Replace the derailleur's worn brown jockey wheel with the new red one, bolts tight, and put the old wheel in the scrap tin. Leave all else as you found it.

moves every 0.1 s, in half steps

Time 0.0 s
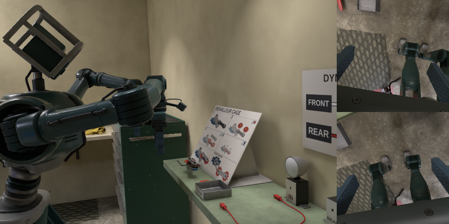C506 R487560495500600500512500401110e477515422 L459560585500600500512500401110e394493622

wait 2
L499500502
L498498506500498500500
L497498508498496499500
L496496511499494497500e484504503
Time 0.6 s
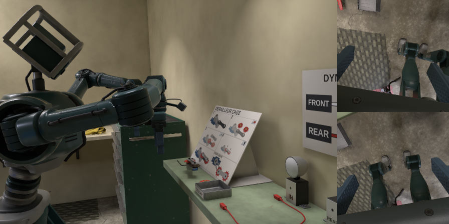C506 R487560495500600500512500401110e477515422 L458560585500600499514499401110e393494622

L495496513497492497500e483502500
L495496515497490497500e480506504
L494498517496490499500e478512507
L493498519494490498500e477514507
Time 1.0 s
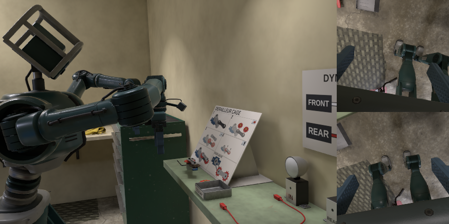C506 R487560495500600500512500401110e477515422 L457559589502600497520497402110e389496623

L493496519494488498500e471518509
L492498518493488496500e472520507
L492500518492488497500e471524509
L490500516491488497500e474528508
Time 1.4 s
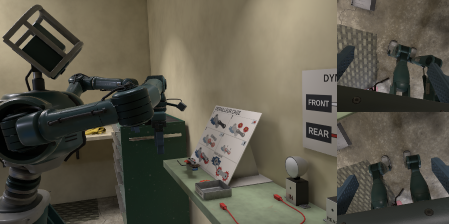C506 R487560495500600500512500401110e477515422 L455559593505600492528491405110e383500625

L491502514491488497500e474532508
L492504510489490496500
L496506507486490497500
L497508501486492497500e484538509
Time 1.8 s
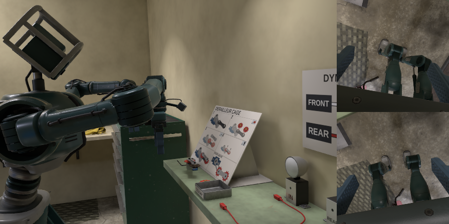C506 R487560495500600500512500401110e477515422 L454560595509598483536481408110e377507627

L499510497486492497500e495544509
L503510492485494499500e499546510
L505510487485498499500e503546510
L507508481485500499500e508546509
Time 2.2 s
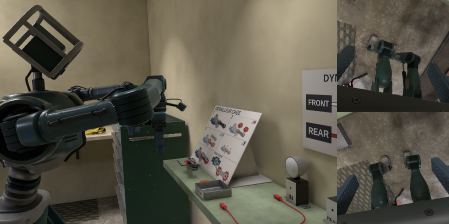C506 R487560495500600500512500401110e477515422 L454562593511596473539471413110e376517629

L510508478486502497500e514544507
L513508475488504498500e521540507
L516504472489506501500e528536505
L517502468491508501500
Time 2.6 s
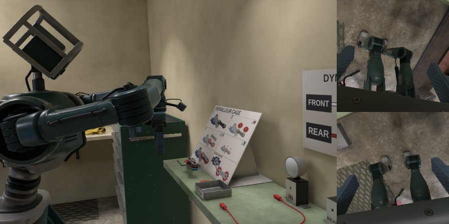C506 R487560495500600500512500401110e477515422 L457563588511593464536463415110e381526631

L516502465492510499500
Re498500499 L517498463494512500500e537518502
Re498500499 L519494464497512501500e542508500
L519492464500514500500e547504499
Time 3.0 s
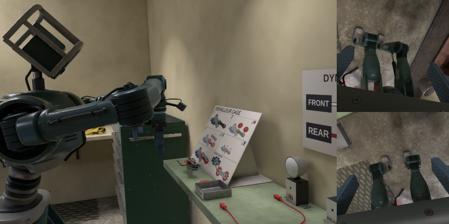C506 R487560495500600500512500401110e477515422 L460563581507591459530459414110e389530631

L519490464502514501500e551500499
Re499496502 L515490467506514502500e547490497
Re500502500 L514490473508512501500e542482495
L512486477511512499500e539478492
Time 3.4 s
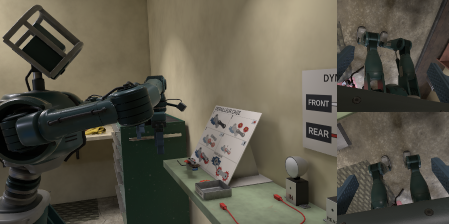C506 R487560495500600500512500401110e477515422 L464561574503593462521463410110e399528630

L511486480511510499500e534474493
L512486485513510500500e535468491
L510486491515508501500e530468491
L508486494515506501500e527466490
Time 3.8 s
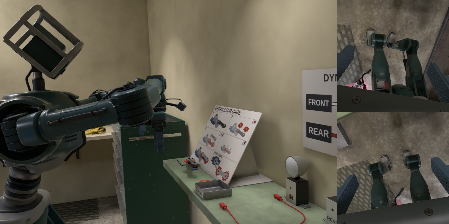C506 R487560495500600500512500401110e477515422 L466558570500596471514472405110e406522629

L506486496515506501500e520462490
L504484499515504501500e519460488
L506484502515502499500e515462488
L504484506515502499500e510464489
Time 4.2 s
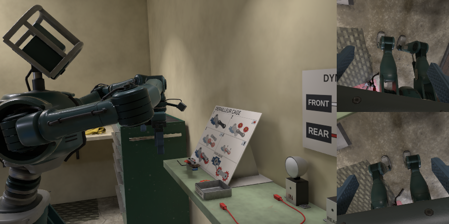C506 R487560495500600500512500401110e477515422 L468555570499598482511482402110e410514626

L504486508515502499500e508466490
L504486508513500498500e506470489
L503486510513498500500e503470491
L501488509511498499500e501474492
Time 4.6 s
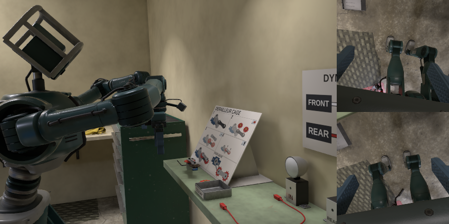C506 R487560495500600500512500401110e477515422 L468552572500600491511491401110e411507624

L501490509509500499500e500480494
L500492506508500501500e500482494
L501492504506500500500e500484494
L501494504504498499500
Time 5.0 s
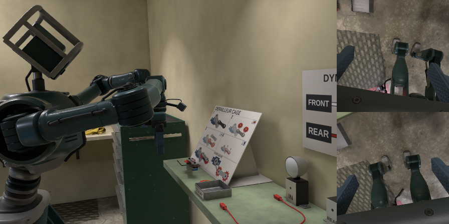C506 R487560495500600500512500401110e477515422 L468550573500600498512498401110e411503623

hold
hold
hold
hold
B502503501
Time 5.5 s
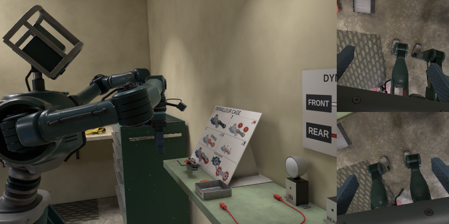C506 R487560495500600500512500401110e477515422 L468549574500600499513499401110e411503623

B506508503
B512514505
B517519508
B521524510
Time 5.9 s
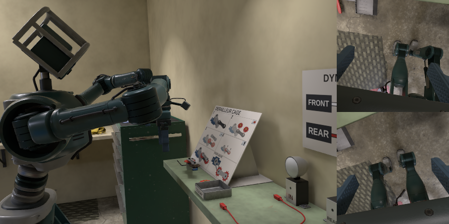C506 R492560504500600500513500401110e481515429 L472549582500600500514500401110e413503629

B524529511
B527532512
B529535514
B530536515
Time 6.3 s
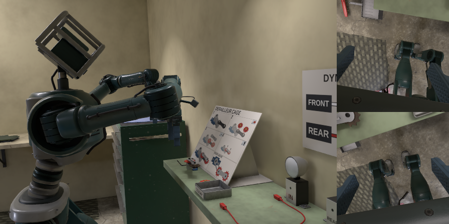C506 R501560524500600500517500401110e493515448 L478549601500600499518499402110e418503644

B531537515
B531536514
B529535514
B527532513
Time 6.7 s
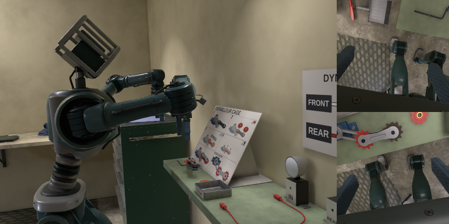C506 R510560546500600500521500402110e506515470 L484549622500600499522499403110e422503663

B524529511
B521525510
B517520508
B512514506
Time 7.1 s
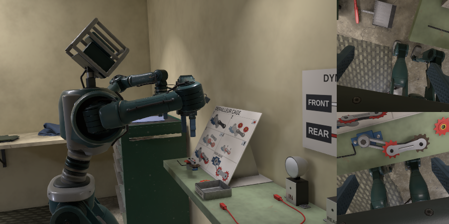C506 R516560560500600499524500403110e515515486 L488549635500600499525499403110e425503676

B507508503
hold
hold
R498482508500542500460 L493500541500500500460
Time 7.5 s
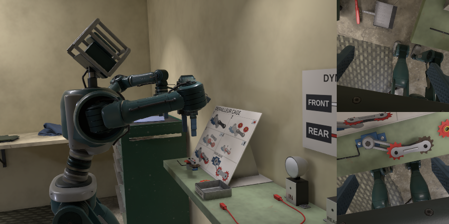C506 R517560562500600500524500403110e516515489 L488549638500600499525499403110e425503679

R496466516500584500460 L487502585500500500460
R495458524500600500460 L481506605500500500460
R495460524500602500460 L482504603502500501460
R495462524500602500460 L483502601502500501460
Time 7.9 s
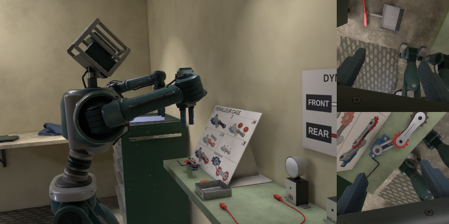C506 R516551567500600500450500413075e515509493 L485550660500600499525500403074e416511682

R494464526500602500460e488460525 L484504595503500499460e463522506
R493468532500602500460e487460527 L488504561503500499460
R492472534501602498462e487464531
R492484538501602498500e487472536
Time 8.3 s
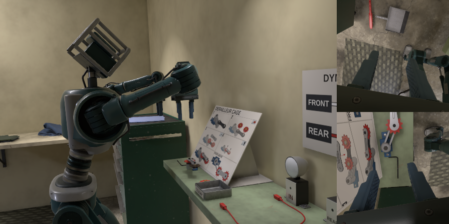C506 R514545574500600500404500471039e512501500 L482550671500600500525500403038e410514683

R493496541502602501500e488478538 L503500499
R493512541502602501500e488484537
R494522539500600500500
R494530535500600500500
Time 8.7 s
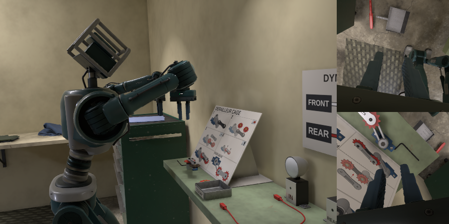C506 R513547582500600500407500535024e510497508 L483550671500600501525500403030e411514683

R495534529501602498500
R495538524503602499500
R496540522502602501500
R496542522502602501500
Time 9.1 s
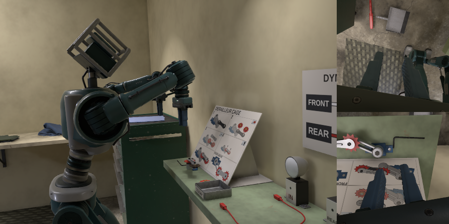C506 R512556588500600500465500594024e509497513 L483550670500600501525501403030e411514683

R498542521500602500500
R497540519500602500500
R497542519500602500500e488492523
R496542516502602501500
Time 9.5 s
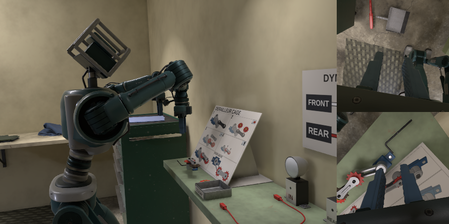C506 R511565592500600500538500592024e507496518 L483550671500600501525501403030e411514683

R498542517502602501500
R498550517500598500500
R496560521500586500500
R495580524500552500500
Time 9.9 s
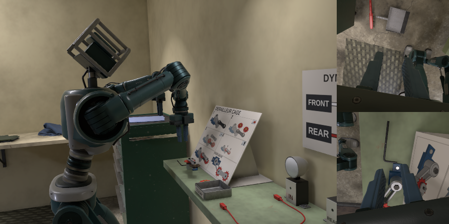C506 R510577596500600500587500549024e505497525 L483550671500600501525500403030e411514683

R496592527501520498500
R497564519
R499522506
R500500500
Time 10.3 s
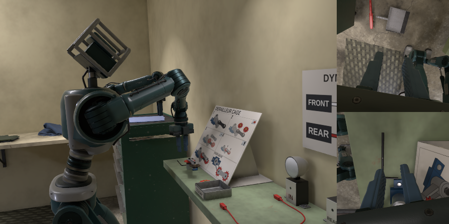C506 R510588599500600500589500546024e505504530 L483550671500600501525500403030e411514683

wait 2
R500500500
R500500500
R502500501 L501500503
hold
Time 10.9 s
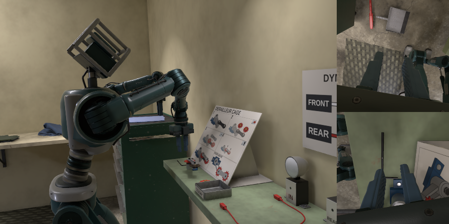C506 R510588599500600500589499546024e505504530 L483550671500600500525500403030e411514683

hold
hold
R500508460
R500516415
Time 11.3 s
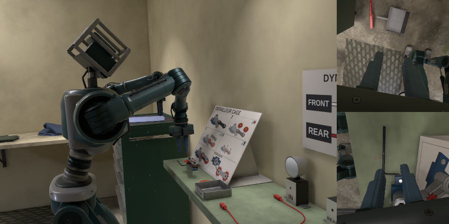C506 R510589594500600500589500546024e506503528 L483550671500600500525500403030e411514683

R502516394500502500500
R502516398
R501526413499502502500 L500500500
R500540428
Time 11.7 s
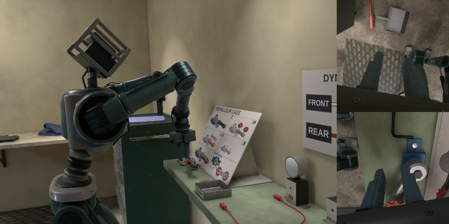C506 R510593574500600501589499545024e510498511 L483550671500600500525500403030e411514683

R502560447
R502578465495502502500
R502592465
R507504499499500502500
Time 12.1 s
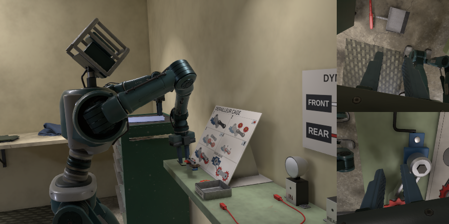C506 R509594573503600506589494546024e510497508 L482550671501600500525500403030e411514683

hold
hold
hold
hold
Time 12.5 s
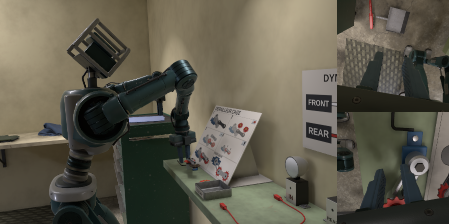C506 R510594573503600506589494546024e510497507 L483550671500600501525500403030e411514683

R500504500
R500502500
R499500502
R499484502
R499444502
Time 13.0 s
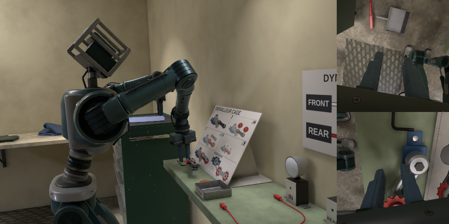C506 R510591573503600505589495546024e510497507 L483550671500600501525500403030e411514683

R500416504499500502500
R498424513
R497448523496502503500
R495474533
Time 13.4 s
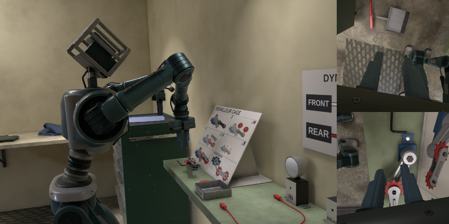C506 R510577577501600504589497545024e507491506 L483550671500600501525500403030e411514683

R496496545
R493524564496500503500
R493546577
R493564577496502503500
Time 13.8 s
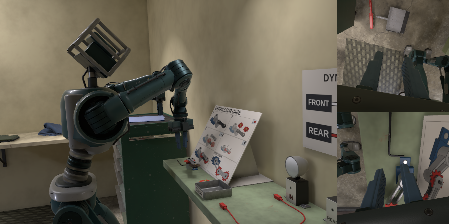C506 R509583590500600501589500545024e507496519 L483550671500600501525501403030e411514683

R495562560496502503500
R496538531
hold
hold
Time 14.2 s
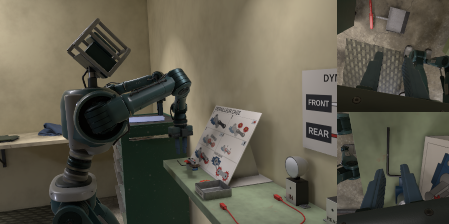C506 R508590596499600500590501544024e506503529 L483550671500600501525501403030e411514683

hold
R490512520
R480522539
R479528539501498498500
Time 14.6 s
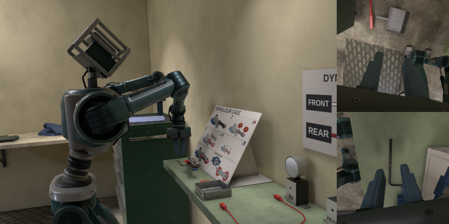C506 R505593601499600500590501544024e505505532 L483550671500600501525500403030e411514683

R487528527
R492536516
R495542511500500500500
R497538505
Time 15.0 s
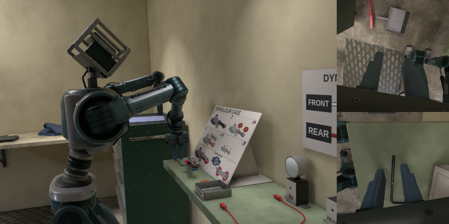C506 R504601605499600500589501545024e503510538 L483550671500600501525500403030e411514683

R502526501
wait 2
R500504500
hold
R498504499500500500476
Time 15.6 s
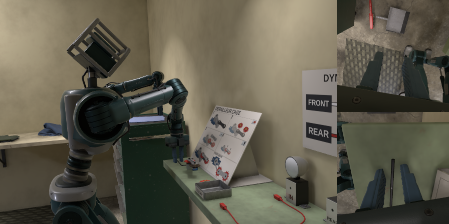C506 R504603605499600500589501545024e503512538 L483550671500600501525500403030e411514683

hold
hold
hold
hold
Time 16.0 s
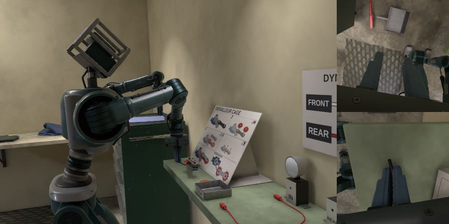C506 R503603604499600500589501545004e503512538 L483550671500600501525500403030e411514683

hold
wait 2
R503464499500476500500 L517500453490500497500
R504428497500450500500 L532502404479500494500
R504412487500428500500 L536502382474500494500
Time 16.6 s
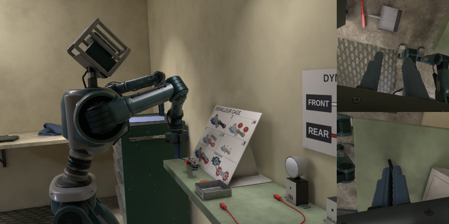C506 R504595604499600500580501560003e504509536 L486550661502600493525493403030e414512683

R505422476500412500500 L535502381474500494500e535476493
R512432463500404500500 L536502382474500494500e538472490
R513442451500402500500 L536500382472500493500
R517456439500402500500 L536500382472500493500
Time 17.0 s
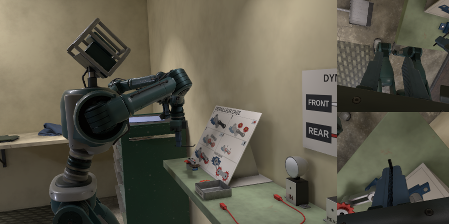C506 R506580597500600500524500597003e507503525 L494551636507597475524474407030e422508681

R520468432499402497500 L536500382472500493500
R526478430502406483500 L536500382472500493500e550486485
R528486434509410469500 L536500384472500493500e552484481
R528490438518412464500 L536498384473500491500e555488478
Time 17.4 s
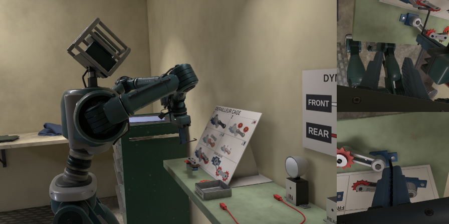C506 R511575583510599506456499590003e511499508 L502551611511590457523455413030e433505677

R528490440523414467500 L536498384473500491500e559494476
R525490441529414472500 L538500383474500494500e563496471
R519490445534416477500 L537498385474500494500
R513490451535424484500e479552353 L534498396477500493500
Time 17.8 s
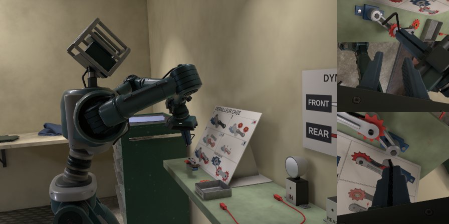C506 R516573570518591537411499545003e511503478 L509551586515580441520439423030e447503671

R511488456532432489500e470554376 L528498411479500494500
R507486459530436493500e468568395 L522498428480500495500
R505484462528440498500e471586414 L514498458
R505482462529442501500e474600436
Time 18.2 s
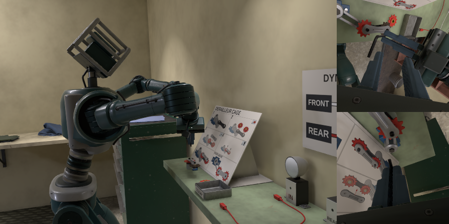C506 R517570562502580560400499505003e505518454 L514551572517572432518430431030e456505666

R501482467526448502500e480588459
R499490479516468499500
R501496494
R500500500500498500500
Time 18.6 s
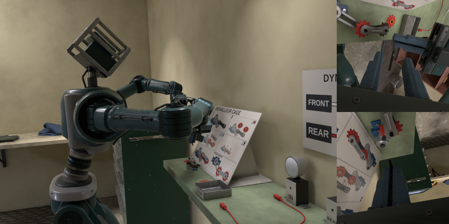C506 R518567556483571569403500476003e502529449 L514550571517571432518430431030e456505666

R499500502
hold
hold
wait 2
R500502500
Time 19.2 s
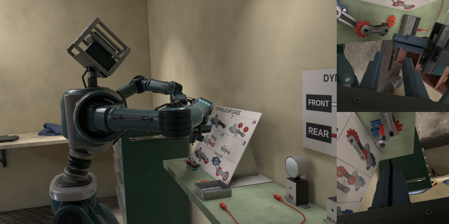C506 R518567557482571568403499476003e502529449 L514551571517571432518430431030e456505666

hold
hold
hold
L507518486500500500492
L514534471499498502500
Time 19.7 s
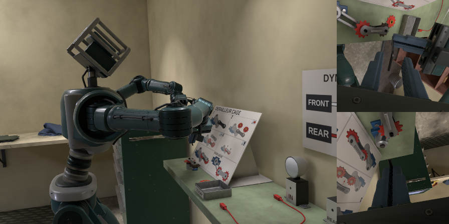C506 R518567557482571568403499475003e502529449 L514552571518571432518430431023e457505665

L514538467
L511532470
L507528472
L507526477
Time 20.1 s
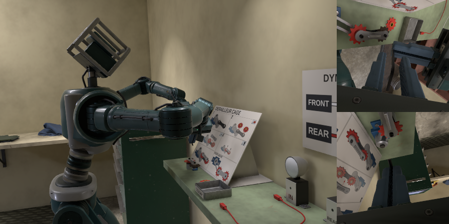C506 R518567557482571568403499476003e502529449 L517559564517571432519430432022e463507661

L505516485
hold
hold
L499500502500500500478
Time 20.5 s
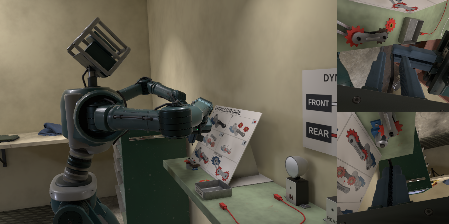C506 R518567557482571568403499475003e502529449 L518561562518571432519430432022e465507659

hold
hold
hold
hold
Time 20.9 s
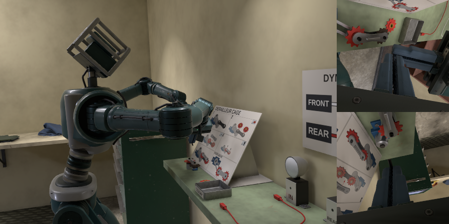C506 R518567557482571568403499475003e502529449 L518561562517571432519430432004e465507659

hold
hold
hold
R500500500500500500521
hold
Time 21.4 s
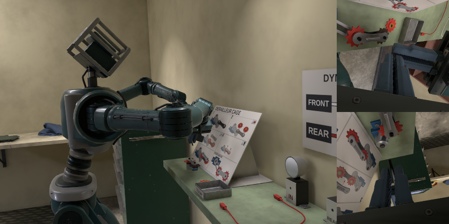C506 R518567557482571568403499475012e502529449 L518561562517571432519430432003e465507659

hold
hold
hold
hold
R501492494
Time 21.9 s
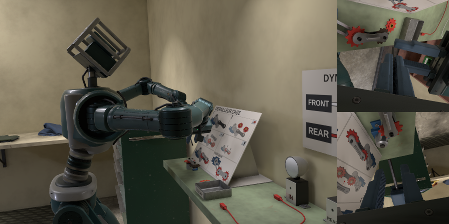C506 R518567557482571568403499475024e502529449 L518561562517571432519430432003e465507659

R504478479
R510478453495500497488
R517494421482500496500
R519508402474500494500
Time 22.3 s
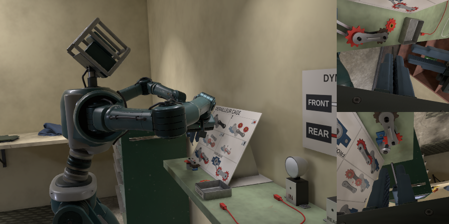C506 R520565544484577562403500476012e498527444 L518561562517571432519430432003e465507659

R520510396470500492500
R519510394470500492500 L499506484515514501500
R522510393470500494500 L497514461542540505500e561468410
R523510391468500493500 L500518442564560505500e580456357
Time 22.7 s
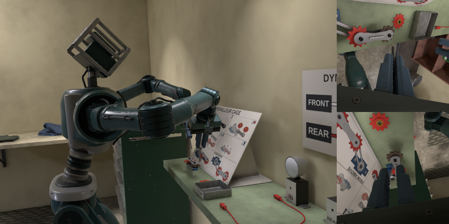C506 R525567522488589544403500476012e490526437 L517563557504584445506445417003e470504651

R521510390468500493500 L504516437572566498500e571456330
R520510392470500492500 L507514441571564488500e548462323
R520508392470500492500 L509514442568564480500e526470323
R522508393470500494500 L509510455552550481500
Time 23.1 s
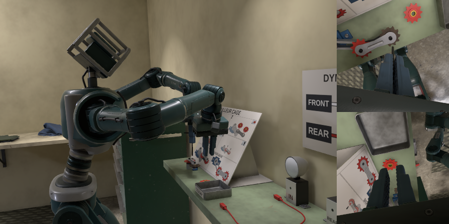C506 R529568499494597524403500476012e483525431 L519566544497600494460493409003e482497614

R521508394470500494500 L504504478526524488500
R521506394469500491500
R521504394469500491500 L501500503500500500500
R517504417476500495500
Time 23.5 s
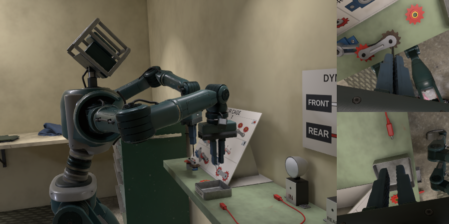C506 R533570476499600503403500476012e477526428 L519566543500600500455500411003e482496606

R509504460
R503502490496500498500
R500500500
hold
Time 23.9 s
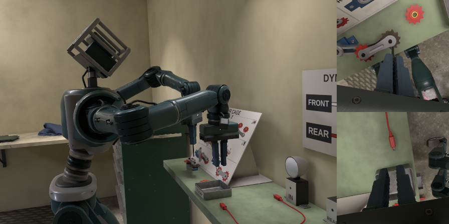C506 R534570473500600500403500476012e476526427 L519566543500600500455500411003e482496606

L500500500500520500500
L500500500500554500500
L503508504500558500500
L509520509500532500500
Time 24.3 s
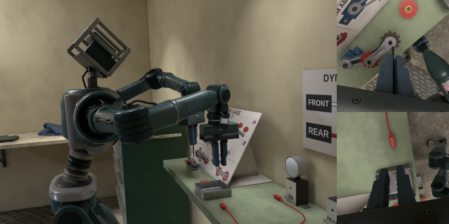C506 R534570473500600500403500476012e476526427 L520567543500600500430500429003e483498607

L510526512
L505520507
L502512501
hold
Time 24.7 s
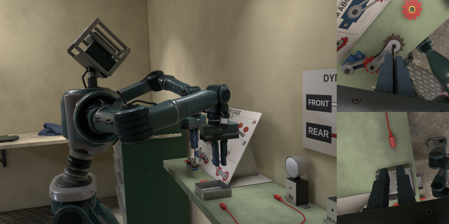C506 R534570473500600500403500476012e476526427 L521571544500600500429500430003e484501608

hold
hold
L500502500
L500506500
L499510502
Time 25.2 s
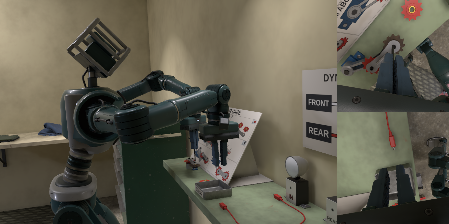C506 R534570473500600500403500476012e476526427 L521572544500600500429500430003e484501608

L500510500
L500510500
L500500500
hold
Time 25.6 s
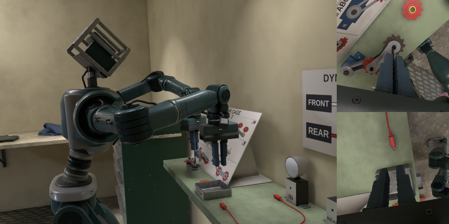C506 R534570473500600500403500476012e476526427 L521572544500600500429500430003e484501608

hold
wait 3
L498498499
L496498498
L496502498
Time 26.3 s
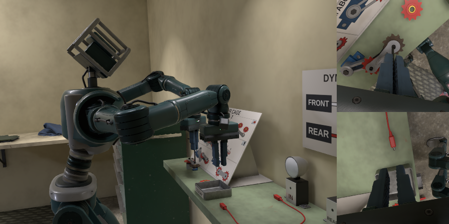C506 R534570473500600500403500476012e476526427 L520572544500600500429500430003e484501608

L498504499
L500504500
hold
hold
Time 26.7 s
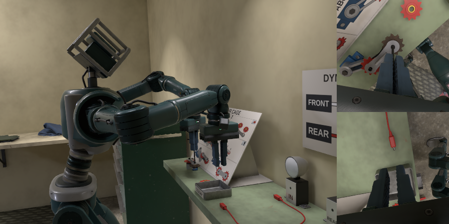C506 R534570473500600500403500476012e476526427 L520573544500600500429500430003e484502608

hold
hold
hold
L498500499
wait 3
L501502498500492500500
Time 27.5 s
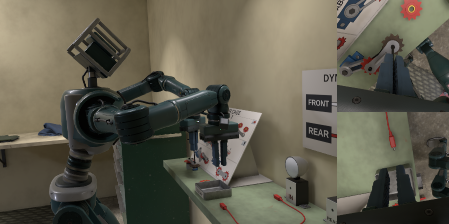C506 R534570473500600500403500476012e476526427 L520573544500600500429500430003e484501608

L501502498500454500500
L500502500500414500500
L498500499498394499500e491476491
L498500499498390499500
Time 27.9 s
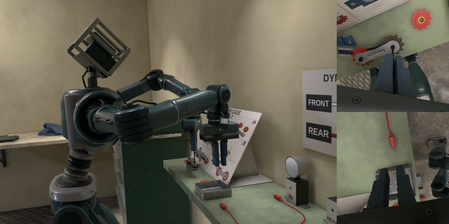C506 R534570473500600500403500476012e476526427 L520573544500600500474500403003e483499606

L498500499500388500500
L498500499500388500500e487476482
L498500499500388500500
L498500499500390500500
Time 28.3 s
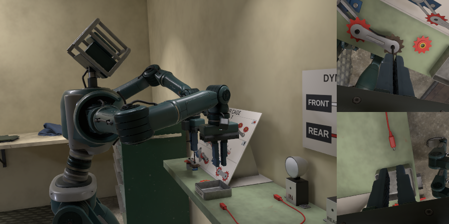C506 R534570473500600500403500476012e476527427 L520573544501600501553500415003e480494603

L498500499499390502500e494488490
L498500499497388501500e497494496
L498500499498388499500e500498500
L498500499500388500500e502502501
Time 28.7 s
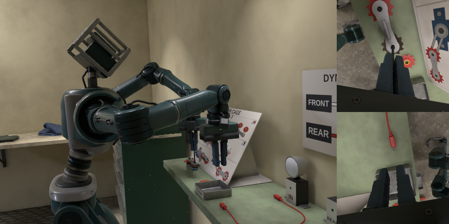C506 R534570473500600500403500476012e476526427 L520573544501600500598499481003e479492602

L499500497499388502500e502504501
L500500500497390501500e503504504
L498500499498390499500e501502503
L498502499500388500500e500500500
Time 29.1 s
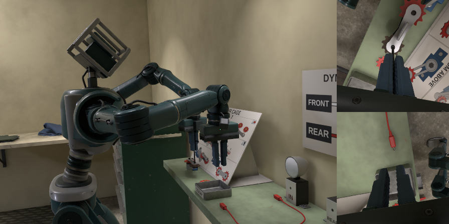C506 R534570473500600500403500476012e476527427 L520573544500600500586499550003e479492602

L499502497500388500500e503504499
L501502498499388502500
L500502500497388501500e500500500
L498502499498390499500e501500503
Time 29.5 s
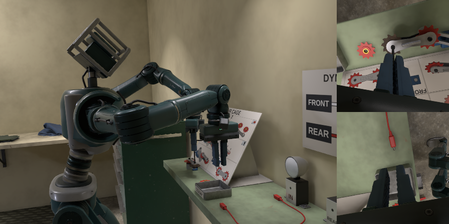C506 R534570473500600500403500476012e476526427 L520573544500600500511500599003e479492601

L498502499500390500500e500500500
L500502500500388500500e502502501
L500502500499388502500e500502500
L500502500499390502500e500502500
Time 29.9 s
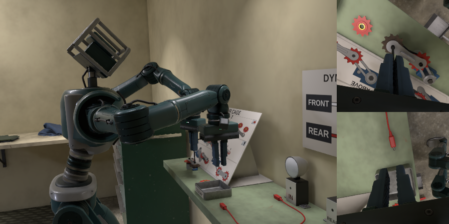C506 R534570473500600500403500476012e476526427 L520573544500600500435500576003e479491601

L498502499500388500500e503506504
L498502499500388500500
L498502499500390500500
L499502497500396500500
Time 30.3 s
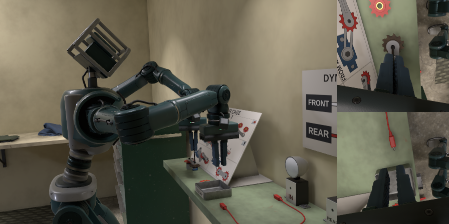C506 R534570473500600500403500476012e476527427 L520573544501600500400501504003e478490600

L498502499500434500500
L500502500499476502500
hold
hold
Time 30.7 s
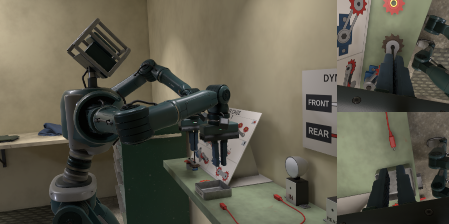C506 R534570473500600500403500476012e476527427 L520573544500600501403500475003e477489598

L498496499
L498492499500508500500
L498490499500546500500
L500492500499588502500
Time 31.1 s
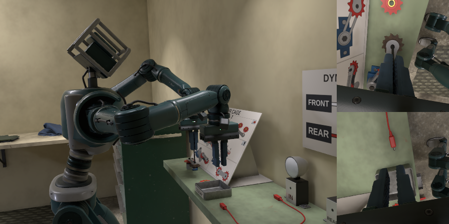C506 R534570473500600500403500476012e476527427 L520572543500600501401500488003e477489599

L502500501500608500500
L502502501500610500500
L500500500500610500500
L502498501500612500500
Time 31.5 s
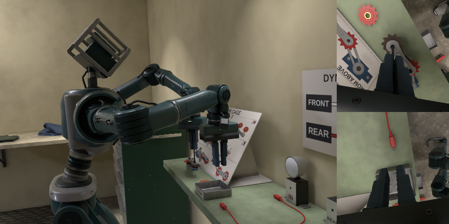C506 R534570473500600500403500476012e476527427 L520572544500600500423500563003e481494604

L500500500500612500500
L500500500500612500500
L500500500500610500500
L500500500500610500500
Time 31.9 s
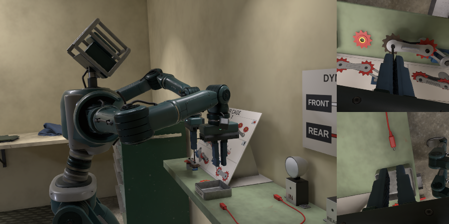C506 R534570473500600500403500476012e476527427 L520572544500600500484500599003e483499607

L500500500500610500500
L500502500500612500500
L500500500500612500500
L500500500500612500500
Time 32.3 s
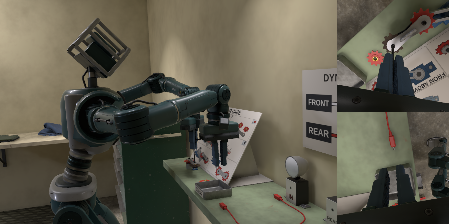C506 R534570473500600500403500476012e476527427 L520572544500600500569500572003e485504609

L500500500500612500500e504512504
L500500500500610500500
L500500500500610500500
L500500500502612501500
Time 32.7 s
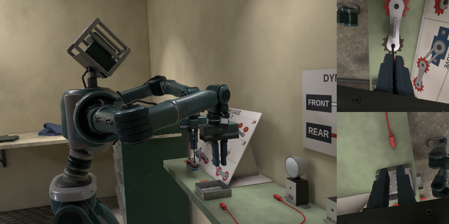C506 R534570473500600500403500476012e476526427 L520572544500600500600500499003e486508611

L500500500502612501500
L500500500500612500500
L500500500500612500500
L500500500500610500500
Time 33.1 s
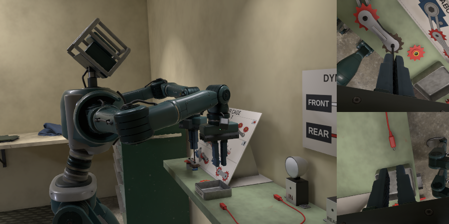C506 R534570473500600500403500476012e476526427 L520572544500600500567500426003e487511611

L501500498500610500500
L500500500500612500500
L500500500502612501500e501506498
L500500500502604501500
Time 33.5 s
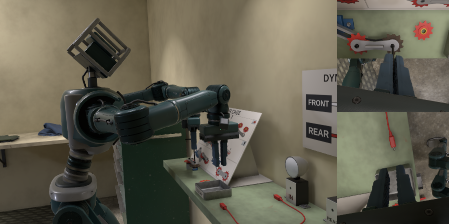C506 R534570473500600500403500476012e476526427 L520572544500600500492500400003e487514612

L500500500500566500500
L500500500500524500500
hold
hold
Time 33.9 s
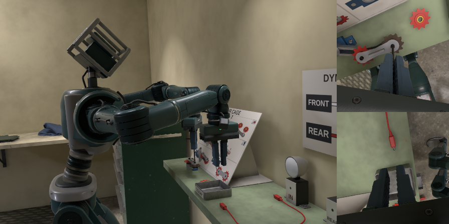C506 R534570473500600500403500476012e476526427 L520572544500600500463500407003e488515612

L500506500
L500510500
hold
hold
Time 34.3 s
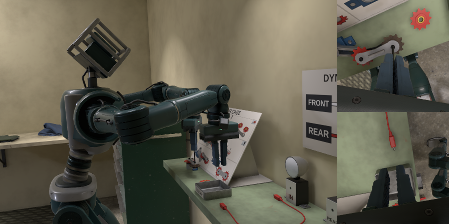C506 R534570473500600500403500476012e476526427 L520573544500600500463500407003e488515612

hold
hold
L500500500500494500500
L500500500500456500500
L500500500498414499500
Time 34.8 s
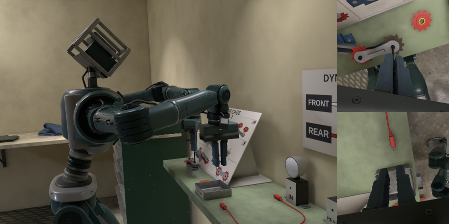C506 R534570473500600500403500476012e476526427 L520573544500600501476501403003e488515611

L500500500498394499500
L500500500500392500500
L501500498500390500500
L498500499500390500500
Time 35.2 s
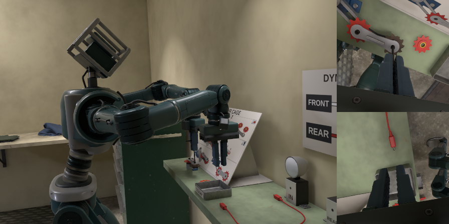C506 R534570473500600500403500476012e476526427 L520573544500600501552501415003e487513611

L498500499498390499500e496482498
L498500499498390499500
L499500497500390500500
L501500498500392500500
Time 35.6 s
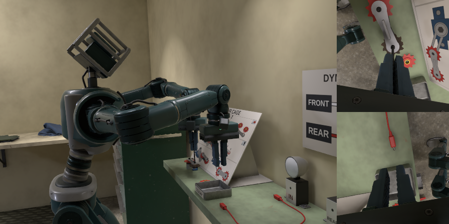C506 R534570473500600500403500476012e476526427 L520573544500600501598500479003e486509610

L500500500498392499500
L500502500498390499500
L501502498498390499500e494480495
L499502497500390500500
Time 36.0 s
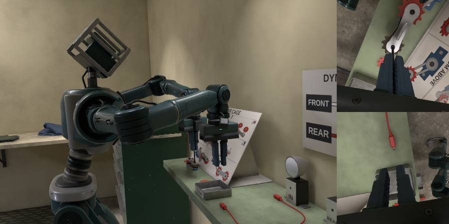C506 R534570474500600500403500476012e476526427 L520573544500600500583500556003e485506610

L499502497500390500500
L500502500498392499500
L500502500498392499500
L501502498500390500500
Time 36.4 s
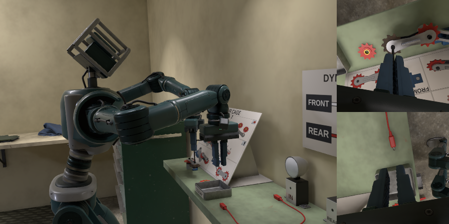C506 R534570473500600500403500476012e476527427 L520573544501600500517500599003e484502608

L501502498500390500500
L498502499500390500500e490474488
L498502499498390499500
L498502499500390500500
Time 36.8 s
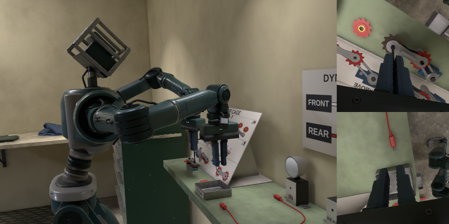C506 R534570474500600500403500476012e476526427 L520573544501600500440500580003e482497606

L499502497500392500500
L501502498499390502500
L500502500499390502500
L498502499500398500500
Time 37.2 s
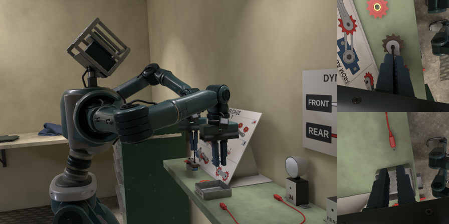C506 R534570473500600500403500476012e476526427 L520573544500600500401500512003e480492602

L498502499500436500500
L498502499500476500500
hold
hold
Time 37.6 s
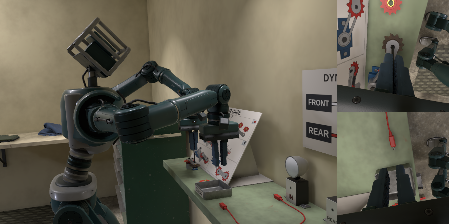C506 R534570473500600500403500476012e476526427 L520573544501600501402501483003e478490600

L500498500
L500494500499508502500
L500492500499546502500
L498492499500588500500
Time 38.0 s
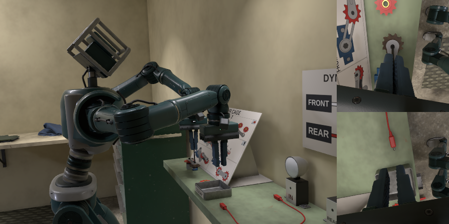C506 R534570473500600500403500476012e476526427 L520572544500600500400500506003e479491601

L500498500500608500500
L502500501500610500500
L503500499500610500500
L500500500500610500500
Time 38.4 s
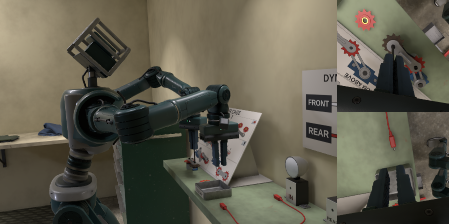C506 R534570473500600500403500476012e476526427 L520572544500600500435500576003e482496605

L500500500500612500500
L500500500500612500500e506518510
L500500500500612500500
L500500500500612500500
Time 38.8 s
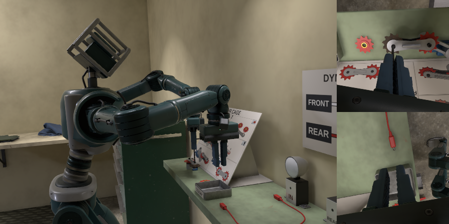C506 R534570473500600500403500476012e476527427 L520572544500600500513500599003e484501608

L500502500500610500500
L500500500500610500500
L500500500500612500500
L500500500500612500500
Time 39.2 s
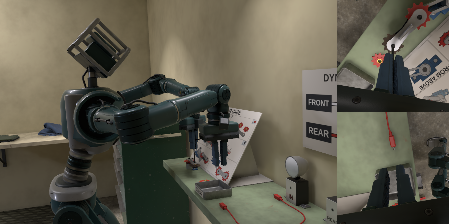C506 R534570473500600500403500476012e476526427 L520572544500600500581500558003e485505610

L500500500500612500500
L500500500500610500500e504510502
L500500500500610500500
L500500500500612500500
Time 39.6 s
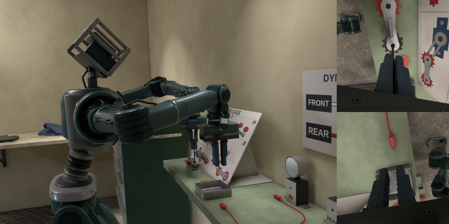C506 R534570473500600500403500476012e476526427 L520572544500600500598500481003e486508611

L500500500502612501500
L500500500500612500500
L498500499500610500500
L500500500500610500500
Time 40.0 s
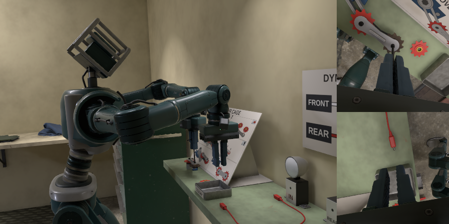C506 R534570473500600500403500476012e476526427 L520572544500600500553500415003e487512612

L500500500500612500500
L500502500500612500500
L500500500500612500500
L500500500501604498500
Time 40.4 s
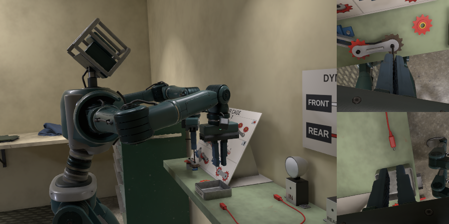C506 R534570473500600500403500476012e476526427 L520572544500600500474500403003e488515612

L500500500501566498500
hold
hold
hold
L500504500
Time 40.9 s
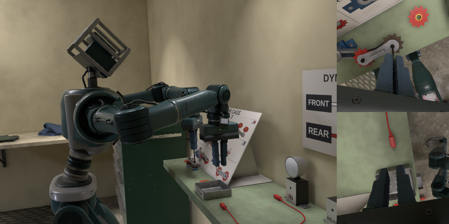C506 R534570473500600500403500476012e476526427 L520572544501600500456500410003e488516612

L500506500
hold
hold
hold
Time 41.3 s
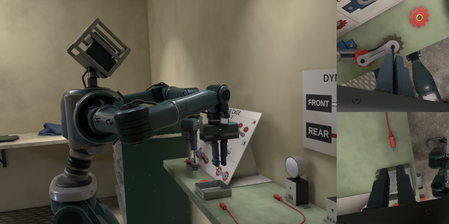C506 R534570473500600500403500476012e476526427 L520573544501600500456500410003e488516612

hold
L501502498
L501502498500494500500
L500502500500456500500e499490497
L500502500500414500500
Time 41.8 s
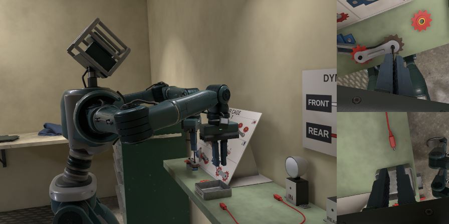C506 R534570473500600500403500476012e476526427 L520573544500600501477501403003e488516612

L500502500498394499500
L500502500498390499500
L500502500498388499500
L501502498499388502500
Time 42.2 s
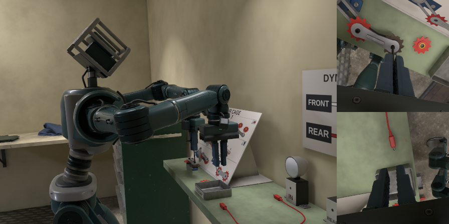C506 R534570473500600500403500476012e476526427 L520573544501600500555500416003e487513612

L501502498499390502500
L498502499500390500500e495480497
L498502499499388497500
L498502499498388499500
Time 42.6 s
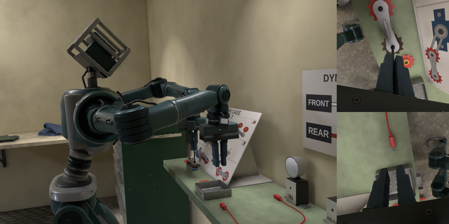C506 R534570473500600500403500476012e476526427 L520573544501600501599499483003e487510611

L501502498497390501500
L501502498499390502500
L499502497500388500500
L499502497500388500500
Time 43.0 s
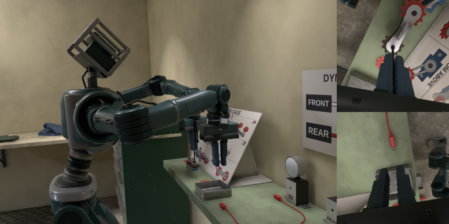C506 R534570473500600500403500476012e476526427 L520573544500600501579499561003e486507610

L498502499498390499500
L500502500498390499500
L501502498500390500500
L501502498500388500500e492478489
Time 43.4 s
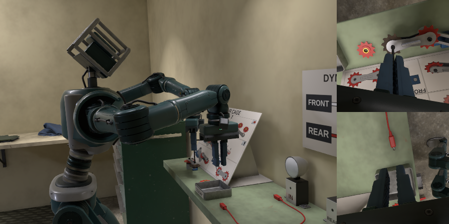C506 R534570473500600500403500476012e476526427 L520573544500600501510499599003e485503609

L499502497500388500500
L498502499498390499500
L500502500498390499500
L500502500500388500500
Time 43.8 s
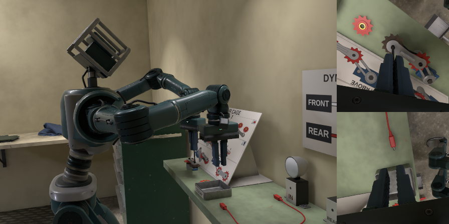C506 R534570473500600500403500476012e476526427 L520573544501600500434500576003e483498607

L501502498499388502500e487474480
L499502497500388500500
L498502499500390500500
L498502499500398500500
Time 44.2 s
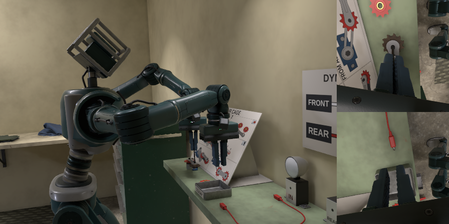C506 R534570473500600500403500476012e476526427 L520573544501600500400501504003e480493602

L500502500499434502500
hold
L498502499500496500500
hold
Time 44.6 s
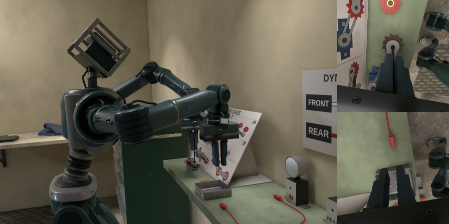C506 R534570473500600500403500476012e476526427 L520573544501600500401501484003e479491601

hold
L500498500
L500494500499510502500
L500492500499546502500
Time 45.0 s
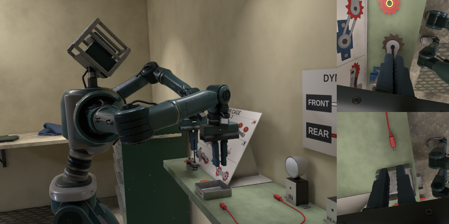C506 R534570473500600500403500476012e476526427 L520572544500600500400500490003e479491601

L498494499500586500500
L500498500500608500500
L502500501500612500500
L502500501500610500500
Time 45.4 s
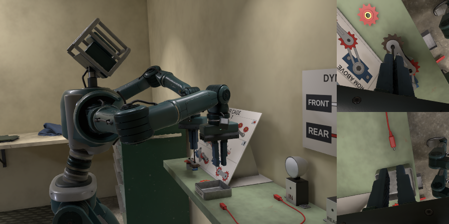C506 R534570473500600500403500476012e476526427 L520572544500600500422500563003e481495605

L500500500500610500500
L499500497500612500500
L500500500500612500500
L502500501500612500500
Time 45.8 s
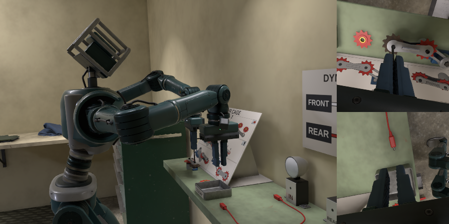C506 R534570473500600500403500476012e476526427 L520572544500600500493500600003e484501608

L500500500500612500500
L500500500500610500500
L500500500500610500500
L500500500500612500500
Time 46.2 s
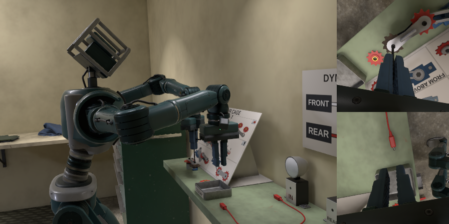C506 R534570473500600500403500476012e476526427 L520572544500600500568500573003e485506610

L500500500500612500500e504510502
L500500500500612500500
L500500500500610500500
L500500500500610500500
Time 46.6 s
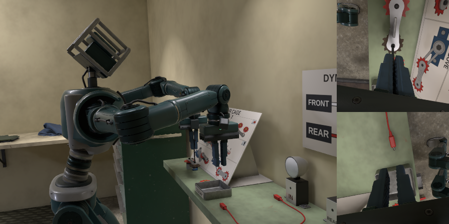C506 R534570473500600500403500476012e476526427 L520572544500600500600500500003e486508611

L500500500500612500500
L500500500500612500500
L500502500500612500500
L500500500500612500500
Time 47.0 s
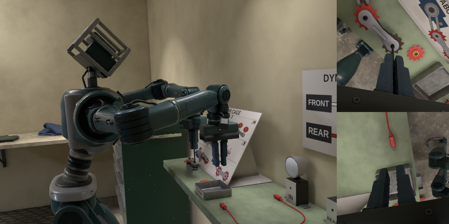C506 R534570473500600500403500476012e476526427 L520572544500600500568500426003e487512612

L500500500502610501500
L500500500502610501500
L499500497500612500500
L500500500500612500500
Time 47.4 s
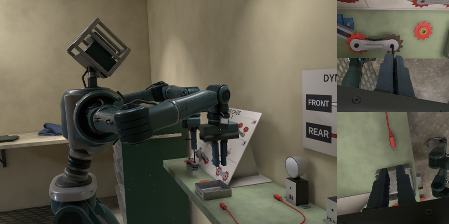C506 R534570473500600500403500476012e476526427 L520572544500600500492500400003e488515612

L499500502500604500500
L500500500500566500500
hold
hold
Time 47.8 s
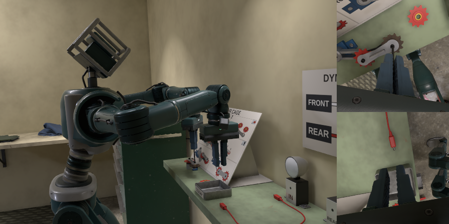C506 R534570473500600500403500476012e476526427 L520572544500600500455500411003e488517612

L500500500500500500500
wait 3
L499500502
L499504502
L499506502
hold
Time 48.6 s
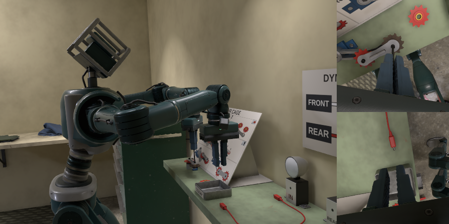C506 R534570473500600500403500476012e476526427 L520572544500600500455500411003e488517612

L500504500
hold
hold
hold
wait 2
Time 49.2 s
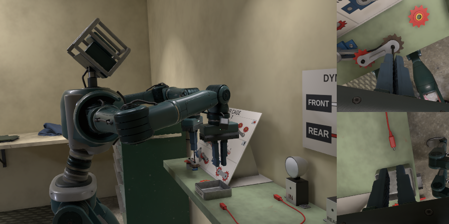C506 R534570473500600500403500476012e476526427 L520573544500600500455500411003e488517612

L500500500500492500500
L500500500500454500500e498490499
L500500500500414500500
L500500500500394500500
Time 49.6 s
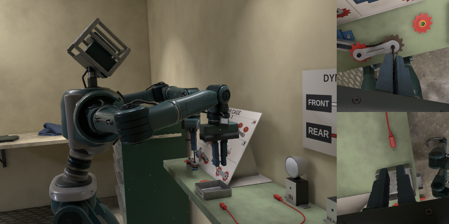C506 R534570473500600500403500476012e476526427 L520573544500600500486500401003e488516612

L500500500500390500500
L500500500500388500500
L500500500500388500500
L500500500500388500500
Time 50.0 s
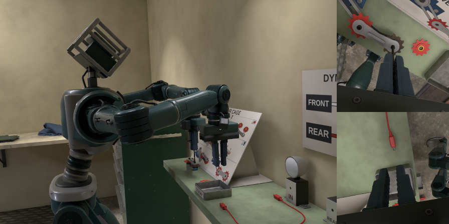C506 R534570473500600500403500476012e476526427 L520573544500600500563500422003e487514612

L500500500500390500500e495478497
L500500500500390500500
L500500500500388500500
L500500500498388499500
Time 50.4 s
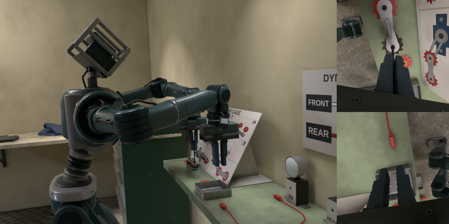C506 R534570473500600500403500476012e476526427 L520573544500600500600500493003e487510611

L498500499498388499500
L498500499500388500500
L500500500500390500500
L500500500500390500500
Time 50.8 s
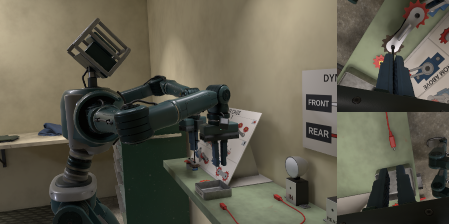C506 R534570473500600500403500476012e476526427 L520573544500600500573500568003e486507610

L500500500500388500500
L500500500500388500500
L500500500500388500500
L500502500500388500500
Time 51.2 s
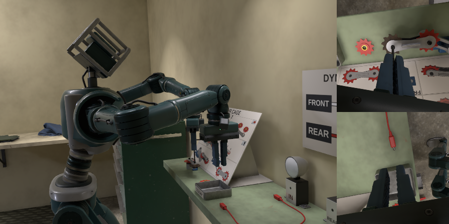C506 R534570473500600500403500476012e476526427 L520573544500600500500500600003e485503609

L500502500500388500500e491474487
L500502500500390500500
L500502500500390500500
L500502500500388500500
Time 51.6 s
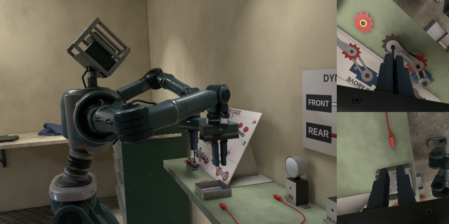C506 R534570473500600500403500476012e476526427 L520573544500600500427500568003e483498606

L500502500500388500500
L498502499500390500500
L500502500500398500500
L500502500500434500500
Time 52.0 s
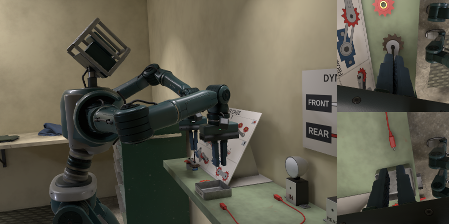C506 R534570473500600500403500476012e476526427 L520573544501600500400501495003e480493603

hold
L500502500502496501500
hold
hold
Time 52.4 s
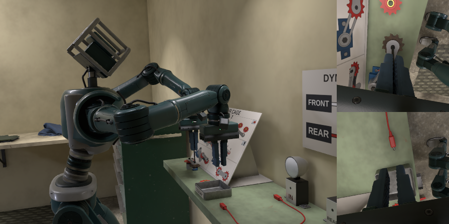C506 R534570473500600500403500476012e476526427 L520573544501600501401501483003e480492602

L499496502
L499492502499510502500
L499492502499546502500
L499494502500586500500
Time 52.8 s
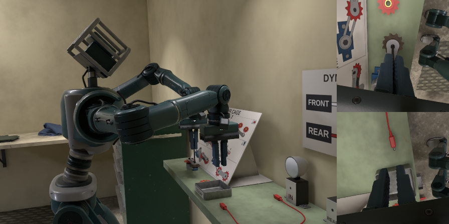C506 R534570473500600500403500476012e476526427 L520571544500600500400500497003e480493603

L500500500500608500500
L501500498500612500500
L501500498500612500500
L500500500500612500500
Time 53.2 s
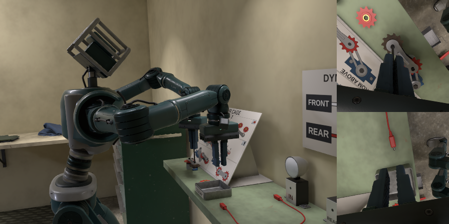C506 R534570473500600500403500476012e476526427 L520571544500600500429500570003e483498607

L500500500500610500500
L500500500500610500500
L500500500500612500500
L500500500500612500500e504514506
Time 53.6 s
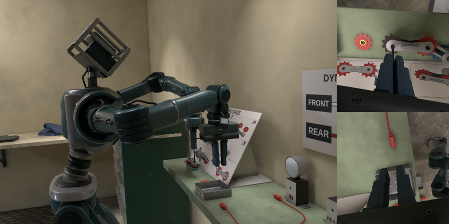C506 R534570473500600500403500476012e476526427 L520571544500600500503500600003e485503609

L500500500500610500500
L500500500500610500500
L500500500500612500500
L500500500500612500500
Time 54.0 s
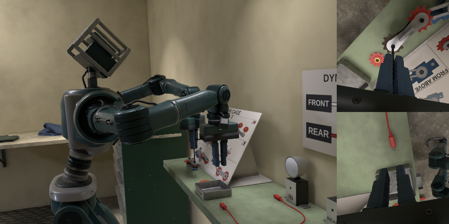C506 R534570473500600500403500476012e476527427 L520571544500600500575500566003e486506610

L500500500500612500500
L500500500500612500500
L500500500500610500500
L500500500500610500500
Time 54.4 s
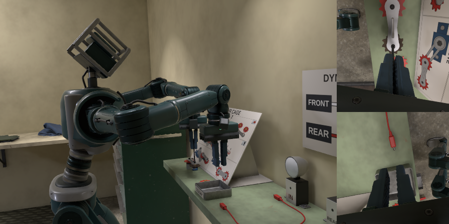C506 R534570473500600500403500476012e476527427 L520571544500600500599500490003e487510611

L500500500500610500500
L500500500500612500500
L500500500502612501500e501504498
L500500500502612501500
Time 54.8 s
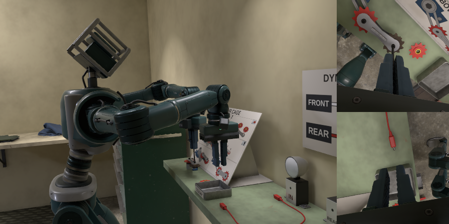C506 R534570473500600500403500476012e476526427 L520571544500600500560500420003e487513612

L501500498500612500500
L500500500500610500500
L500500500500610500500
L500500500500604500500
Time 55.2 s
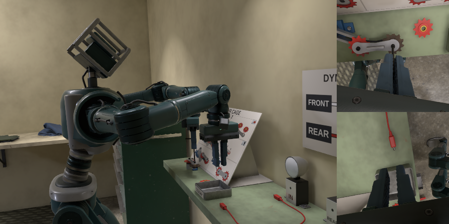C506 R534570473500600500403500476012e476526427 L520571544500600500483500402003e488515612

L500500500500566500500
hold
L500500500500504500500
hold
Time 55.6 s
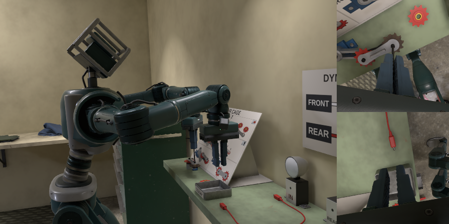C506 R534570473500600500403500476012e476526427 L520571544500600500455500411003e488516612

hold
L500504500
L500508500
L500508500
hold
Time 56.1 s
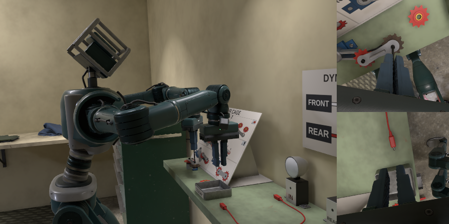C506 R534570473500600500403500476012e476526427 L520572544500600500455500411003e488517612

hold
hold
hold
L500500500500492500500
L500500500500456500500
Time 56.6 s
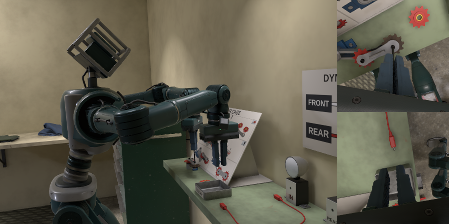C506 R534570473500600500403500476012e476526427 L520573544500600500457500410003e488517612

L500500500500414500500
L500500500500394500500
L500500500500390500500
L500500500500390500500
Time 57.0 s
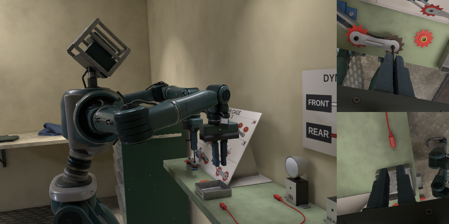C506 R534570473500600500403500476012e476526427 L520573544500600500535500406003e488515612

L500500500500390500500e496482498
L500500500500390500500
L500500500500390500500
L500500500500390500500
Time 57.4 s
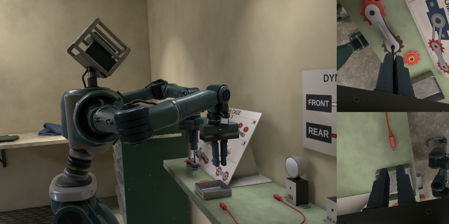C506 R534570473500600500403500476012e476526427 L520573544500600500592500461003e487512611

L500500500500392500500
L498500499500390500500
L498500499500390500500
L500500500500390500500
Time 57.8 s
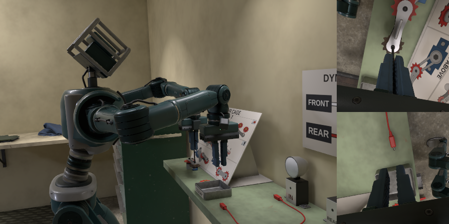C506 R534570473500600500403500476012e476526427 L520572544500600500592500540003e486509611

L500500500500390500500
L500500500500390500500e493478496
L500502500500390500500
L500502500501390498500
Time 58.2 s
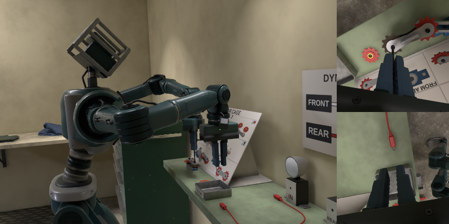C506 R534570473500600500403500476012e476526427 L520572544500600500534500594003e485506610

L500502500501390498500
L500502500500390500500
L500502500500390500500
L500502500500390500500
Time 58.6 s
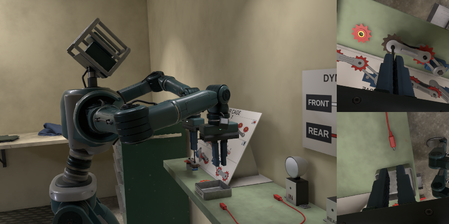C506 R534570473500600500403500476012e476526427 L520572544500600500455500589003e484502608

L500502500500390500500
L499502502500390500500
L500502500500390500500e487472485
L500502500500390500500
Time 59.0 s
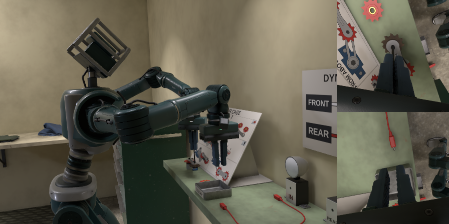C506 R534570473500600500403500476012e476526427 L520572544500600500408500538003e482497606

L500502500500398500500
L500502500500436500500
L500502500500476500500
hold
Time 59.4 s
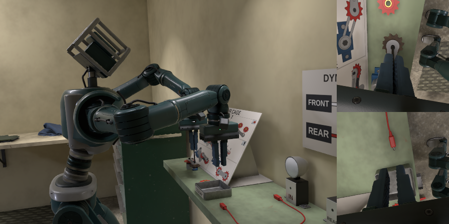C506 R534570473500600500403500476012e476526427 L520572544501600500401501490003e480493604

hold
L499488502500532500500
L499476502500564500500
L498476504500584500500
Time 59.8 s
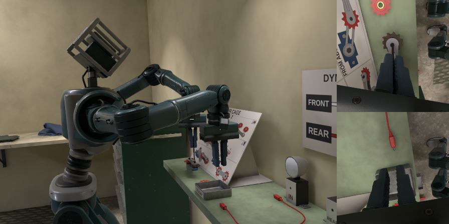C506 R534570473500600500403500476012e476526427 L520569544501600500402501520003e481493605

L499486506500592500500
L498494508502596501500
L499496511500596500500
L496496512500596500500
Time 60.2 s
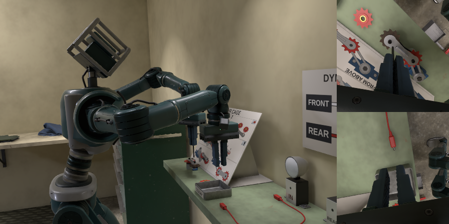C506 R534570473500600500403500476012e476526427 L519568546500600500438500579003e482497609

L496498512500596500500
L497500510500598500500
L498500513500598500500
L498500513500596500500
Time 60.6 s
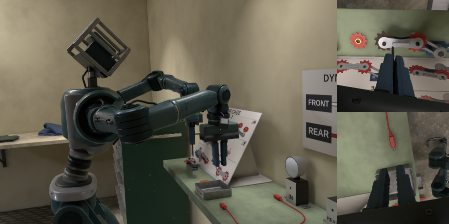C506 R534570473500600500403500476012e476526427 L519568549500600500505500600003e483501614

L496500512500596500500
L496502512500596500500
L496502512500596500500
L497502510500596500500
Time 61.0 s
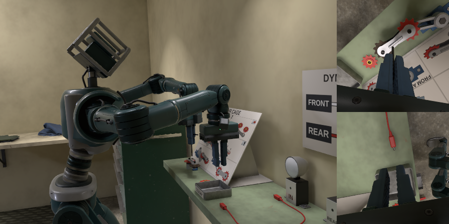C506 R534570473500600500403500476012e476526427 L518568551500600500569500572003e484505618

L499500511500596500500e501510512
L496502512501596498500
L496502512501596498500
L496502512500596500500
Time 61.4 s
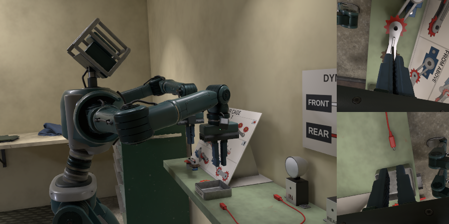C506 R534570473500600500403500476012e476526427 L518568553501600500598499519003e485507621

L498502513502596501500
L497502510500598500500
L497502510500596500500
L496502512500596500500
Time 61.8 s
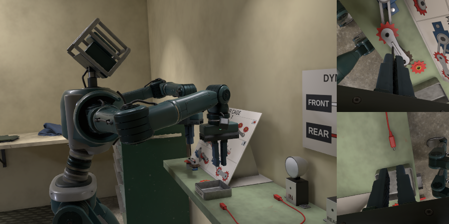C506 R534570473500600500403500476012e476526427 L517569556500600500582500442003e485511624

L498502513500596500500
L496502512502596501500
L496502512502596501500e498502508
L497502510500596500500e498502508
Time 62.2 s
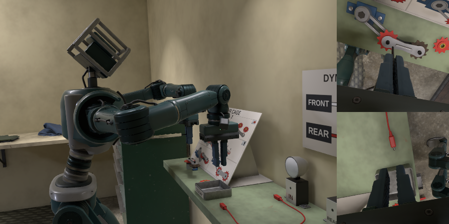C506 R534570473500600500403500476012e476526427 L516569558500600500532500405003e485513627

L498500513500596500500e498508513
L498500513500598500500
L497500510500590500500
L497500505500556500500
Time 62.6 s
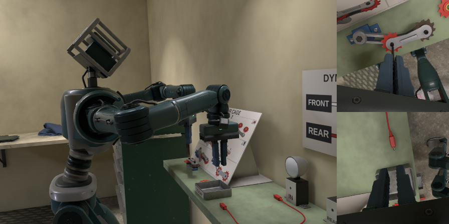C506 R534570473500600500403500476012e476526427 L516569560500600500464500407003e485515629

L499500502500522500500
hold
hold
L500500500501538498500
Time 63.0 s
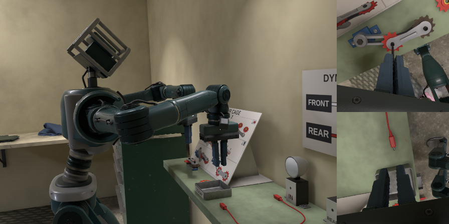C506 R534570473500600500403500476012e476526427 L516569561500600500453500412003e485516629

L500502500501572498500
L500510500500556500500
L499518502500522500500
L499514502
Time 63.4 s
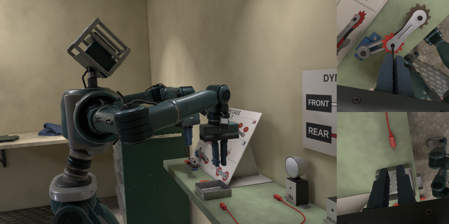C506 R534570473500600500403500476012e476526427 L516572561500600500427500432003e485518630

L500506500
hold
hold
L500504500
L500508500
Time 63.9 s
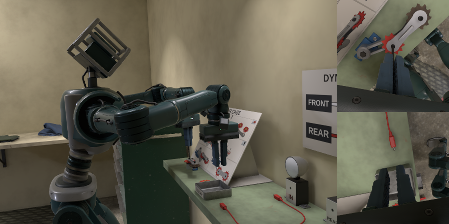C506 R534570473500600500403500476012e476526427 L516572561501600500427500432003e485518630

hold
hold
hold
hold
L500502500
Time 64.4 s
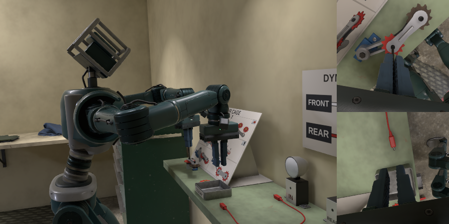C506 R534570473500600500403500476012e476526427 L516573561501600500427500432003e485519630

L500502500500492500500
L500502500500456500500
L500500500500416500500
L500500500499394502500
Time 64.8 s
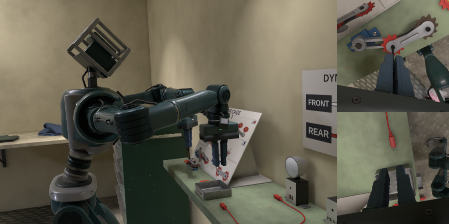C506 R534570473500600500403500476012e476526427 L516573561500600500460500408003e485518630

L500500500499390502500
L500500500500390500500e497486501
L500500500500390500500
L500500500500390500500
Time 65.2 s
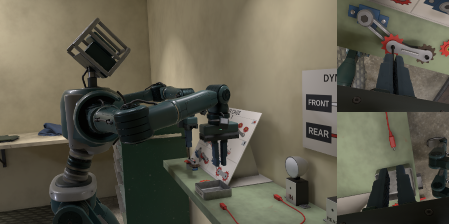C506 R534570473500600500403500476012e476526427 L516573561500600500540500408003e485516630

L500500500500390500500
L498500499500390500500
L498500499500390500500e496482498
L500500500500390500500
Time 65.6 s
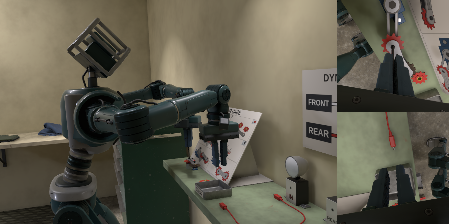C506 R534570473500600500403500476012e476526427 L516573561500600500590500457003e484513629

L500500500500390500500
L500502500500390500500
L500502500500390500500
L500502500500390500500
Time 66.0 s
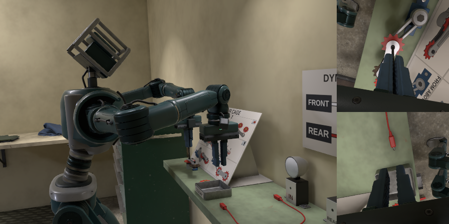C506 R534570473500600500403500476012e476526427 L516573561500600500589500545003e484511629

L500502500500390500500
L500502500500392500500e496478496
L500502500500392500500
L498502499500390500500
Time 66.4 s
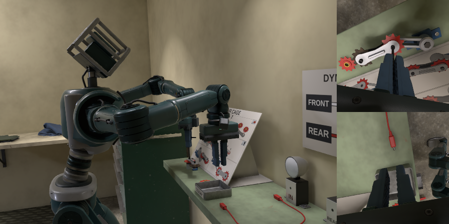C506 R534570473500600500403500476012e476526427 L516573561500600500530500595003e483507628

L500502500500390500500
L500502500500390500500
L500502500500390500500
L500502500500390500500
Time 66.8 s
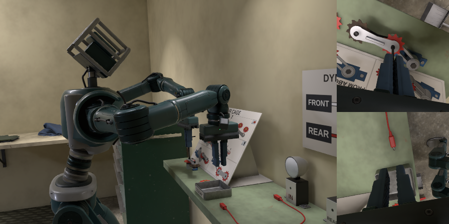C506 R534570473500600500403500476012e476526427 L516573561500600500460500592003e482503627

L500502500500390500500
L500502500500390500500
L500502500500392500500e492472485
L500502500500390500500
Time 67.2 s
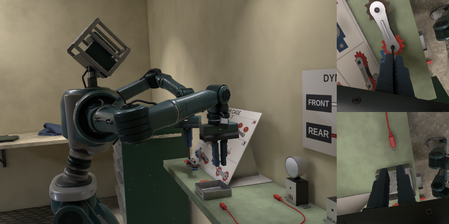C506 R534570473500600500403500476012e476526427 L516573561501600500403501525003e480498624

L500502500499396502500
L500502500499436502500
L500502500500476500500
hold
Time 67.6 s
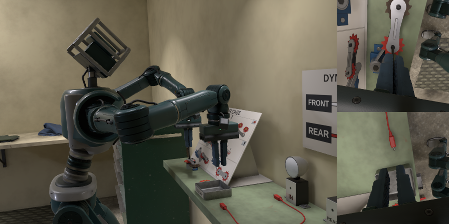C506 R534570473500600500403500476012e476526427 L516573561501600500401500485003e479494623

hold
L500496500
L500492500500510500500
L500492500500546500500
L500494500500586500500
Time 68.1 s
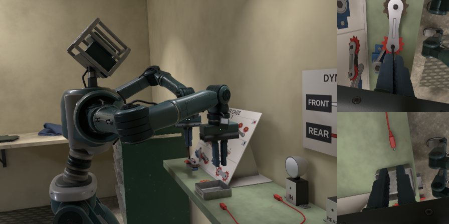C506 R534570473500600500403500476012e476526427 L516572561500600500400500499003e479495623

L500498500500608500500
L500500500500612500500
L500500500500610500500
L500500500501610498500
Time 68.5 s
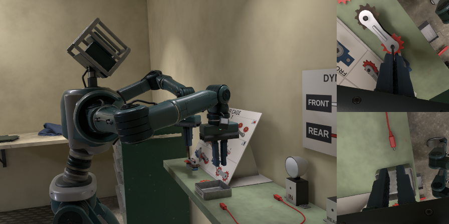C506 R534570473500600500403500476012e476526427 L516572561500600500430500572003e481500626

L500500500501612498500
L500502500500612500500
L502500501500610500500
L500500500500610500500
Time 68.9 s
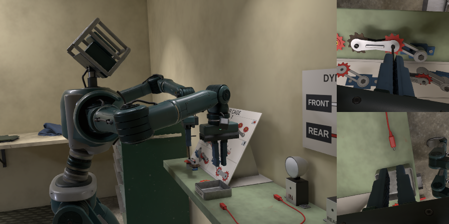C506 R534570473500600500403500476012e476526427 L516572561500600500505500600003e482505628

L500500500500612500500
L500500500501612498500e504514502
L500500500500612500500
L500500500500612500500
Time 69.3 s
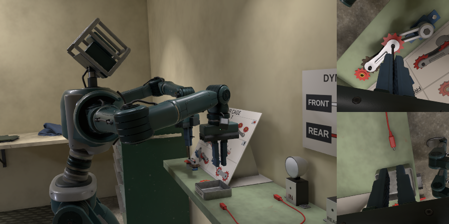C506 R534570473500600500403500476012e476526427 L516572561500600500577500564003e483509629

L500500500500610500500
L500500500500610500500
L500500500501610498500
L500500500500612500500e502508501
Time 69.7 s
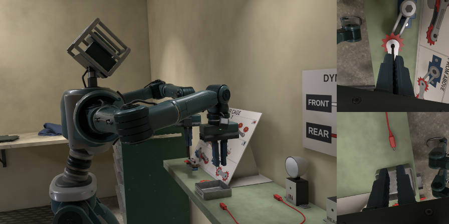C506 R534570473500600500403500476012e476526427 L516572561500600500599500488003e484513629

L500500500502612501500
L500500500500612500500
L500500500500612500500
L500500500500612500500
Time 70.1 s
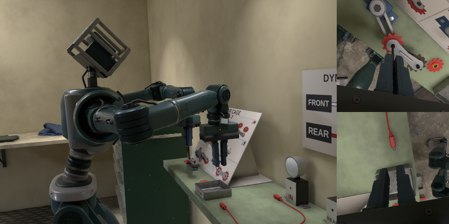C506 R534570473500600500403500476012e476526427 L516572561500600500566500425003e484515630

L500500500500610500500
L500502500500610500500
L500500500500612500500
L500500500501604498500
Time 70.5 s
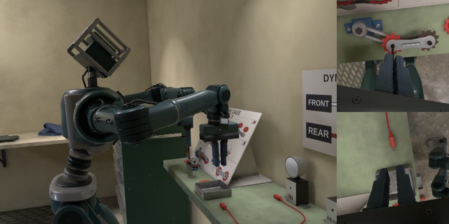C506 R534570473500600500403500476012e476526427 L516572561500600500481499402003e485518630

L500500500501566498500
L500500500500524500500
hold
hold
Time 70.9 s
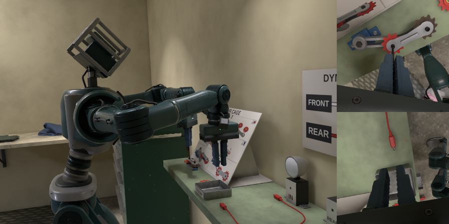C506 R534570473500600500403500476012e476526427 L516572561500600500453500412003e485519630

L500506500
L500508500500492500500
L500506500500454500500e500490496
L500502500500414500500
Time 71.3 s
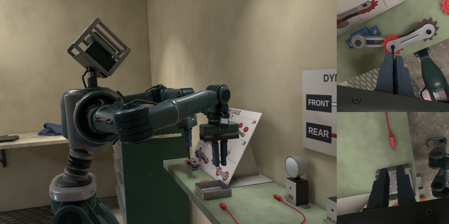C506 R534570473500600500403500476012e476526427 L516573561500600500466500406003e485518630

L500500500500394500500
L500500500500390500500
L500500500500388500500
L500500500500388500500
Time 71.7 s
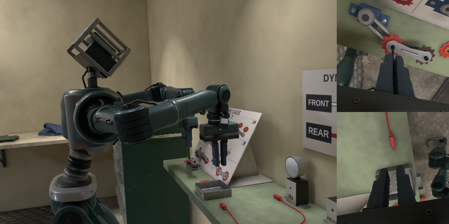C506 R534570473500600500403500476012e476526427 L516573561500600500544500410003e485516630

L500500500500388500500
L500500500500388500500
L500500500500390500500
L500500500498390499500e497480496
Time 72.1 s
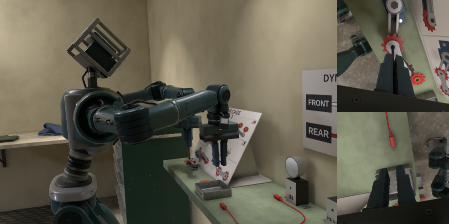C506 R534570473500600500403500476012e476526427 L516573561500600500596500471003e484514629

L498500499498388499500
L498502499500388500500
L500502500500390500500
L500502500500390500500
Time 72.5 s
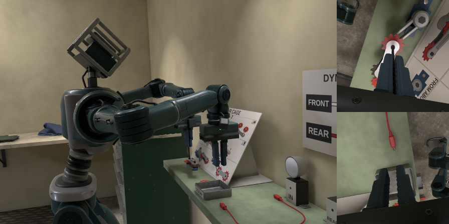C506 R534570473500600500403500476012e476526427 L516573561500600500587500550003e484510629

L500502500500388500500
L500502500500388500500
L500502500500390500500
L500502500500388500500
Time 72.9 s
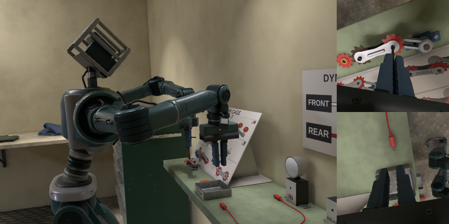C506 R534570473500600500403500476012e476526427 L516573561500600500522500597003e483507628

L500502500500388500500
L500502500500388500500e495476493
L500502500500390500500
L500502500500390500500
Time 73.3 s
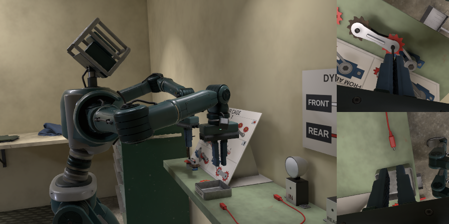C506 R534570473500600500403500476012e476526427 L516573561500600500444500583003e482503627

L500502500500388500500
L500502500500388500500
L500502500500390500500
L500502500500396500500
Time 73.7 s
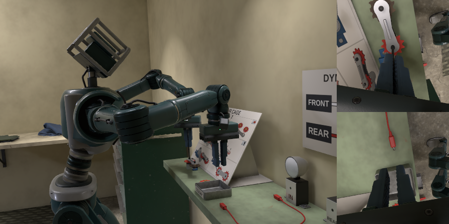C506 R534570473500600500403500476012e476526427 L516573561501600500401501515003e481498625

L500502500499434502500
L500502500499476502500
hold
hold
L498496499
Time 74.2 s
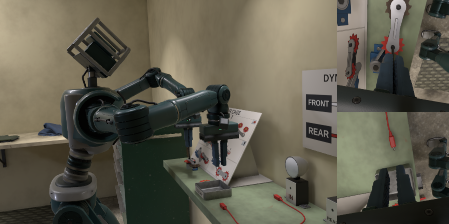C506 R534570473500600500403500476012e476526427 L516573561500600500401500486003e480496624

L498492499500508500500
L500492500500546500500
L500492500500588500500
L500500500500608500500
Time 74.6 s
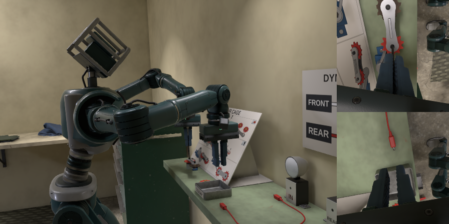C506 R534570473500600500403500476012e476526427 L516572561500600500402500518003e480498625

L500500500500610500500
L500500500500610500500e505520507
L502500501501612498500
L500500500501612498500
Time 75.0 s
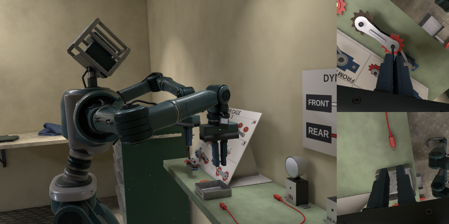C506 R534570473500600500403500476012e476526427 L516572561500600500446500584003e482503627

L500500500500612500500
L500500500500610500500
L500500500500610500500
L500500500500612500500
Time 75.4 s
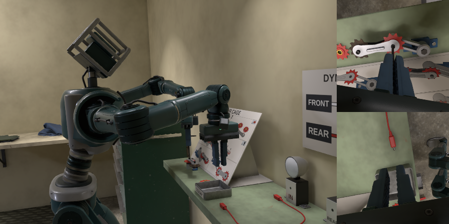C506 R534570473500600500403500476012e476526427 L516572561500600500525500597003e483507628

L500500500500612500500e504512502
L500502500500610500500
L500500500500612500500
L500500500500612500500
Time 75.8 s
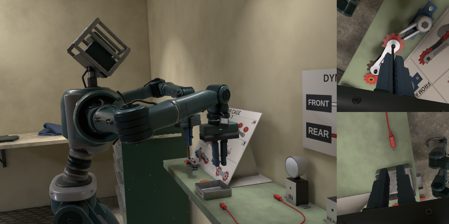C506 R534570473500600500403500476012e476526427 L516572561500600500588500547003e484511629

L500500500500610500500
L500500500500610500500
L500500500500612500500
L500500500500612500500
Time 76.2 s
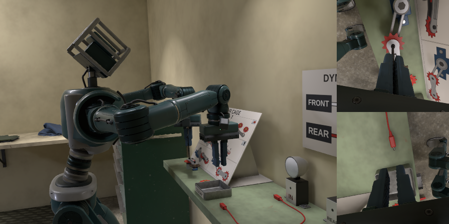C506 R534570473500600500403500476012e476526427 L516572561500600500595500468003e484514629

L500500500500612500500
L500500500501612498500
L500500500501610498500e500502500
L500500500500610500500
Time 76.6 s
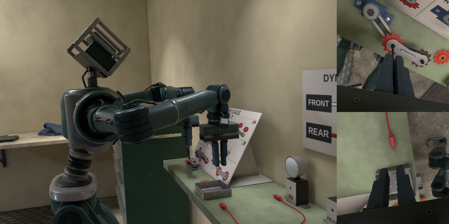C506 R534570473500600500403500476012e476526427 L516572561501600500541500409003e485516630

L500500500502612501500
L500500500502612501500
L500500500500604500500
L500500500500566500500
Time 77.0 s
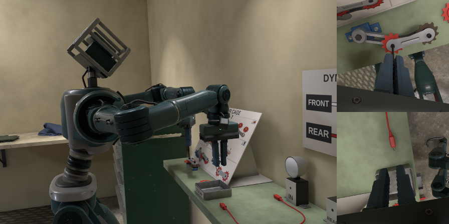C506 R534570473500600500403500476012e476526427 L516572561500600500463500407003e485518630

hold
L500500500500504500500
hold
hold
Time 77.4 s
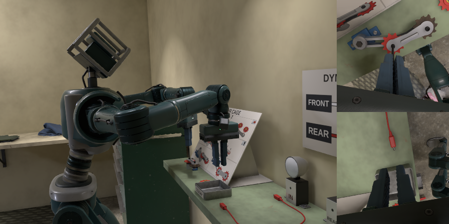C506 R534570473500600500403500476012e476526427 L516572561500600500453500412003e485519630

L500504500
L500508500
hold
hold
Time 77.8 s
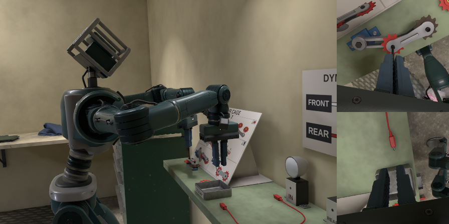C506 R534570473500600500403500476012e476526427 L516573561500600500453500412003e485519630

L500500500
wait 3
L500500500500492500500
L500500500500454500500
L500500500500414500500
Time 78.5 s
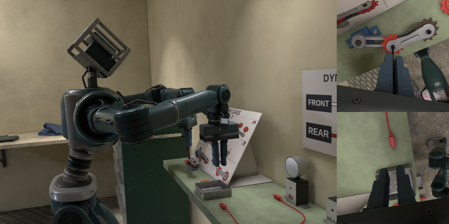C506 R534570473500600500403500476012e476526427 L516573561500600500466500406003e485519630

L500500500500394500500
L500500500500388500500
L500500500500388500500e498486499
L500500500500388500500
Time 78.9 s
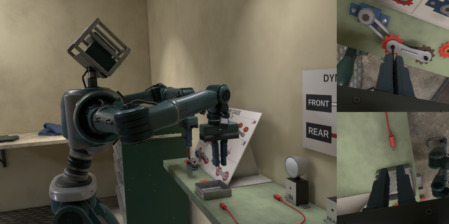C506 R534570473500600500403500476012e476526427 L516573561500600500544500410003e485517630

L500502500500388500500
L500502500500390500500
L500502500498390499500
L500502500498390499500
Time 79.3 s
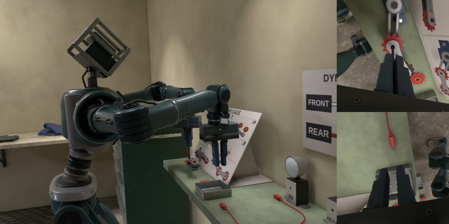C506 R534570473500600500403500476012e476526427 L516573561500600500596500471003e484515629

L500502500500388500500e496482498
L500502500500388500500
L500502500500388500500
L500502500500390500500
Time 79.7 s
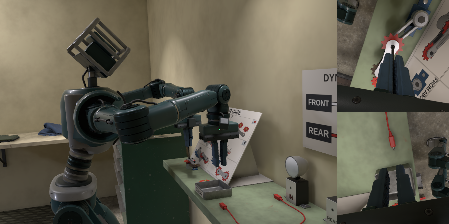C506 R534570473500600500403500476012e476526427 L516573561500600500586500550003e484511629

L500502500500390500500
L500502500500388500500
L500502500500388500500
L500502500500388500500
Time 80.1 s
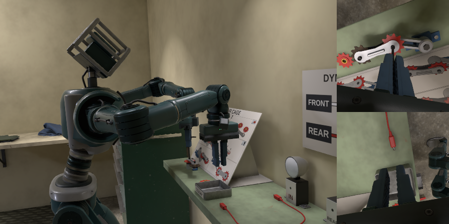C506 R534570473500600500403500476012e476526427 L516573561500600500522500598003e483509628

L500502500500390500500e495476493
L500502500500390500500
L500502500500390500500
L500502500500388500500
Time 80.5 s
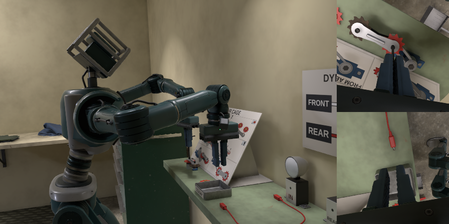C506 R534570473500600500403500476012e476526427 L516573561500600500444501583003e482504627

L500502500500388500500
L500502500502390501500
L500502500500390500500
L500502500500396500500
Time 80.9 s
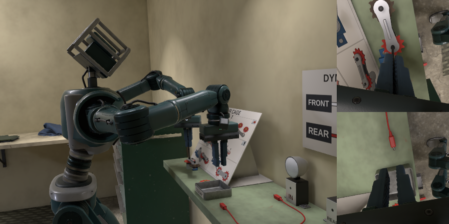C506 R534570473500600500403500476012e476526427 L516573561500600500403500526003e481499625

L500502500500434500500
hold
L500502500499496502500
hold
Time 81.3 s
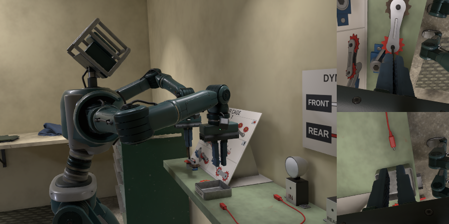C506 R534570473500600500403500476012e476526427 L516573561500600500401500486003e480498624

L500502500500500500500
hold
hold
L500496500
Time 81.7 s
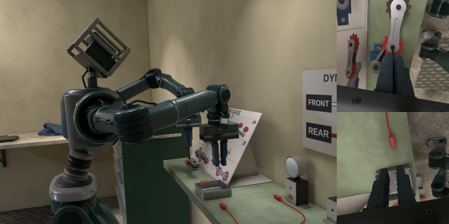C506 R534570473500600500403500476012e476526427 L516573561500600500401500485003e480498624

L500490500500510500500
L500490500500546500500
L500494500500586500500
L500500500500608500500
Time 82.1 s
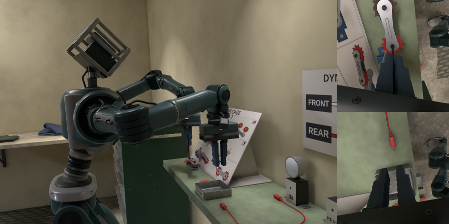C506 R534570473500600500403500476012e476526427 L516571561500600500404500528003e481499626

L500500500500612500500
L500500500500612500500
L500500500500612500500
L500500500500610500500
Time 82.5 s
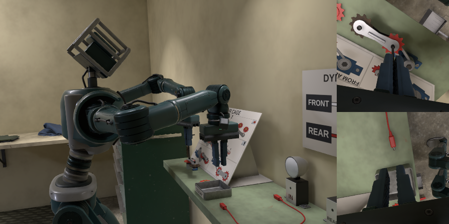C506 R534570473500600500403500476012e476526427 L516571561500600500455500589003e482505627

L500500500501610498500e503512504
L500500500501612498500
L500500500500612500500
L500500500500612500500
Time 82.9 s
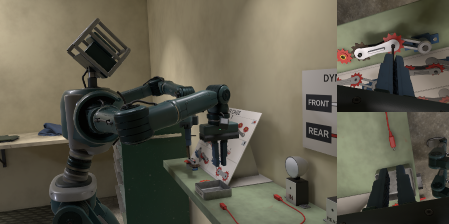C506 R534570473500600500403500476012e476526427 L516571561500600500535500594003e483508628

L500500500500610500500
L500500500500612500500
L500500500500612500500
L500500500500612500500
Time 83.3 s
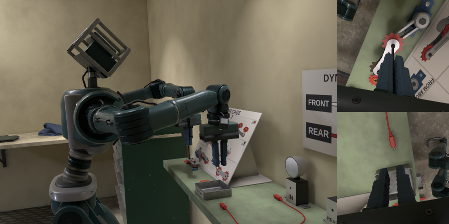C506 R534570473500600500403500476012e476526427 L516571561500600500592500538003e484512629

L500500500500610500500
L500500500500610500500e502508501
L502500501500612500500
L500502500500612500500
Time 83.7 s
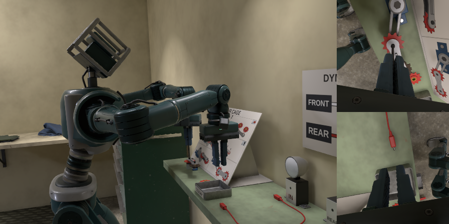C506 R534570473500600500403500476012e476526427 L516571561500600500591500458003e484514630

L500502500500610500500
L500500500501610498500
L500500500501612498500
L500500500500612500500
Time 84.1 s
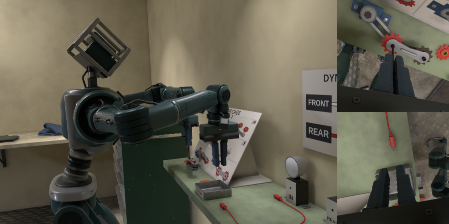C506 R534570473500600500403500476012e476526427 L516572561500600500532500405003e485517630

L500500500502612501500
L500500500502612501500
L500500500500604500500
L500500500500566500500
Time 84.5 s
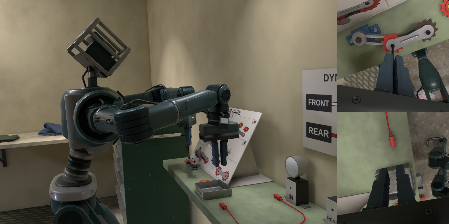C506 R534570473500600500403500476012e476526427 L516572561500600500457500410003e485520630

hold
L500500500500504500500
hold
hold
L500502500
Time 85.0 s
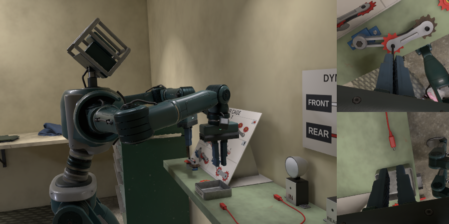C506 R534570473500600500403500476012e476526427 L516572561500600500453500412003e485520630

L500506500
L500506500
hold
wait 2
L500502500
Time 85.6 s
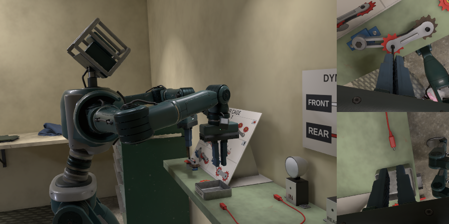C506 R534570473500600500403500476012e476526427 L516572561500600500453500412003e485520630

L500502500500492500500
L500502500500454500500e499488497
L500502500500414500500
L500500500500394500500
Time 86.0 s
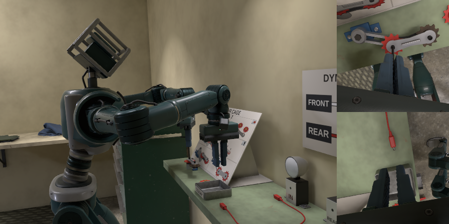C506 R534570473500600500403500476012e476527427 L516573561500600500484500401003e485519630

L500500500500390500500
L500500500500388500500
L500500500500388500500
L500500500500388500500
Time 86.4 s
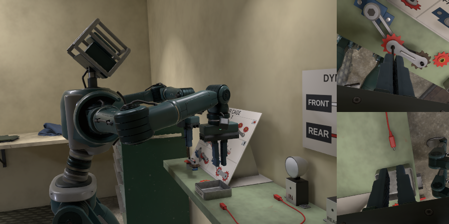C506 R534570473500600500403500476012e476527427 L516573561500600500561500421003e485517630

L500500500500388500500
L498500499500390500500
L498500499500390500500
L500500500498388499500
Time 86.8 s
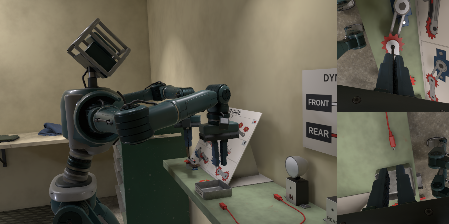C506 R534570473500600500403500476012e476527427 L516573561500600500598500480003e484515629

L500502500498388499500
L500502500500390500500e497482496
L501502498500388500500
L500502500500388500500
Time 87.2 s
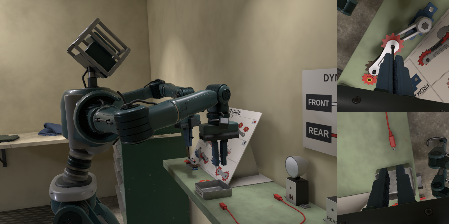C506 R534570473500600500403500476012e476527427 L516573561500600500575500567003e484512629

L500502500500388500500
L500502500500390500500
L500502500500390500500
L500502500500388500500
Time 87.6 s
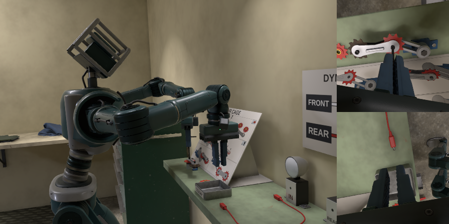C506 R534570473500600500403500476012e476527427 L516573561500600500502500600003e483509628

L500502500500388500500
L500502500500388500500
L500502500500390500500e496476491
L500502500500390500500
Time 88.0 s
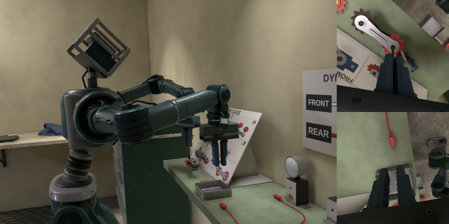C506 R534570473500600500403500476012e476526427 L516573561500600500428500570003e482505627

L500502500500388500500
L500502500500388500500
L500502500500396500500
L500502500499434502500
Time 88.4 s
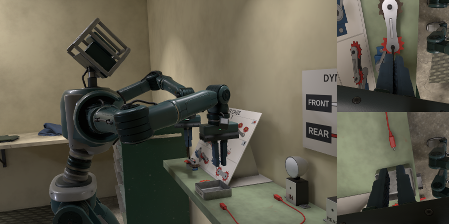C506 R534570473500600500403500476012e476526427 L516573561501600500400501496003e481500626

hold
L500502500500496500500
hold
hold
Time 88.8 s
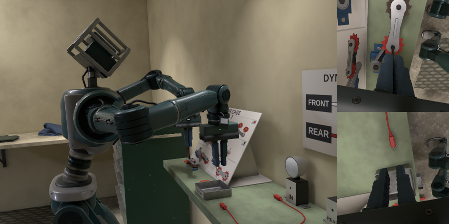C506 R534570473500600500403500476012e476526427 L516573561501600500401501485003e481499625

L500496500
L500492500500510500500
L500490500500548500500
L500494500500588500500
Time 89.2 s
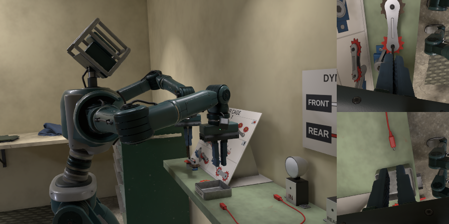C506 R534570473500600500403500476012e476526427 L516571561500600500400500509003e481500626

L500500500502606501500
L500500500500610500500
L500500500500612500500
L500500500500612500500
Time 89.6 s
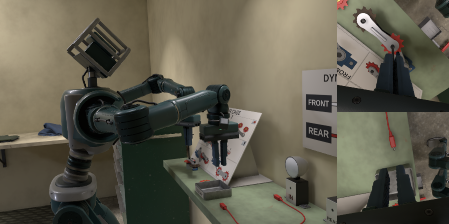C506 R534570473500600500403500476012e476526427 L516571561500600500438500579003e482505628

L500500500500610500500
L500500500500610500500
L500500500501612498500
L500500500500612500500
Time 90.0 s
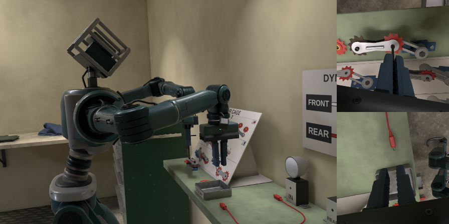C506 R534570473500600500403500476012e476526427 L516571561500600500505500600003e483509628

L500500500500612500500e502508501
L500500500500610500500
L500500500500610500500
L500500500500612500500
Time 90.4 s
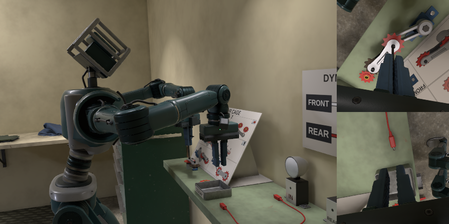C506 R534570473500600500403500476012e476526427 L516571561500600500583500556003e484511629

L502500501500612500500
L500500500500612500500
L500500500500612500500
L500500500500610500500
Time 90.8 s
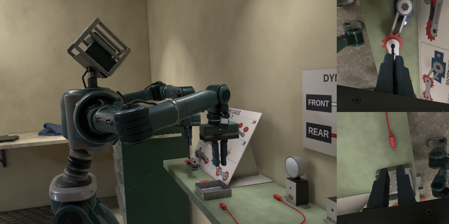C506 R534570473500600500403500476012e476526427 L516571561500600500597500478003e484515629

L500500500500610500500
L500500500500610500500
L500500500500612500500
L500500500500612500500
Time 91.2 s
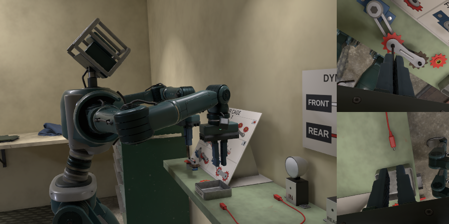C506 R534570473500600500403500476012e476526427 L516571561500600500550500414003e485518630

L500500500501612498500
L500500500501612498500e501502498
L500500500502610501500
L500500500502604501500
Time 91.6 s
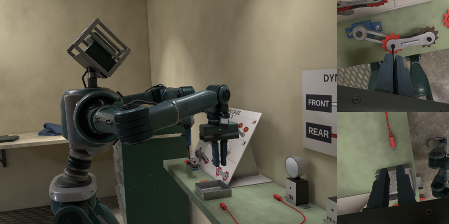C506 R534570473500600500403500476012e476527427 L516571561500600500472500404003e485519630

L500500500500566500500
L500500500500524500500
L500500500
hold
L500502500
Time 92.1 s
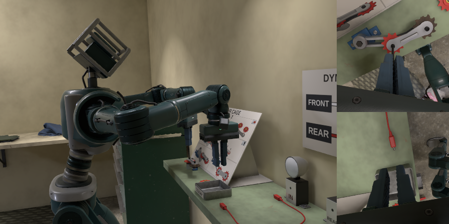C506 R534570473500600500403500476012e476527427 L516571561500600500453500412003e485520630

L500506500
L500510500500492500500
L500508500500454500500
L500502500500414500500
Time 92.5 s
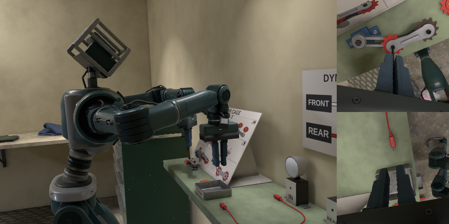C506 R534570473500600500403500476012e476527427 L516573561500600500466500406003e485520630

L500502500500394500500
L500502500500390500500
L500502500500388500500
L500502500498388499500
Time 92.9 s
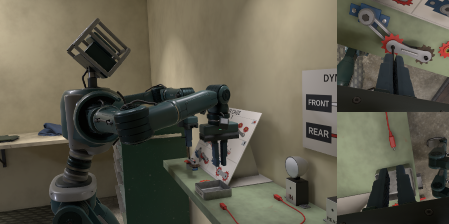C506 R534570473500600500403500476012e476527427 L516573561500600501544500410003e485519629

L500502500498388499500e498484499
L500502500498388499500
L500502500500388500500
L500502500500388500500
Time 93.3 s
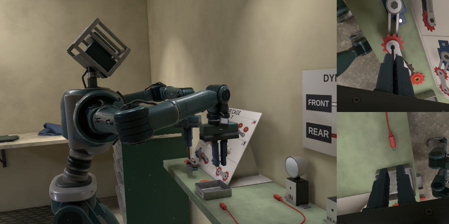C506 R534570473500600500403500476012e476526427 L516573561500600500596500471003e485516629

L500502500500388500500
L500502500498390499500
L500502500498390499500
L500502500500388500500
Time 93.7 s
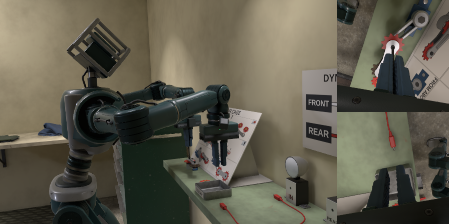C506 R534570473500600500403500476012e476526427 L516573561500600500587500550003e484514629

L501502498500388500500
L500502500500390500500
L500502500500388500500e496482500
L500502500500388500500
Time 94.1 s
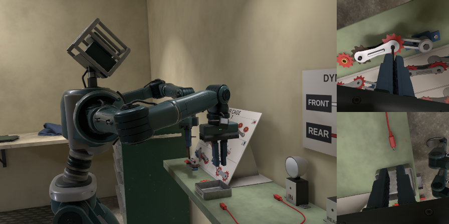C506 R534570473500600500403500476012e476526427 L516572561500600500522500598003e484511629

L500502500500388500500
L500502500500388500500
L500502500500388500500
L500502500500390500500
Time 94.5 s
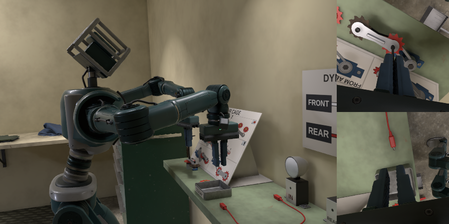C506 R534570473500600500403500476012e476526427 L516572561500600500452500588003e483507628

L500502500500390500500
L500502500500396500500e494474490
L500502500500434500500
L500502500500476500500
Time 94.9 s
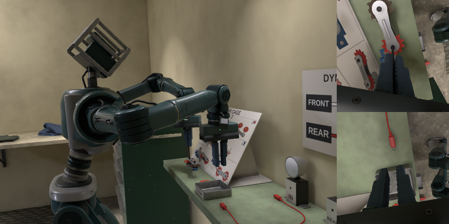C506 R534570473500600500403500476012e476526427 L516572561501600500404501528003e482503627

hold
hold
R491506545 L497472505
R483510588 L496442513
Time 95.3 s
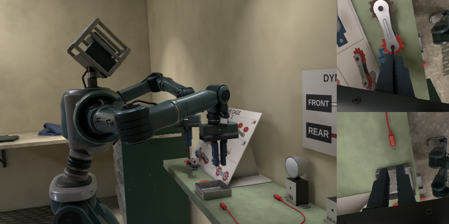C506 R533570477500600500403500476012e478526428 L515571561500600500403500526003e481502627

R478512607 L489436535500500500500
R478512607 L481454555
R478514607 L475472577
R478514607e561490553 L471484590
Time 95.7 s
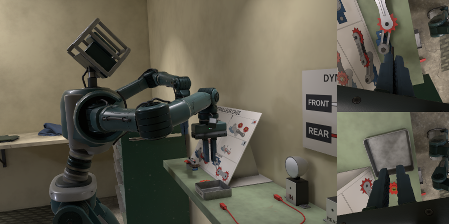C506 R529573499500600500403500476012e490526436 L512560572501600500403501526003e475497638

R479512606 L468496596
R477512605 L467502598
R477512605 L467504598
R479512606500502500500 L470508597
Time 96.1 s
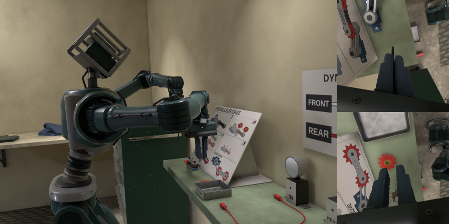C506 R524576522500600500403500476012e503525451 L505560593501600500403501526003e463499656

R479512606 L470508597
R479514606 L468506596
R479514606 L467502598
R481512598e531496591 L471498590e429516549
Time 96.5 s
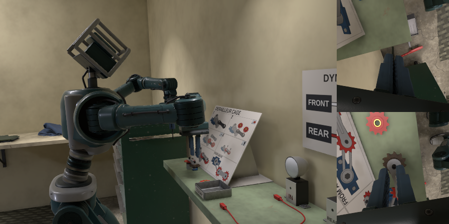C506 R519579545500600500403500477012e513525471 L498561614501600500403501526003e448504670

R486508560 L481498555
R495502520
L500500500
hold
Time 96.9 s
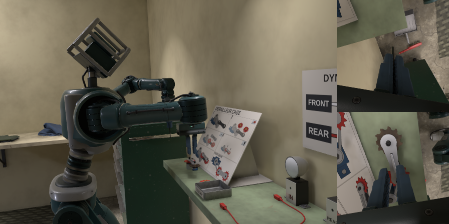C506 R518580552500600500403500477012e516524478 L496561621500600500403500526003e442505674

hold
hold
L501500498
R501500498
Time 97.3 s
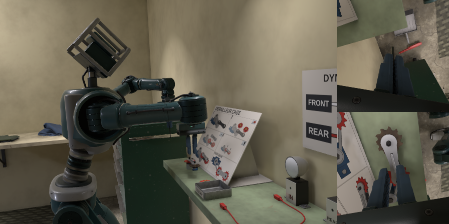C506 R518579552500600500403500477012e515524478 L496561621500600500403500526003e442505674

hold
hold
hold
R498526499500498500500
R497550496
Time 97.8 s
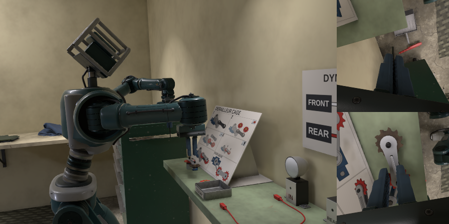C506 R517583552500600500403500476012e515525478 L496561621500600500403500526003e442504674

R497540496
hold
R500500500
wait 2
R500502500
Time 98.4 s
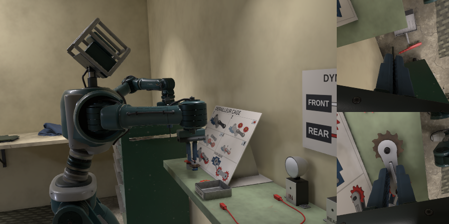C506 R517586552500600500403500476012e515528477 L496561621500600500403500526003e442505674

R500504500
R500506500
R500506500
hold
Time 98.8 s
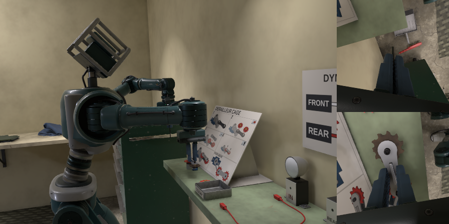C506 R517587552500600500403500476012e515528477 L496561621500600500403500526003e442504674

R500502500500500500488
hold
hold
hold
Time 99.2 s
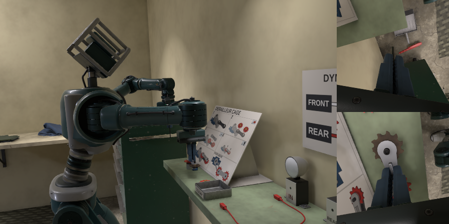C506 R517587552500600500403500476004e515528477 L496561621500600500403500526003e442505674

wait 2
R500500500
R500496500
R500492500
R500488500
R500488500
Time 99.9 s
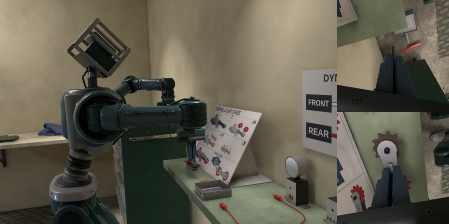C506 R517586552500600500403500476004e515528477 L496561621500600500403500526003e442505674

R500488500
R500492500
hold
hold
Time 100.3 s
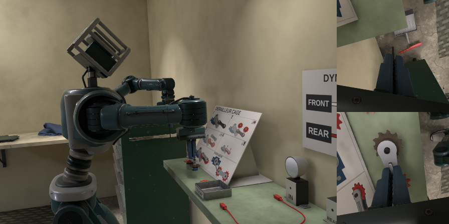C506 R517584552500600500403500476004e515527477 L496561621500600500403500526003e442504674

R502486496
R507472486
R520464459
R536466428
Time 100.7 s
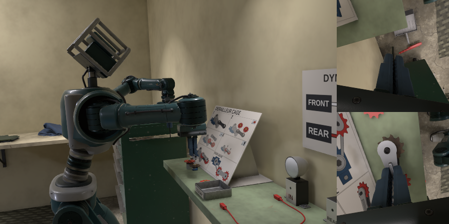C506 R519579548500600500403500476005e514525473 L496561621500600500403500526003e442505674

R545474409
R549482402
R550490400
R552494401
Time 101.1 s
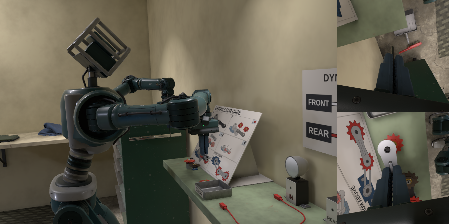C506 R529575527500600500403500476004e507525456 L496561621500600500403500526003e442505674

R550500400e459502439
R551504398e457500443
R550506400
R552510401
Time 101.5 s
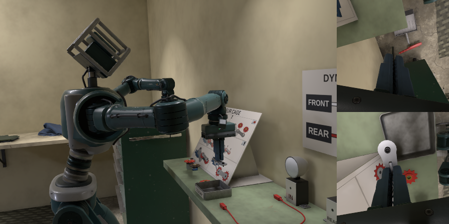C506 R540576506500600500403500476004e498525444 L496561621500600500403500526003e442505674

R552514401
R550520400
R548528403
R545536409
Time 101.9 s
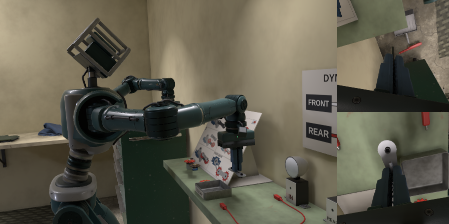C506 R551580485499600500403499476004e492528439 L496561621500600500403500526003e442505674

R536544428
R526552453
R513566478
R505574494e502512501
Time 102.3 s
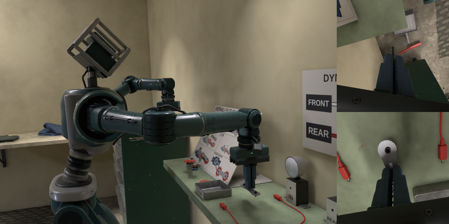C506 R556591473499600500403499476004e491531438 L496561621500600500403500526003e442505674

R500564500
R501542503501502498500
R499522502
hold
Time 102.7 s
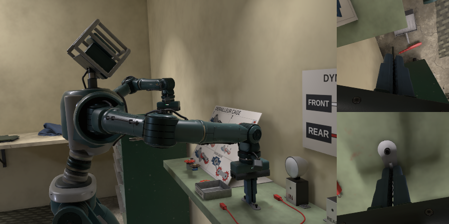C506 R556601473500600500403500476004e492533438 L496561621500600500403500526003e442505674

hold
R500502500500500500500
hold
hold
hold
R500500500
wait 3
R500500500500500500510
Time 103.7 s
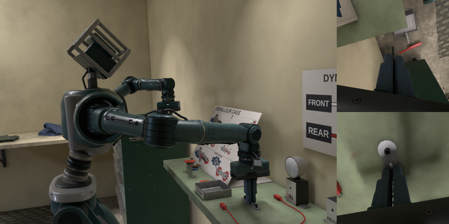C506 R556601473501600500403501476004e492533438 L496561621500600500403500526003e442505674

R500500500500500500509
hold
R497480505
R491446513499500502540
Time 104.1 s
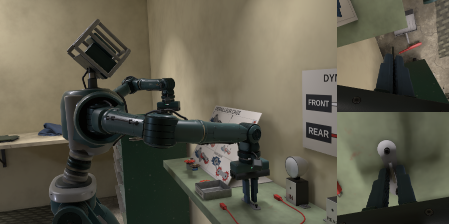C506 R556599474501600500403501476013e491532438 L496561621500600500403500526003e442505674

R481426533499500502540
R469428558500500500540
R459442578500500500533
R453454586
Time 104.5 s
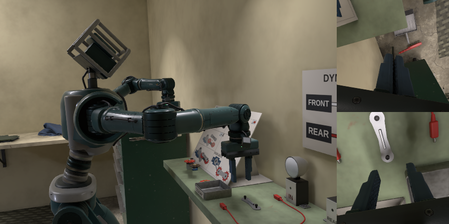C506 R550585485501600500403501476045e492529438 L496561621500600500403500526003e442505674

R450466591
R451472594e525482526
R450478596e530482533
R447484597
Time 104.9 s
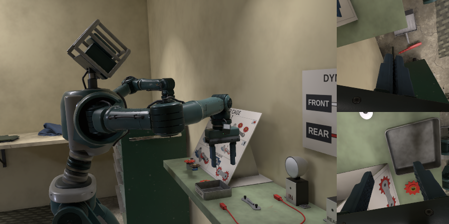C506 R540578505501600499403501477060e497526444 L496561621500600500403500526003e442505674

R447490597
R449494598
R449502598
R449508598
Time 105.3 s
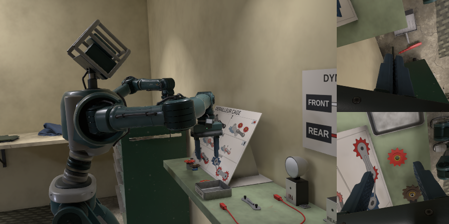C506 R529577526500600499403500477060e506524455 L496561621500600500403500526003e442505674

R453516590
R457526581
R470530556
R484528528
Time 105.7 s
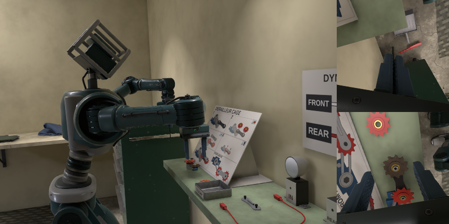C506 R520582542500600499403500476060e512526468 L496561621500600500403500526003e442505674

R496518509
hold
R500502500
hold
hold
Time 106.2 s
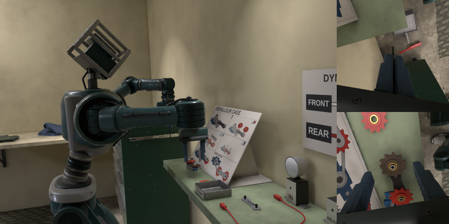C506 R519584544500600500403500476060e513527469 L496561621500600500403500526003e442505674

R501510498
R500526500e501504503
R500532500
R500524500
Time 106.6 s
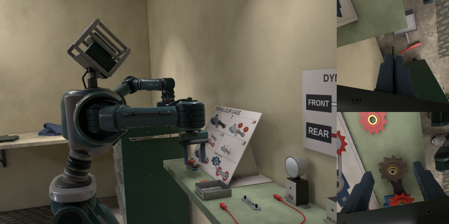C506 R519588543500600500403500476060e513528469 L496561621500600500403500526003e442505674

R500514500
hold
hold
R500500500500500500460
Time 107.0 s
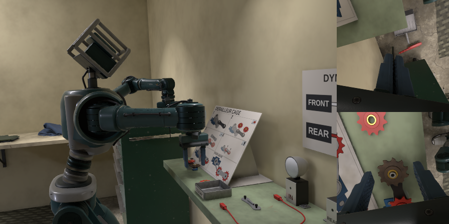C506 R519590544500600500403500476060e513529469 L496561621500600500403500526003e442505674

R500500500500500500460
R500500500500500500460
R500500500500500500460
R500500500500500500490
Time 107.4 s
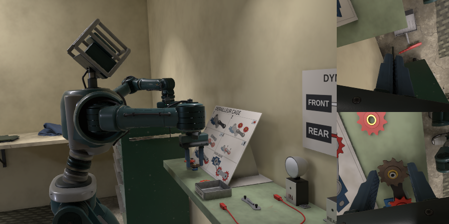C506 R519590544500600500403500476044e513529469 L496561621500600500403500526003e442505674

R500500500500500500490
R500500500500500500490
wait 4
R500472496500504500500
R502446492500510500500
R504448478500516500500
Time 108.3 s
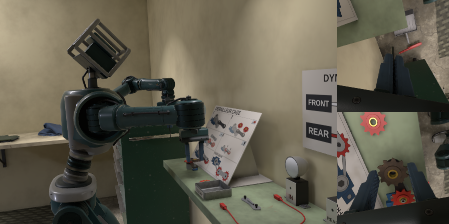C506 R520583542500600500402500481044e513527468 L496561621500600500403500526003e442505674

R506466465499520502500
R512484445499528502500
R516492432500532500500
R518500424500534500500
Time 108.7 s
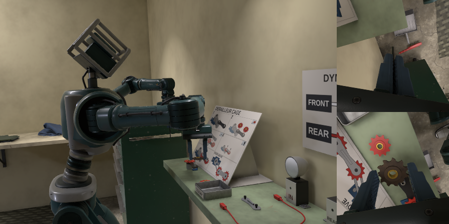C506 R522580530500600500400500502044e508525459 L496561621500600500403500526003e442505674

R518506424500534500500
R518512424500534500500
R518512424500534500500
R518512424500536500500
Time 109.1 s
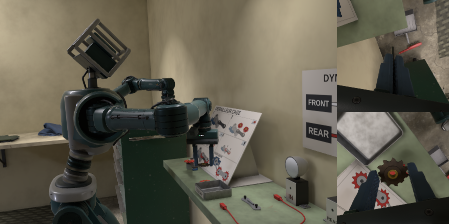C506 R525582516500600500403500524044e499527446 L496561621500600500403500526003e442505674

R518512424500536500500
R518508424500534500500
R518504428499532502500
R512502454497520501500
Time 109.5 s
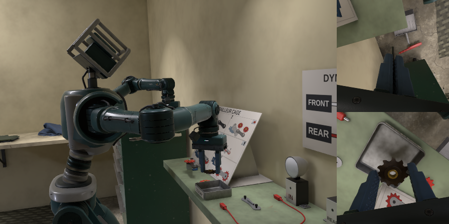C506 R530584498499600500414499550044e490529436 L496561621500600500403500526003e442505674

R504502484
hold
R499500502500500500500
R499506502
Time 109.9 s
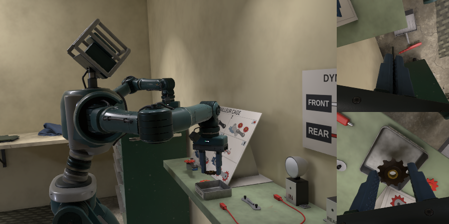C506 R530584498500600500414500551044e489529436 L496561621500600500403500526003e442505674

R504534504e501502503
R508564506e508508506
R506568505501502498500
R502556501
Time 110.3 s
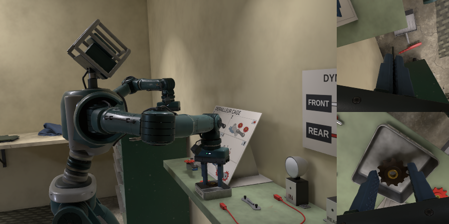C506 R531596499500600500414500552044e490530437 L496561621500600500403500526003e442505674

R500538500
R500524500
R500512500
hold
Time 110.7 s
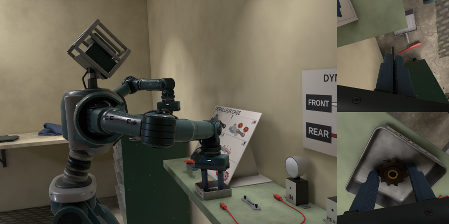C506 R530600498500600500414500552044e490532437 L496561621500600500403500526003e442505674

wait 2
R500502500
R500506500
R500510500
R500510500
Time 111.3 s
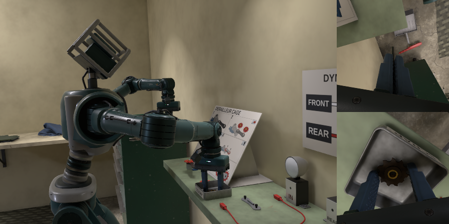C506 R530601498500600500414500552044e490532437 L496561621500600500403500526003e442505674

R500500500
hold
hold
hold
hold
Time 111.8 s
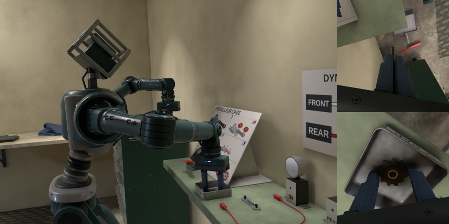C506 R530601498500600500414500552044e490533437 L496561621500600500403500526003e442505674

hold
R500500500500500500510
R500500500500500500509
hold
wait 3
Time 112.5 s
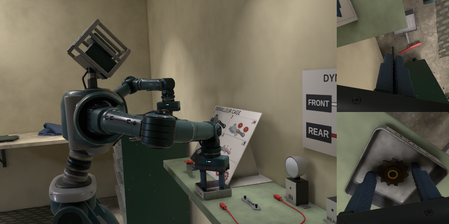C506 R530601498500600500414500552053e490533437 L496561621500600500403500526003e442505674

R500496500
R499470502
R499440502500498500507
R500444504
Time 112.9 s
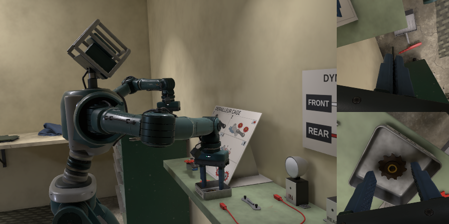C506 R530595499500600500414500551057e490531436 L496561621500600500403500526003e442505674

R499468511
R496486525499498502500
R494492544499496502500
R489500566500494500500
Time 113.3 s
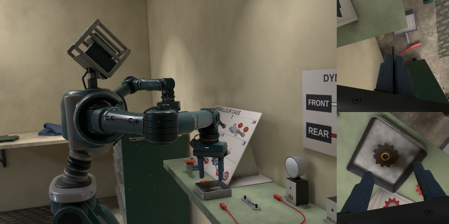C506 R530590504500600500413500550060e493530439 L496561621500600500403500526003e442505674

R487510585500492500500
R486514596500492500500e557500564
R486512591500492500500
R491506558
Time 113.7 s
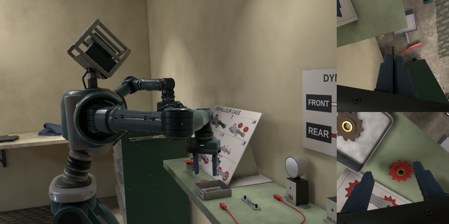C506 R527592523500600500410500545060e504530452 L496561621500600500403500526003e442505674

R496502522
hold
hold
R504516504500512500500
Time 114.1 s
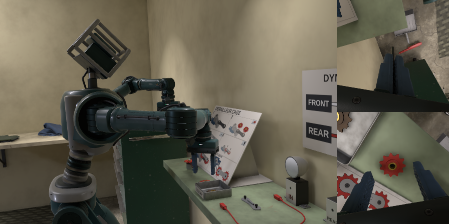C506 R526593525500600500410500544060e506530454 L496561621500600500403500526003e442505674

R507530508500522500500
R506538505500524500500
R504536502500520500500
R502528501500512500500
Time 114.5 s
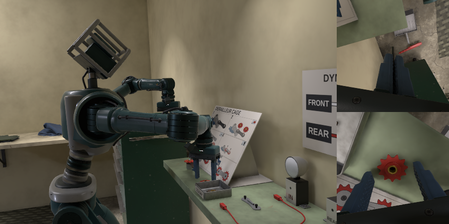C506 R528600527500600500418500558060e507534456 L496561621500600500403500526003e442505674

R500520500
hold
hold
hold
R500500500500500500460
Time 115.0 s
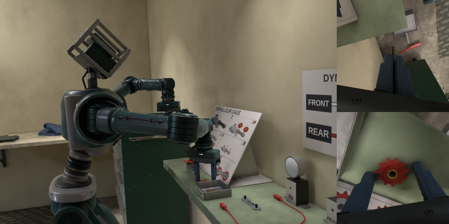C506 R528602527500600500419500559060e507535456 L496561621500600500403500526003e442505674

R500500500500500500460
R500500500500500500460
R500500500500500500460
R500500500500500500490
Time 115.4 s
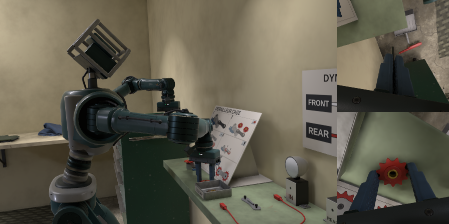C506 R528602527500600500419500559044e507535456 L496561621500600500403500526003e442505674

R500500500500500500490
R500500500500500500490
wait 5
R500468500500478500500
R498436504500454500500
R494424508500438500500
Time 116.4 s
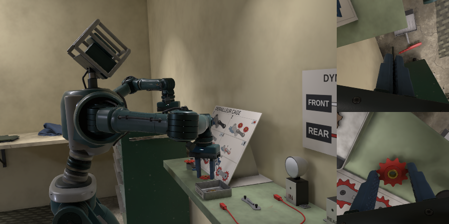C506 R528596527500600500411500545044e507532456 L496561621500600500403500526003e442505674

R489434513500432500500
R486450520500438500500e507476513
R483468525500448500500e510478521
R478484536499448502500
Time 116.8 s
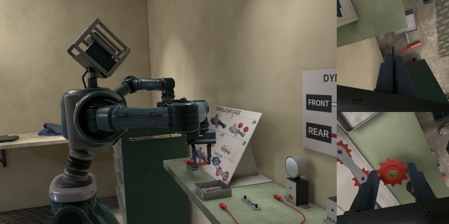C506 R525585531500600500400500502044e508527458 L496561621500600500403500526003e442505674

R473496540499446502500
R481498529500464500500
hold
R499500502
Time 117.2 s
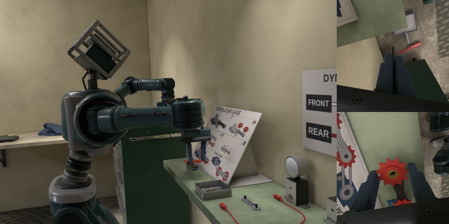C506 R521584537500600500403500476044e510527463 L496561621500600500403500526003e442506674

hold
R500500504500500500500 Le502492501
R495506524
R490512542
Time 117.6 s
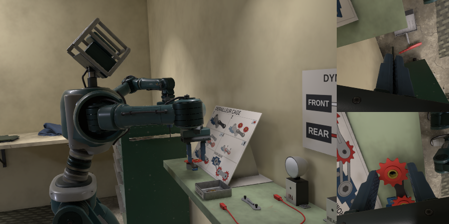C506 R521584539500600500403500476044e511526465 L496560621500600500403500526003e442504674

R489518535
R496514518
R498512504
R500510500
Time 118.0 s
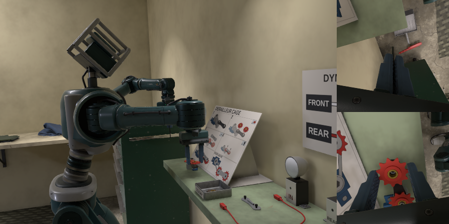C506 R519588543500600500403500476044e513527469 L496561621500600500403500526003e442505674

R500506500
hold
R500500500
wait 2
R500504500
R500508500
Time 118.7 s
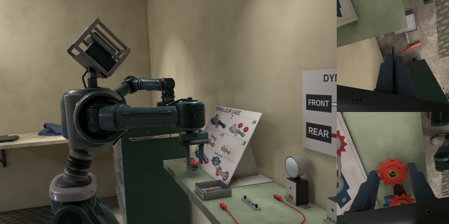C506 R519588544500600500403500476044e513528469 L496561621500600500403500526003e442505674

R500510500
R500508500
R500506500
hold
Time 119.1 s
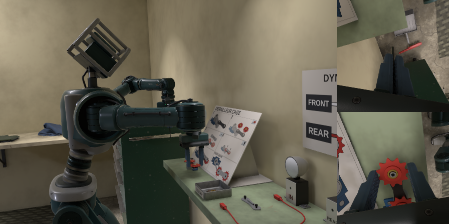C506 R519590544499600500403499476044e513529470 L496561621500600500403500526003e442505674

R500502500
hold
hold
R500502500500500500513
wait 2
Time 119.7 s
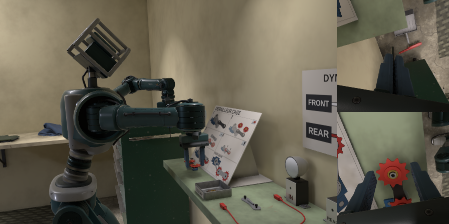C506 R519591544500600500403500476057e513529469 L496561621500600500403500526003e442505674

hold
R501486498
R502464496
R512452479500500500460
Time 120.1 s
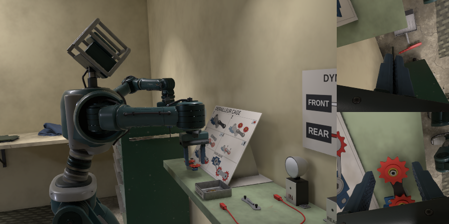C506 R520587543500600500403500476057e513527469 L496561621500600500403500526003e442505674

R525454454500500500460
R538464427500500500460
R546476411500498500465
R552484401
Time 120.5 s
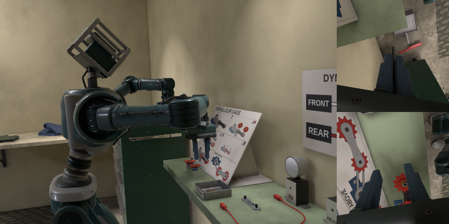C506 R527579529500600500403500476030e507525457 L496561621500600500403500526003e442505674

R554490400e458498437
R555496398500500500500e457494443
R555500398e460498451
R555504398
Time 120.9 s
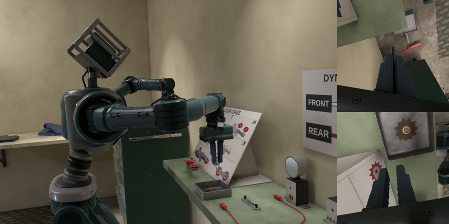C506 R539578508499600500403500475013e498524445 L496561621500600500403500526003e442505674

R554508400
R553516401
R553522401
R548532408
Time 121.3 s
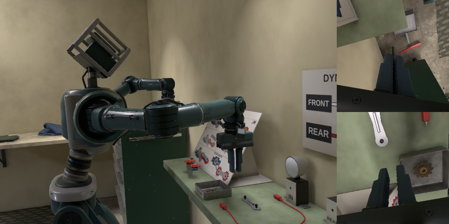C506 R550581486499600500403499475013e493527439 L496561621500600500403500526003e442505674

R542542420
R530552444
R518558473
R506550492
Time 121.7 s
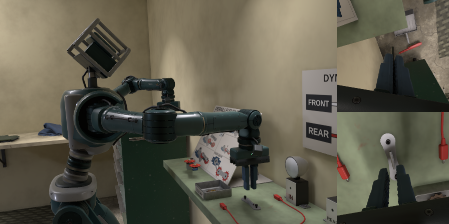C506 R557592474499600500403499475013e492530438 L496561621500600500403500526003e442505674

R500526500
hold
hold
hold
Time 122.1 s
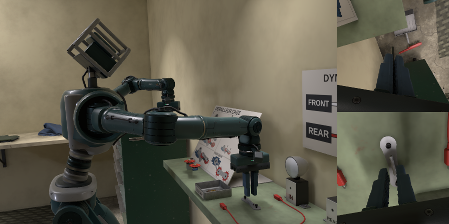C506 R557595474500600500403499475013e492531438 L496561621500600500403500526003e442505674

R500522500
R500542500501502498500
R500536500
hold
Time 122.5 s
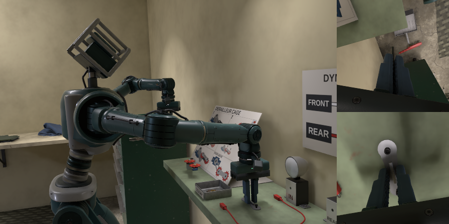C506 R557601474500600500403500476013e492533438 L496561621500600500403500526003e442505674

hold
hold
R498502499500502500500
hold
R497504501
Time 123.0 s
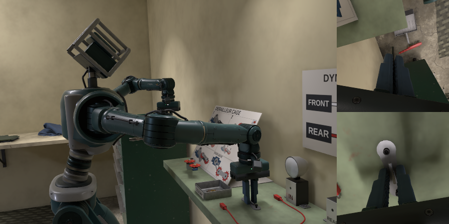C506 R556601474500600500403500477013e492533438 L496561621500600500403500526003e442505674

R499504502
R500504500500500500487
hold
hold
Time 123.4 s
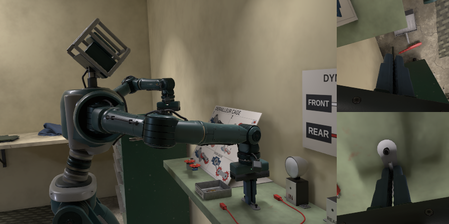C506 R556602474500600500403500477005e492533438 L496561621500600500403500526003e442505674

hold
hold
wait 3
R500454500
R499410502e496470494
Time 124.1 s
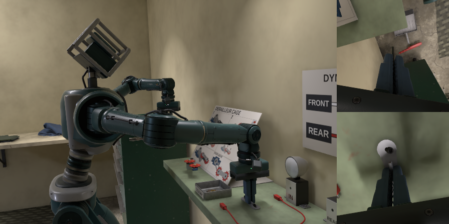C506 R556599474500600500403500477004e491532438 L496561621500600500403500526003e442505674

R494406508e496470498
R488430521e498480499
R474446547e504484504
R463450575
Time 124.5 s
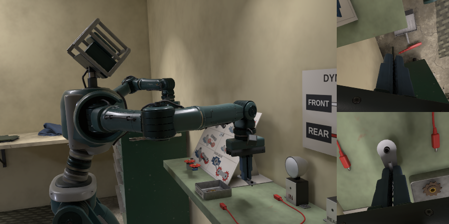C506 R554582479501600500403501477004e491527438 L496561621500600500403500526003e442505674

R452460592
R448470599
R447480601
R449486602501498503500
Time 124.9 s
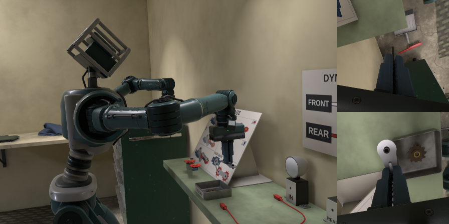C506 R543575499501600500403501477004e495525442 L496561621500600500403500526003e442505674

R449490602e537484543
R449494602e539486548
R447498601500500500500e541492556
R447504601e542494563
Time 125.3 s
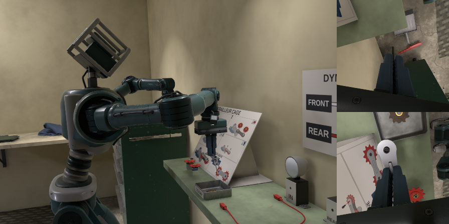C506 R534573518500600500403500476004e504522452 L496561621500600500403500526003e442505674

R447508601
R448514599
R454524593
R460532581
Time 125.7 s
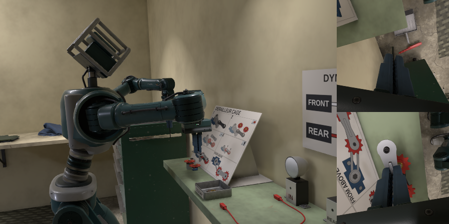C506 R521576542500600500403500476004e512522468 L496561621500600500403500526003e442505674

R474532552
R489526521
R498514504
hold
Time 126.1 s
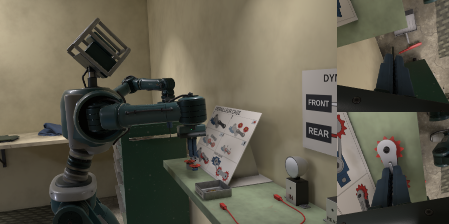C506 R518582549500600500403500476004e515525474 L496561621500600500403500526003e442505674

R500500500
hold
R499502502
R497508510
R495516520
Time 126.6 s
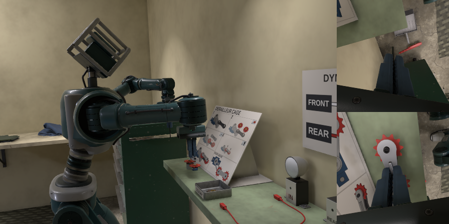C506 R517583551500600500403500476004e515525475 L496561621500600500403500526003e442505674

R496516516
R499510506
R500504500500498500500
hold
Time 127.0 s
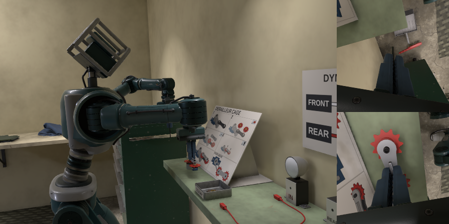C506 R517585552500600500403500476004e515526477 L496561621500600500403500526003e442505674

hold
R500502500
R500504500
R500504500
R500504500
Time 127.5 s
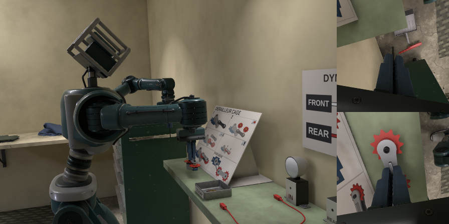C506 R517586552500600500403500475004e515527477 L496561621500600500403500526003e442505674

hold
hold
hold
R500502500
R500506500
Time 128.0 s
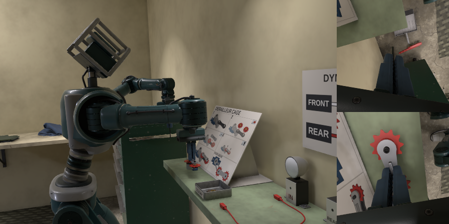C506 R517586552500600500403500475004e515527477 L496561621500600500403500526003e442505674

R500508500
R500506500
hold
R500502500
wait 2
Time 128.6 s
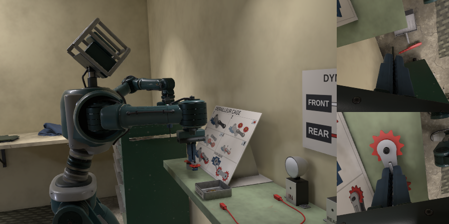C506 R517587552500600500403500475004e515527477 L496561621500600500403500526003e442505674

R500502500500500500510
R500502500500500500509
hold
hold
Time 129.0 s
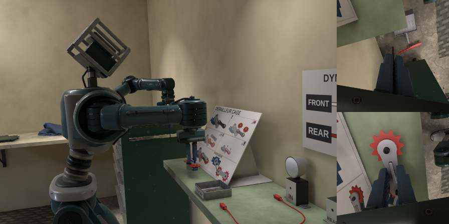C506 R517587552500600500403500475013e515527477 L496561621500600500403500526003e442505674

R500482496
R501446489e496466491
R505426471500500500511 L506502479
R512432445 L518506442500504500500
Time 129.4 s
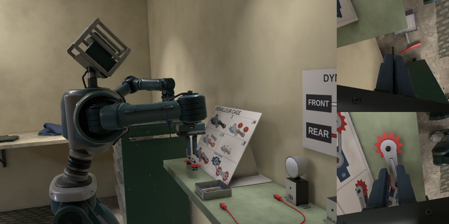C506 R517578549500600500403500475013e514522474 L496561620500600500403500526003e444504673

R518454419 L529510414
R523472404 L532510404500504500500
R522484397 L529510405500506500500
R523490395 L528510407498506499500e567486433
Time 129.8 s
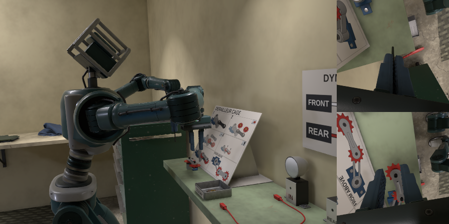C506 R522571530500600501403500475024e507521457 L503563600500600501404500530003e459502661

R524498394 L531512406498504499500
R524502394 L531512406498504499500
R523504395 L531510406500506500500
R523502395 L530510408
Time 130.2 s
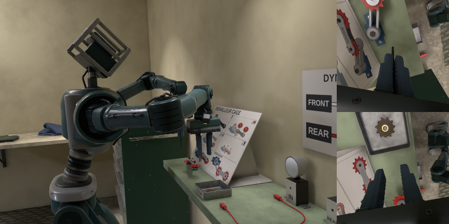C506 R527571508500600500403500475024e494524441 L509566580499600500406499533003e473500645

R523502395 L530510408498504499500
R524502394 L531510406499506497500
R523498395 L523508427
R521494394 L511504465
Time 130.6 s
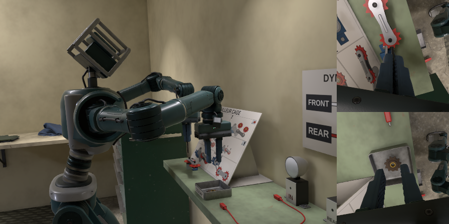C506 R532571485500600500403500475024e482526431 L515568561500600501407500536003e481502628

R516494419 L503500495498500499500
R508496462
hold
hold
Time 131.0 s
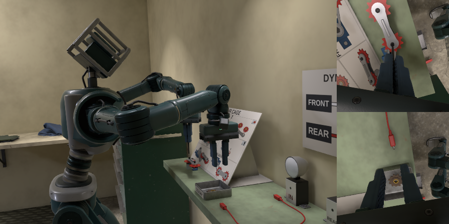C506 R534570474499600500403499475024e477527428 L515568561500600500407500536003e481503627

hold
L502512501500510500500
L502524501500518500500
L502520501500514500500
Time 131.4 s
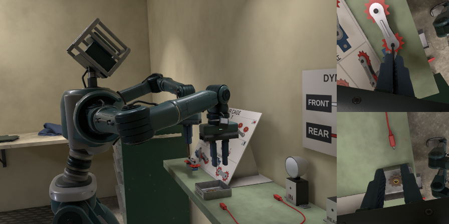C506 R534570474500600500403500475024e477527428 L516570561500600500409500542003e482504627

R500500500501500498500
hold
hold
L500502500
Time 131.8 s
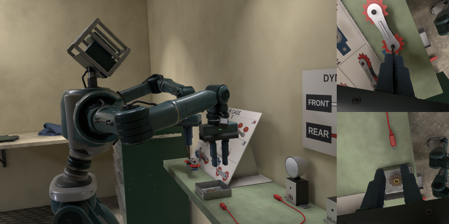C506 R534570474500600500403500475024e476527428 L516571561500600500410500544003e482505628

L500506500
hold
hold
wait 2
L498502499
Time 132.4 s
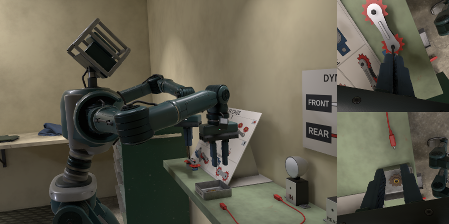C506 R534570474500600500403500475024e476527428 L516572561500600500410500544003e482505628

hold
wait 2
L500500500
L502502501499508502500
L502502501499544502500
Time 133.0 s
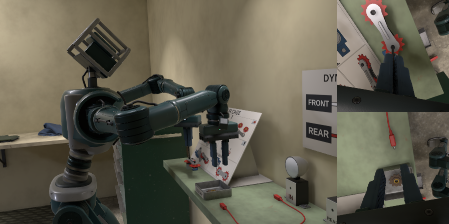C506 R534570474500600500403500475024e476527428 L516572561500600500411500546003e482505628

L500502500500584500500
L500500500501604498500
L500500500500608500500
L500500500500608500500
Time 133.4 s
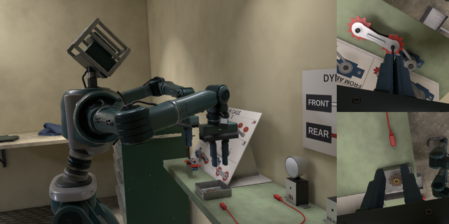C506 R534570474500600500403500475024e476527428 L516572561500600500461500592003e483509628

L500500500500608500500
L500500500500608500500
L500500500500608500500
L500500500498608499500
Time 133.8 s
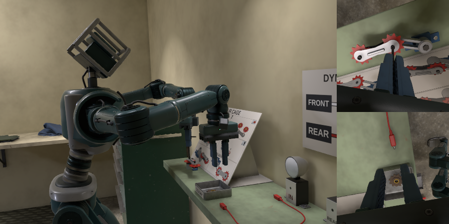C506 R534570474500600500403500475024e476527428 L516572561500600500539500592003e484512629

L500500500500608500500e501508503
L500500500500608500500
L500500500500610500500
L500500500500608500500
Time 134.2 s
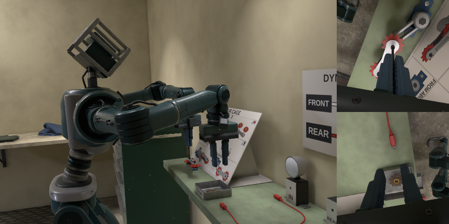C506 R534570474500600500403500475024e476527428 L516572561500600500593500536003e484515629

L500500500500608500500
L500500500499608502500
L500500500499608502500
L500500500500610500500
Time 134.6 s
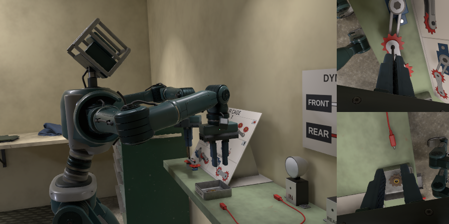C506 R534570474500600500403500475024e476527428 L516572561500600500591500458003e485518630

L500500500500610500500
L500500500500608500500
L500500500500608500500
L500500500500608500500
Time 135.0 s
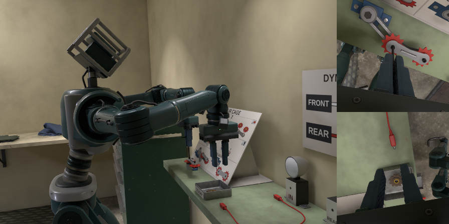C506 R534570474500600500403500475024e476527428 L516573561500600500533500406003e485520630

L500500500502608501500e500502500
L500500500502608501500
L500500500500608500500
L500498500500608500500
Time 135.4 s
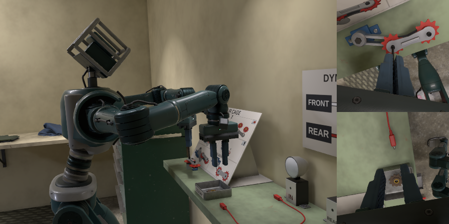C506 R534570474500600500403500475024e476527428 L516573561500600500455500410003e485521630

L500498500500602500500
L500498500500566500500
hold
hold
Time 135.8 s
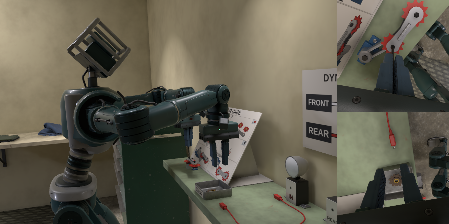C506 R534570474500600500403500475024e476527428 L516573561500600500418499442003e485522630

hold
L500494500
L500488500501492498500
L500488500501456498500
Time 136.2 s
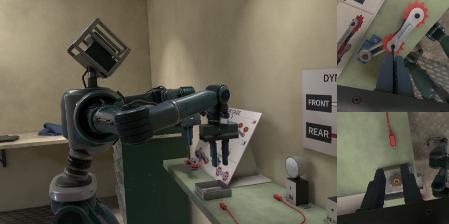C506 R534570474500600500403500475024e476527428 L516571561500600500422500437003e485521630

L498496499500414500500
L498502499499394502500
L500502500500390500500
L500500500500390500500e498486499
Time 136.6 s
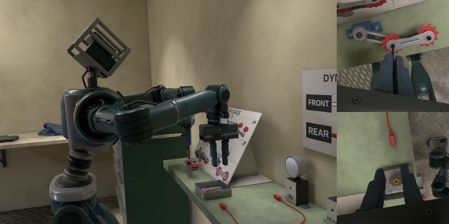C506 R534570474500600500403500475024e476527428 L516571561500600500488500401003e485520630

L500500500500390500500
L500500500500388500500
L500500500500388500500
L500500500498388499500
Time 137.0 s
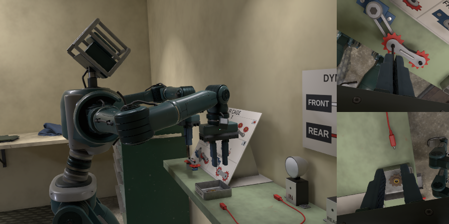C506 R534570474500600500403500475024e476527428 L516571561500600500565500424003e485517629

L500500500498390499500
L500500500500390500500
L500500500500388500500
L500500500500388500500
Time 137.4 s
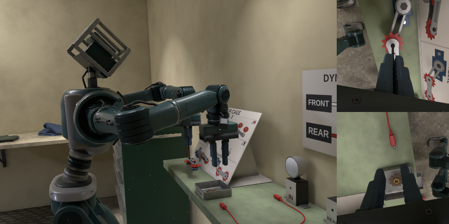C506 R534570474500600500403500475024e476527428 L516571561500600500600500495003e485516629

L499500502500388500500e496480498
L500500500500388500500
L500498500500390500500
L500500500500390500500
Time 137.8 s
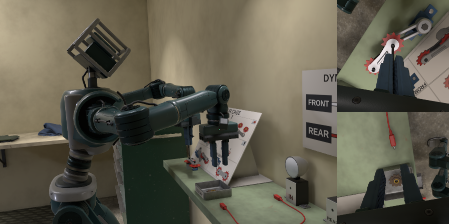C506 R534570474500600500403500475024e476527428 L516571561500600500572500569003e484512629

L500500500500388500500
L500500500500388500500
L500498500500390500500
L500500500500390500500
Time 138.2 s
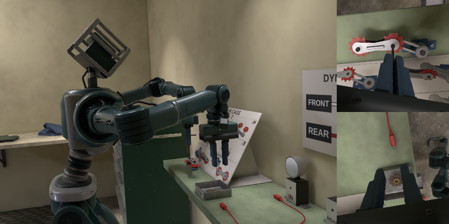C506 R534570474500600500403500475024e476527428 L516571561500600500498500600003e483509629

L500500500500388500500
L500500500500388500500
L498500499500390500500
L500500500500388500500
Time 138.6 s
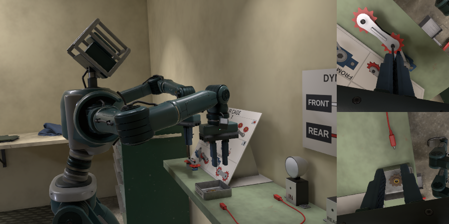C506 R534570474500600500403500475024e476527428 L516571561500600500433500574003e482506628

L500500500500396500500
L500500500500434500500
hold
hold
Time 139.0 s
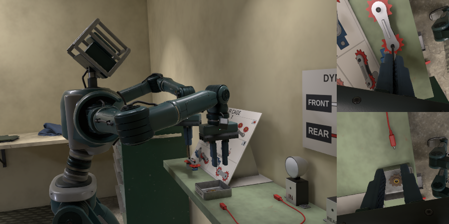C506 R534570474500600500403500475024e476527428 L516571561500600500405500532003e482503627

L500500500500500500500
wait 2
L500506500
L500512500500508500500
L500510500500544500500
L500504500500586500500e504510502
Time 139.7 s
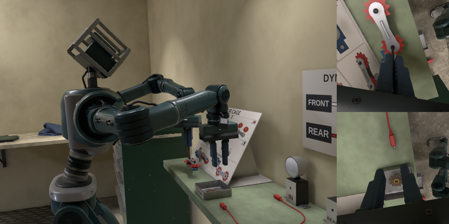C506 R534570474500600500403500475024e476527428 L516573561500600500410500544003e482505627

L500500500500608500500
R500500500 L500500500500610500500
L500500500500610500500
L500500500500610500500
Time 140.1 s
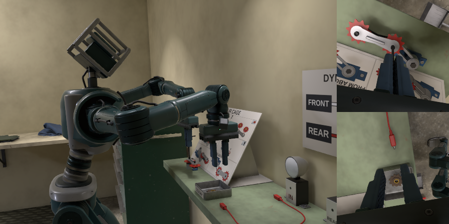C506 R534570474500600500403500475024e476527428 L516573561500600500470500595003e483508628

L500500500500610500500
L500500500500612500500
L500500500500612500500
L500500500500610500500
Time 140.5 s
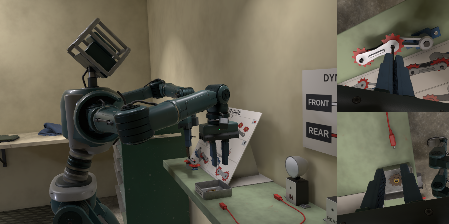C506 R534570474500600500403500475024e476527428 L516573561500600501549500587003e484512629

L500500500500610500500
L500500500500610500500
L500500500499612502500
L500500500499606502500
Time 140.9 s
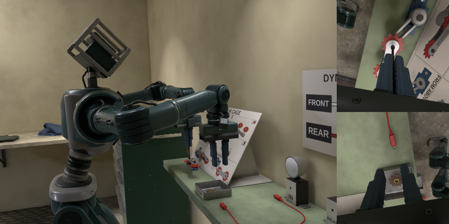C506 R534570474500600500403500475024e476527428 L516573561500600500597500524003e484515629

L500500500500580500500
L500500500500554500500
L500500500499540502500
L500500500499536502500
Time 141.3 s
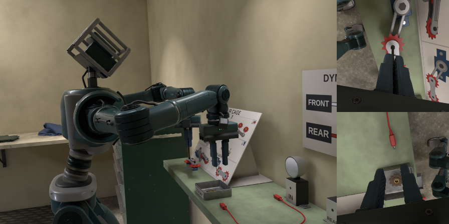C506 R534570474500600500403500475024e476527428 L516573561500600500597500477003e485517630

L500500500500536500500e499498502
L500500500500542500500
L500500500500568500500
L500500500500594500500
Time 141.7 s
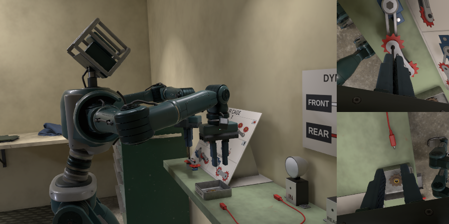C506 R534570474500600500403500475024e476527428 L516573561500600500583500444003e485517630

L500500500500608500500
L500500500500610500500
L500500500500610500500
L500500500500612500500
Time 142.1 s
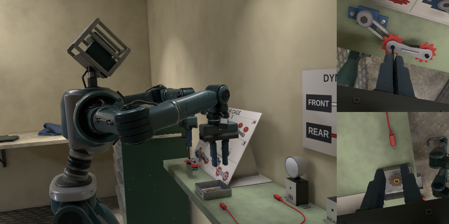C506 R534570474500600500403500475024e476527428 L516573561500600500517500401003e485520630

L500500500500612500500
L500500500500610500500
L500500500500610500500
L500500500502604501500
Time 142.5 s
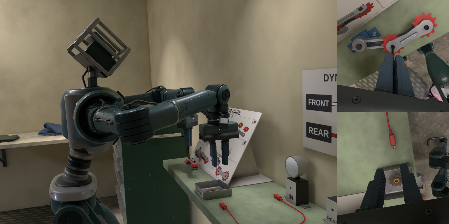C506 R534570474500600500403500475024e476527428 L516573561500600500440500420003e485522630

L500500500502566501500
L500498500501524498500
L499498502501504498500
hold
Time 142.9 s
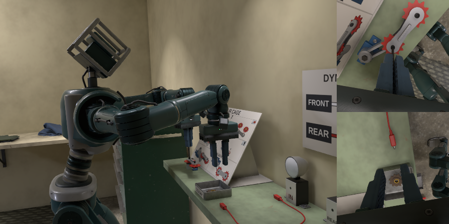C506 R534570474500600500403500475024e476527428 L516573561500600500419500441003e485522630

hold
L500494500
L500488500500492500500
L500488500500454500500e498484499
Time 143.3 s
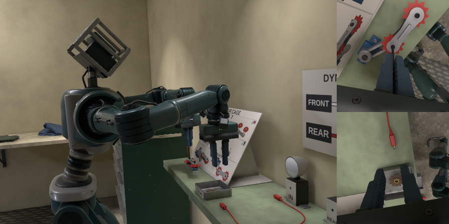C506 R534570474500600500403500475024e476527428 L516572561500600500420500440003e485521630

L500496500500414500500
L500502500500394500500
L500500500500390500500
L498500499500390500500
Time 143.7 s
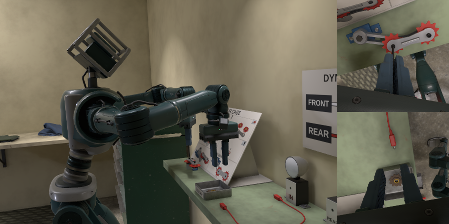C506 R534570474500600500403500475024e476527428 L516571561500600501479501402003e485519629

L498500499498390499500
L500500500498388499500
L502500501500388500500
L500500500500388500500
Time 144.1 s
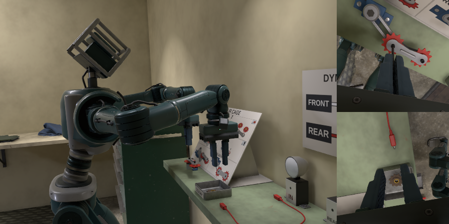C506 R534570474500600500403500475024e476527428 L516571561500600500557500418003e485517629

L500500500500390500500e497486501
L500500500498390499500
L500500500498388499500
L500500500500388500500
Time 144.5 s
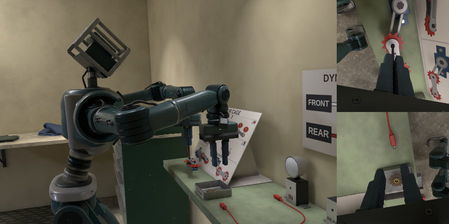C506 R534570474500600500403500475024e476527428 L516571561500600500599500486003e484515629

L500500500500390500500
L500500500500390500500
L500500500500388500500e496482500
L500500500500388500500
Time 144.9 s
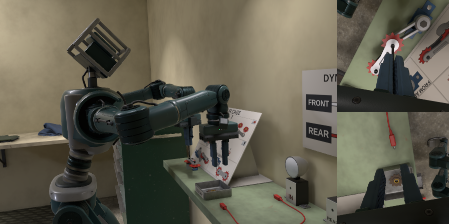C506 R534570474500600500403500475024e476527428 L516571561500600500578500563003e484512629

L498498499500388500500
L500500500500388500500
L500500500500390500500
L500500500500390500500
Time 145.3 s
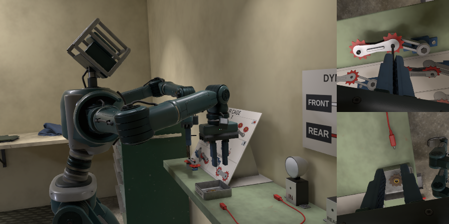C506 R534570474500600500403500475024e476527428 L516571561500600500507500600003e483509628

L500500500500388500500
L500500500500388500500e494476495
L500500500500390500500
L500498500500388500500
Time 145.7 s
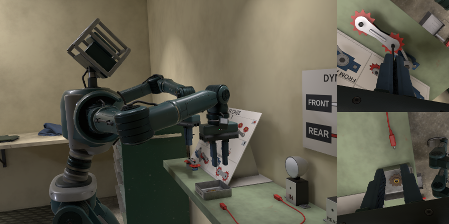C506 R534570474500600500403500475024e476527428 L516571561500600500432500573003e482504627

L500500500500396500500
L500500500500434500500
hold
L500500500500496500500
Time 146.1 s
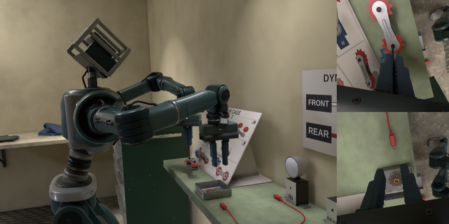C506 R534570474500600500403500475024e476527428 L516571561500600500405500532003e481502626

hold
hold
L500504500
L500508500
L500508500
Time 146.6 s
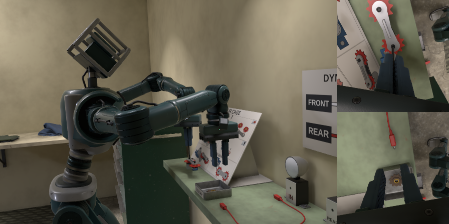C506 R534570474500600500403500475024e476527428 L516572561500600500405500531003e482502626

hold
hold
hold
L500500500
L500502500500506500500
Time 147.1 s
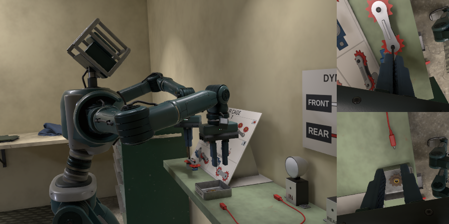C506 R534570474500600500403500475024e476527428 L516573561500600500405500532003e482503626

L500502500500544500500
L500500500500586500500
L500500500500606500500
L500500500500610500500
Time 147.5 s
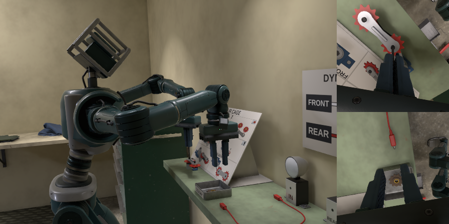C506 R534570474500600500403500475024e476527428 L516573561500600500433500575003e483506627

L500500500500612500500
L500500500500612500500
L500500500498610499500
L500500500498610499500
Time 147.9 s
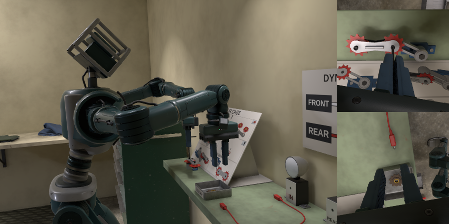C506 R534570474500600500403500475024e476527428 L516573561500600500509500600003e483510629

L500500500500612500500e503508499
L500500500500612500500
L500500500500610500500
L500500500500610500500
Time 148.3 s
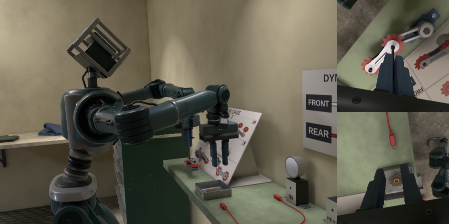C506 R534570474500600500403500475024e476527428 L516573561500600500579500561003e484512629

L501500498500612500500
L501500498500612500500
L500500500500612500500
L500500500499612502500
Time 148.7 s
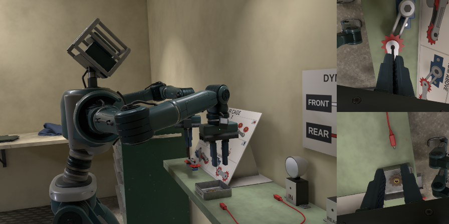C506 R534570474500600500403500475024e476527428 L516573561500600500599500484003e485515629

L500500500499610502500
L500500500500610500500
L500500500500612500500
L500500500500612500500
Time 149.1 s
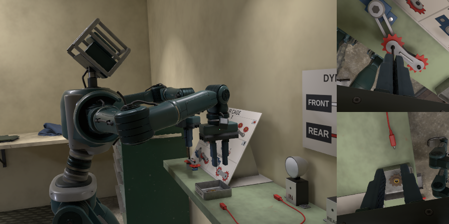C506 R534570474500600500403500475024e476527428 L516573561500600500555500417003e485518630

L500500500500610500500
L500500500500610500500e500500500
L500500500500612500500
L500500500502612501500
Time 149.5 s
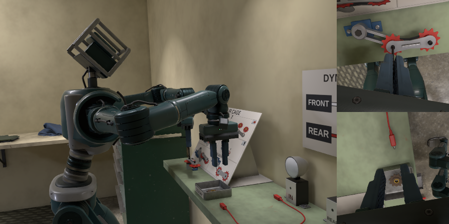C506 R534570474500600500403500475024e476527428 L516573561500600500487500401003e485519630

L500500500502612501500
L500500500500604500500
L500500500500566500500
hold
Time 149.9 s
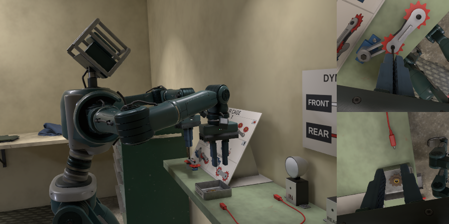C506 R534570474500600500403500475024e476527428 L516573561500600500420500439003e485521630

hold
hold
L500494500
L500488500500494500500
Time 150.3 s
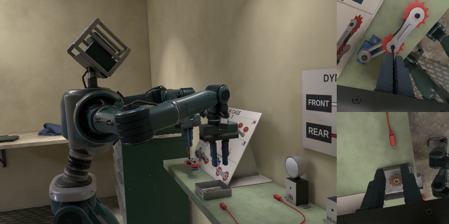C506 R534570474500600500403500475024e476527428 L516572561500600500420500440003e485521630

L500488500500456500500
L499496502500414500500
L500500500500392500500
L500500500500390500500
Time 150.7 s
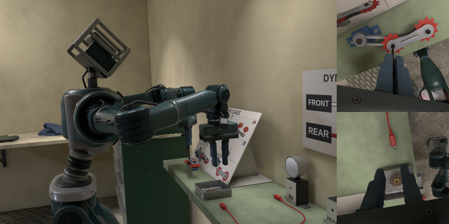C506 R534570474500600500403500475024e476527428 L516571561500600500470500405003e485519630

L500500500500390500500
L500500500500390500500
L500500500500388500500
L500500500500388500500e497484501
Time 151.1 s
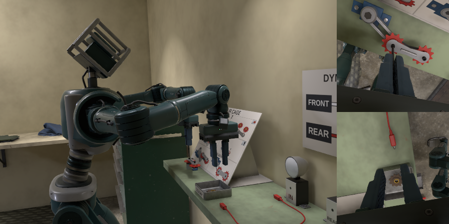C506 R534570474500600500403500475024e476527428 L516571561500600500549500413003e485518629

L500500500500388500500
L500500500498388499500
L500500500500390500500
L500500500500390500500
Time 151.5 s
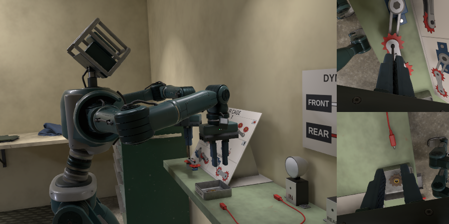C506 R534570474500600500403500475024e476527428 L516571561500600500597500476003e484515629

L500500500500388500500
L498500499500388500500
L500500500500388500500
L500500500500388500500e496478496
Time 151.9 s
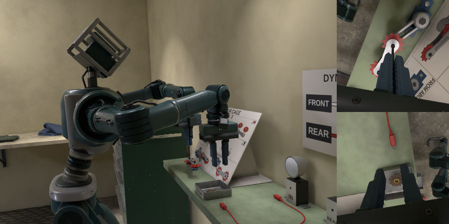C506 R534570474500600500403500475024e476527428 L516571561500600500583500555003e484513629

L500500500500390500500
L500500500500390500500
L500500500500388500500
L500500500500388500500
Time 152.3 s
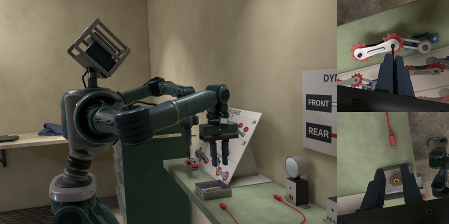C506 R534570474500600500403500475024e476527428 L516571561500600500516500599003e483509628

L498498499500388500500
L498500499500390500500
L500500500500390500500
L500500500502388501500
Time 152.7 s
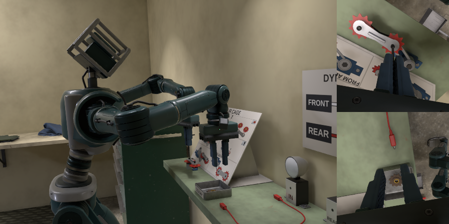C506 R534570474500600500403500475024e476527428 L516571561500600500439500579003e482505628

L500500500500388500500
L500500500500396500500
L502500501500434500500
hold
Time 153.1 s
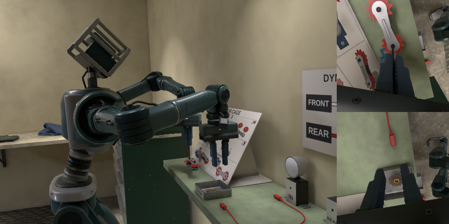C506 R534570474500600500403500475024e476527428 L516571561500600500405500531003e481501626

L500500500
L500498500500500500500
hold
L498500499
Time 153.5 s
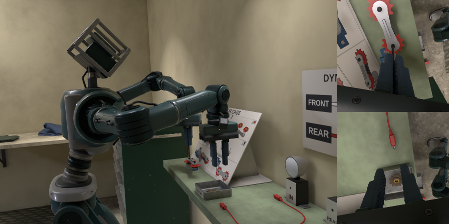C506 R534570474500600500403500475024e476527428 L516571561500600500405500531003e481501626

L497504501
L497506501
L500506500
L500504500
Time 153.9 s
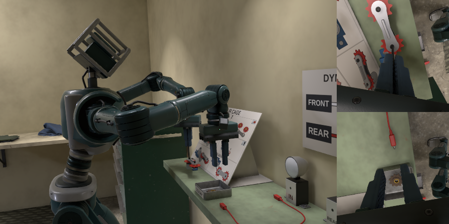C506 R534570474500600500403500475024e476527428 L515572561500600500405500531003e481502626

hold
hold
L501502498
L504502497
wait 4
L502502501
hold
hold
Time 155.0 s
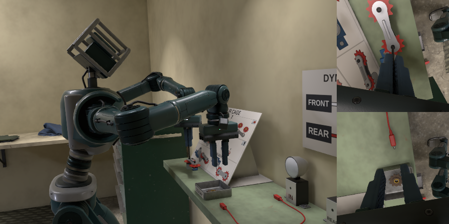C506 R534570474500600500403500475024e476527428 L516572561500600500405500531003e482502626

L499502502
hold
L501500503
hold
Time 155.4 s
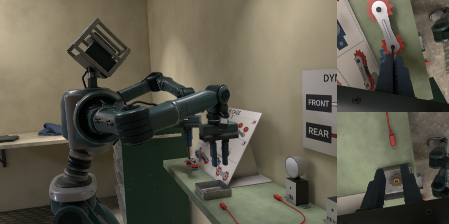C506 R534570474500600500403500475024e476527428 L516573561500600500405500531003e481502626

hold
L500500500
L498502499500506500500
L498502499500544500500
L498502499500588500500
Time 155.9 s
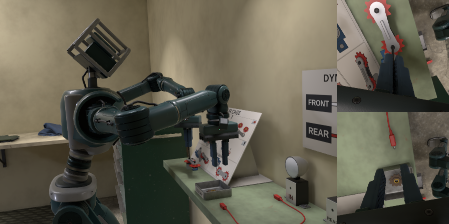C506 R534570474500600500403500475024e476527428 L516573561500600500407500536003e482503627

L500500500500608500500
L500500500500610500500
L500500500500610500500
L500500500500610500500e503512504
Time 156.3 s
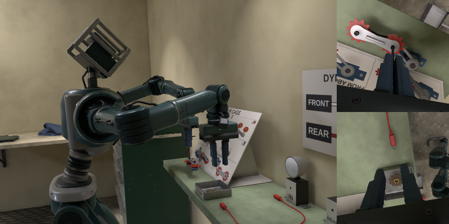C506 R534570474500600500403500475024e476527428 L516573561500600500458500591003e483507628

L500500500500612500500
L501500498500612500500
L501500498500612500500
L501500498500610500500
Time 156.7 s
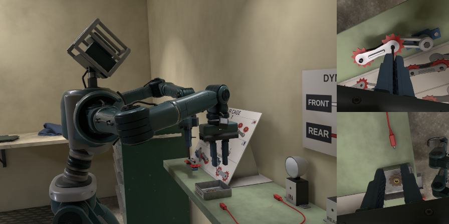C506 R534570474500600500403500475024e476527428 L516573561500600501548499588003e484510628

L500500500498610499500
L500500500497612501500
L501500498499612502500
L499500497500610500500
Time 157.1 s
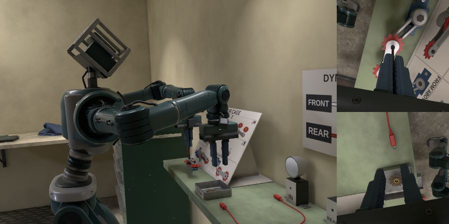C506 R534570474500600500403500475024e476527428 L516573561500600500597500525003e484514629

L499500497498610499500
L498500499497612501500e501506503
L499500497499612502500
L499500497500612500500
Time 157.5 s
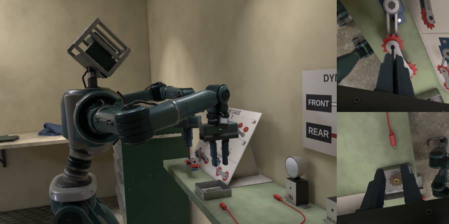C506 R534570474500600500403500475024e476527428 L516573561500600501584500446003e485516629

L498500499500612500500
L498500499499612502500
L500500500499610502500
L498500499499606502500
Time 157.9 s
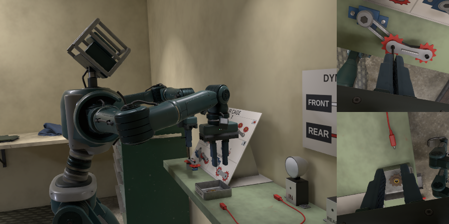C506 R534570474500600500403500475024e476527428 L516573561501600500518500402003e485518630

L498500499499580502500
L498500499499554502500
L498500499500540500500
L498500499500536500500
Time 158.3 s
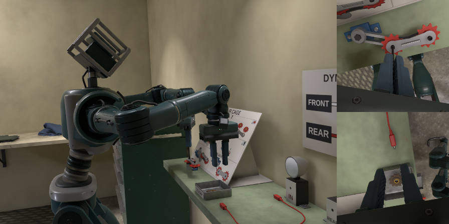C506 R534570474500600500403500475024e476527428 L516573561501600500472500404003e485520630

L500500500499536502500
L500500500499542502500
L500500500500566500500
L498500499500586500500
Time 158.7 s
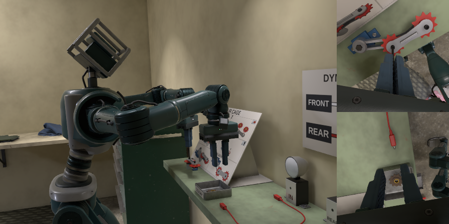C506 R534570474500600500403500475024e476527428 L516573561500600500440500420003e485521630

L500500500502562501500
L500500500500524500500
L500500500500504500500
hold
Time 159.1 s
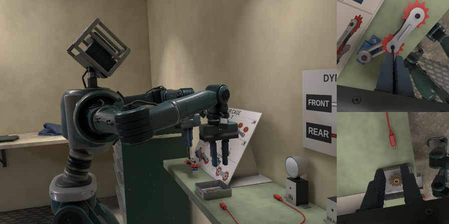C506 R534570474500600500403500475024e476527428 L516573561500600500420500440003e485521630

L500498500
L500494500
L500490500500494500500
L500488500500456500500
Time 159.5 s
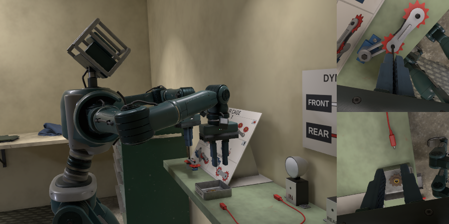C506 R534570474500600500403500475024e476527428 L516572561500600500423500436003e485521630

L498496499500412500500e498486499
L500500500500392500500
L500500500500390500500
L500500500500390500500
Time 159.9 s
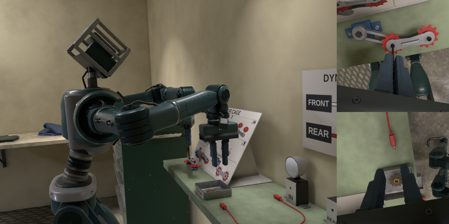C506 R534570474500600500403500475024e476527428 L516571561500600500490500400003e485518629

L500500500500388500500
L500500500498388499500
L500500500498388499500
L500500500500390500500
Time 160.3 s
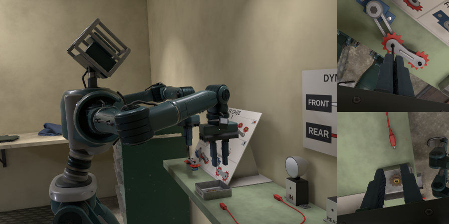C506 R534570474500600500403500475024e476527428 L516571561500600500566500425003e485517630

L500500500500390500500e498486499
L500500500500388500500
L500500500500388500500
L500500500500390500500
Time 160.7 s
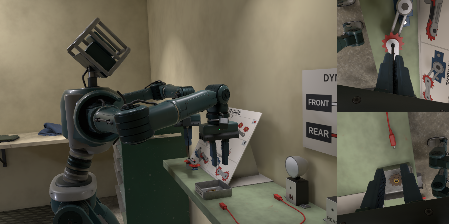C506 R534570474500600500403500475024e476527428 L516572561500600500600500498003e484514629

L500500500500390500500e496482498
L500500500500388500500
L500498500498388499500
L500500500500388500500
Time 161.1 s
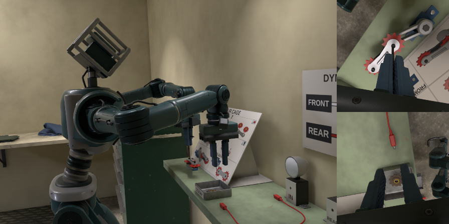C506 R534570474500600500403500475024e476527428 L516572561500600500577500564003e484511629

L500500500500390500500
L498500499500390500500
L500500500500388500500
L500500500500388500500e495476493
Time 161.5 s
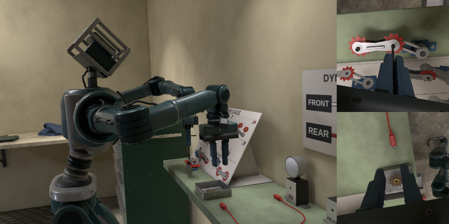C506 R534570474500600500403500475024e476527428 L516572561500600500495500600003e483508628

L500500500500388500500
L500498500500388500500
L500500500500390500500
L500500500500390500500
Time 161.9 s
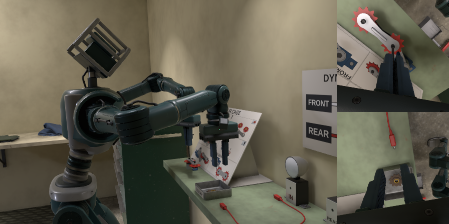C506 R534570474500600500403500475024e476527428 L516572561500600500424500565003e482503627

L500500500500396500500
L500500500500434500500
L500500500500474500500
hold
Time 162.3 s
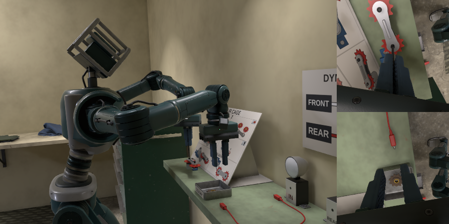C506 R534570474500600500403500475024e476527428 L516572561500600500404500530003e481500626

hold
L500504500
L500508500
L500508500
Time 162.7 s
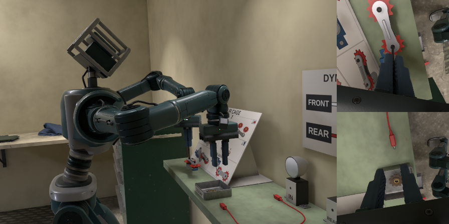C506 R534570474500600500403500475024e476527428 L516572561500600500405500530003e481500626

hold
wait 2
L500502500
L500502500500508500500
L500502500500546500500
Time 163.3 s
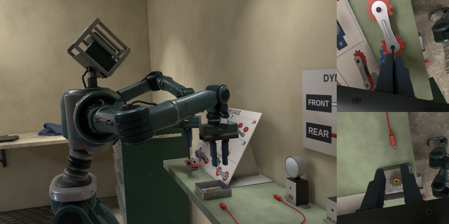C506 R534570474500600500403500475024e476527428 L516573561500600500405500530003e481501626

L500500500500586500500
L500500500500606500500
L500500500500610500500
L500500500500610500500
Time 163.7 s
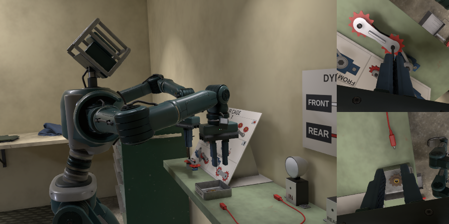C506 R534570474500600500403500475024e476527428 L516573561500600500449500586003e483505627

L500500500500612500500
L500500500499612502500
L500500500499612502500
L500500500498610499500e503512504
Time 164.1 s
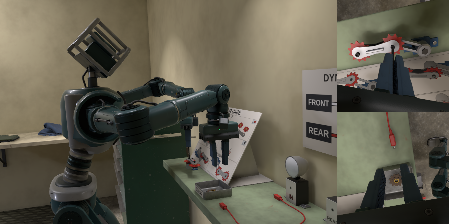C506 R534570474500600500403500475024e476527428 L516573561500600500529500596003e484510628

L501500498498610499500
L501500498500612500500
L501500498500612500500
L499500497498612499500
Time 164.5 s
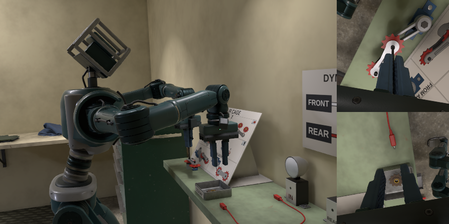C506 R534570474500600500403500475024e476527428 L516573561500600501590500545003e484512629

L499500497498606499500
L499500497499582502500
L501500498499554502500
L499500497497540501500
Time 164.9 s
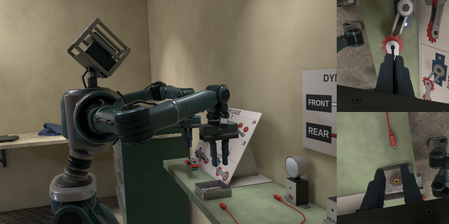C506 R534570474500600500403500475024e476527428 L516573561500600501599500485003e485515629

L498500499498536499500
L499500497498536499500
L499500497499542502500
L499500497499568502500
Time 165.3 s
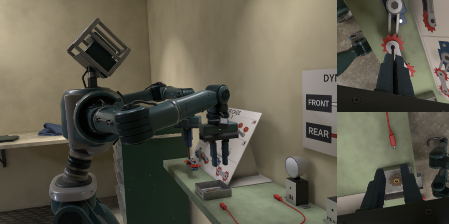C506 R534570474500600500403500475024e476527428 L516573561500600501591500458003e485516629

L498500499497594501500
L498500499497608501500e500508504
L498500499500612500500
L499500497500612500500
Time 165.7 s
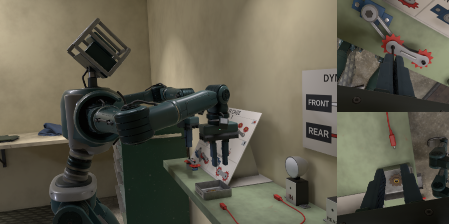C506 R534570474500600500403500475024e476527428 L516573561500600500547500412003e485517630

L498500499499610502500
L498500499499612502500
L498500499500612500500
L500500500500476500500
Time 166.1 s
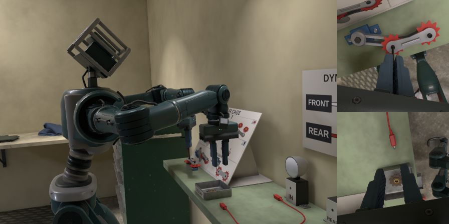C506 R534570474500600500403500475024e476527428 L516573561500600500458500409003e485520630

hold
hold
hold
hold
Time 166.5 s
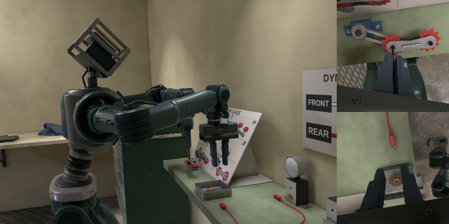C506 R534570474500600500403500475024e476527428 L516573561500600500488500401003e485519630

L500500500500510500500
L500500500500518500500
L500500500500522500500
L500500500500522500500
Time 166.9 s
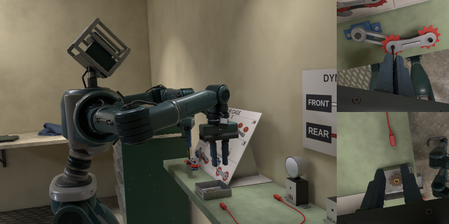C506 R534570474500600500403500475024e476527428 L516573561500600500477500403003e485520630

L500500500500522500500
L500500500500522500500
L500500500500522500500
L500500500500522500500
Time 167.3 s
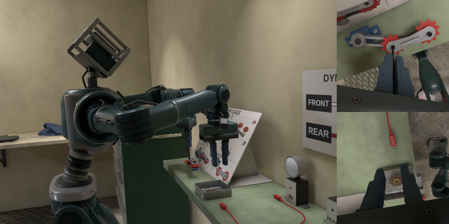C506 R534570474500600500403500475024e476527428 L516573561500600500462500408003e485520630

L500500500500522500500
L500500500500524500500
L500500500500524500500
L500500500500524500500
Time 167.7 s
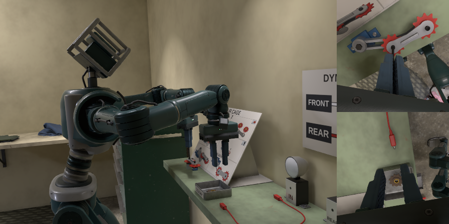C506 R534570474500600500403500475024e476527428 L516573561500600500449500414003e485520630

L500500500500518500500
L500500500500512500500
L500500500498510499500
L500500500498510499500
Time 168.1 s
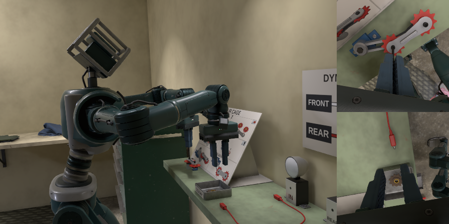C506 R534570474500600500403500475024e476527428 L516573561500600500439500421003e485521630

L500500500500510500500
L500500500500510500500
L500500500498510499500
L500500500498508499500
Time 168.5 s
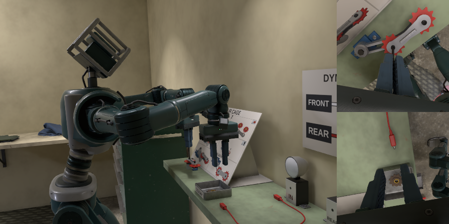C506 R534570474500600500403500475024e476527428 L516573561500600500435500424003e485521630

L500500500500508500500
L500500500500510500500
L500500500500510500500
L500500500498510499500
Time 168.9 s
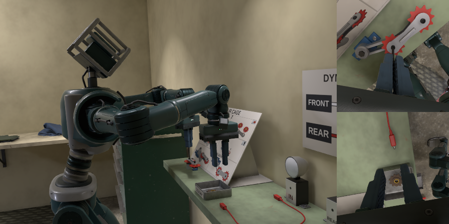C506 R534570474500600500403500475024e476527428 L516573561500600500430500428003e485521630

L500500500498510499500
L500500500500510500500
L500500500500510500500
L500500500500510500500
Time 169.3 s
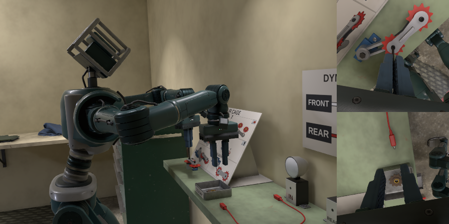C506 R534570474500600500403500475024e476527428 L516573561501600500426501432003e485521630

L500500500497510501500
L500500500500500500500
hold
hold
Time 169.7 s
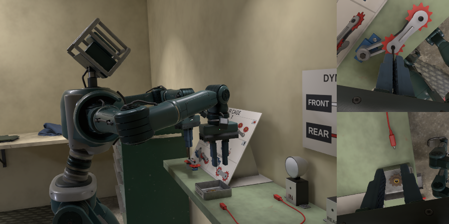C506 R534570474500600500403500475024e476527428 L516573561501600500426501433003e485521630

hold
hold
L500500500500478500500
L500498500500456500500
L500486500500438500500
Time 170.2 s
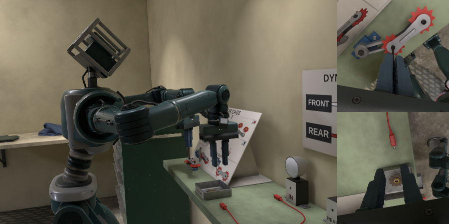C506 R534570474500600500403500475024e476527428 L516573561500600500437500422003e485521630

L500474500500426500500
L501476498500414500500
L501484494500408500500
L502492492500404500500
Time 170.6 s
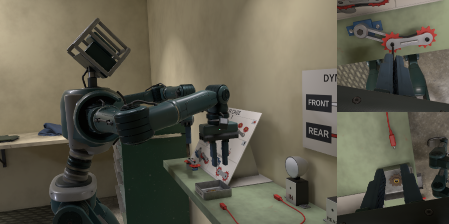C506 R534570474500600500403500475024e476527428 L516569560500600501493501400003e485517629

L503494490498402499500
L503494490498402499500
L503496490497402501500
L504498488499402502500
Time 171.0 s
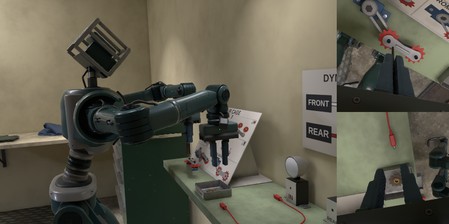C506 R534570474500600500403500475024e476527428 L516568558500600500561500421003e485516627

L504498488500402500500e500482487
L502498487500402500500
L502500487500402500500
L504500488500402500500
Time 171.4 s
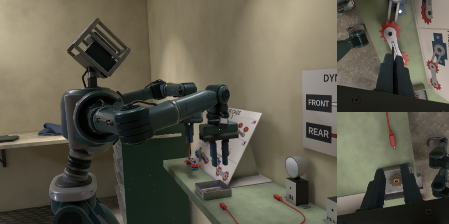C506 R534570474500600500403500475024e476527428 L517567556500600500598500481003e485513624

L504500488500402500500
L504500488500402500500
L504502488500402500500
L504502488500402500500
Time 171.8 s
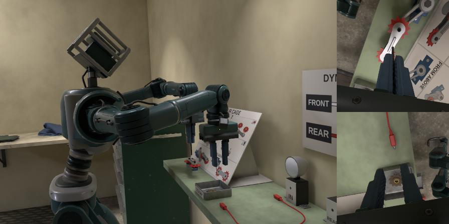C506 R534570474500600500403500475024e476527428 L518568553500600500586500551003e485510621

L502502487500402500500
L504500488500402500500
L504500488500402500500
L504502488500402500500
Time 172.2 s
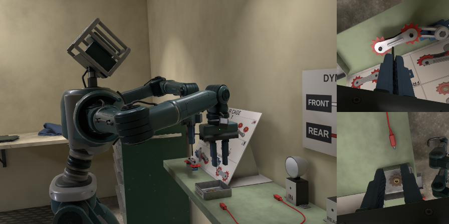C506 R534570474500600500403500475024e476527428 L519568551500600500531500595003e485508618

L502502487500402500500
L504502488500402500500e495480482
L504500488500402500500
L504500488500402500500
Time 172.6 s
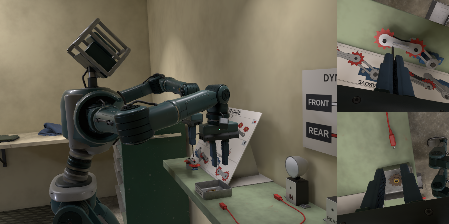C506 R534570474500600500403500475024e476527428 L519568548500600500460500592003e485504615

L504500488500404500500
L504500488500402500500
L502500487500402500500
L502500487500402500500
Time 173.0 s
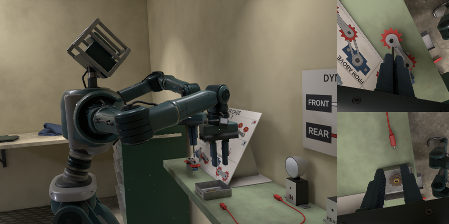C506 R534570474500600500403500475024e476527428 L520568545500600500409500542003e484501611

L503500490500408500500
L503498495500442500500
hold
hold
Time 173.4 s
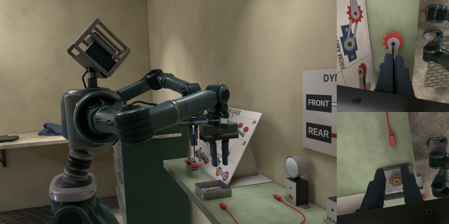C506 R534570474500600500403500475024e476527428 L520568544500600500400500500003e483499608

L500500500500500500500
hold
L500502500500502500500
L498512499500512500500
L498520499500522500500
L500516500500518500500
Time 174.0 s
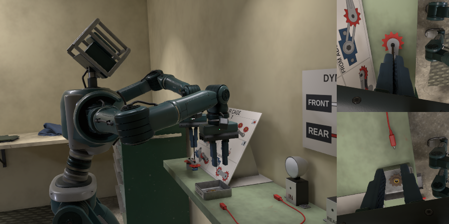C506 R534570474500600500403500475024e476527428 L520570544500600500400500508003e483500608

hold
hold
hold
L501500498
hold
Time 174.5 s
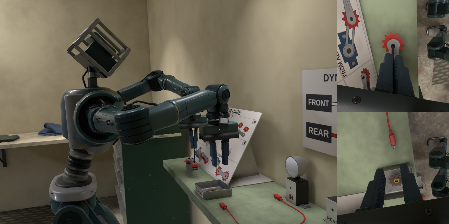C506 R534570474500600500403500475024e476527428 L520571544500600500401500511003e484501608

L499504497
L498506499
L500504500
hold
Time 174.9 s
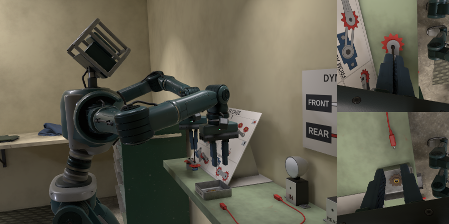C506 R534570474500600500403500475024e476527428 L520572544500600500401500511003e484501608

hold
hold
hold
L498502499
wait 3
L499500497499500502500
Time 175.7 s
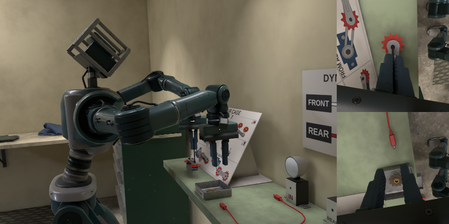C506 R534570474500600500403500475024e476527428 L520572544501600500401501511003e484501608

hold
hold
hold
L501504498
L500506500498508499500
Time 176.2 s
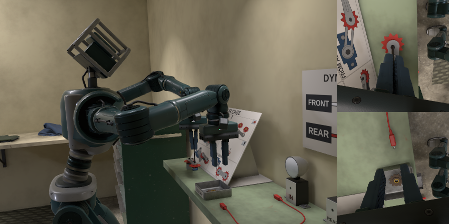C506 R534570474500600500403500475024e476527428 L520572544500600500401500511003e484501608

L500506500498544499500
L500506500499582502500
L501502498499602502500
L501502498500608500500
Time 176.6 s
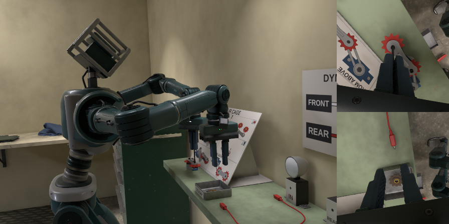C506 R534570474500600500403500475024e476527428 L520572544500600500424500565003e485504609

L501502498498608499500
L501502498498606499500
L501502498498606499500
L503502499498608499500
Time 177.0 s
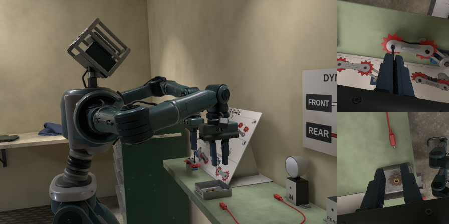C506 R534570474500600500403500475024e476527428 L520572544500600501492499600003e486508610

L503502499497608501500
L503502499497602501500
L501502498498578499500
L501500498498552499500
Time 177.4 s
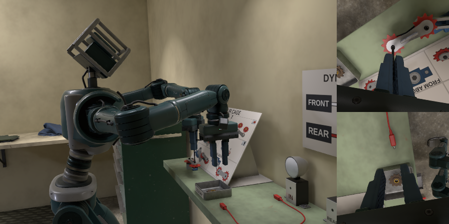C506 R534570474500600500403500475024e476527428 L520572544500600501554500584003e487511611

L501500498498540499500
L501500498498536499500
L501500498498534499500
L501500498498540499500
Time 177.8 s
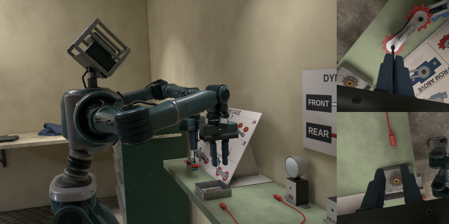C506 R534570474500600500403500475024e476527428 L520572544500600501574500567003e487512611

L501500498498566499500
L502500496498592499500
L502500496497604501500
L502500496497606501500
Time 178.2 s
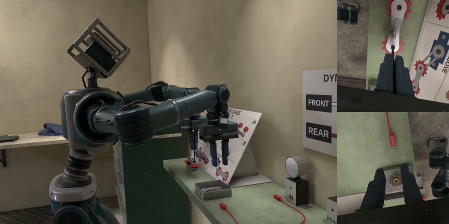C506 R534570474500600500403500475024e476527428 L520572544500600501600500507003e488515611

L501500498498606499500
L501500498498606499500
L501500498498608499500
L501500498497608501500
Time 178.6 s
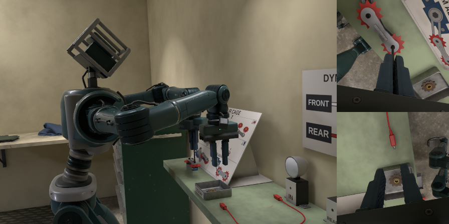C506 R534570474500600500403500475024e476527428 L520572544500600500575500434003e488517612

L501500498500608500500
L501500498500606500500
L501500498500606500500
L501500498497606501500
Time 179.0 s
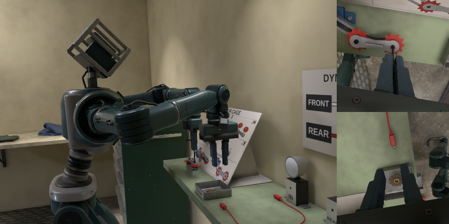C506 R534570474500600500403500475024e476527428 L520573544500600501507501400003e488519612

L501500498498606499500
L501500498498606499500
L501500498500606500500
L501500498500600500500
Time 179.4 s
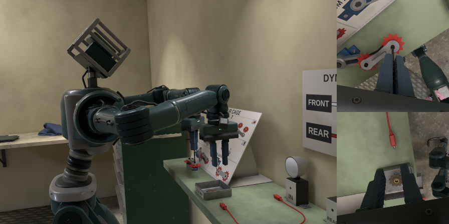C506 R534570474500600500403500475024e476527428 L520573544499600501435500424003e488520612

L501500498498564499500
L501500498498524499500
hold
hold
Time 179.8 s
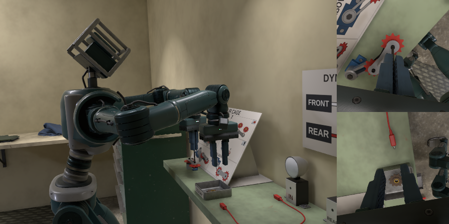C506 R534570474500600500403500475024e476527428 L520573544500600500421500438003e488521612

L501494498
L501488498498492499500
L501488498498454499500e498486504
L500496500500412500500e497482501
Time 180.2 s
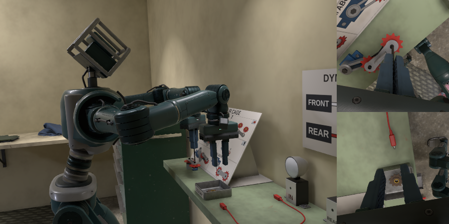C506 R534570474500600500403500475024e476527428 L520571543500600500437500422003e488519612

L501500503500392500500
L500500500500390500500
L500500500500390500500
L500500500499388502500
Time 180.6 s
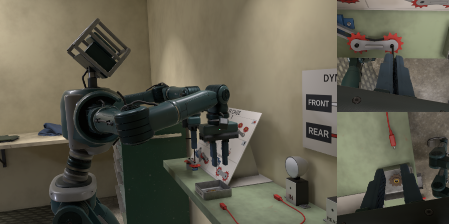C506 R534570474500600500403500475024e476527428 L520571543500600500513500401003e488517612

L500500500499388502500
L500500500500388500500
L500500500500390500500
L500500500500390500500
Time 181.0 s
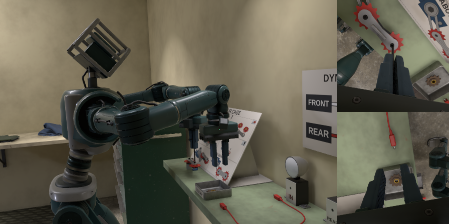C506 R534570474500600500403500475024e476527428 L520571543500600500581500442003e488515612

L500500500500388500500
L500500500500388500500
L500500500500388500500
L500500500500388500500
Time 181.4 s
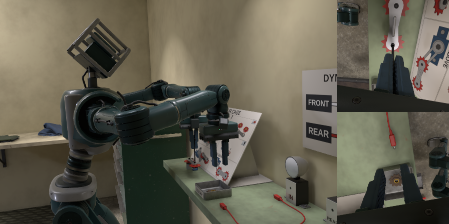C506 R534570474500600500403500475024e476527428 L520571544500600500598500521003e487513611

L500500500500390500500
L499500502500390500500
L500500500500388500500
L500498500500388500500
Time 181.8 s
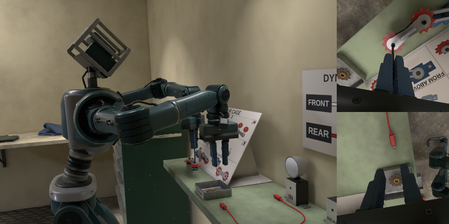C506 R534570474500600500403500475024e476527428 L520571544500600500551500586003e487511611

L498500499500390500500
L500500500500390500500
L500500500499388502500
L500500500499388502500
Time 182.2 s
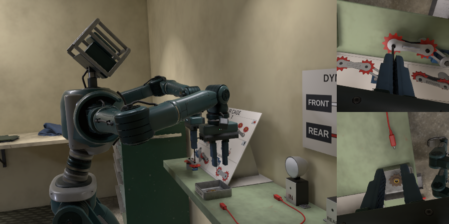C506 R534570474500600500403500475024e476527428 L520571544500600500472500596003e486508610

L500500500500388500500
L500500500502388501500
L500500500500388500500
L500500500500398500500
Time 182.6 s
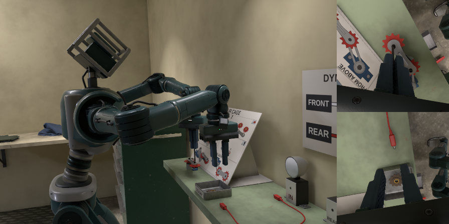C506 R534570474500600500403500475024e476527428 L520571544500600500411500546003e485504609

L500500500500436500500
L500500500500476500500
hold
hold
L499500502500500500500
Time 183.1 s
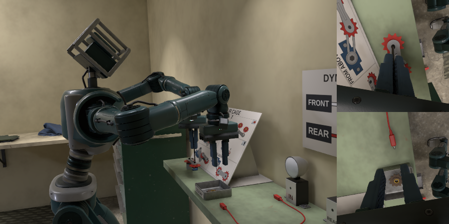C506 R534570474500600500403500475024e476527428 L520571544500600500404500528003e484502609

L499502502
L499504502
L500506500
L500506500
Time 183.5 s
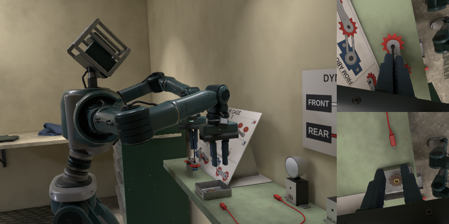C506 R534570474500600500403500475024e476527428 L520572544500600500404500528003e484503609

hold
hold
hold
hold
L500502500500506500500
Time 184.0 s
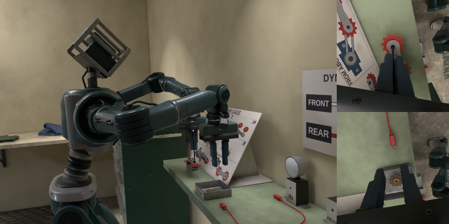C506 R534570474500600500403500475024e476527428 L520572544500600500404500528003e484503609

L500502500500544500500
L500502500500586500500e504510504
L500500500500608500500
L500500500500612500500
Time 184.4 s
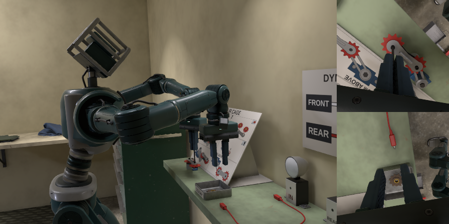C506 R534570474500600500403500475024e476526428 L520573544500600500438500579003e485505610

L500500500500612500500
L500500500500610500500
L500500500500610500500
L500500500498610499500
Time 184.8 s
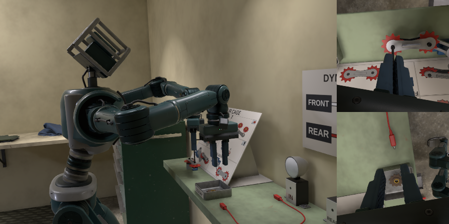C506 R534570474500600500403500475024e476527428 L520573544500600500505500600003e486509611

L500500500498612499500
L500500500500612500500
L500500500500612500500
L500500500500612500500
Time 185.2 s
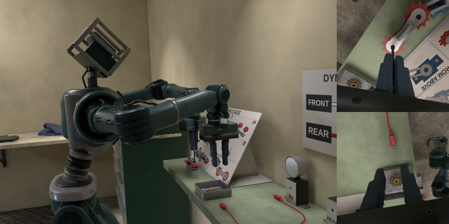C506 R534570474500600500403500475024e476527428 L520573544500600500583500556003e487512612

L500500500500612500500
L500500500500612500500
L500500500500610500500
L500500500500610500500
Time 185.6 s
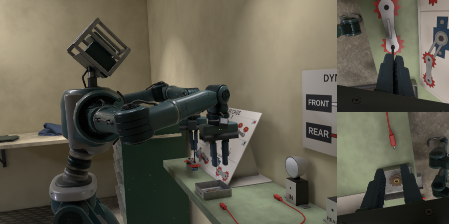C506 R534570474500600500403500475024e476527428 L520573544500600500597500477003e488515612

L500498500500612500500
L500498500500612500500
L500498500500610500500
L500498500500612500500
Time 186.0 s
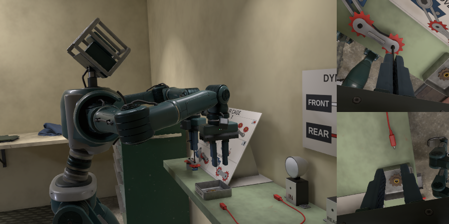C506 R534570474500600500403500475024e476527428 L520573544500600500550500413003e488518612

L500498500500612500500
L500498500500610500500
L500498500500612500500
L500498500500612500500
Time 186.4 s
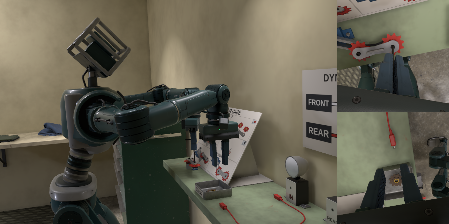C506 R534570474500600500403500475024e476527428 L520573544500600499470499405003e488519613

L500498500500612500500
L500498500501604498500
L500498500501566498500
L500498500500524500500
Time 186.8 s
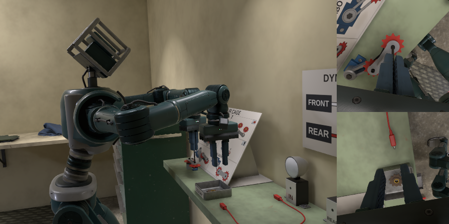C506 R534570474500600500403500475024e476527428 L520573544500600500421500438003e488521612

L500498500500504500500
hold
hold
L500494500
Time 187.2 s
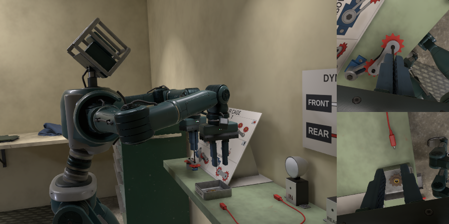C506 R534570474500600500403500475024e476527428 L520573544500600500421500439003e488521612

L500488500500492500500
L500488500500454500500
L500496500500414500500
L500502500500394500500e498486499
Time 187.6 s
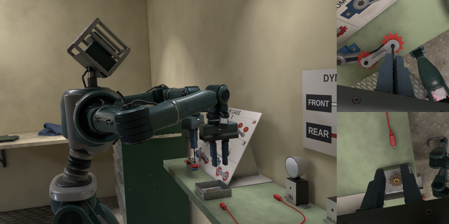C506 R534570474500600500403500475024e476527428 L520571544500600500454500411003e488519612

L500500500500390500500
L498500499499390502500
L500500500499390502500
L500500500500388500500
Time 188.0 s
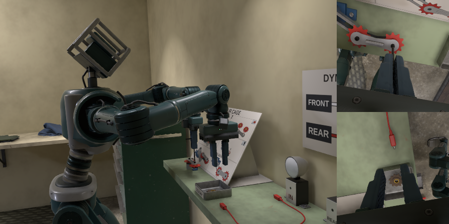C506 R534570474500600500403500475024e476527428 L520571544500600500533500405003e488517612

L500500500500388500500
L500500500500390500500
L500500500500390500500
L500500500500388500500
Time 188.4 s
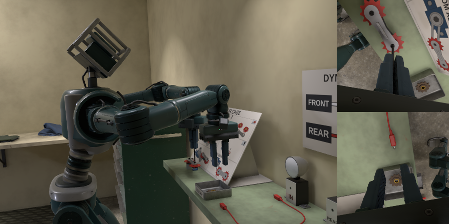C506 R534570474500600500403500475024e476527428 L520571544500600500591500459003e488515612

L500500500500388500500
L500500500500388500500
L500500500500390500500
L500500500500390500500
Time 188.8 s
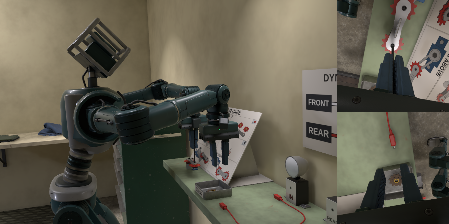C506 R534570474500600500403500475024e476527428 L520571544500600500592500539003e487513612

L500500500500388500500
L500500500500388500500
L500498500500390500500e495478497
L500498500500390500500
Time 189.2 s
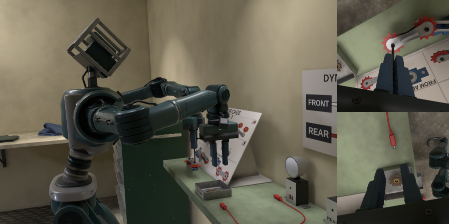C506 R534570474500600500403500475024e476527428 L520571544500600500534500594003e486509611

L498500499500388500500
L500502500500388500500
L500500500500388500500
L500498500500388500500
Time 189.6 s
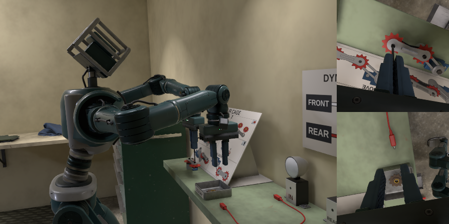C506 R534570474500600500403500475024e476527428 L520571544500600500454500589003e486506610

L500500500500390500500
L500500500500390500500
L500500500499396502500
L500500500500434500500
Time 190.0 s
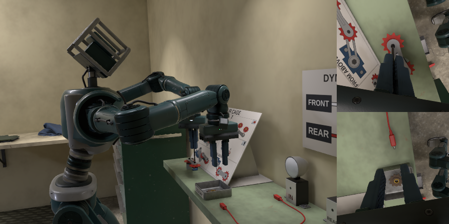C506 R534570474500600500403500475024e476527428 L520571544500600500405500532003e484502609

L500500500500476500500
hold
hold
L500504500500500500500
L500510500
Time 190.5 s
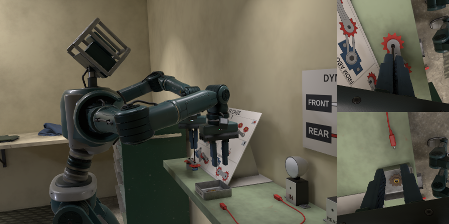C506 R534570474500600500403500475024e476527428 L520571544500600500404500528003e484502609

hold
hold
hold
L500502500
L500502500500506500500
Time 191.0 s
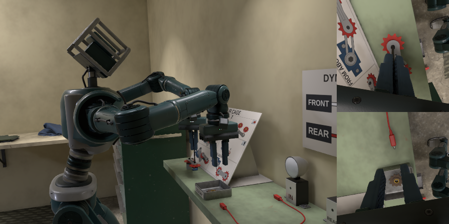C506 R534570474500600500403500475024e476527428 L520573544500600500404500528003e484502609

L500502500500544500500
L500500500500586500500
L500500500500608500500
L500500500500610500500
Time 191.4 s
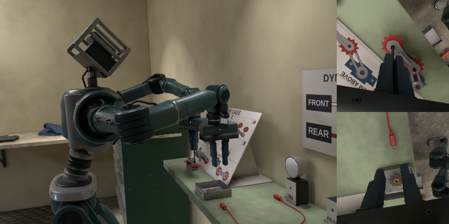C506 R534570474500600500403500475024e476527428 L520573544500600500431500573003e485505609

L500500500500610500500
L500500500498610499500
L500500500498612499500
L500500500500612500500
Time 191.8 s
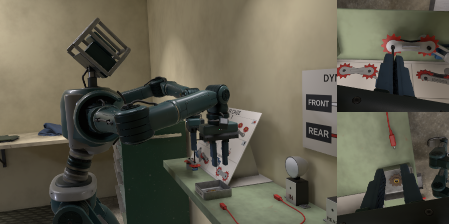C506 R534570474500600500403500475024e476527428 L520573544500600500506500600003e486509611

L500500500500610500500
L500500500500606500500
L500500500498580499500
L500500500500554500500
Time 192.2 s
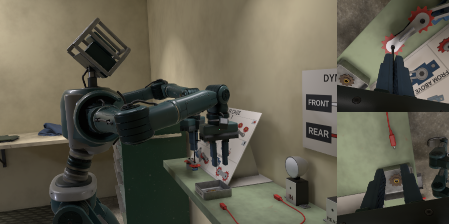C506 R534570474500600500403500475024e476527428 L520573544500600500567500574003e487512612

L500500500500540500500
L500500500500536500500
L500500500500536500500
L500500500500542500500
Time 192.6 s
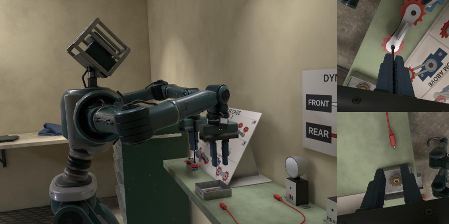C506 R534570474500600500403500475024e476527428 L520573544500600500588500547003e487513612

L501500498500568500500
L500500500500594500500
L500500500500606500500
L500500500500610500500
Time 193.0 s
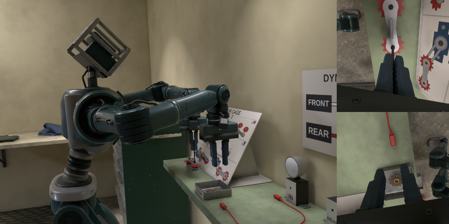C506 R534570474500600500403500475024e476527428 L520573544500600500599500487003e488515612

L500500500500612500500
L500500500500612500500
L500500500500610500500
L500500500500610500500
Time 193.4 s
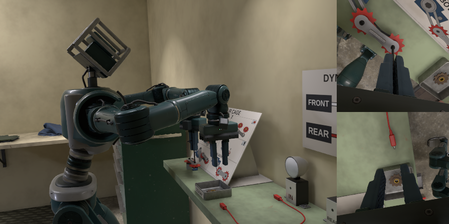C506 R534570474500600500403500475024e476527428 L520573544500600500558500419003e488518612

L500500500500610500500
L500500500500612500500
L500500500500612500500
L500500500500612500500
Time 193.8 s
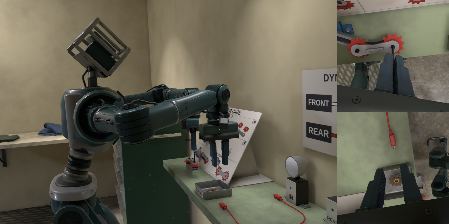C506 R534570474500600500403500475024e476527428 L520573544500600500480500402003e488519613

L500500500500610500500
L500500500502604501500
L500500500502566501500
L500500500500524500500
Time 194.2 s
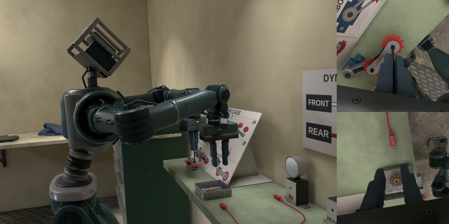C506 R534570474500600500403500475024e476527428 L520573544499600500423500437003e488521612

hold
hold
L500494500
L500488500501494498500
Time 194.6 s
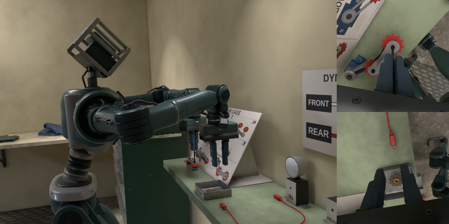C506 R534570474500600500403500475024e476527428 L520573544500600500422499438003e488521612

L500488500501456498500
L500494500500414500500e497486501
L500500500499392502500
L500500500499388502500
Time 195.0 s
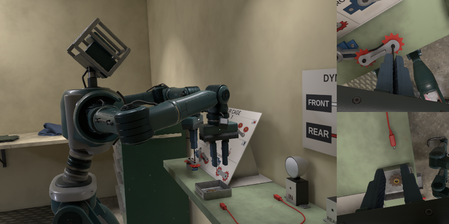C506 R534570474500600500403500475024e476527428 L520571544500600500463500407003e488518612

L500500500500390500500
L500500500500390500500
L498500499500390500500
L500500500500388500500
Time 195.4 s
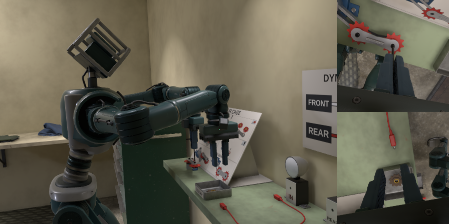C506 R534570474500600500403500475024e476527428 L520571544500600500543500410003e488517612

L500500500500388500500
L500500500500388500500
L500500500500390500500
L500500500500390500500
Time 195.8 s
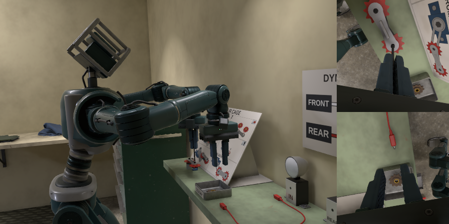C506 R534570474500600500403500475024e476527428 L520571544500600500595500470003e488515612

L500500500500388500500e496482498
L500500500500388500500
L500500500500388500500
L500500500500388500500
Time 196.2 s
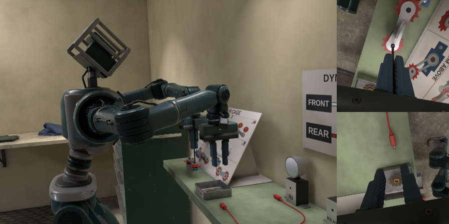C506 R534570474500600500403500475024e476527428 L520571544500600500587500549003e487511611

L500500500500388500500
L500500500500390500500
L500500500500390500500
L500498500500390500500
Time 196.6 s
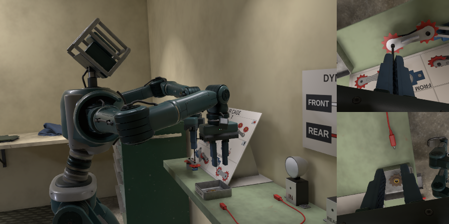C506 R534570474500600500403500475024e476527428 L520571544500600500523500597003e486509611

L500500500500388500500
L500500500500388500500
L500500500500388500500
L500500500500388500500e491474491
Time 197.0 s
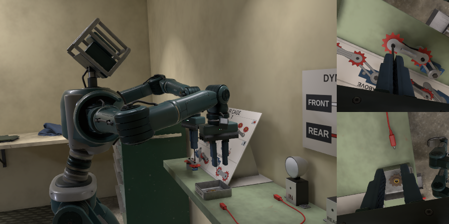C506 R534570474500600500403500475024e476527428 L520571544500600500445500583003e485505610

L500500500500388500500
L498498499500398500500
L498500499499436502500
L500500500499476502500
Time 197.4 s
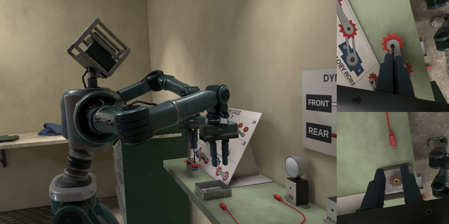C506 R534570474500600500403500475024e476527428 L520571544500600500405500530003e484501608

hold
hold
L500506500
L500512500500506500500
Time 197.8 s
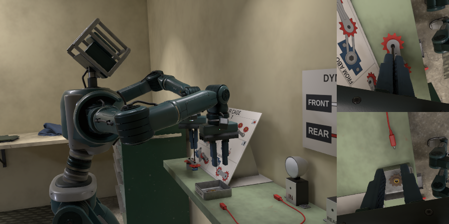C506 R534570474500600500403500475024e476527428 L520572544500600499404500528003e484501608

L500510500500544500500
L500504500501586498500
L500502500501606498500
L500500500500612500500
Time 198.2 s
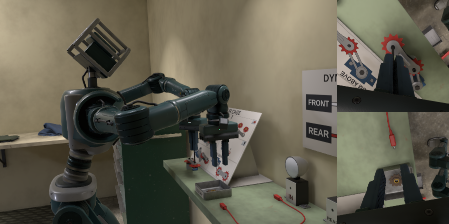C506 R534570474500600500403500475024e476527428 L520573544500600500430500572003e485504609

L500500500500612500500
L500500500500610500500
L500500500498610499500
L502500501497610501500
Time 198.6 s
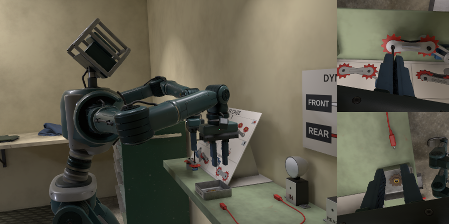C506 R534570474500600500403500475024e476527428 L520573544500600500505500600003e486508611

L500500500500612500500
L500500500500612500500
L500500500500612500500
L500500500498610499500
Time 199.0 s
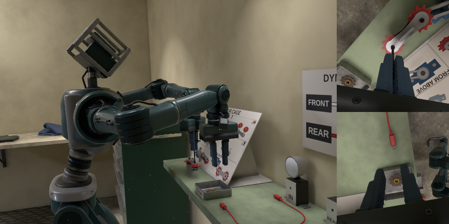C506 R534570474500600500403500475024e476527428 L520573544500600500577500564003e487512611

L500500500498610499500
L500500500500610500500
L501500498500612500500
L500500500500612500500
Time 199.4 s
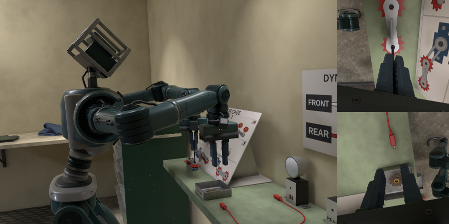C506 R534570474500600500403500475024e476527428 L520573544500600500599500488003e488515612

L500500500500610500500
L500500500500610500500
L500500500500612500500e501500498
L500500500500612500500
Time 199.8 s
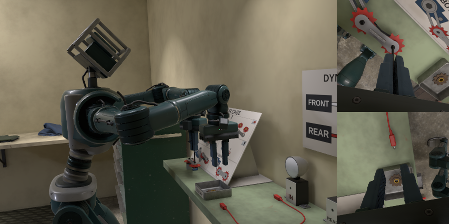C506 R534570474500600500403500475024e476527428 L520573544500600500559500419003e488517612

L500500500500610500500
L500500500500610500500
L500500500500612500500
L500500500500612500500
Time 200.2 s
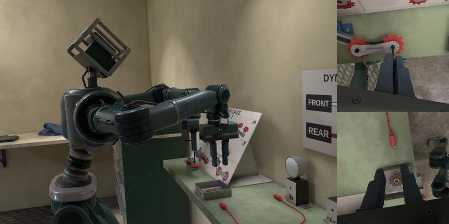C506 R534570474500600500403500475024e476527428 L520573544500600500481500402003e488518612

L500500500500612500500
L500500500500604500500
L500500500501566498500
hold
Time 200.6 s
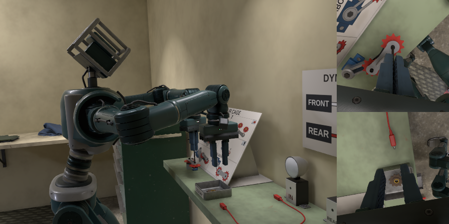C506 R534570474500600500403500475024e476527428 L520573544500600500423500436003e488520612

hold
L500500500500500500500
L500498500
L500494500
L500488500500492500500
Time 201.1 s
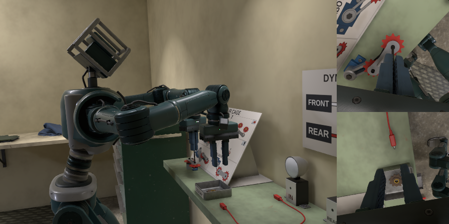C506 R534570474500600500403500475024e476527428 L520573544500600500423500437003e488520612

L500488500500454500500
L500494500500414500500
L500502500500394500500
L500502500499390502500
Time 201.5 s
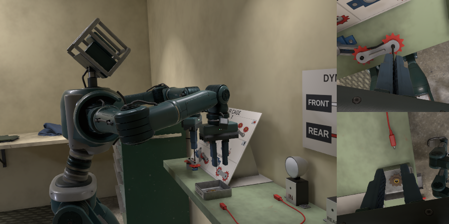C506 R534570474500600500403500475024e476527428 L520572544500600500474500403003e488518612

L500500500499390502500
L500500500500388500500
L498500499500388500500
L498500499500390500500
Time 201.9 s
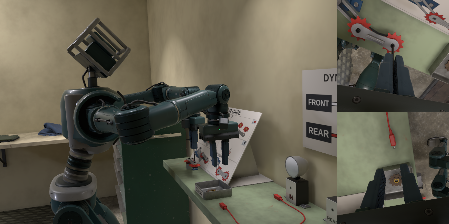C506 R534570474500600500403500475024e476527428 L520571544500600500553500415003e488517612

L500500500500390500500
L500500500500388500500
L500500500500388500500e496482498
L500500500500388500500
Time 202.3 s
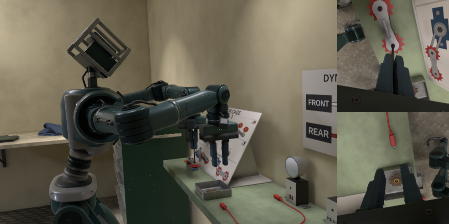C506 R534570474500600500403500475024e476527428 L520572544500600500598500481003e487514612

L500500500500388500500
L500498500500388500500
L499500502500390500500
L500500500500390500500
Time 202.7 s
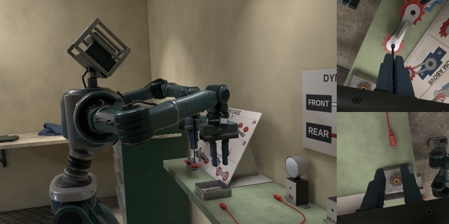C506 R534570474500600500403500475024e476527428 L520572544500600500581500559003e487511611

L500500500500388500500
L500500500500388500500
L500500500500388500500
L500500500500390500500
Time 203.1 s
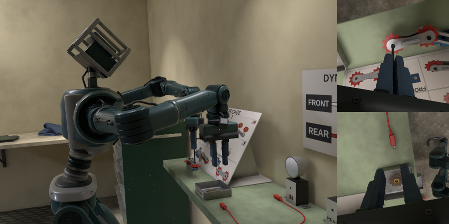C506 R534570474500600500403500475024e476527428 L520572544500600500512500599003e486508611

L500500500500390500500
L500500500500388500500
L500498500500388500500e493476492
L500500500500388500500
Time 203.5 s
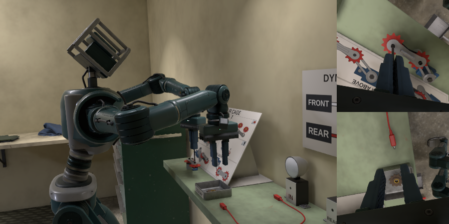C506 R534570474500600500403500475024e476527428 L520571544500600500435500576003e485504610

L500500500500388500500
L500500500499396502500
L500500500499436502500
L500500500500476500500
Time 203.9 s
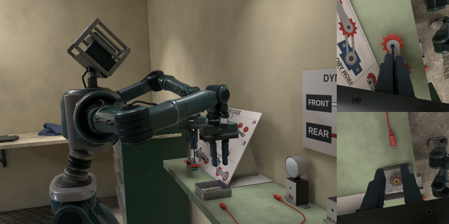C506 R534570474500600500403500475024e476527428 L520572544500600499404500527003e484501608

hold
hold
L500506500
L500510500500508500500
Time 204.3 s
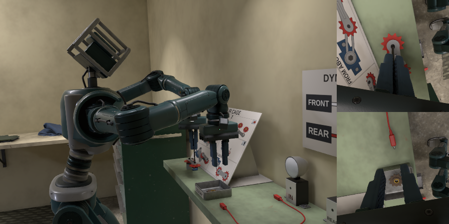C506 R534570474500600500403500475024e476527428 L520572544500600500404500527003e484501608

L500508500500546500500
L500504500500586500500
L500502500500606500500
L500500500500610500500
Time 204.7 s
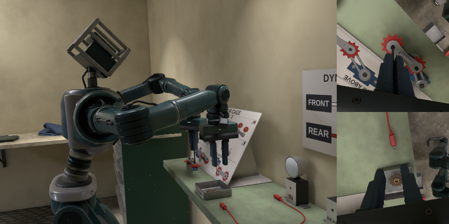C506 R534570474500600500403500475024e476527428 L520573544500600500437500578003e485504609

L500500500500612500500
L500500500500612500500
L500500500498612499500
L500500500498612499500
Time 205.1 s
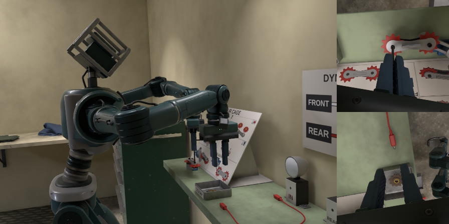C506 R534570474500600500403500475024e476527428 L520573544500600500515500599003e486508611

L500500500500610500500
L500500500500610500500
L500500500500612500500
L500500500500606500500
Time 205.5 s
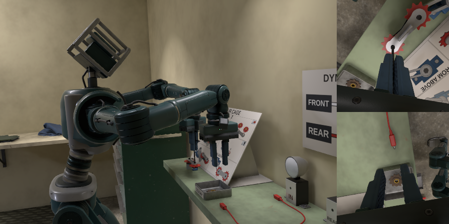C506 R534570474500600500403500475024e476527428 L520573544500600500582500557003e487512612

L500500500500580500500
L500500500499554502500
L500500500500540500500
L500500500500536500500
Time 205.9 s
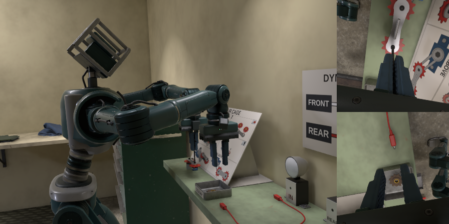C506 R534570474500600500403500475024e476527428 L520573544500600500598500520003e487514612

L500500500500536500500
L500500500500542500500
L500500500500568500500e500500500
L500500500500590500500
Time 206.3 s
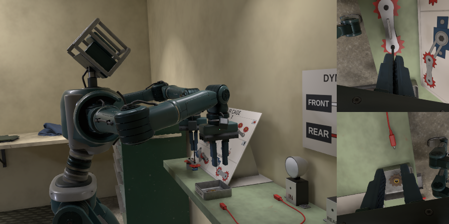C506 R534570474500600500403500475024e476527428 L520573544500600500597500478003e487514612

L500500500500578500500
L500500500500552500500
L500500500500540500500
L500500500500538500500
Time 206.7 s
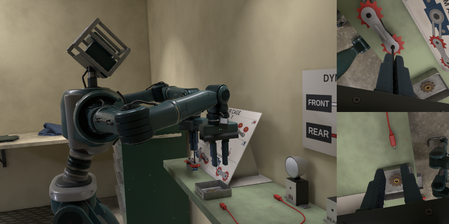C506 R534570474500600500403500475024e476527428 L520573544500600500581500441003e488515612

L500500500500536500500
L500500500500540500500
L500500500500566500500
L500500500500594500500
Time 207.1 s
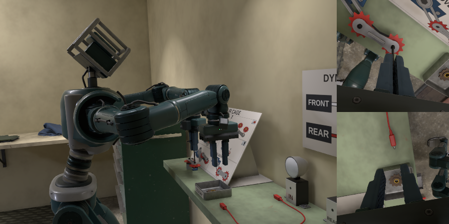C506 R534570474500600500403500475024e476527428 L520573544500600500550500413003e488517612

L500500500500610500500
L500500500500612500500
L500500500500500500500
hold
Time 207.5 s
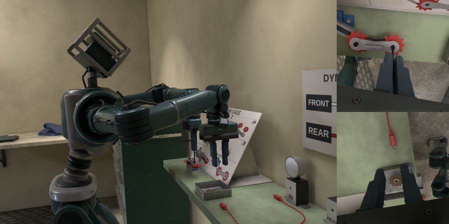C506 R534570474500600500403500475024e476527428 L520573544500600500520500402003e488518612

hold
hold
hold
L500500500500502500500
L500500500500510500500
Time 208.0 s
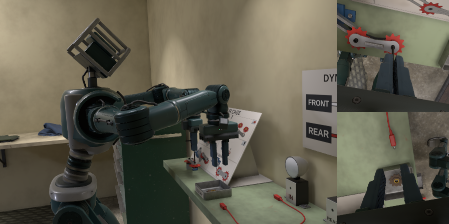C506 R534570474500600500403500475024e476527428 L520573544500600500520500402003e488518612

L500500500500518500500
L500500500500522500500
L500500500500524500500
L500500500500524500500
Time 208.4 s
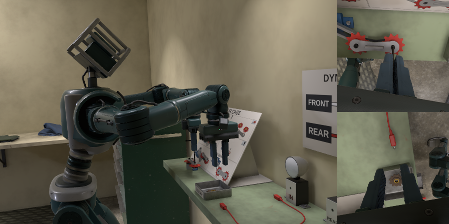C506 R534570474500600500403500475024e476527428 L520573544500600500504500400003e488518612

L500500500500524500500
L500500500500524500500
L500500500500524500500
L500500500500526500500
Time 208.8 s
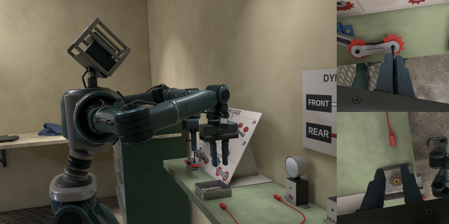C506 R534570474500600500403500475024e476527428 L520573544500600500487500401003e488519612

L500500500500524500500
L500500500500518500500
L500500500500514500500
L500500500498512499500
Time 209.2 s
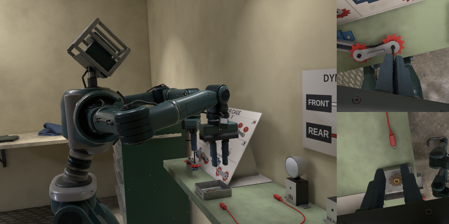C506 R534570474500600500403500475024e476527428 L520573544500600500475500403003e488519612

L500500500498510499500
L500500500500508500500
L500500500500508500500
L500500500498510499500
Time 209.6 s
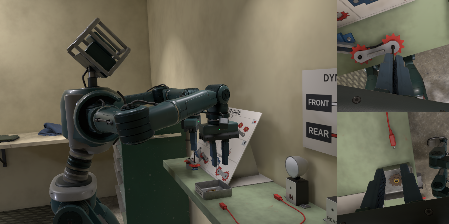C506 R534570474500600500403500475024e476527428 L520573544500600500470500405003e488519612

L500500500498510499500
L500500500500510500500
L500500500500510500500
L500500500500510500500
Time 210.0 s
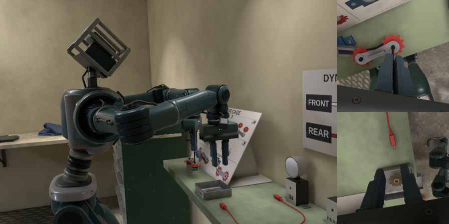C506 R534570474500600500403500475024e476527428 L520573544500600500464500407003e488519612

L500500500498510499500
L500500500498510499500
L500500500500510500500
L500500500500510500500
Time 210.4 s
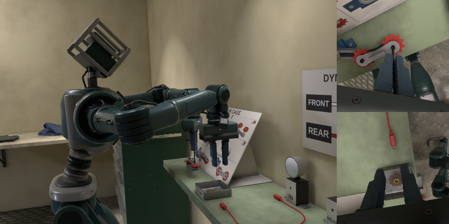C506 R534570474500600500403500475024e476527428 L520573544500600500458500409003e488519612

L500500500498510499500
L500500500498510499500
L500500500500500500500
hold
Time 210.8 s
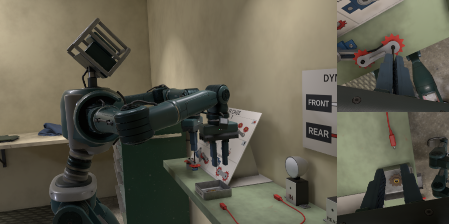C506 R534570474500600500403500475024e476527428 L520573544500600500457500410003e488519612

hold
hold
hold
R491494549513500504500 L500500500500482500500
R481488598528500507500 L500496500497464501500
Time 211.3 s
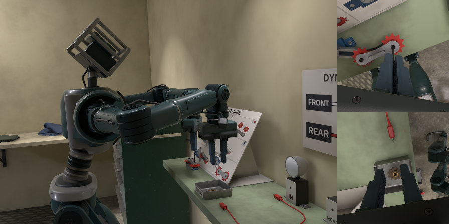C506 R532569481498600507403500476024e477527428 L520573544500600500465500406003e488519612

R476486620534500508500 L499474502487464505500
R477486618536500509500 L496452503477472506500
R476484620536498509500 L494454513470476507500
R476484620535500511500 L493468523463474506500
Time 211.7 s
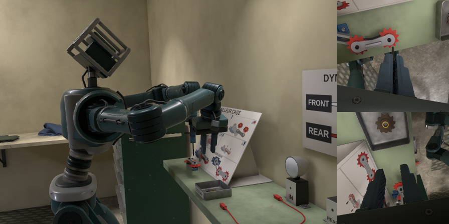C506 R528566506492595531403500475024e484527432 L519565546498598482486482403003e487519620

R477484618535500511500e532496525 L492482543448466505500
R477484618536500509500 L492488561434458503500
R477482618536500509500 L491488572428452497500
R477482618536500509500 L493486568432454493500
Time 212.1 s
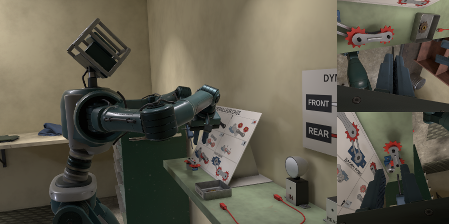C506 R523563531486583554403500475024e491527438 L518562559511579440515439422003e476532651

R478480616536500509500 L496490540458472495500
R478486612534500508500 L499498515
R483510588522500504500 L501500498
R487536563e528512534
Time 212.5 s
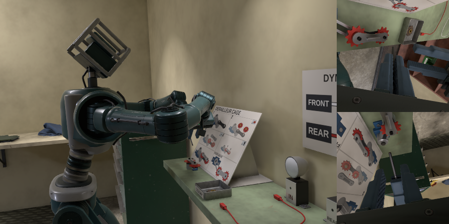C506 R519563552482571568403500475024e499531445 L517561562517571432519429432003e467538661

R490538542e518508522
R494528526e511508514
R498514513e505506507
Re502502501
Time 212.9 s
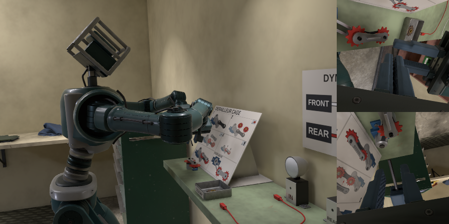C506 R517568557483571569403500475024e502532449 L517561562517571432519430432003e467538661

hold
hold
R498500499500500500476
hold
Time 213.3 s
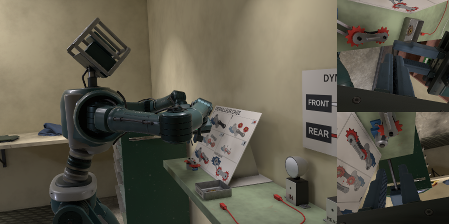C506 R517567557483571569403500475015e502532449 L517561562517571432519430432003e467538661

R500502500
hold
hold
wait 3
L500500500500500500527
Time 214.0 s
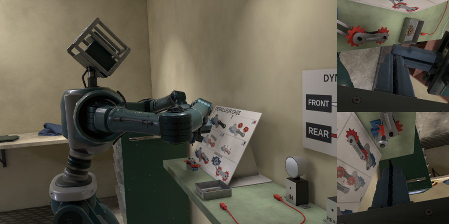C506 R517568557483571569403500476003e502532449 L517561562517571432519430432003e467538661

hold
hold
hold
hold
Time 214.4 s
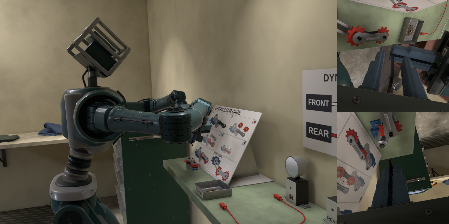C506 R517568557483571569403500475003e502532449 L517561562517571432519430432030e467538661

hold
R503510490 L498492508
R508530470 L495474524
R507536477493512501500e487496482 L488472543504500502530
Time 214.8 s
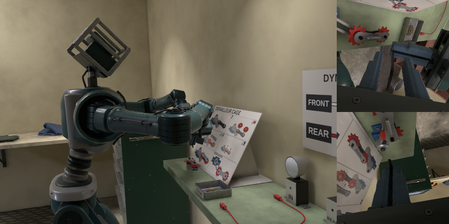C506 R518571554483571569403500475003e500534447 L517559564517571432519430432030e466537662

R503524508482536500500e509470509 L482486558510500503500
R497510538474550498500e530456537 L477500569513500502500
R493504546472556497500e541456561 L475504573514500503500
R491502545472560502500e548460580 L477502573516500504500
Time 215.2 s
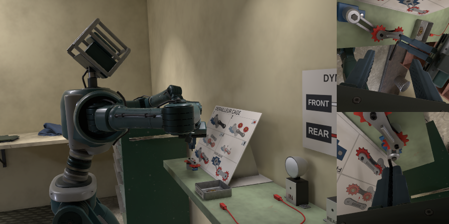C506 R518574559503581558400499507003e505526453 L512557578517577438521436426058e458534669

R490502542470564505500e549458598 L477504573517500506500
R487500549470570512500 L474504583520500505500
R483500556467580517500 L468506596521500506500
R476500562468586524500 L466504604521500506500e442480531
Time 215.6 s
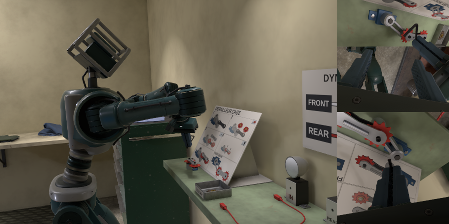C506 R515574570520593531417499555003e515517479 L507558596513585449523448418060e448532675

R472500562470586530500 L465504606521500506500
R469502563476586535500 L465504606523502507500
R467504566481584538500 L465504606524502505500
R469510572490586529500 L468504605524500505500
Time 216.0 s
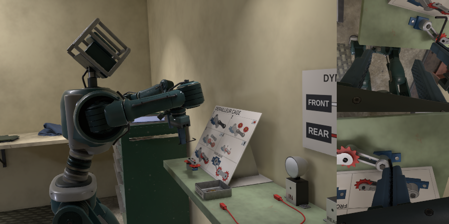C506 R509575583506600502466500594003e516515508 L499559619509593464524463410060e435529681

R471516577497592514500 L465504606523500507500
R474528574501596503500 L465502606523500507500
R479540570503596499500 L465502606524500505500
R482554558503594499500 L467502607524500505500
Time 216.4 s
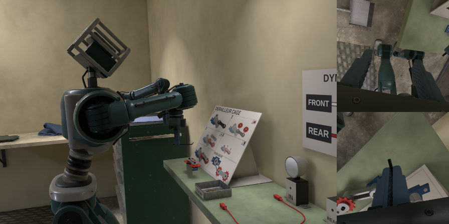C506 R504581599500600499534501594003e511518525 L492559641505598480525479406060e424528684

R486566547503594499500 L467502607523500507500e455492505
R492574530503590499500 L465502606523498507500e455494505
R496576516502582501500 L466502604523500507500e459496502
R499560506502554501500 L477502573518500504500
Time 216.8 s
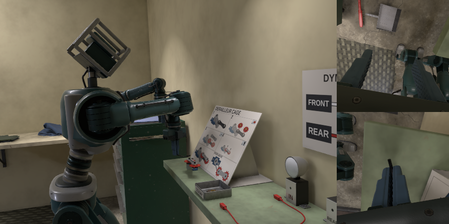C506 R501596606500600500584500554003e508525533 L484560664501600496526496404060e414527685

R501540503500524500500 L491500531
R500520500
hold
hold
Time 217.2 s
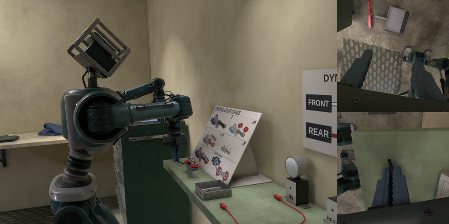C506 R501601606500600500589500545003e508528534 L483560668500600500526500404060e413527685

hold
hold
R501502498
R503506499
R500510500
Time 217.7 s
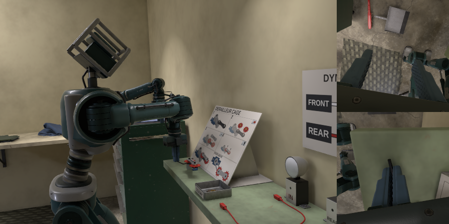C506 R501602606500600500589500545003e508528534 L483560668500600500526500404060e413527685

R499510502
R500510500
R500500500
hold
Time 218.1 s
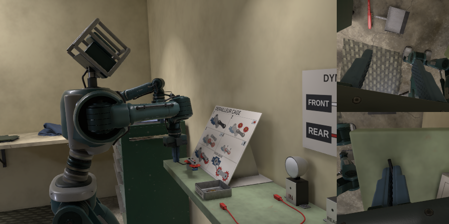C506 R501602606500600500589500545003e508529534 L483560668500600500526500404060e413527685

hold
hold
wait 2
R500500500500500500521
hold
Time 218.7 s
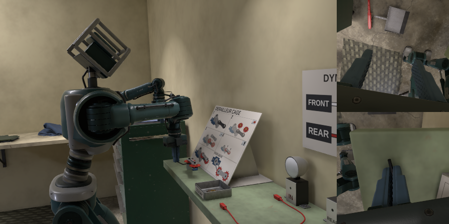C506 R501602606500600500589500545004e508529534 L483560668500600500526500404060e413527685

hold
hold
hold
hold
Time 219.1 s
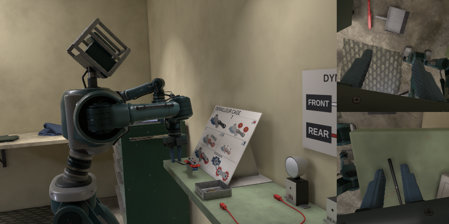C506 R501602606500600500589500545024e508529534 L483560668500600500526500404060e413527685

R498476499500496500500
R499434497500492500500
R502404487500488500536
R504396473500484500500
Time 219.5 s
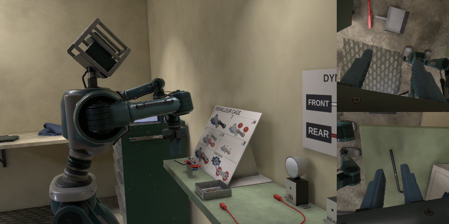C506 R501591605500600500587500550026e509522532 L483560668500600500526500404060e413527685

R507406454500482500500
R511420434500482500500
R512438417500482500500
R516454405500480500500
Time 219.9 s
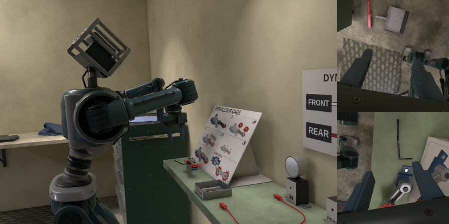C506 R504573592501600501580499561061e513512518 L483560668500600500526500404060e413527685

R517468399497480501500
R518476397497480501500
R519484395497482501500
R518488393499482502500
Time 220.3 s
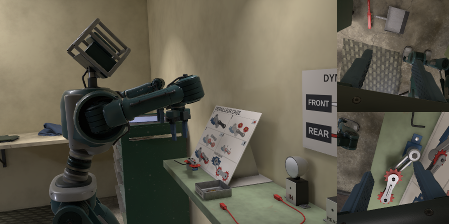C506 R507567570501600500570499572060e515509496 L483560668500600500526500404060e413527685

R518486393499480502500
R518484393498480499500
R519480395498482499500
R518472397499482502500
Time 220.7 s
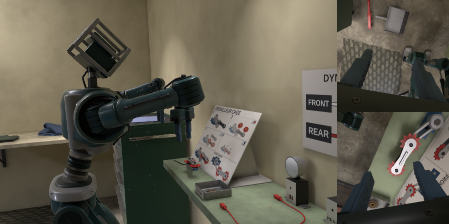C506 R511563548501600501559499581060e512511473 L483560668500600500526500404060e413527685

R512474421499484502500
R506488461
hold
hold
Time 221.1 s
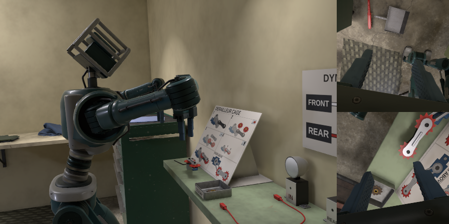C506 R512560537500600501553499585060e508511463 L483560668500600500526500404060e413527685

R502500501
hold
hold
hold
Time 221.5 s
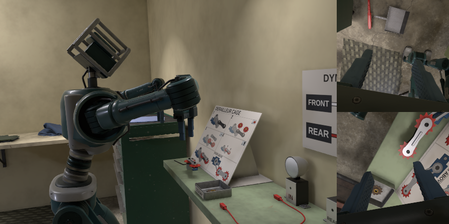C506 R512560537500600500553500585060e508511463 L483560668500600500526500404060e413527685

hold
hold
hold
hold
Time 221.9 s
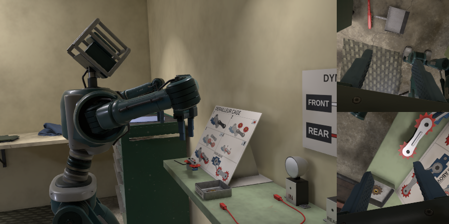C506 R512560537500600500553500585060e508511463 L483560668500600500526500404060e413527685

done
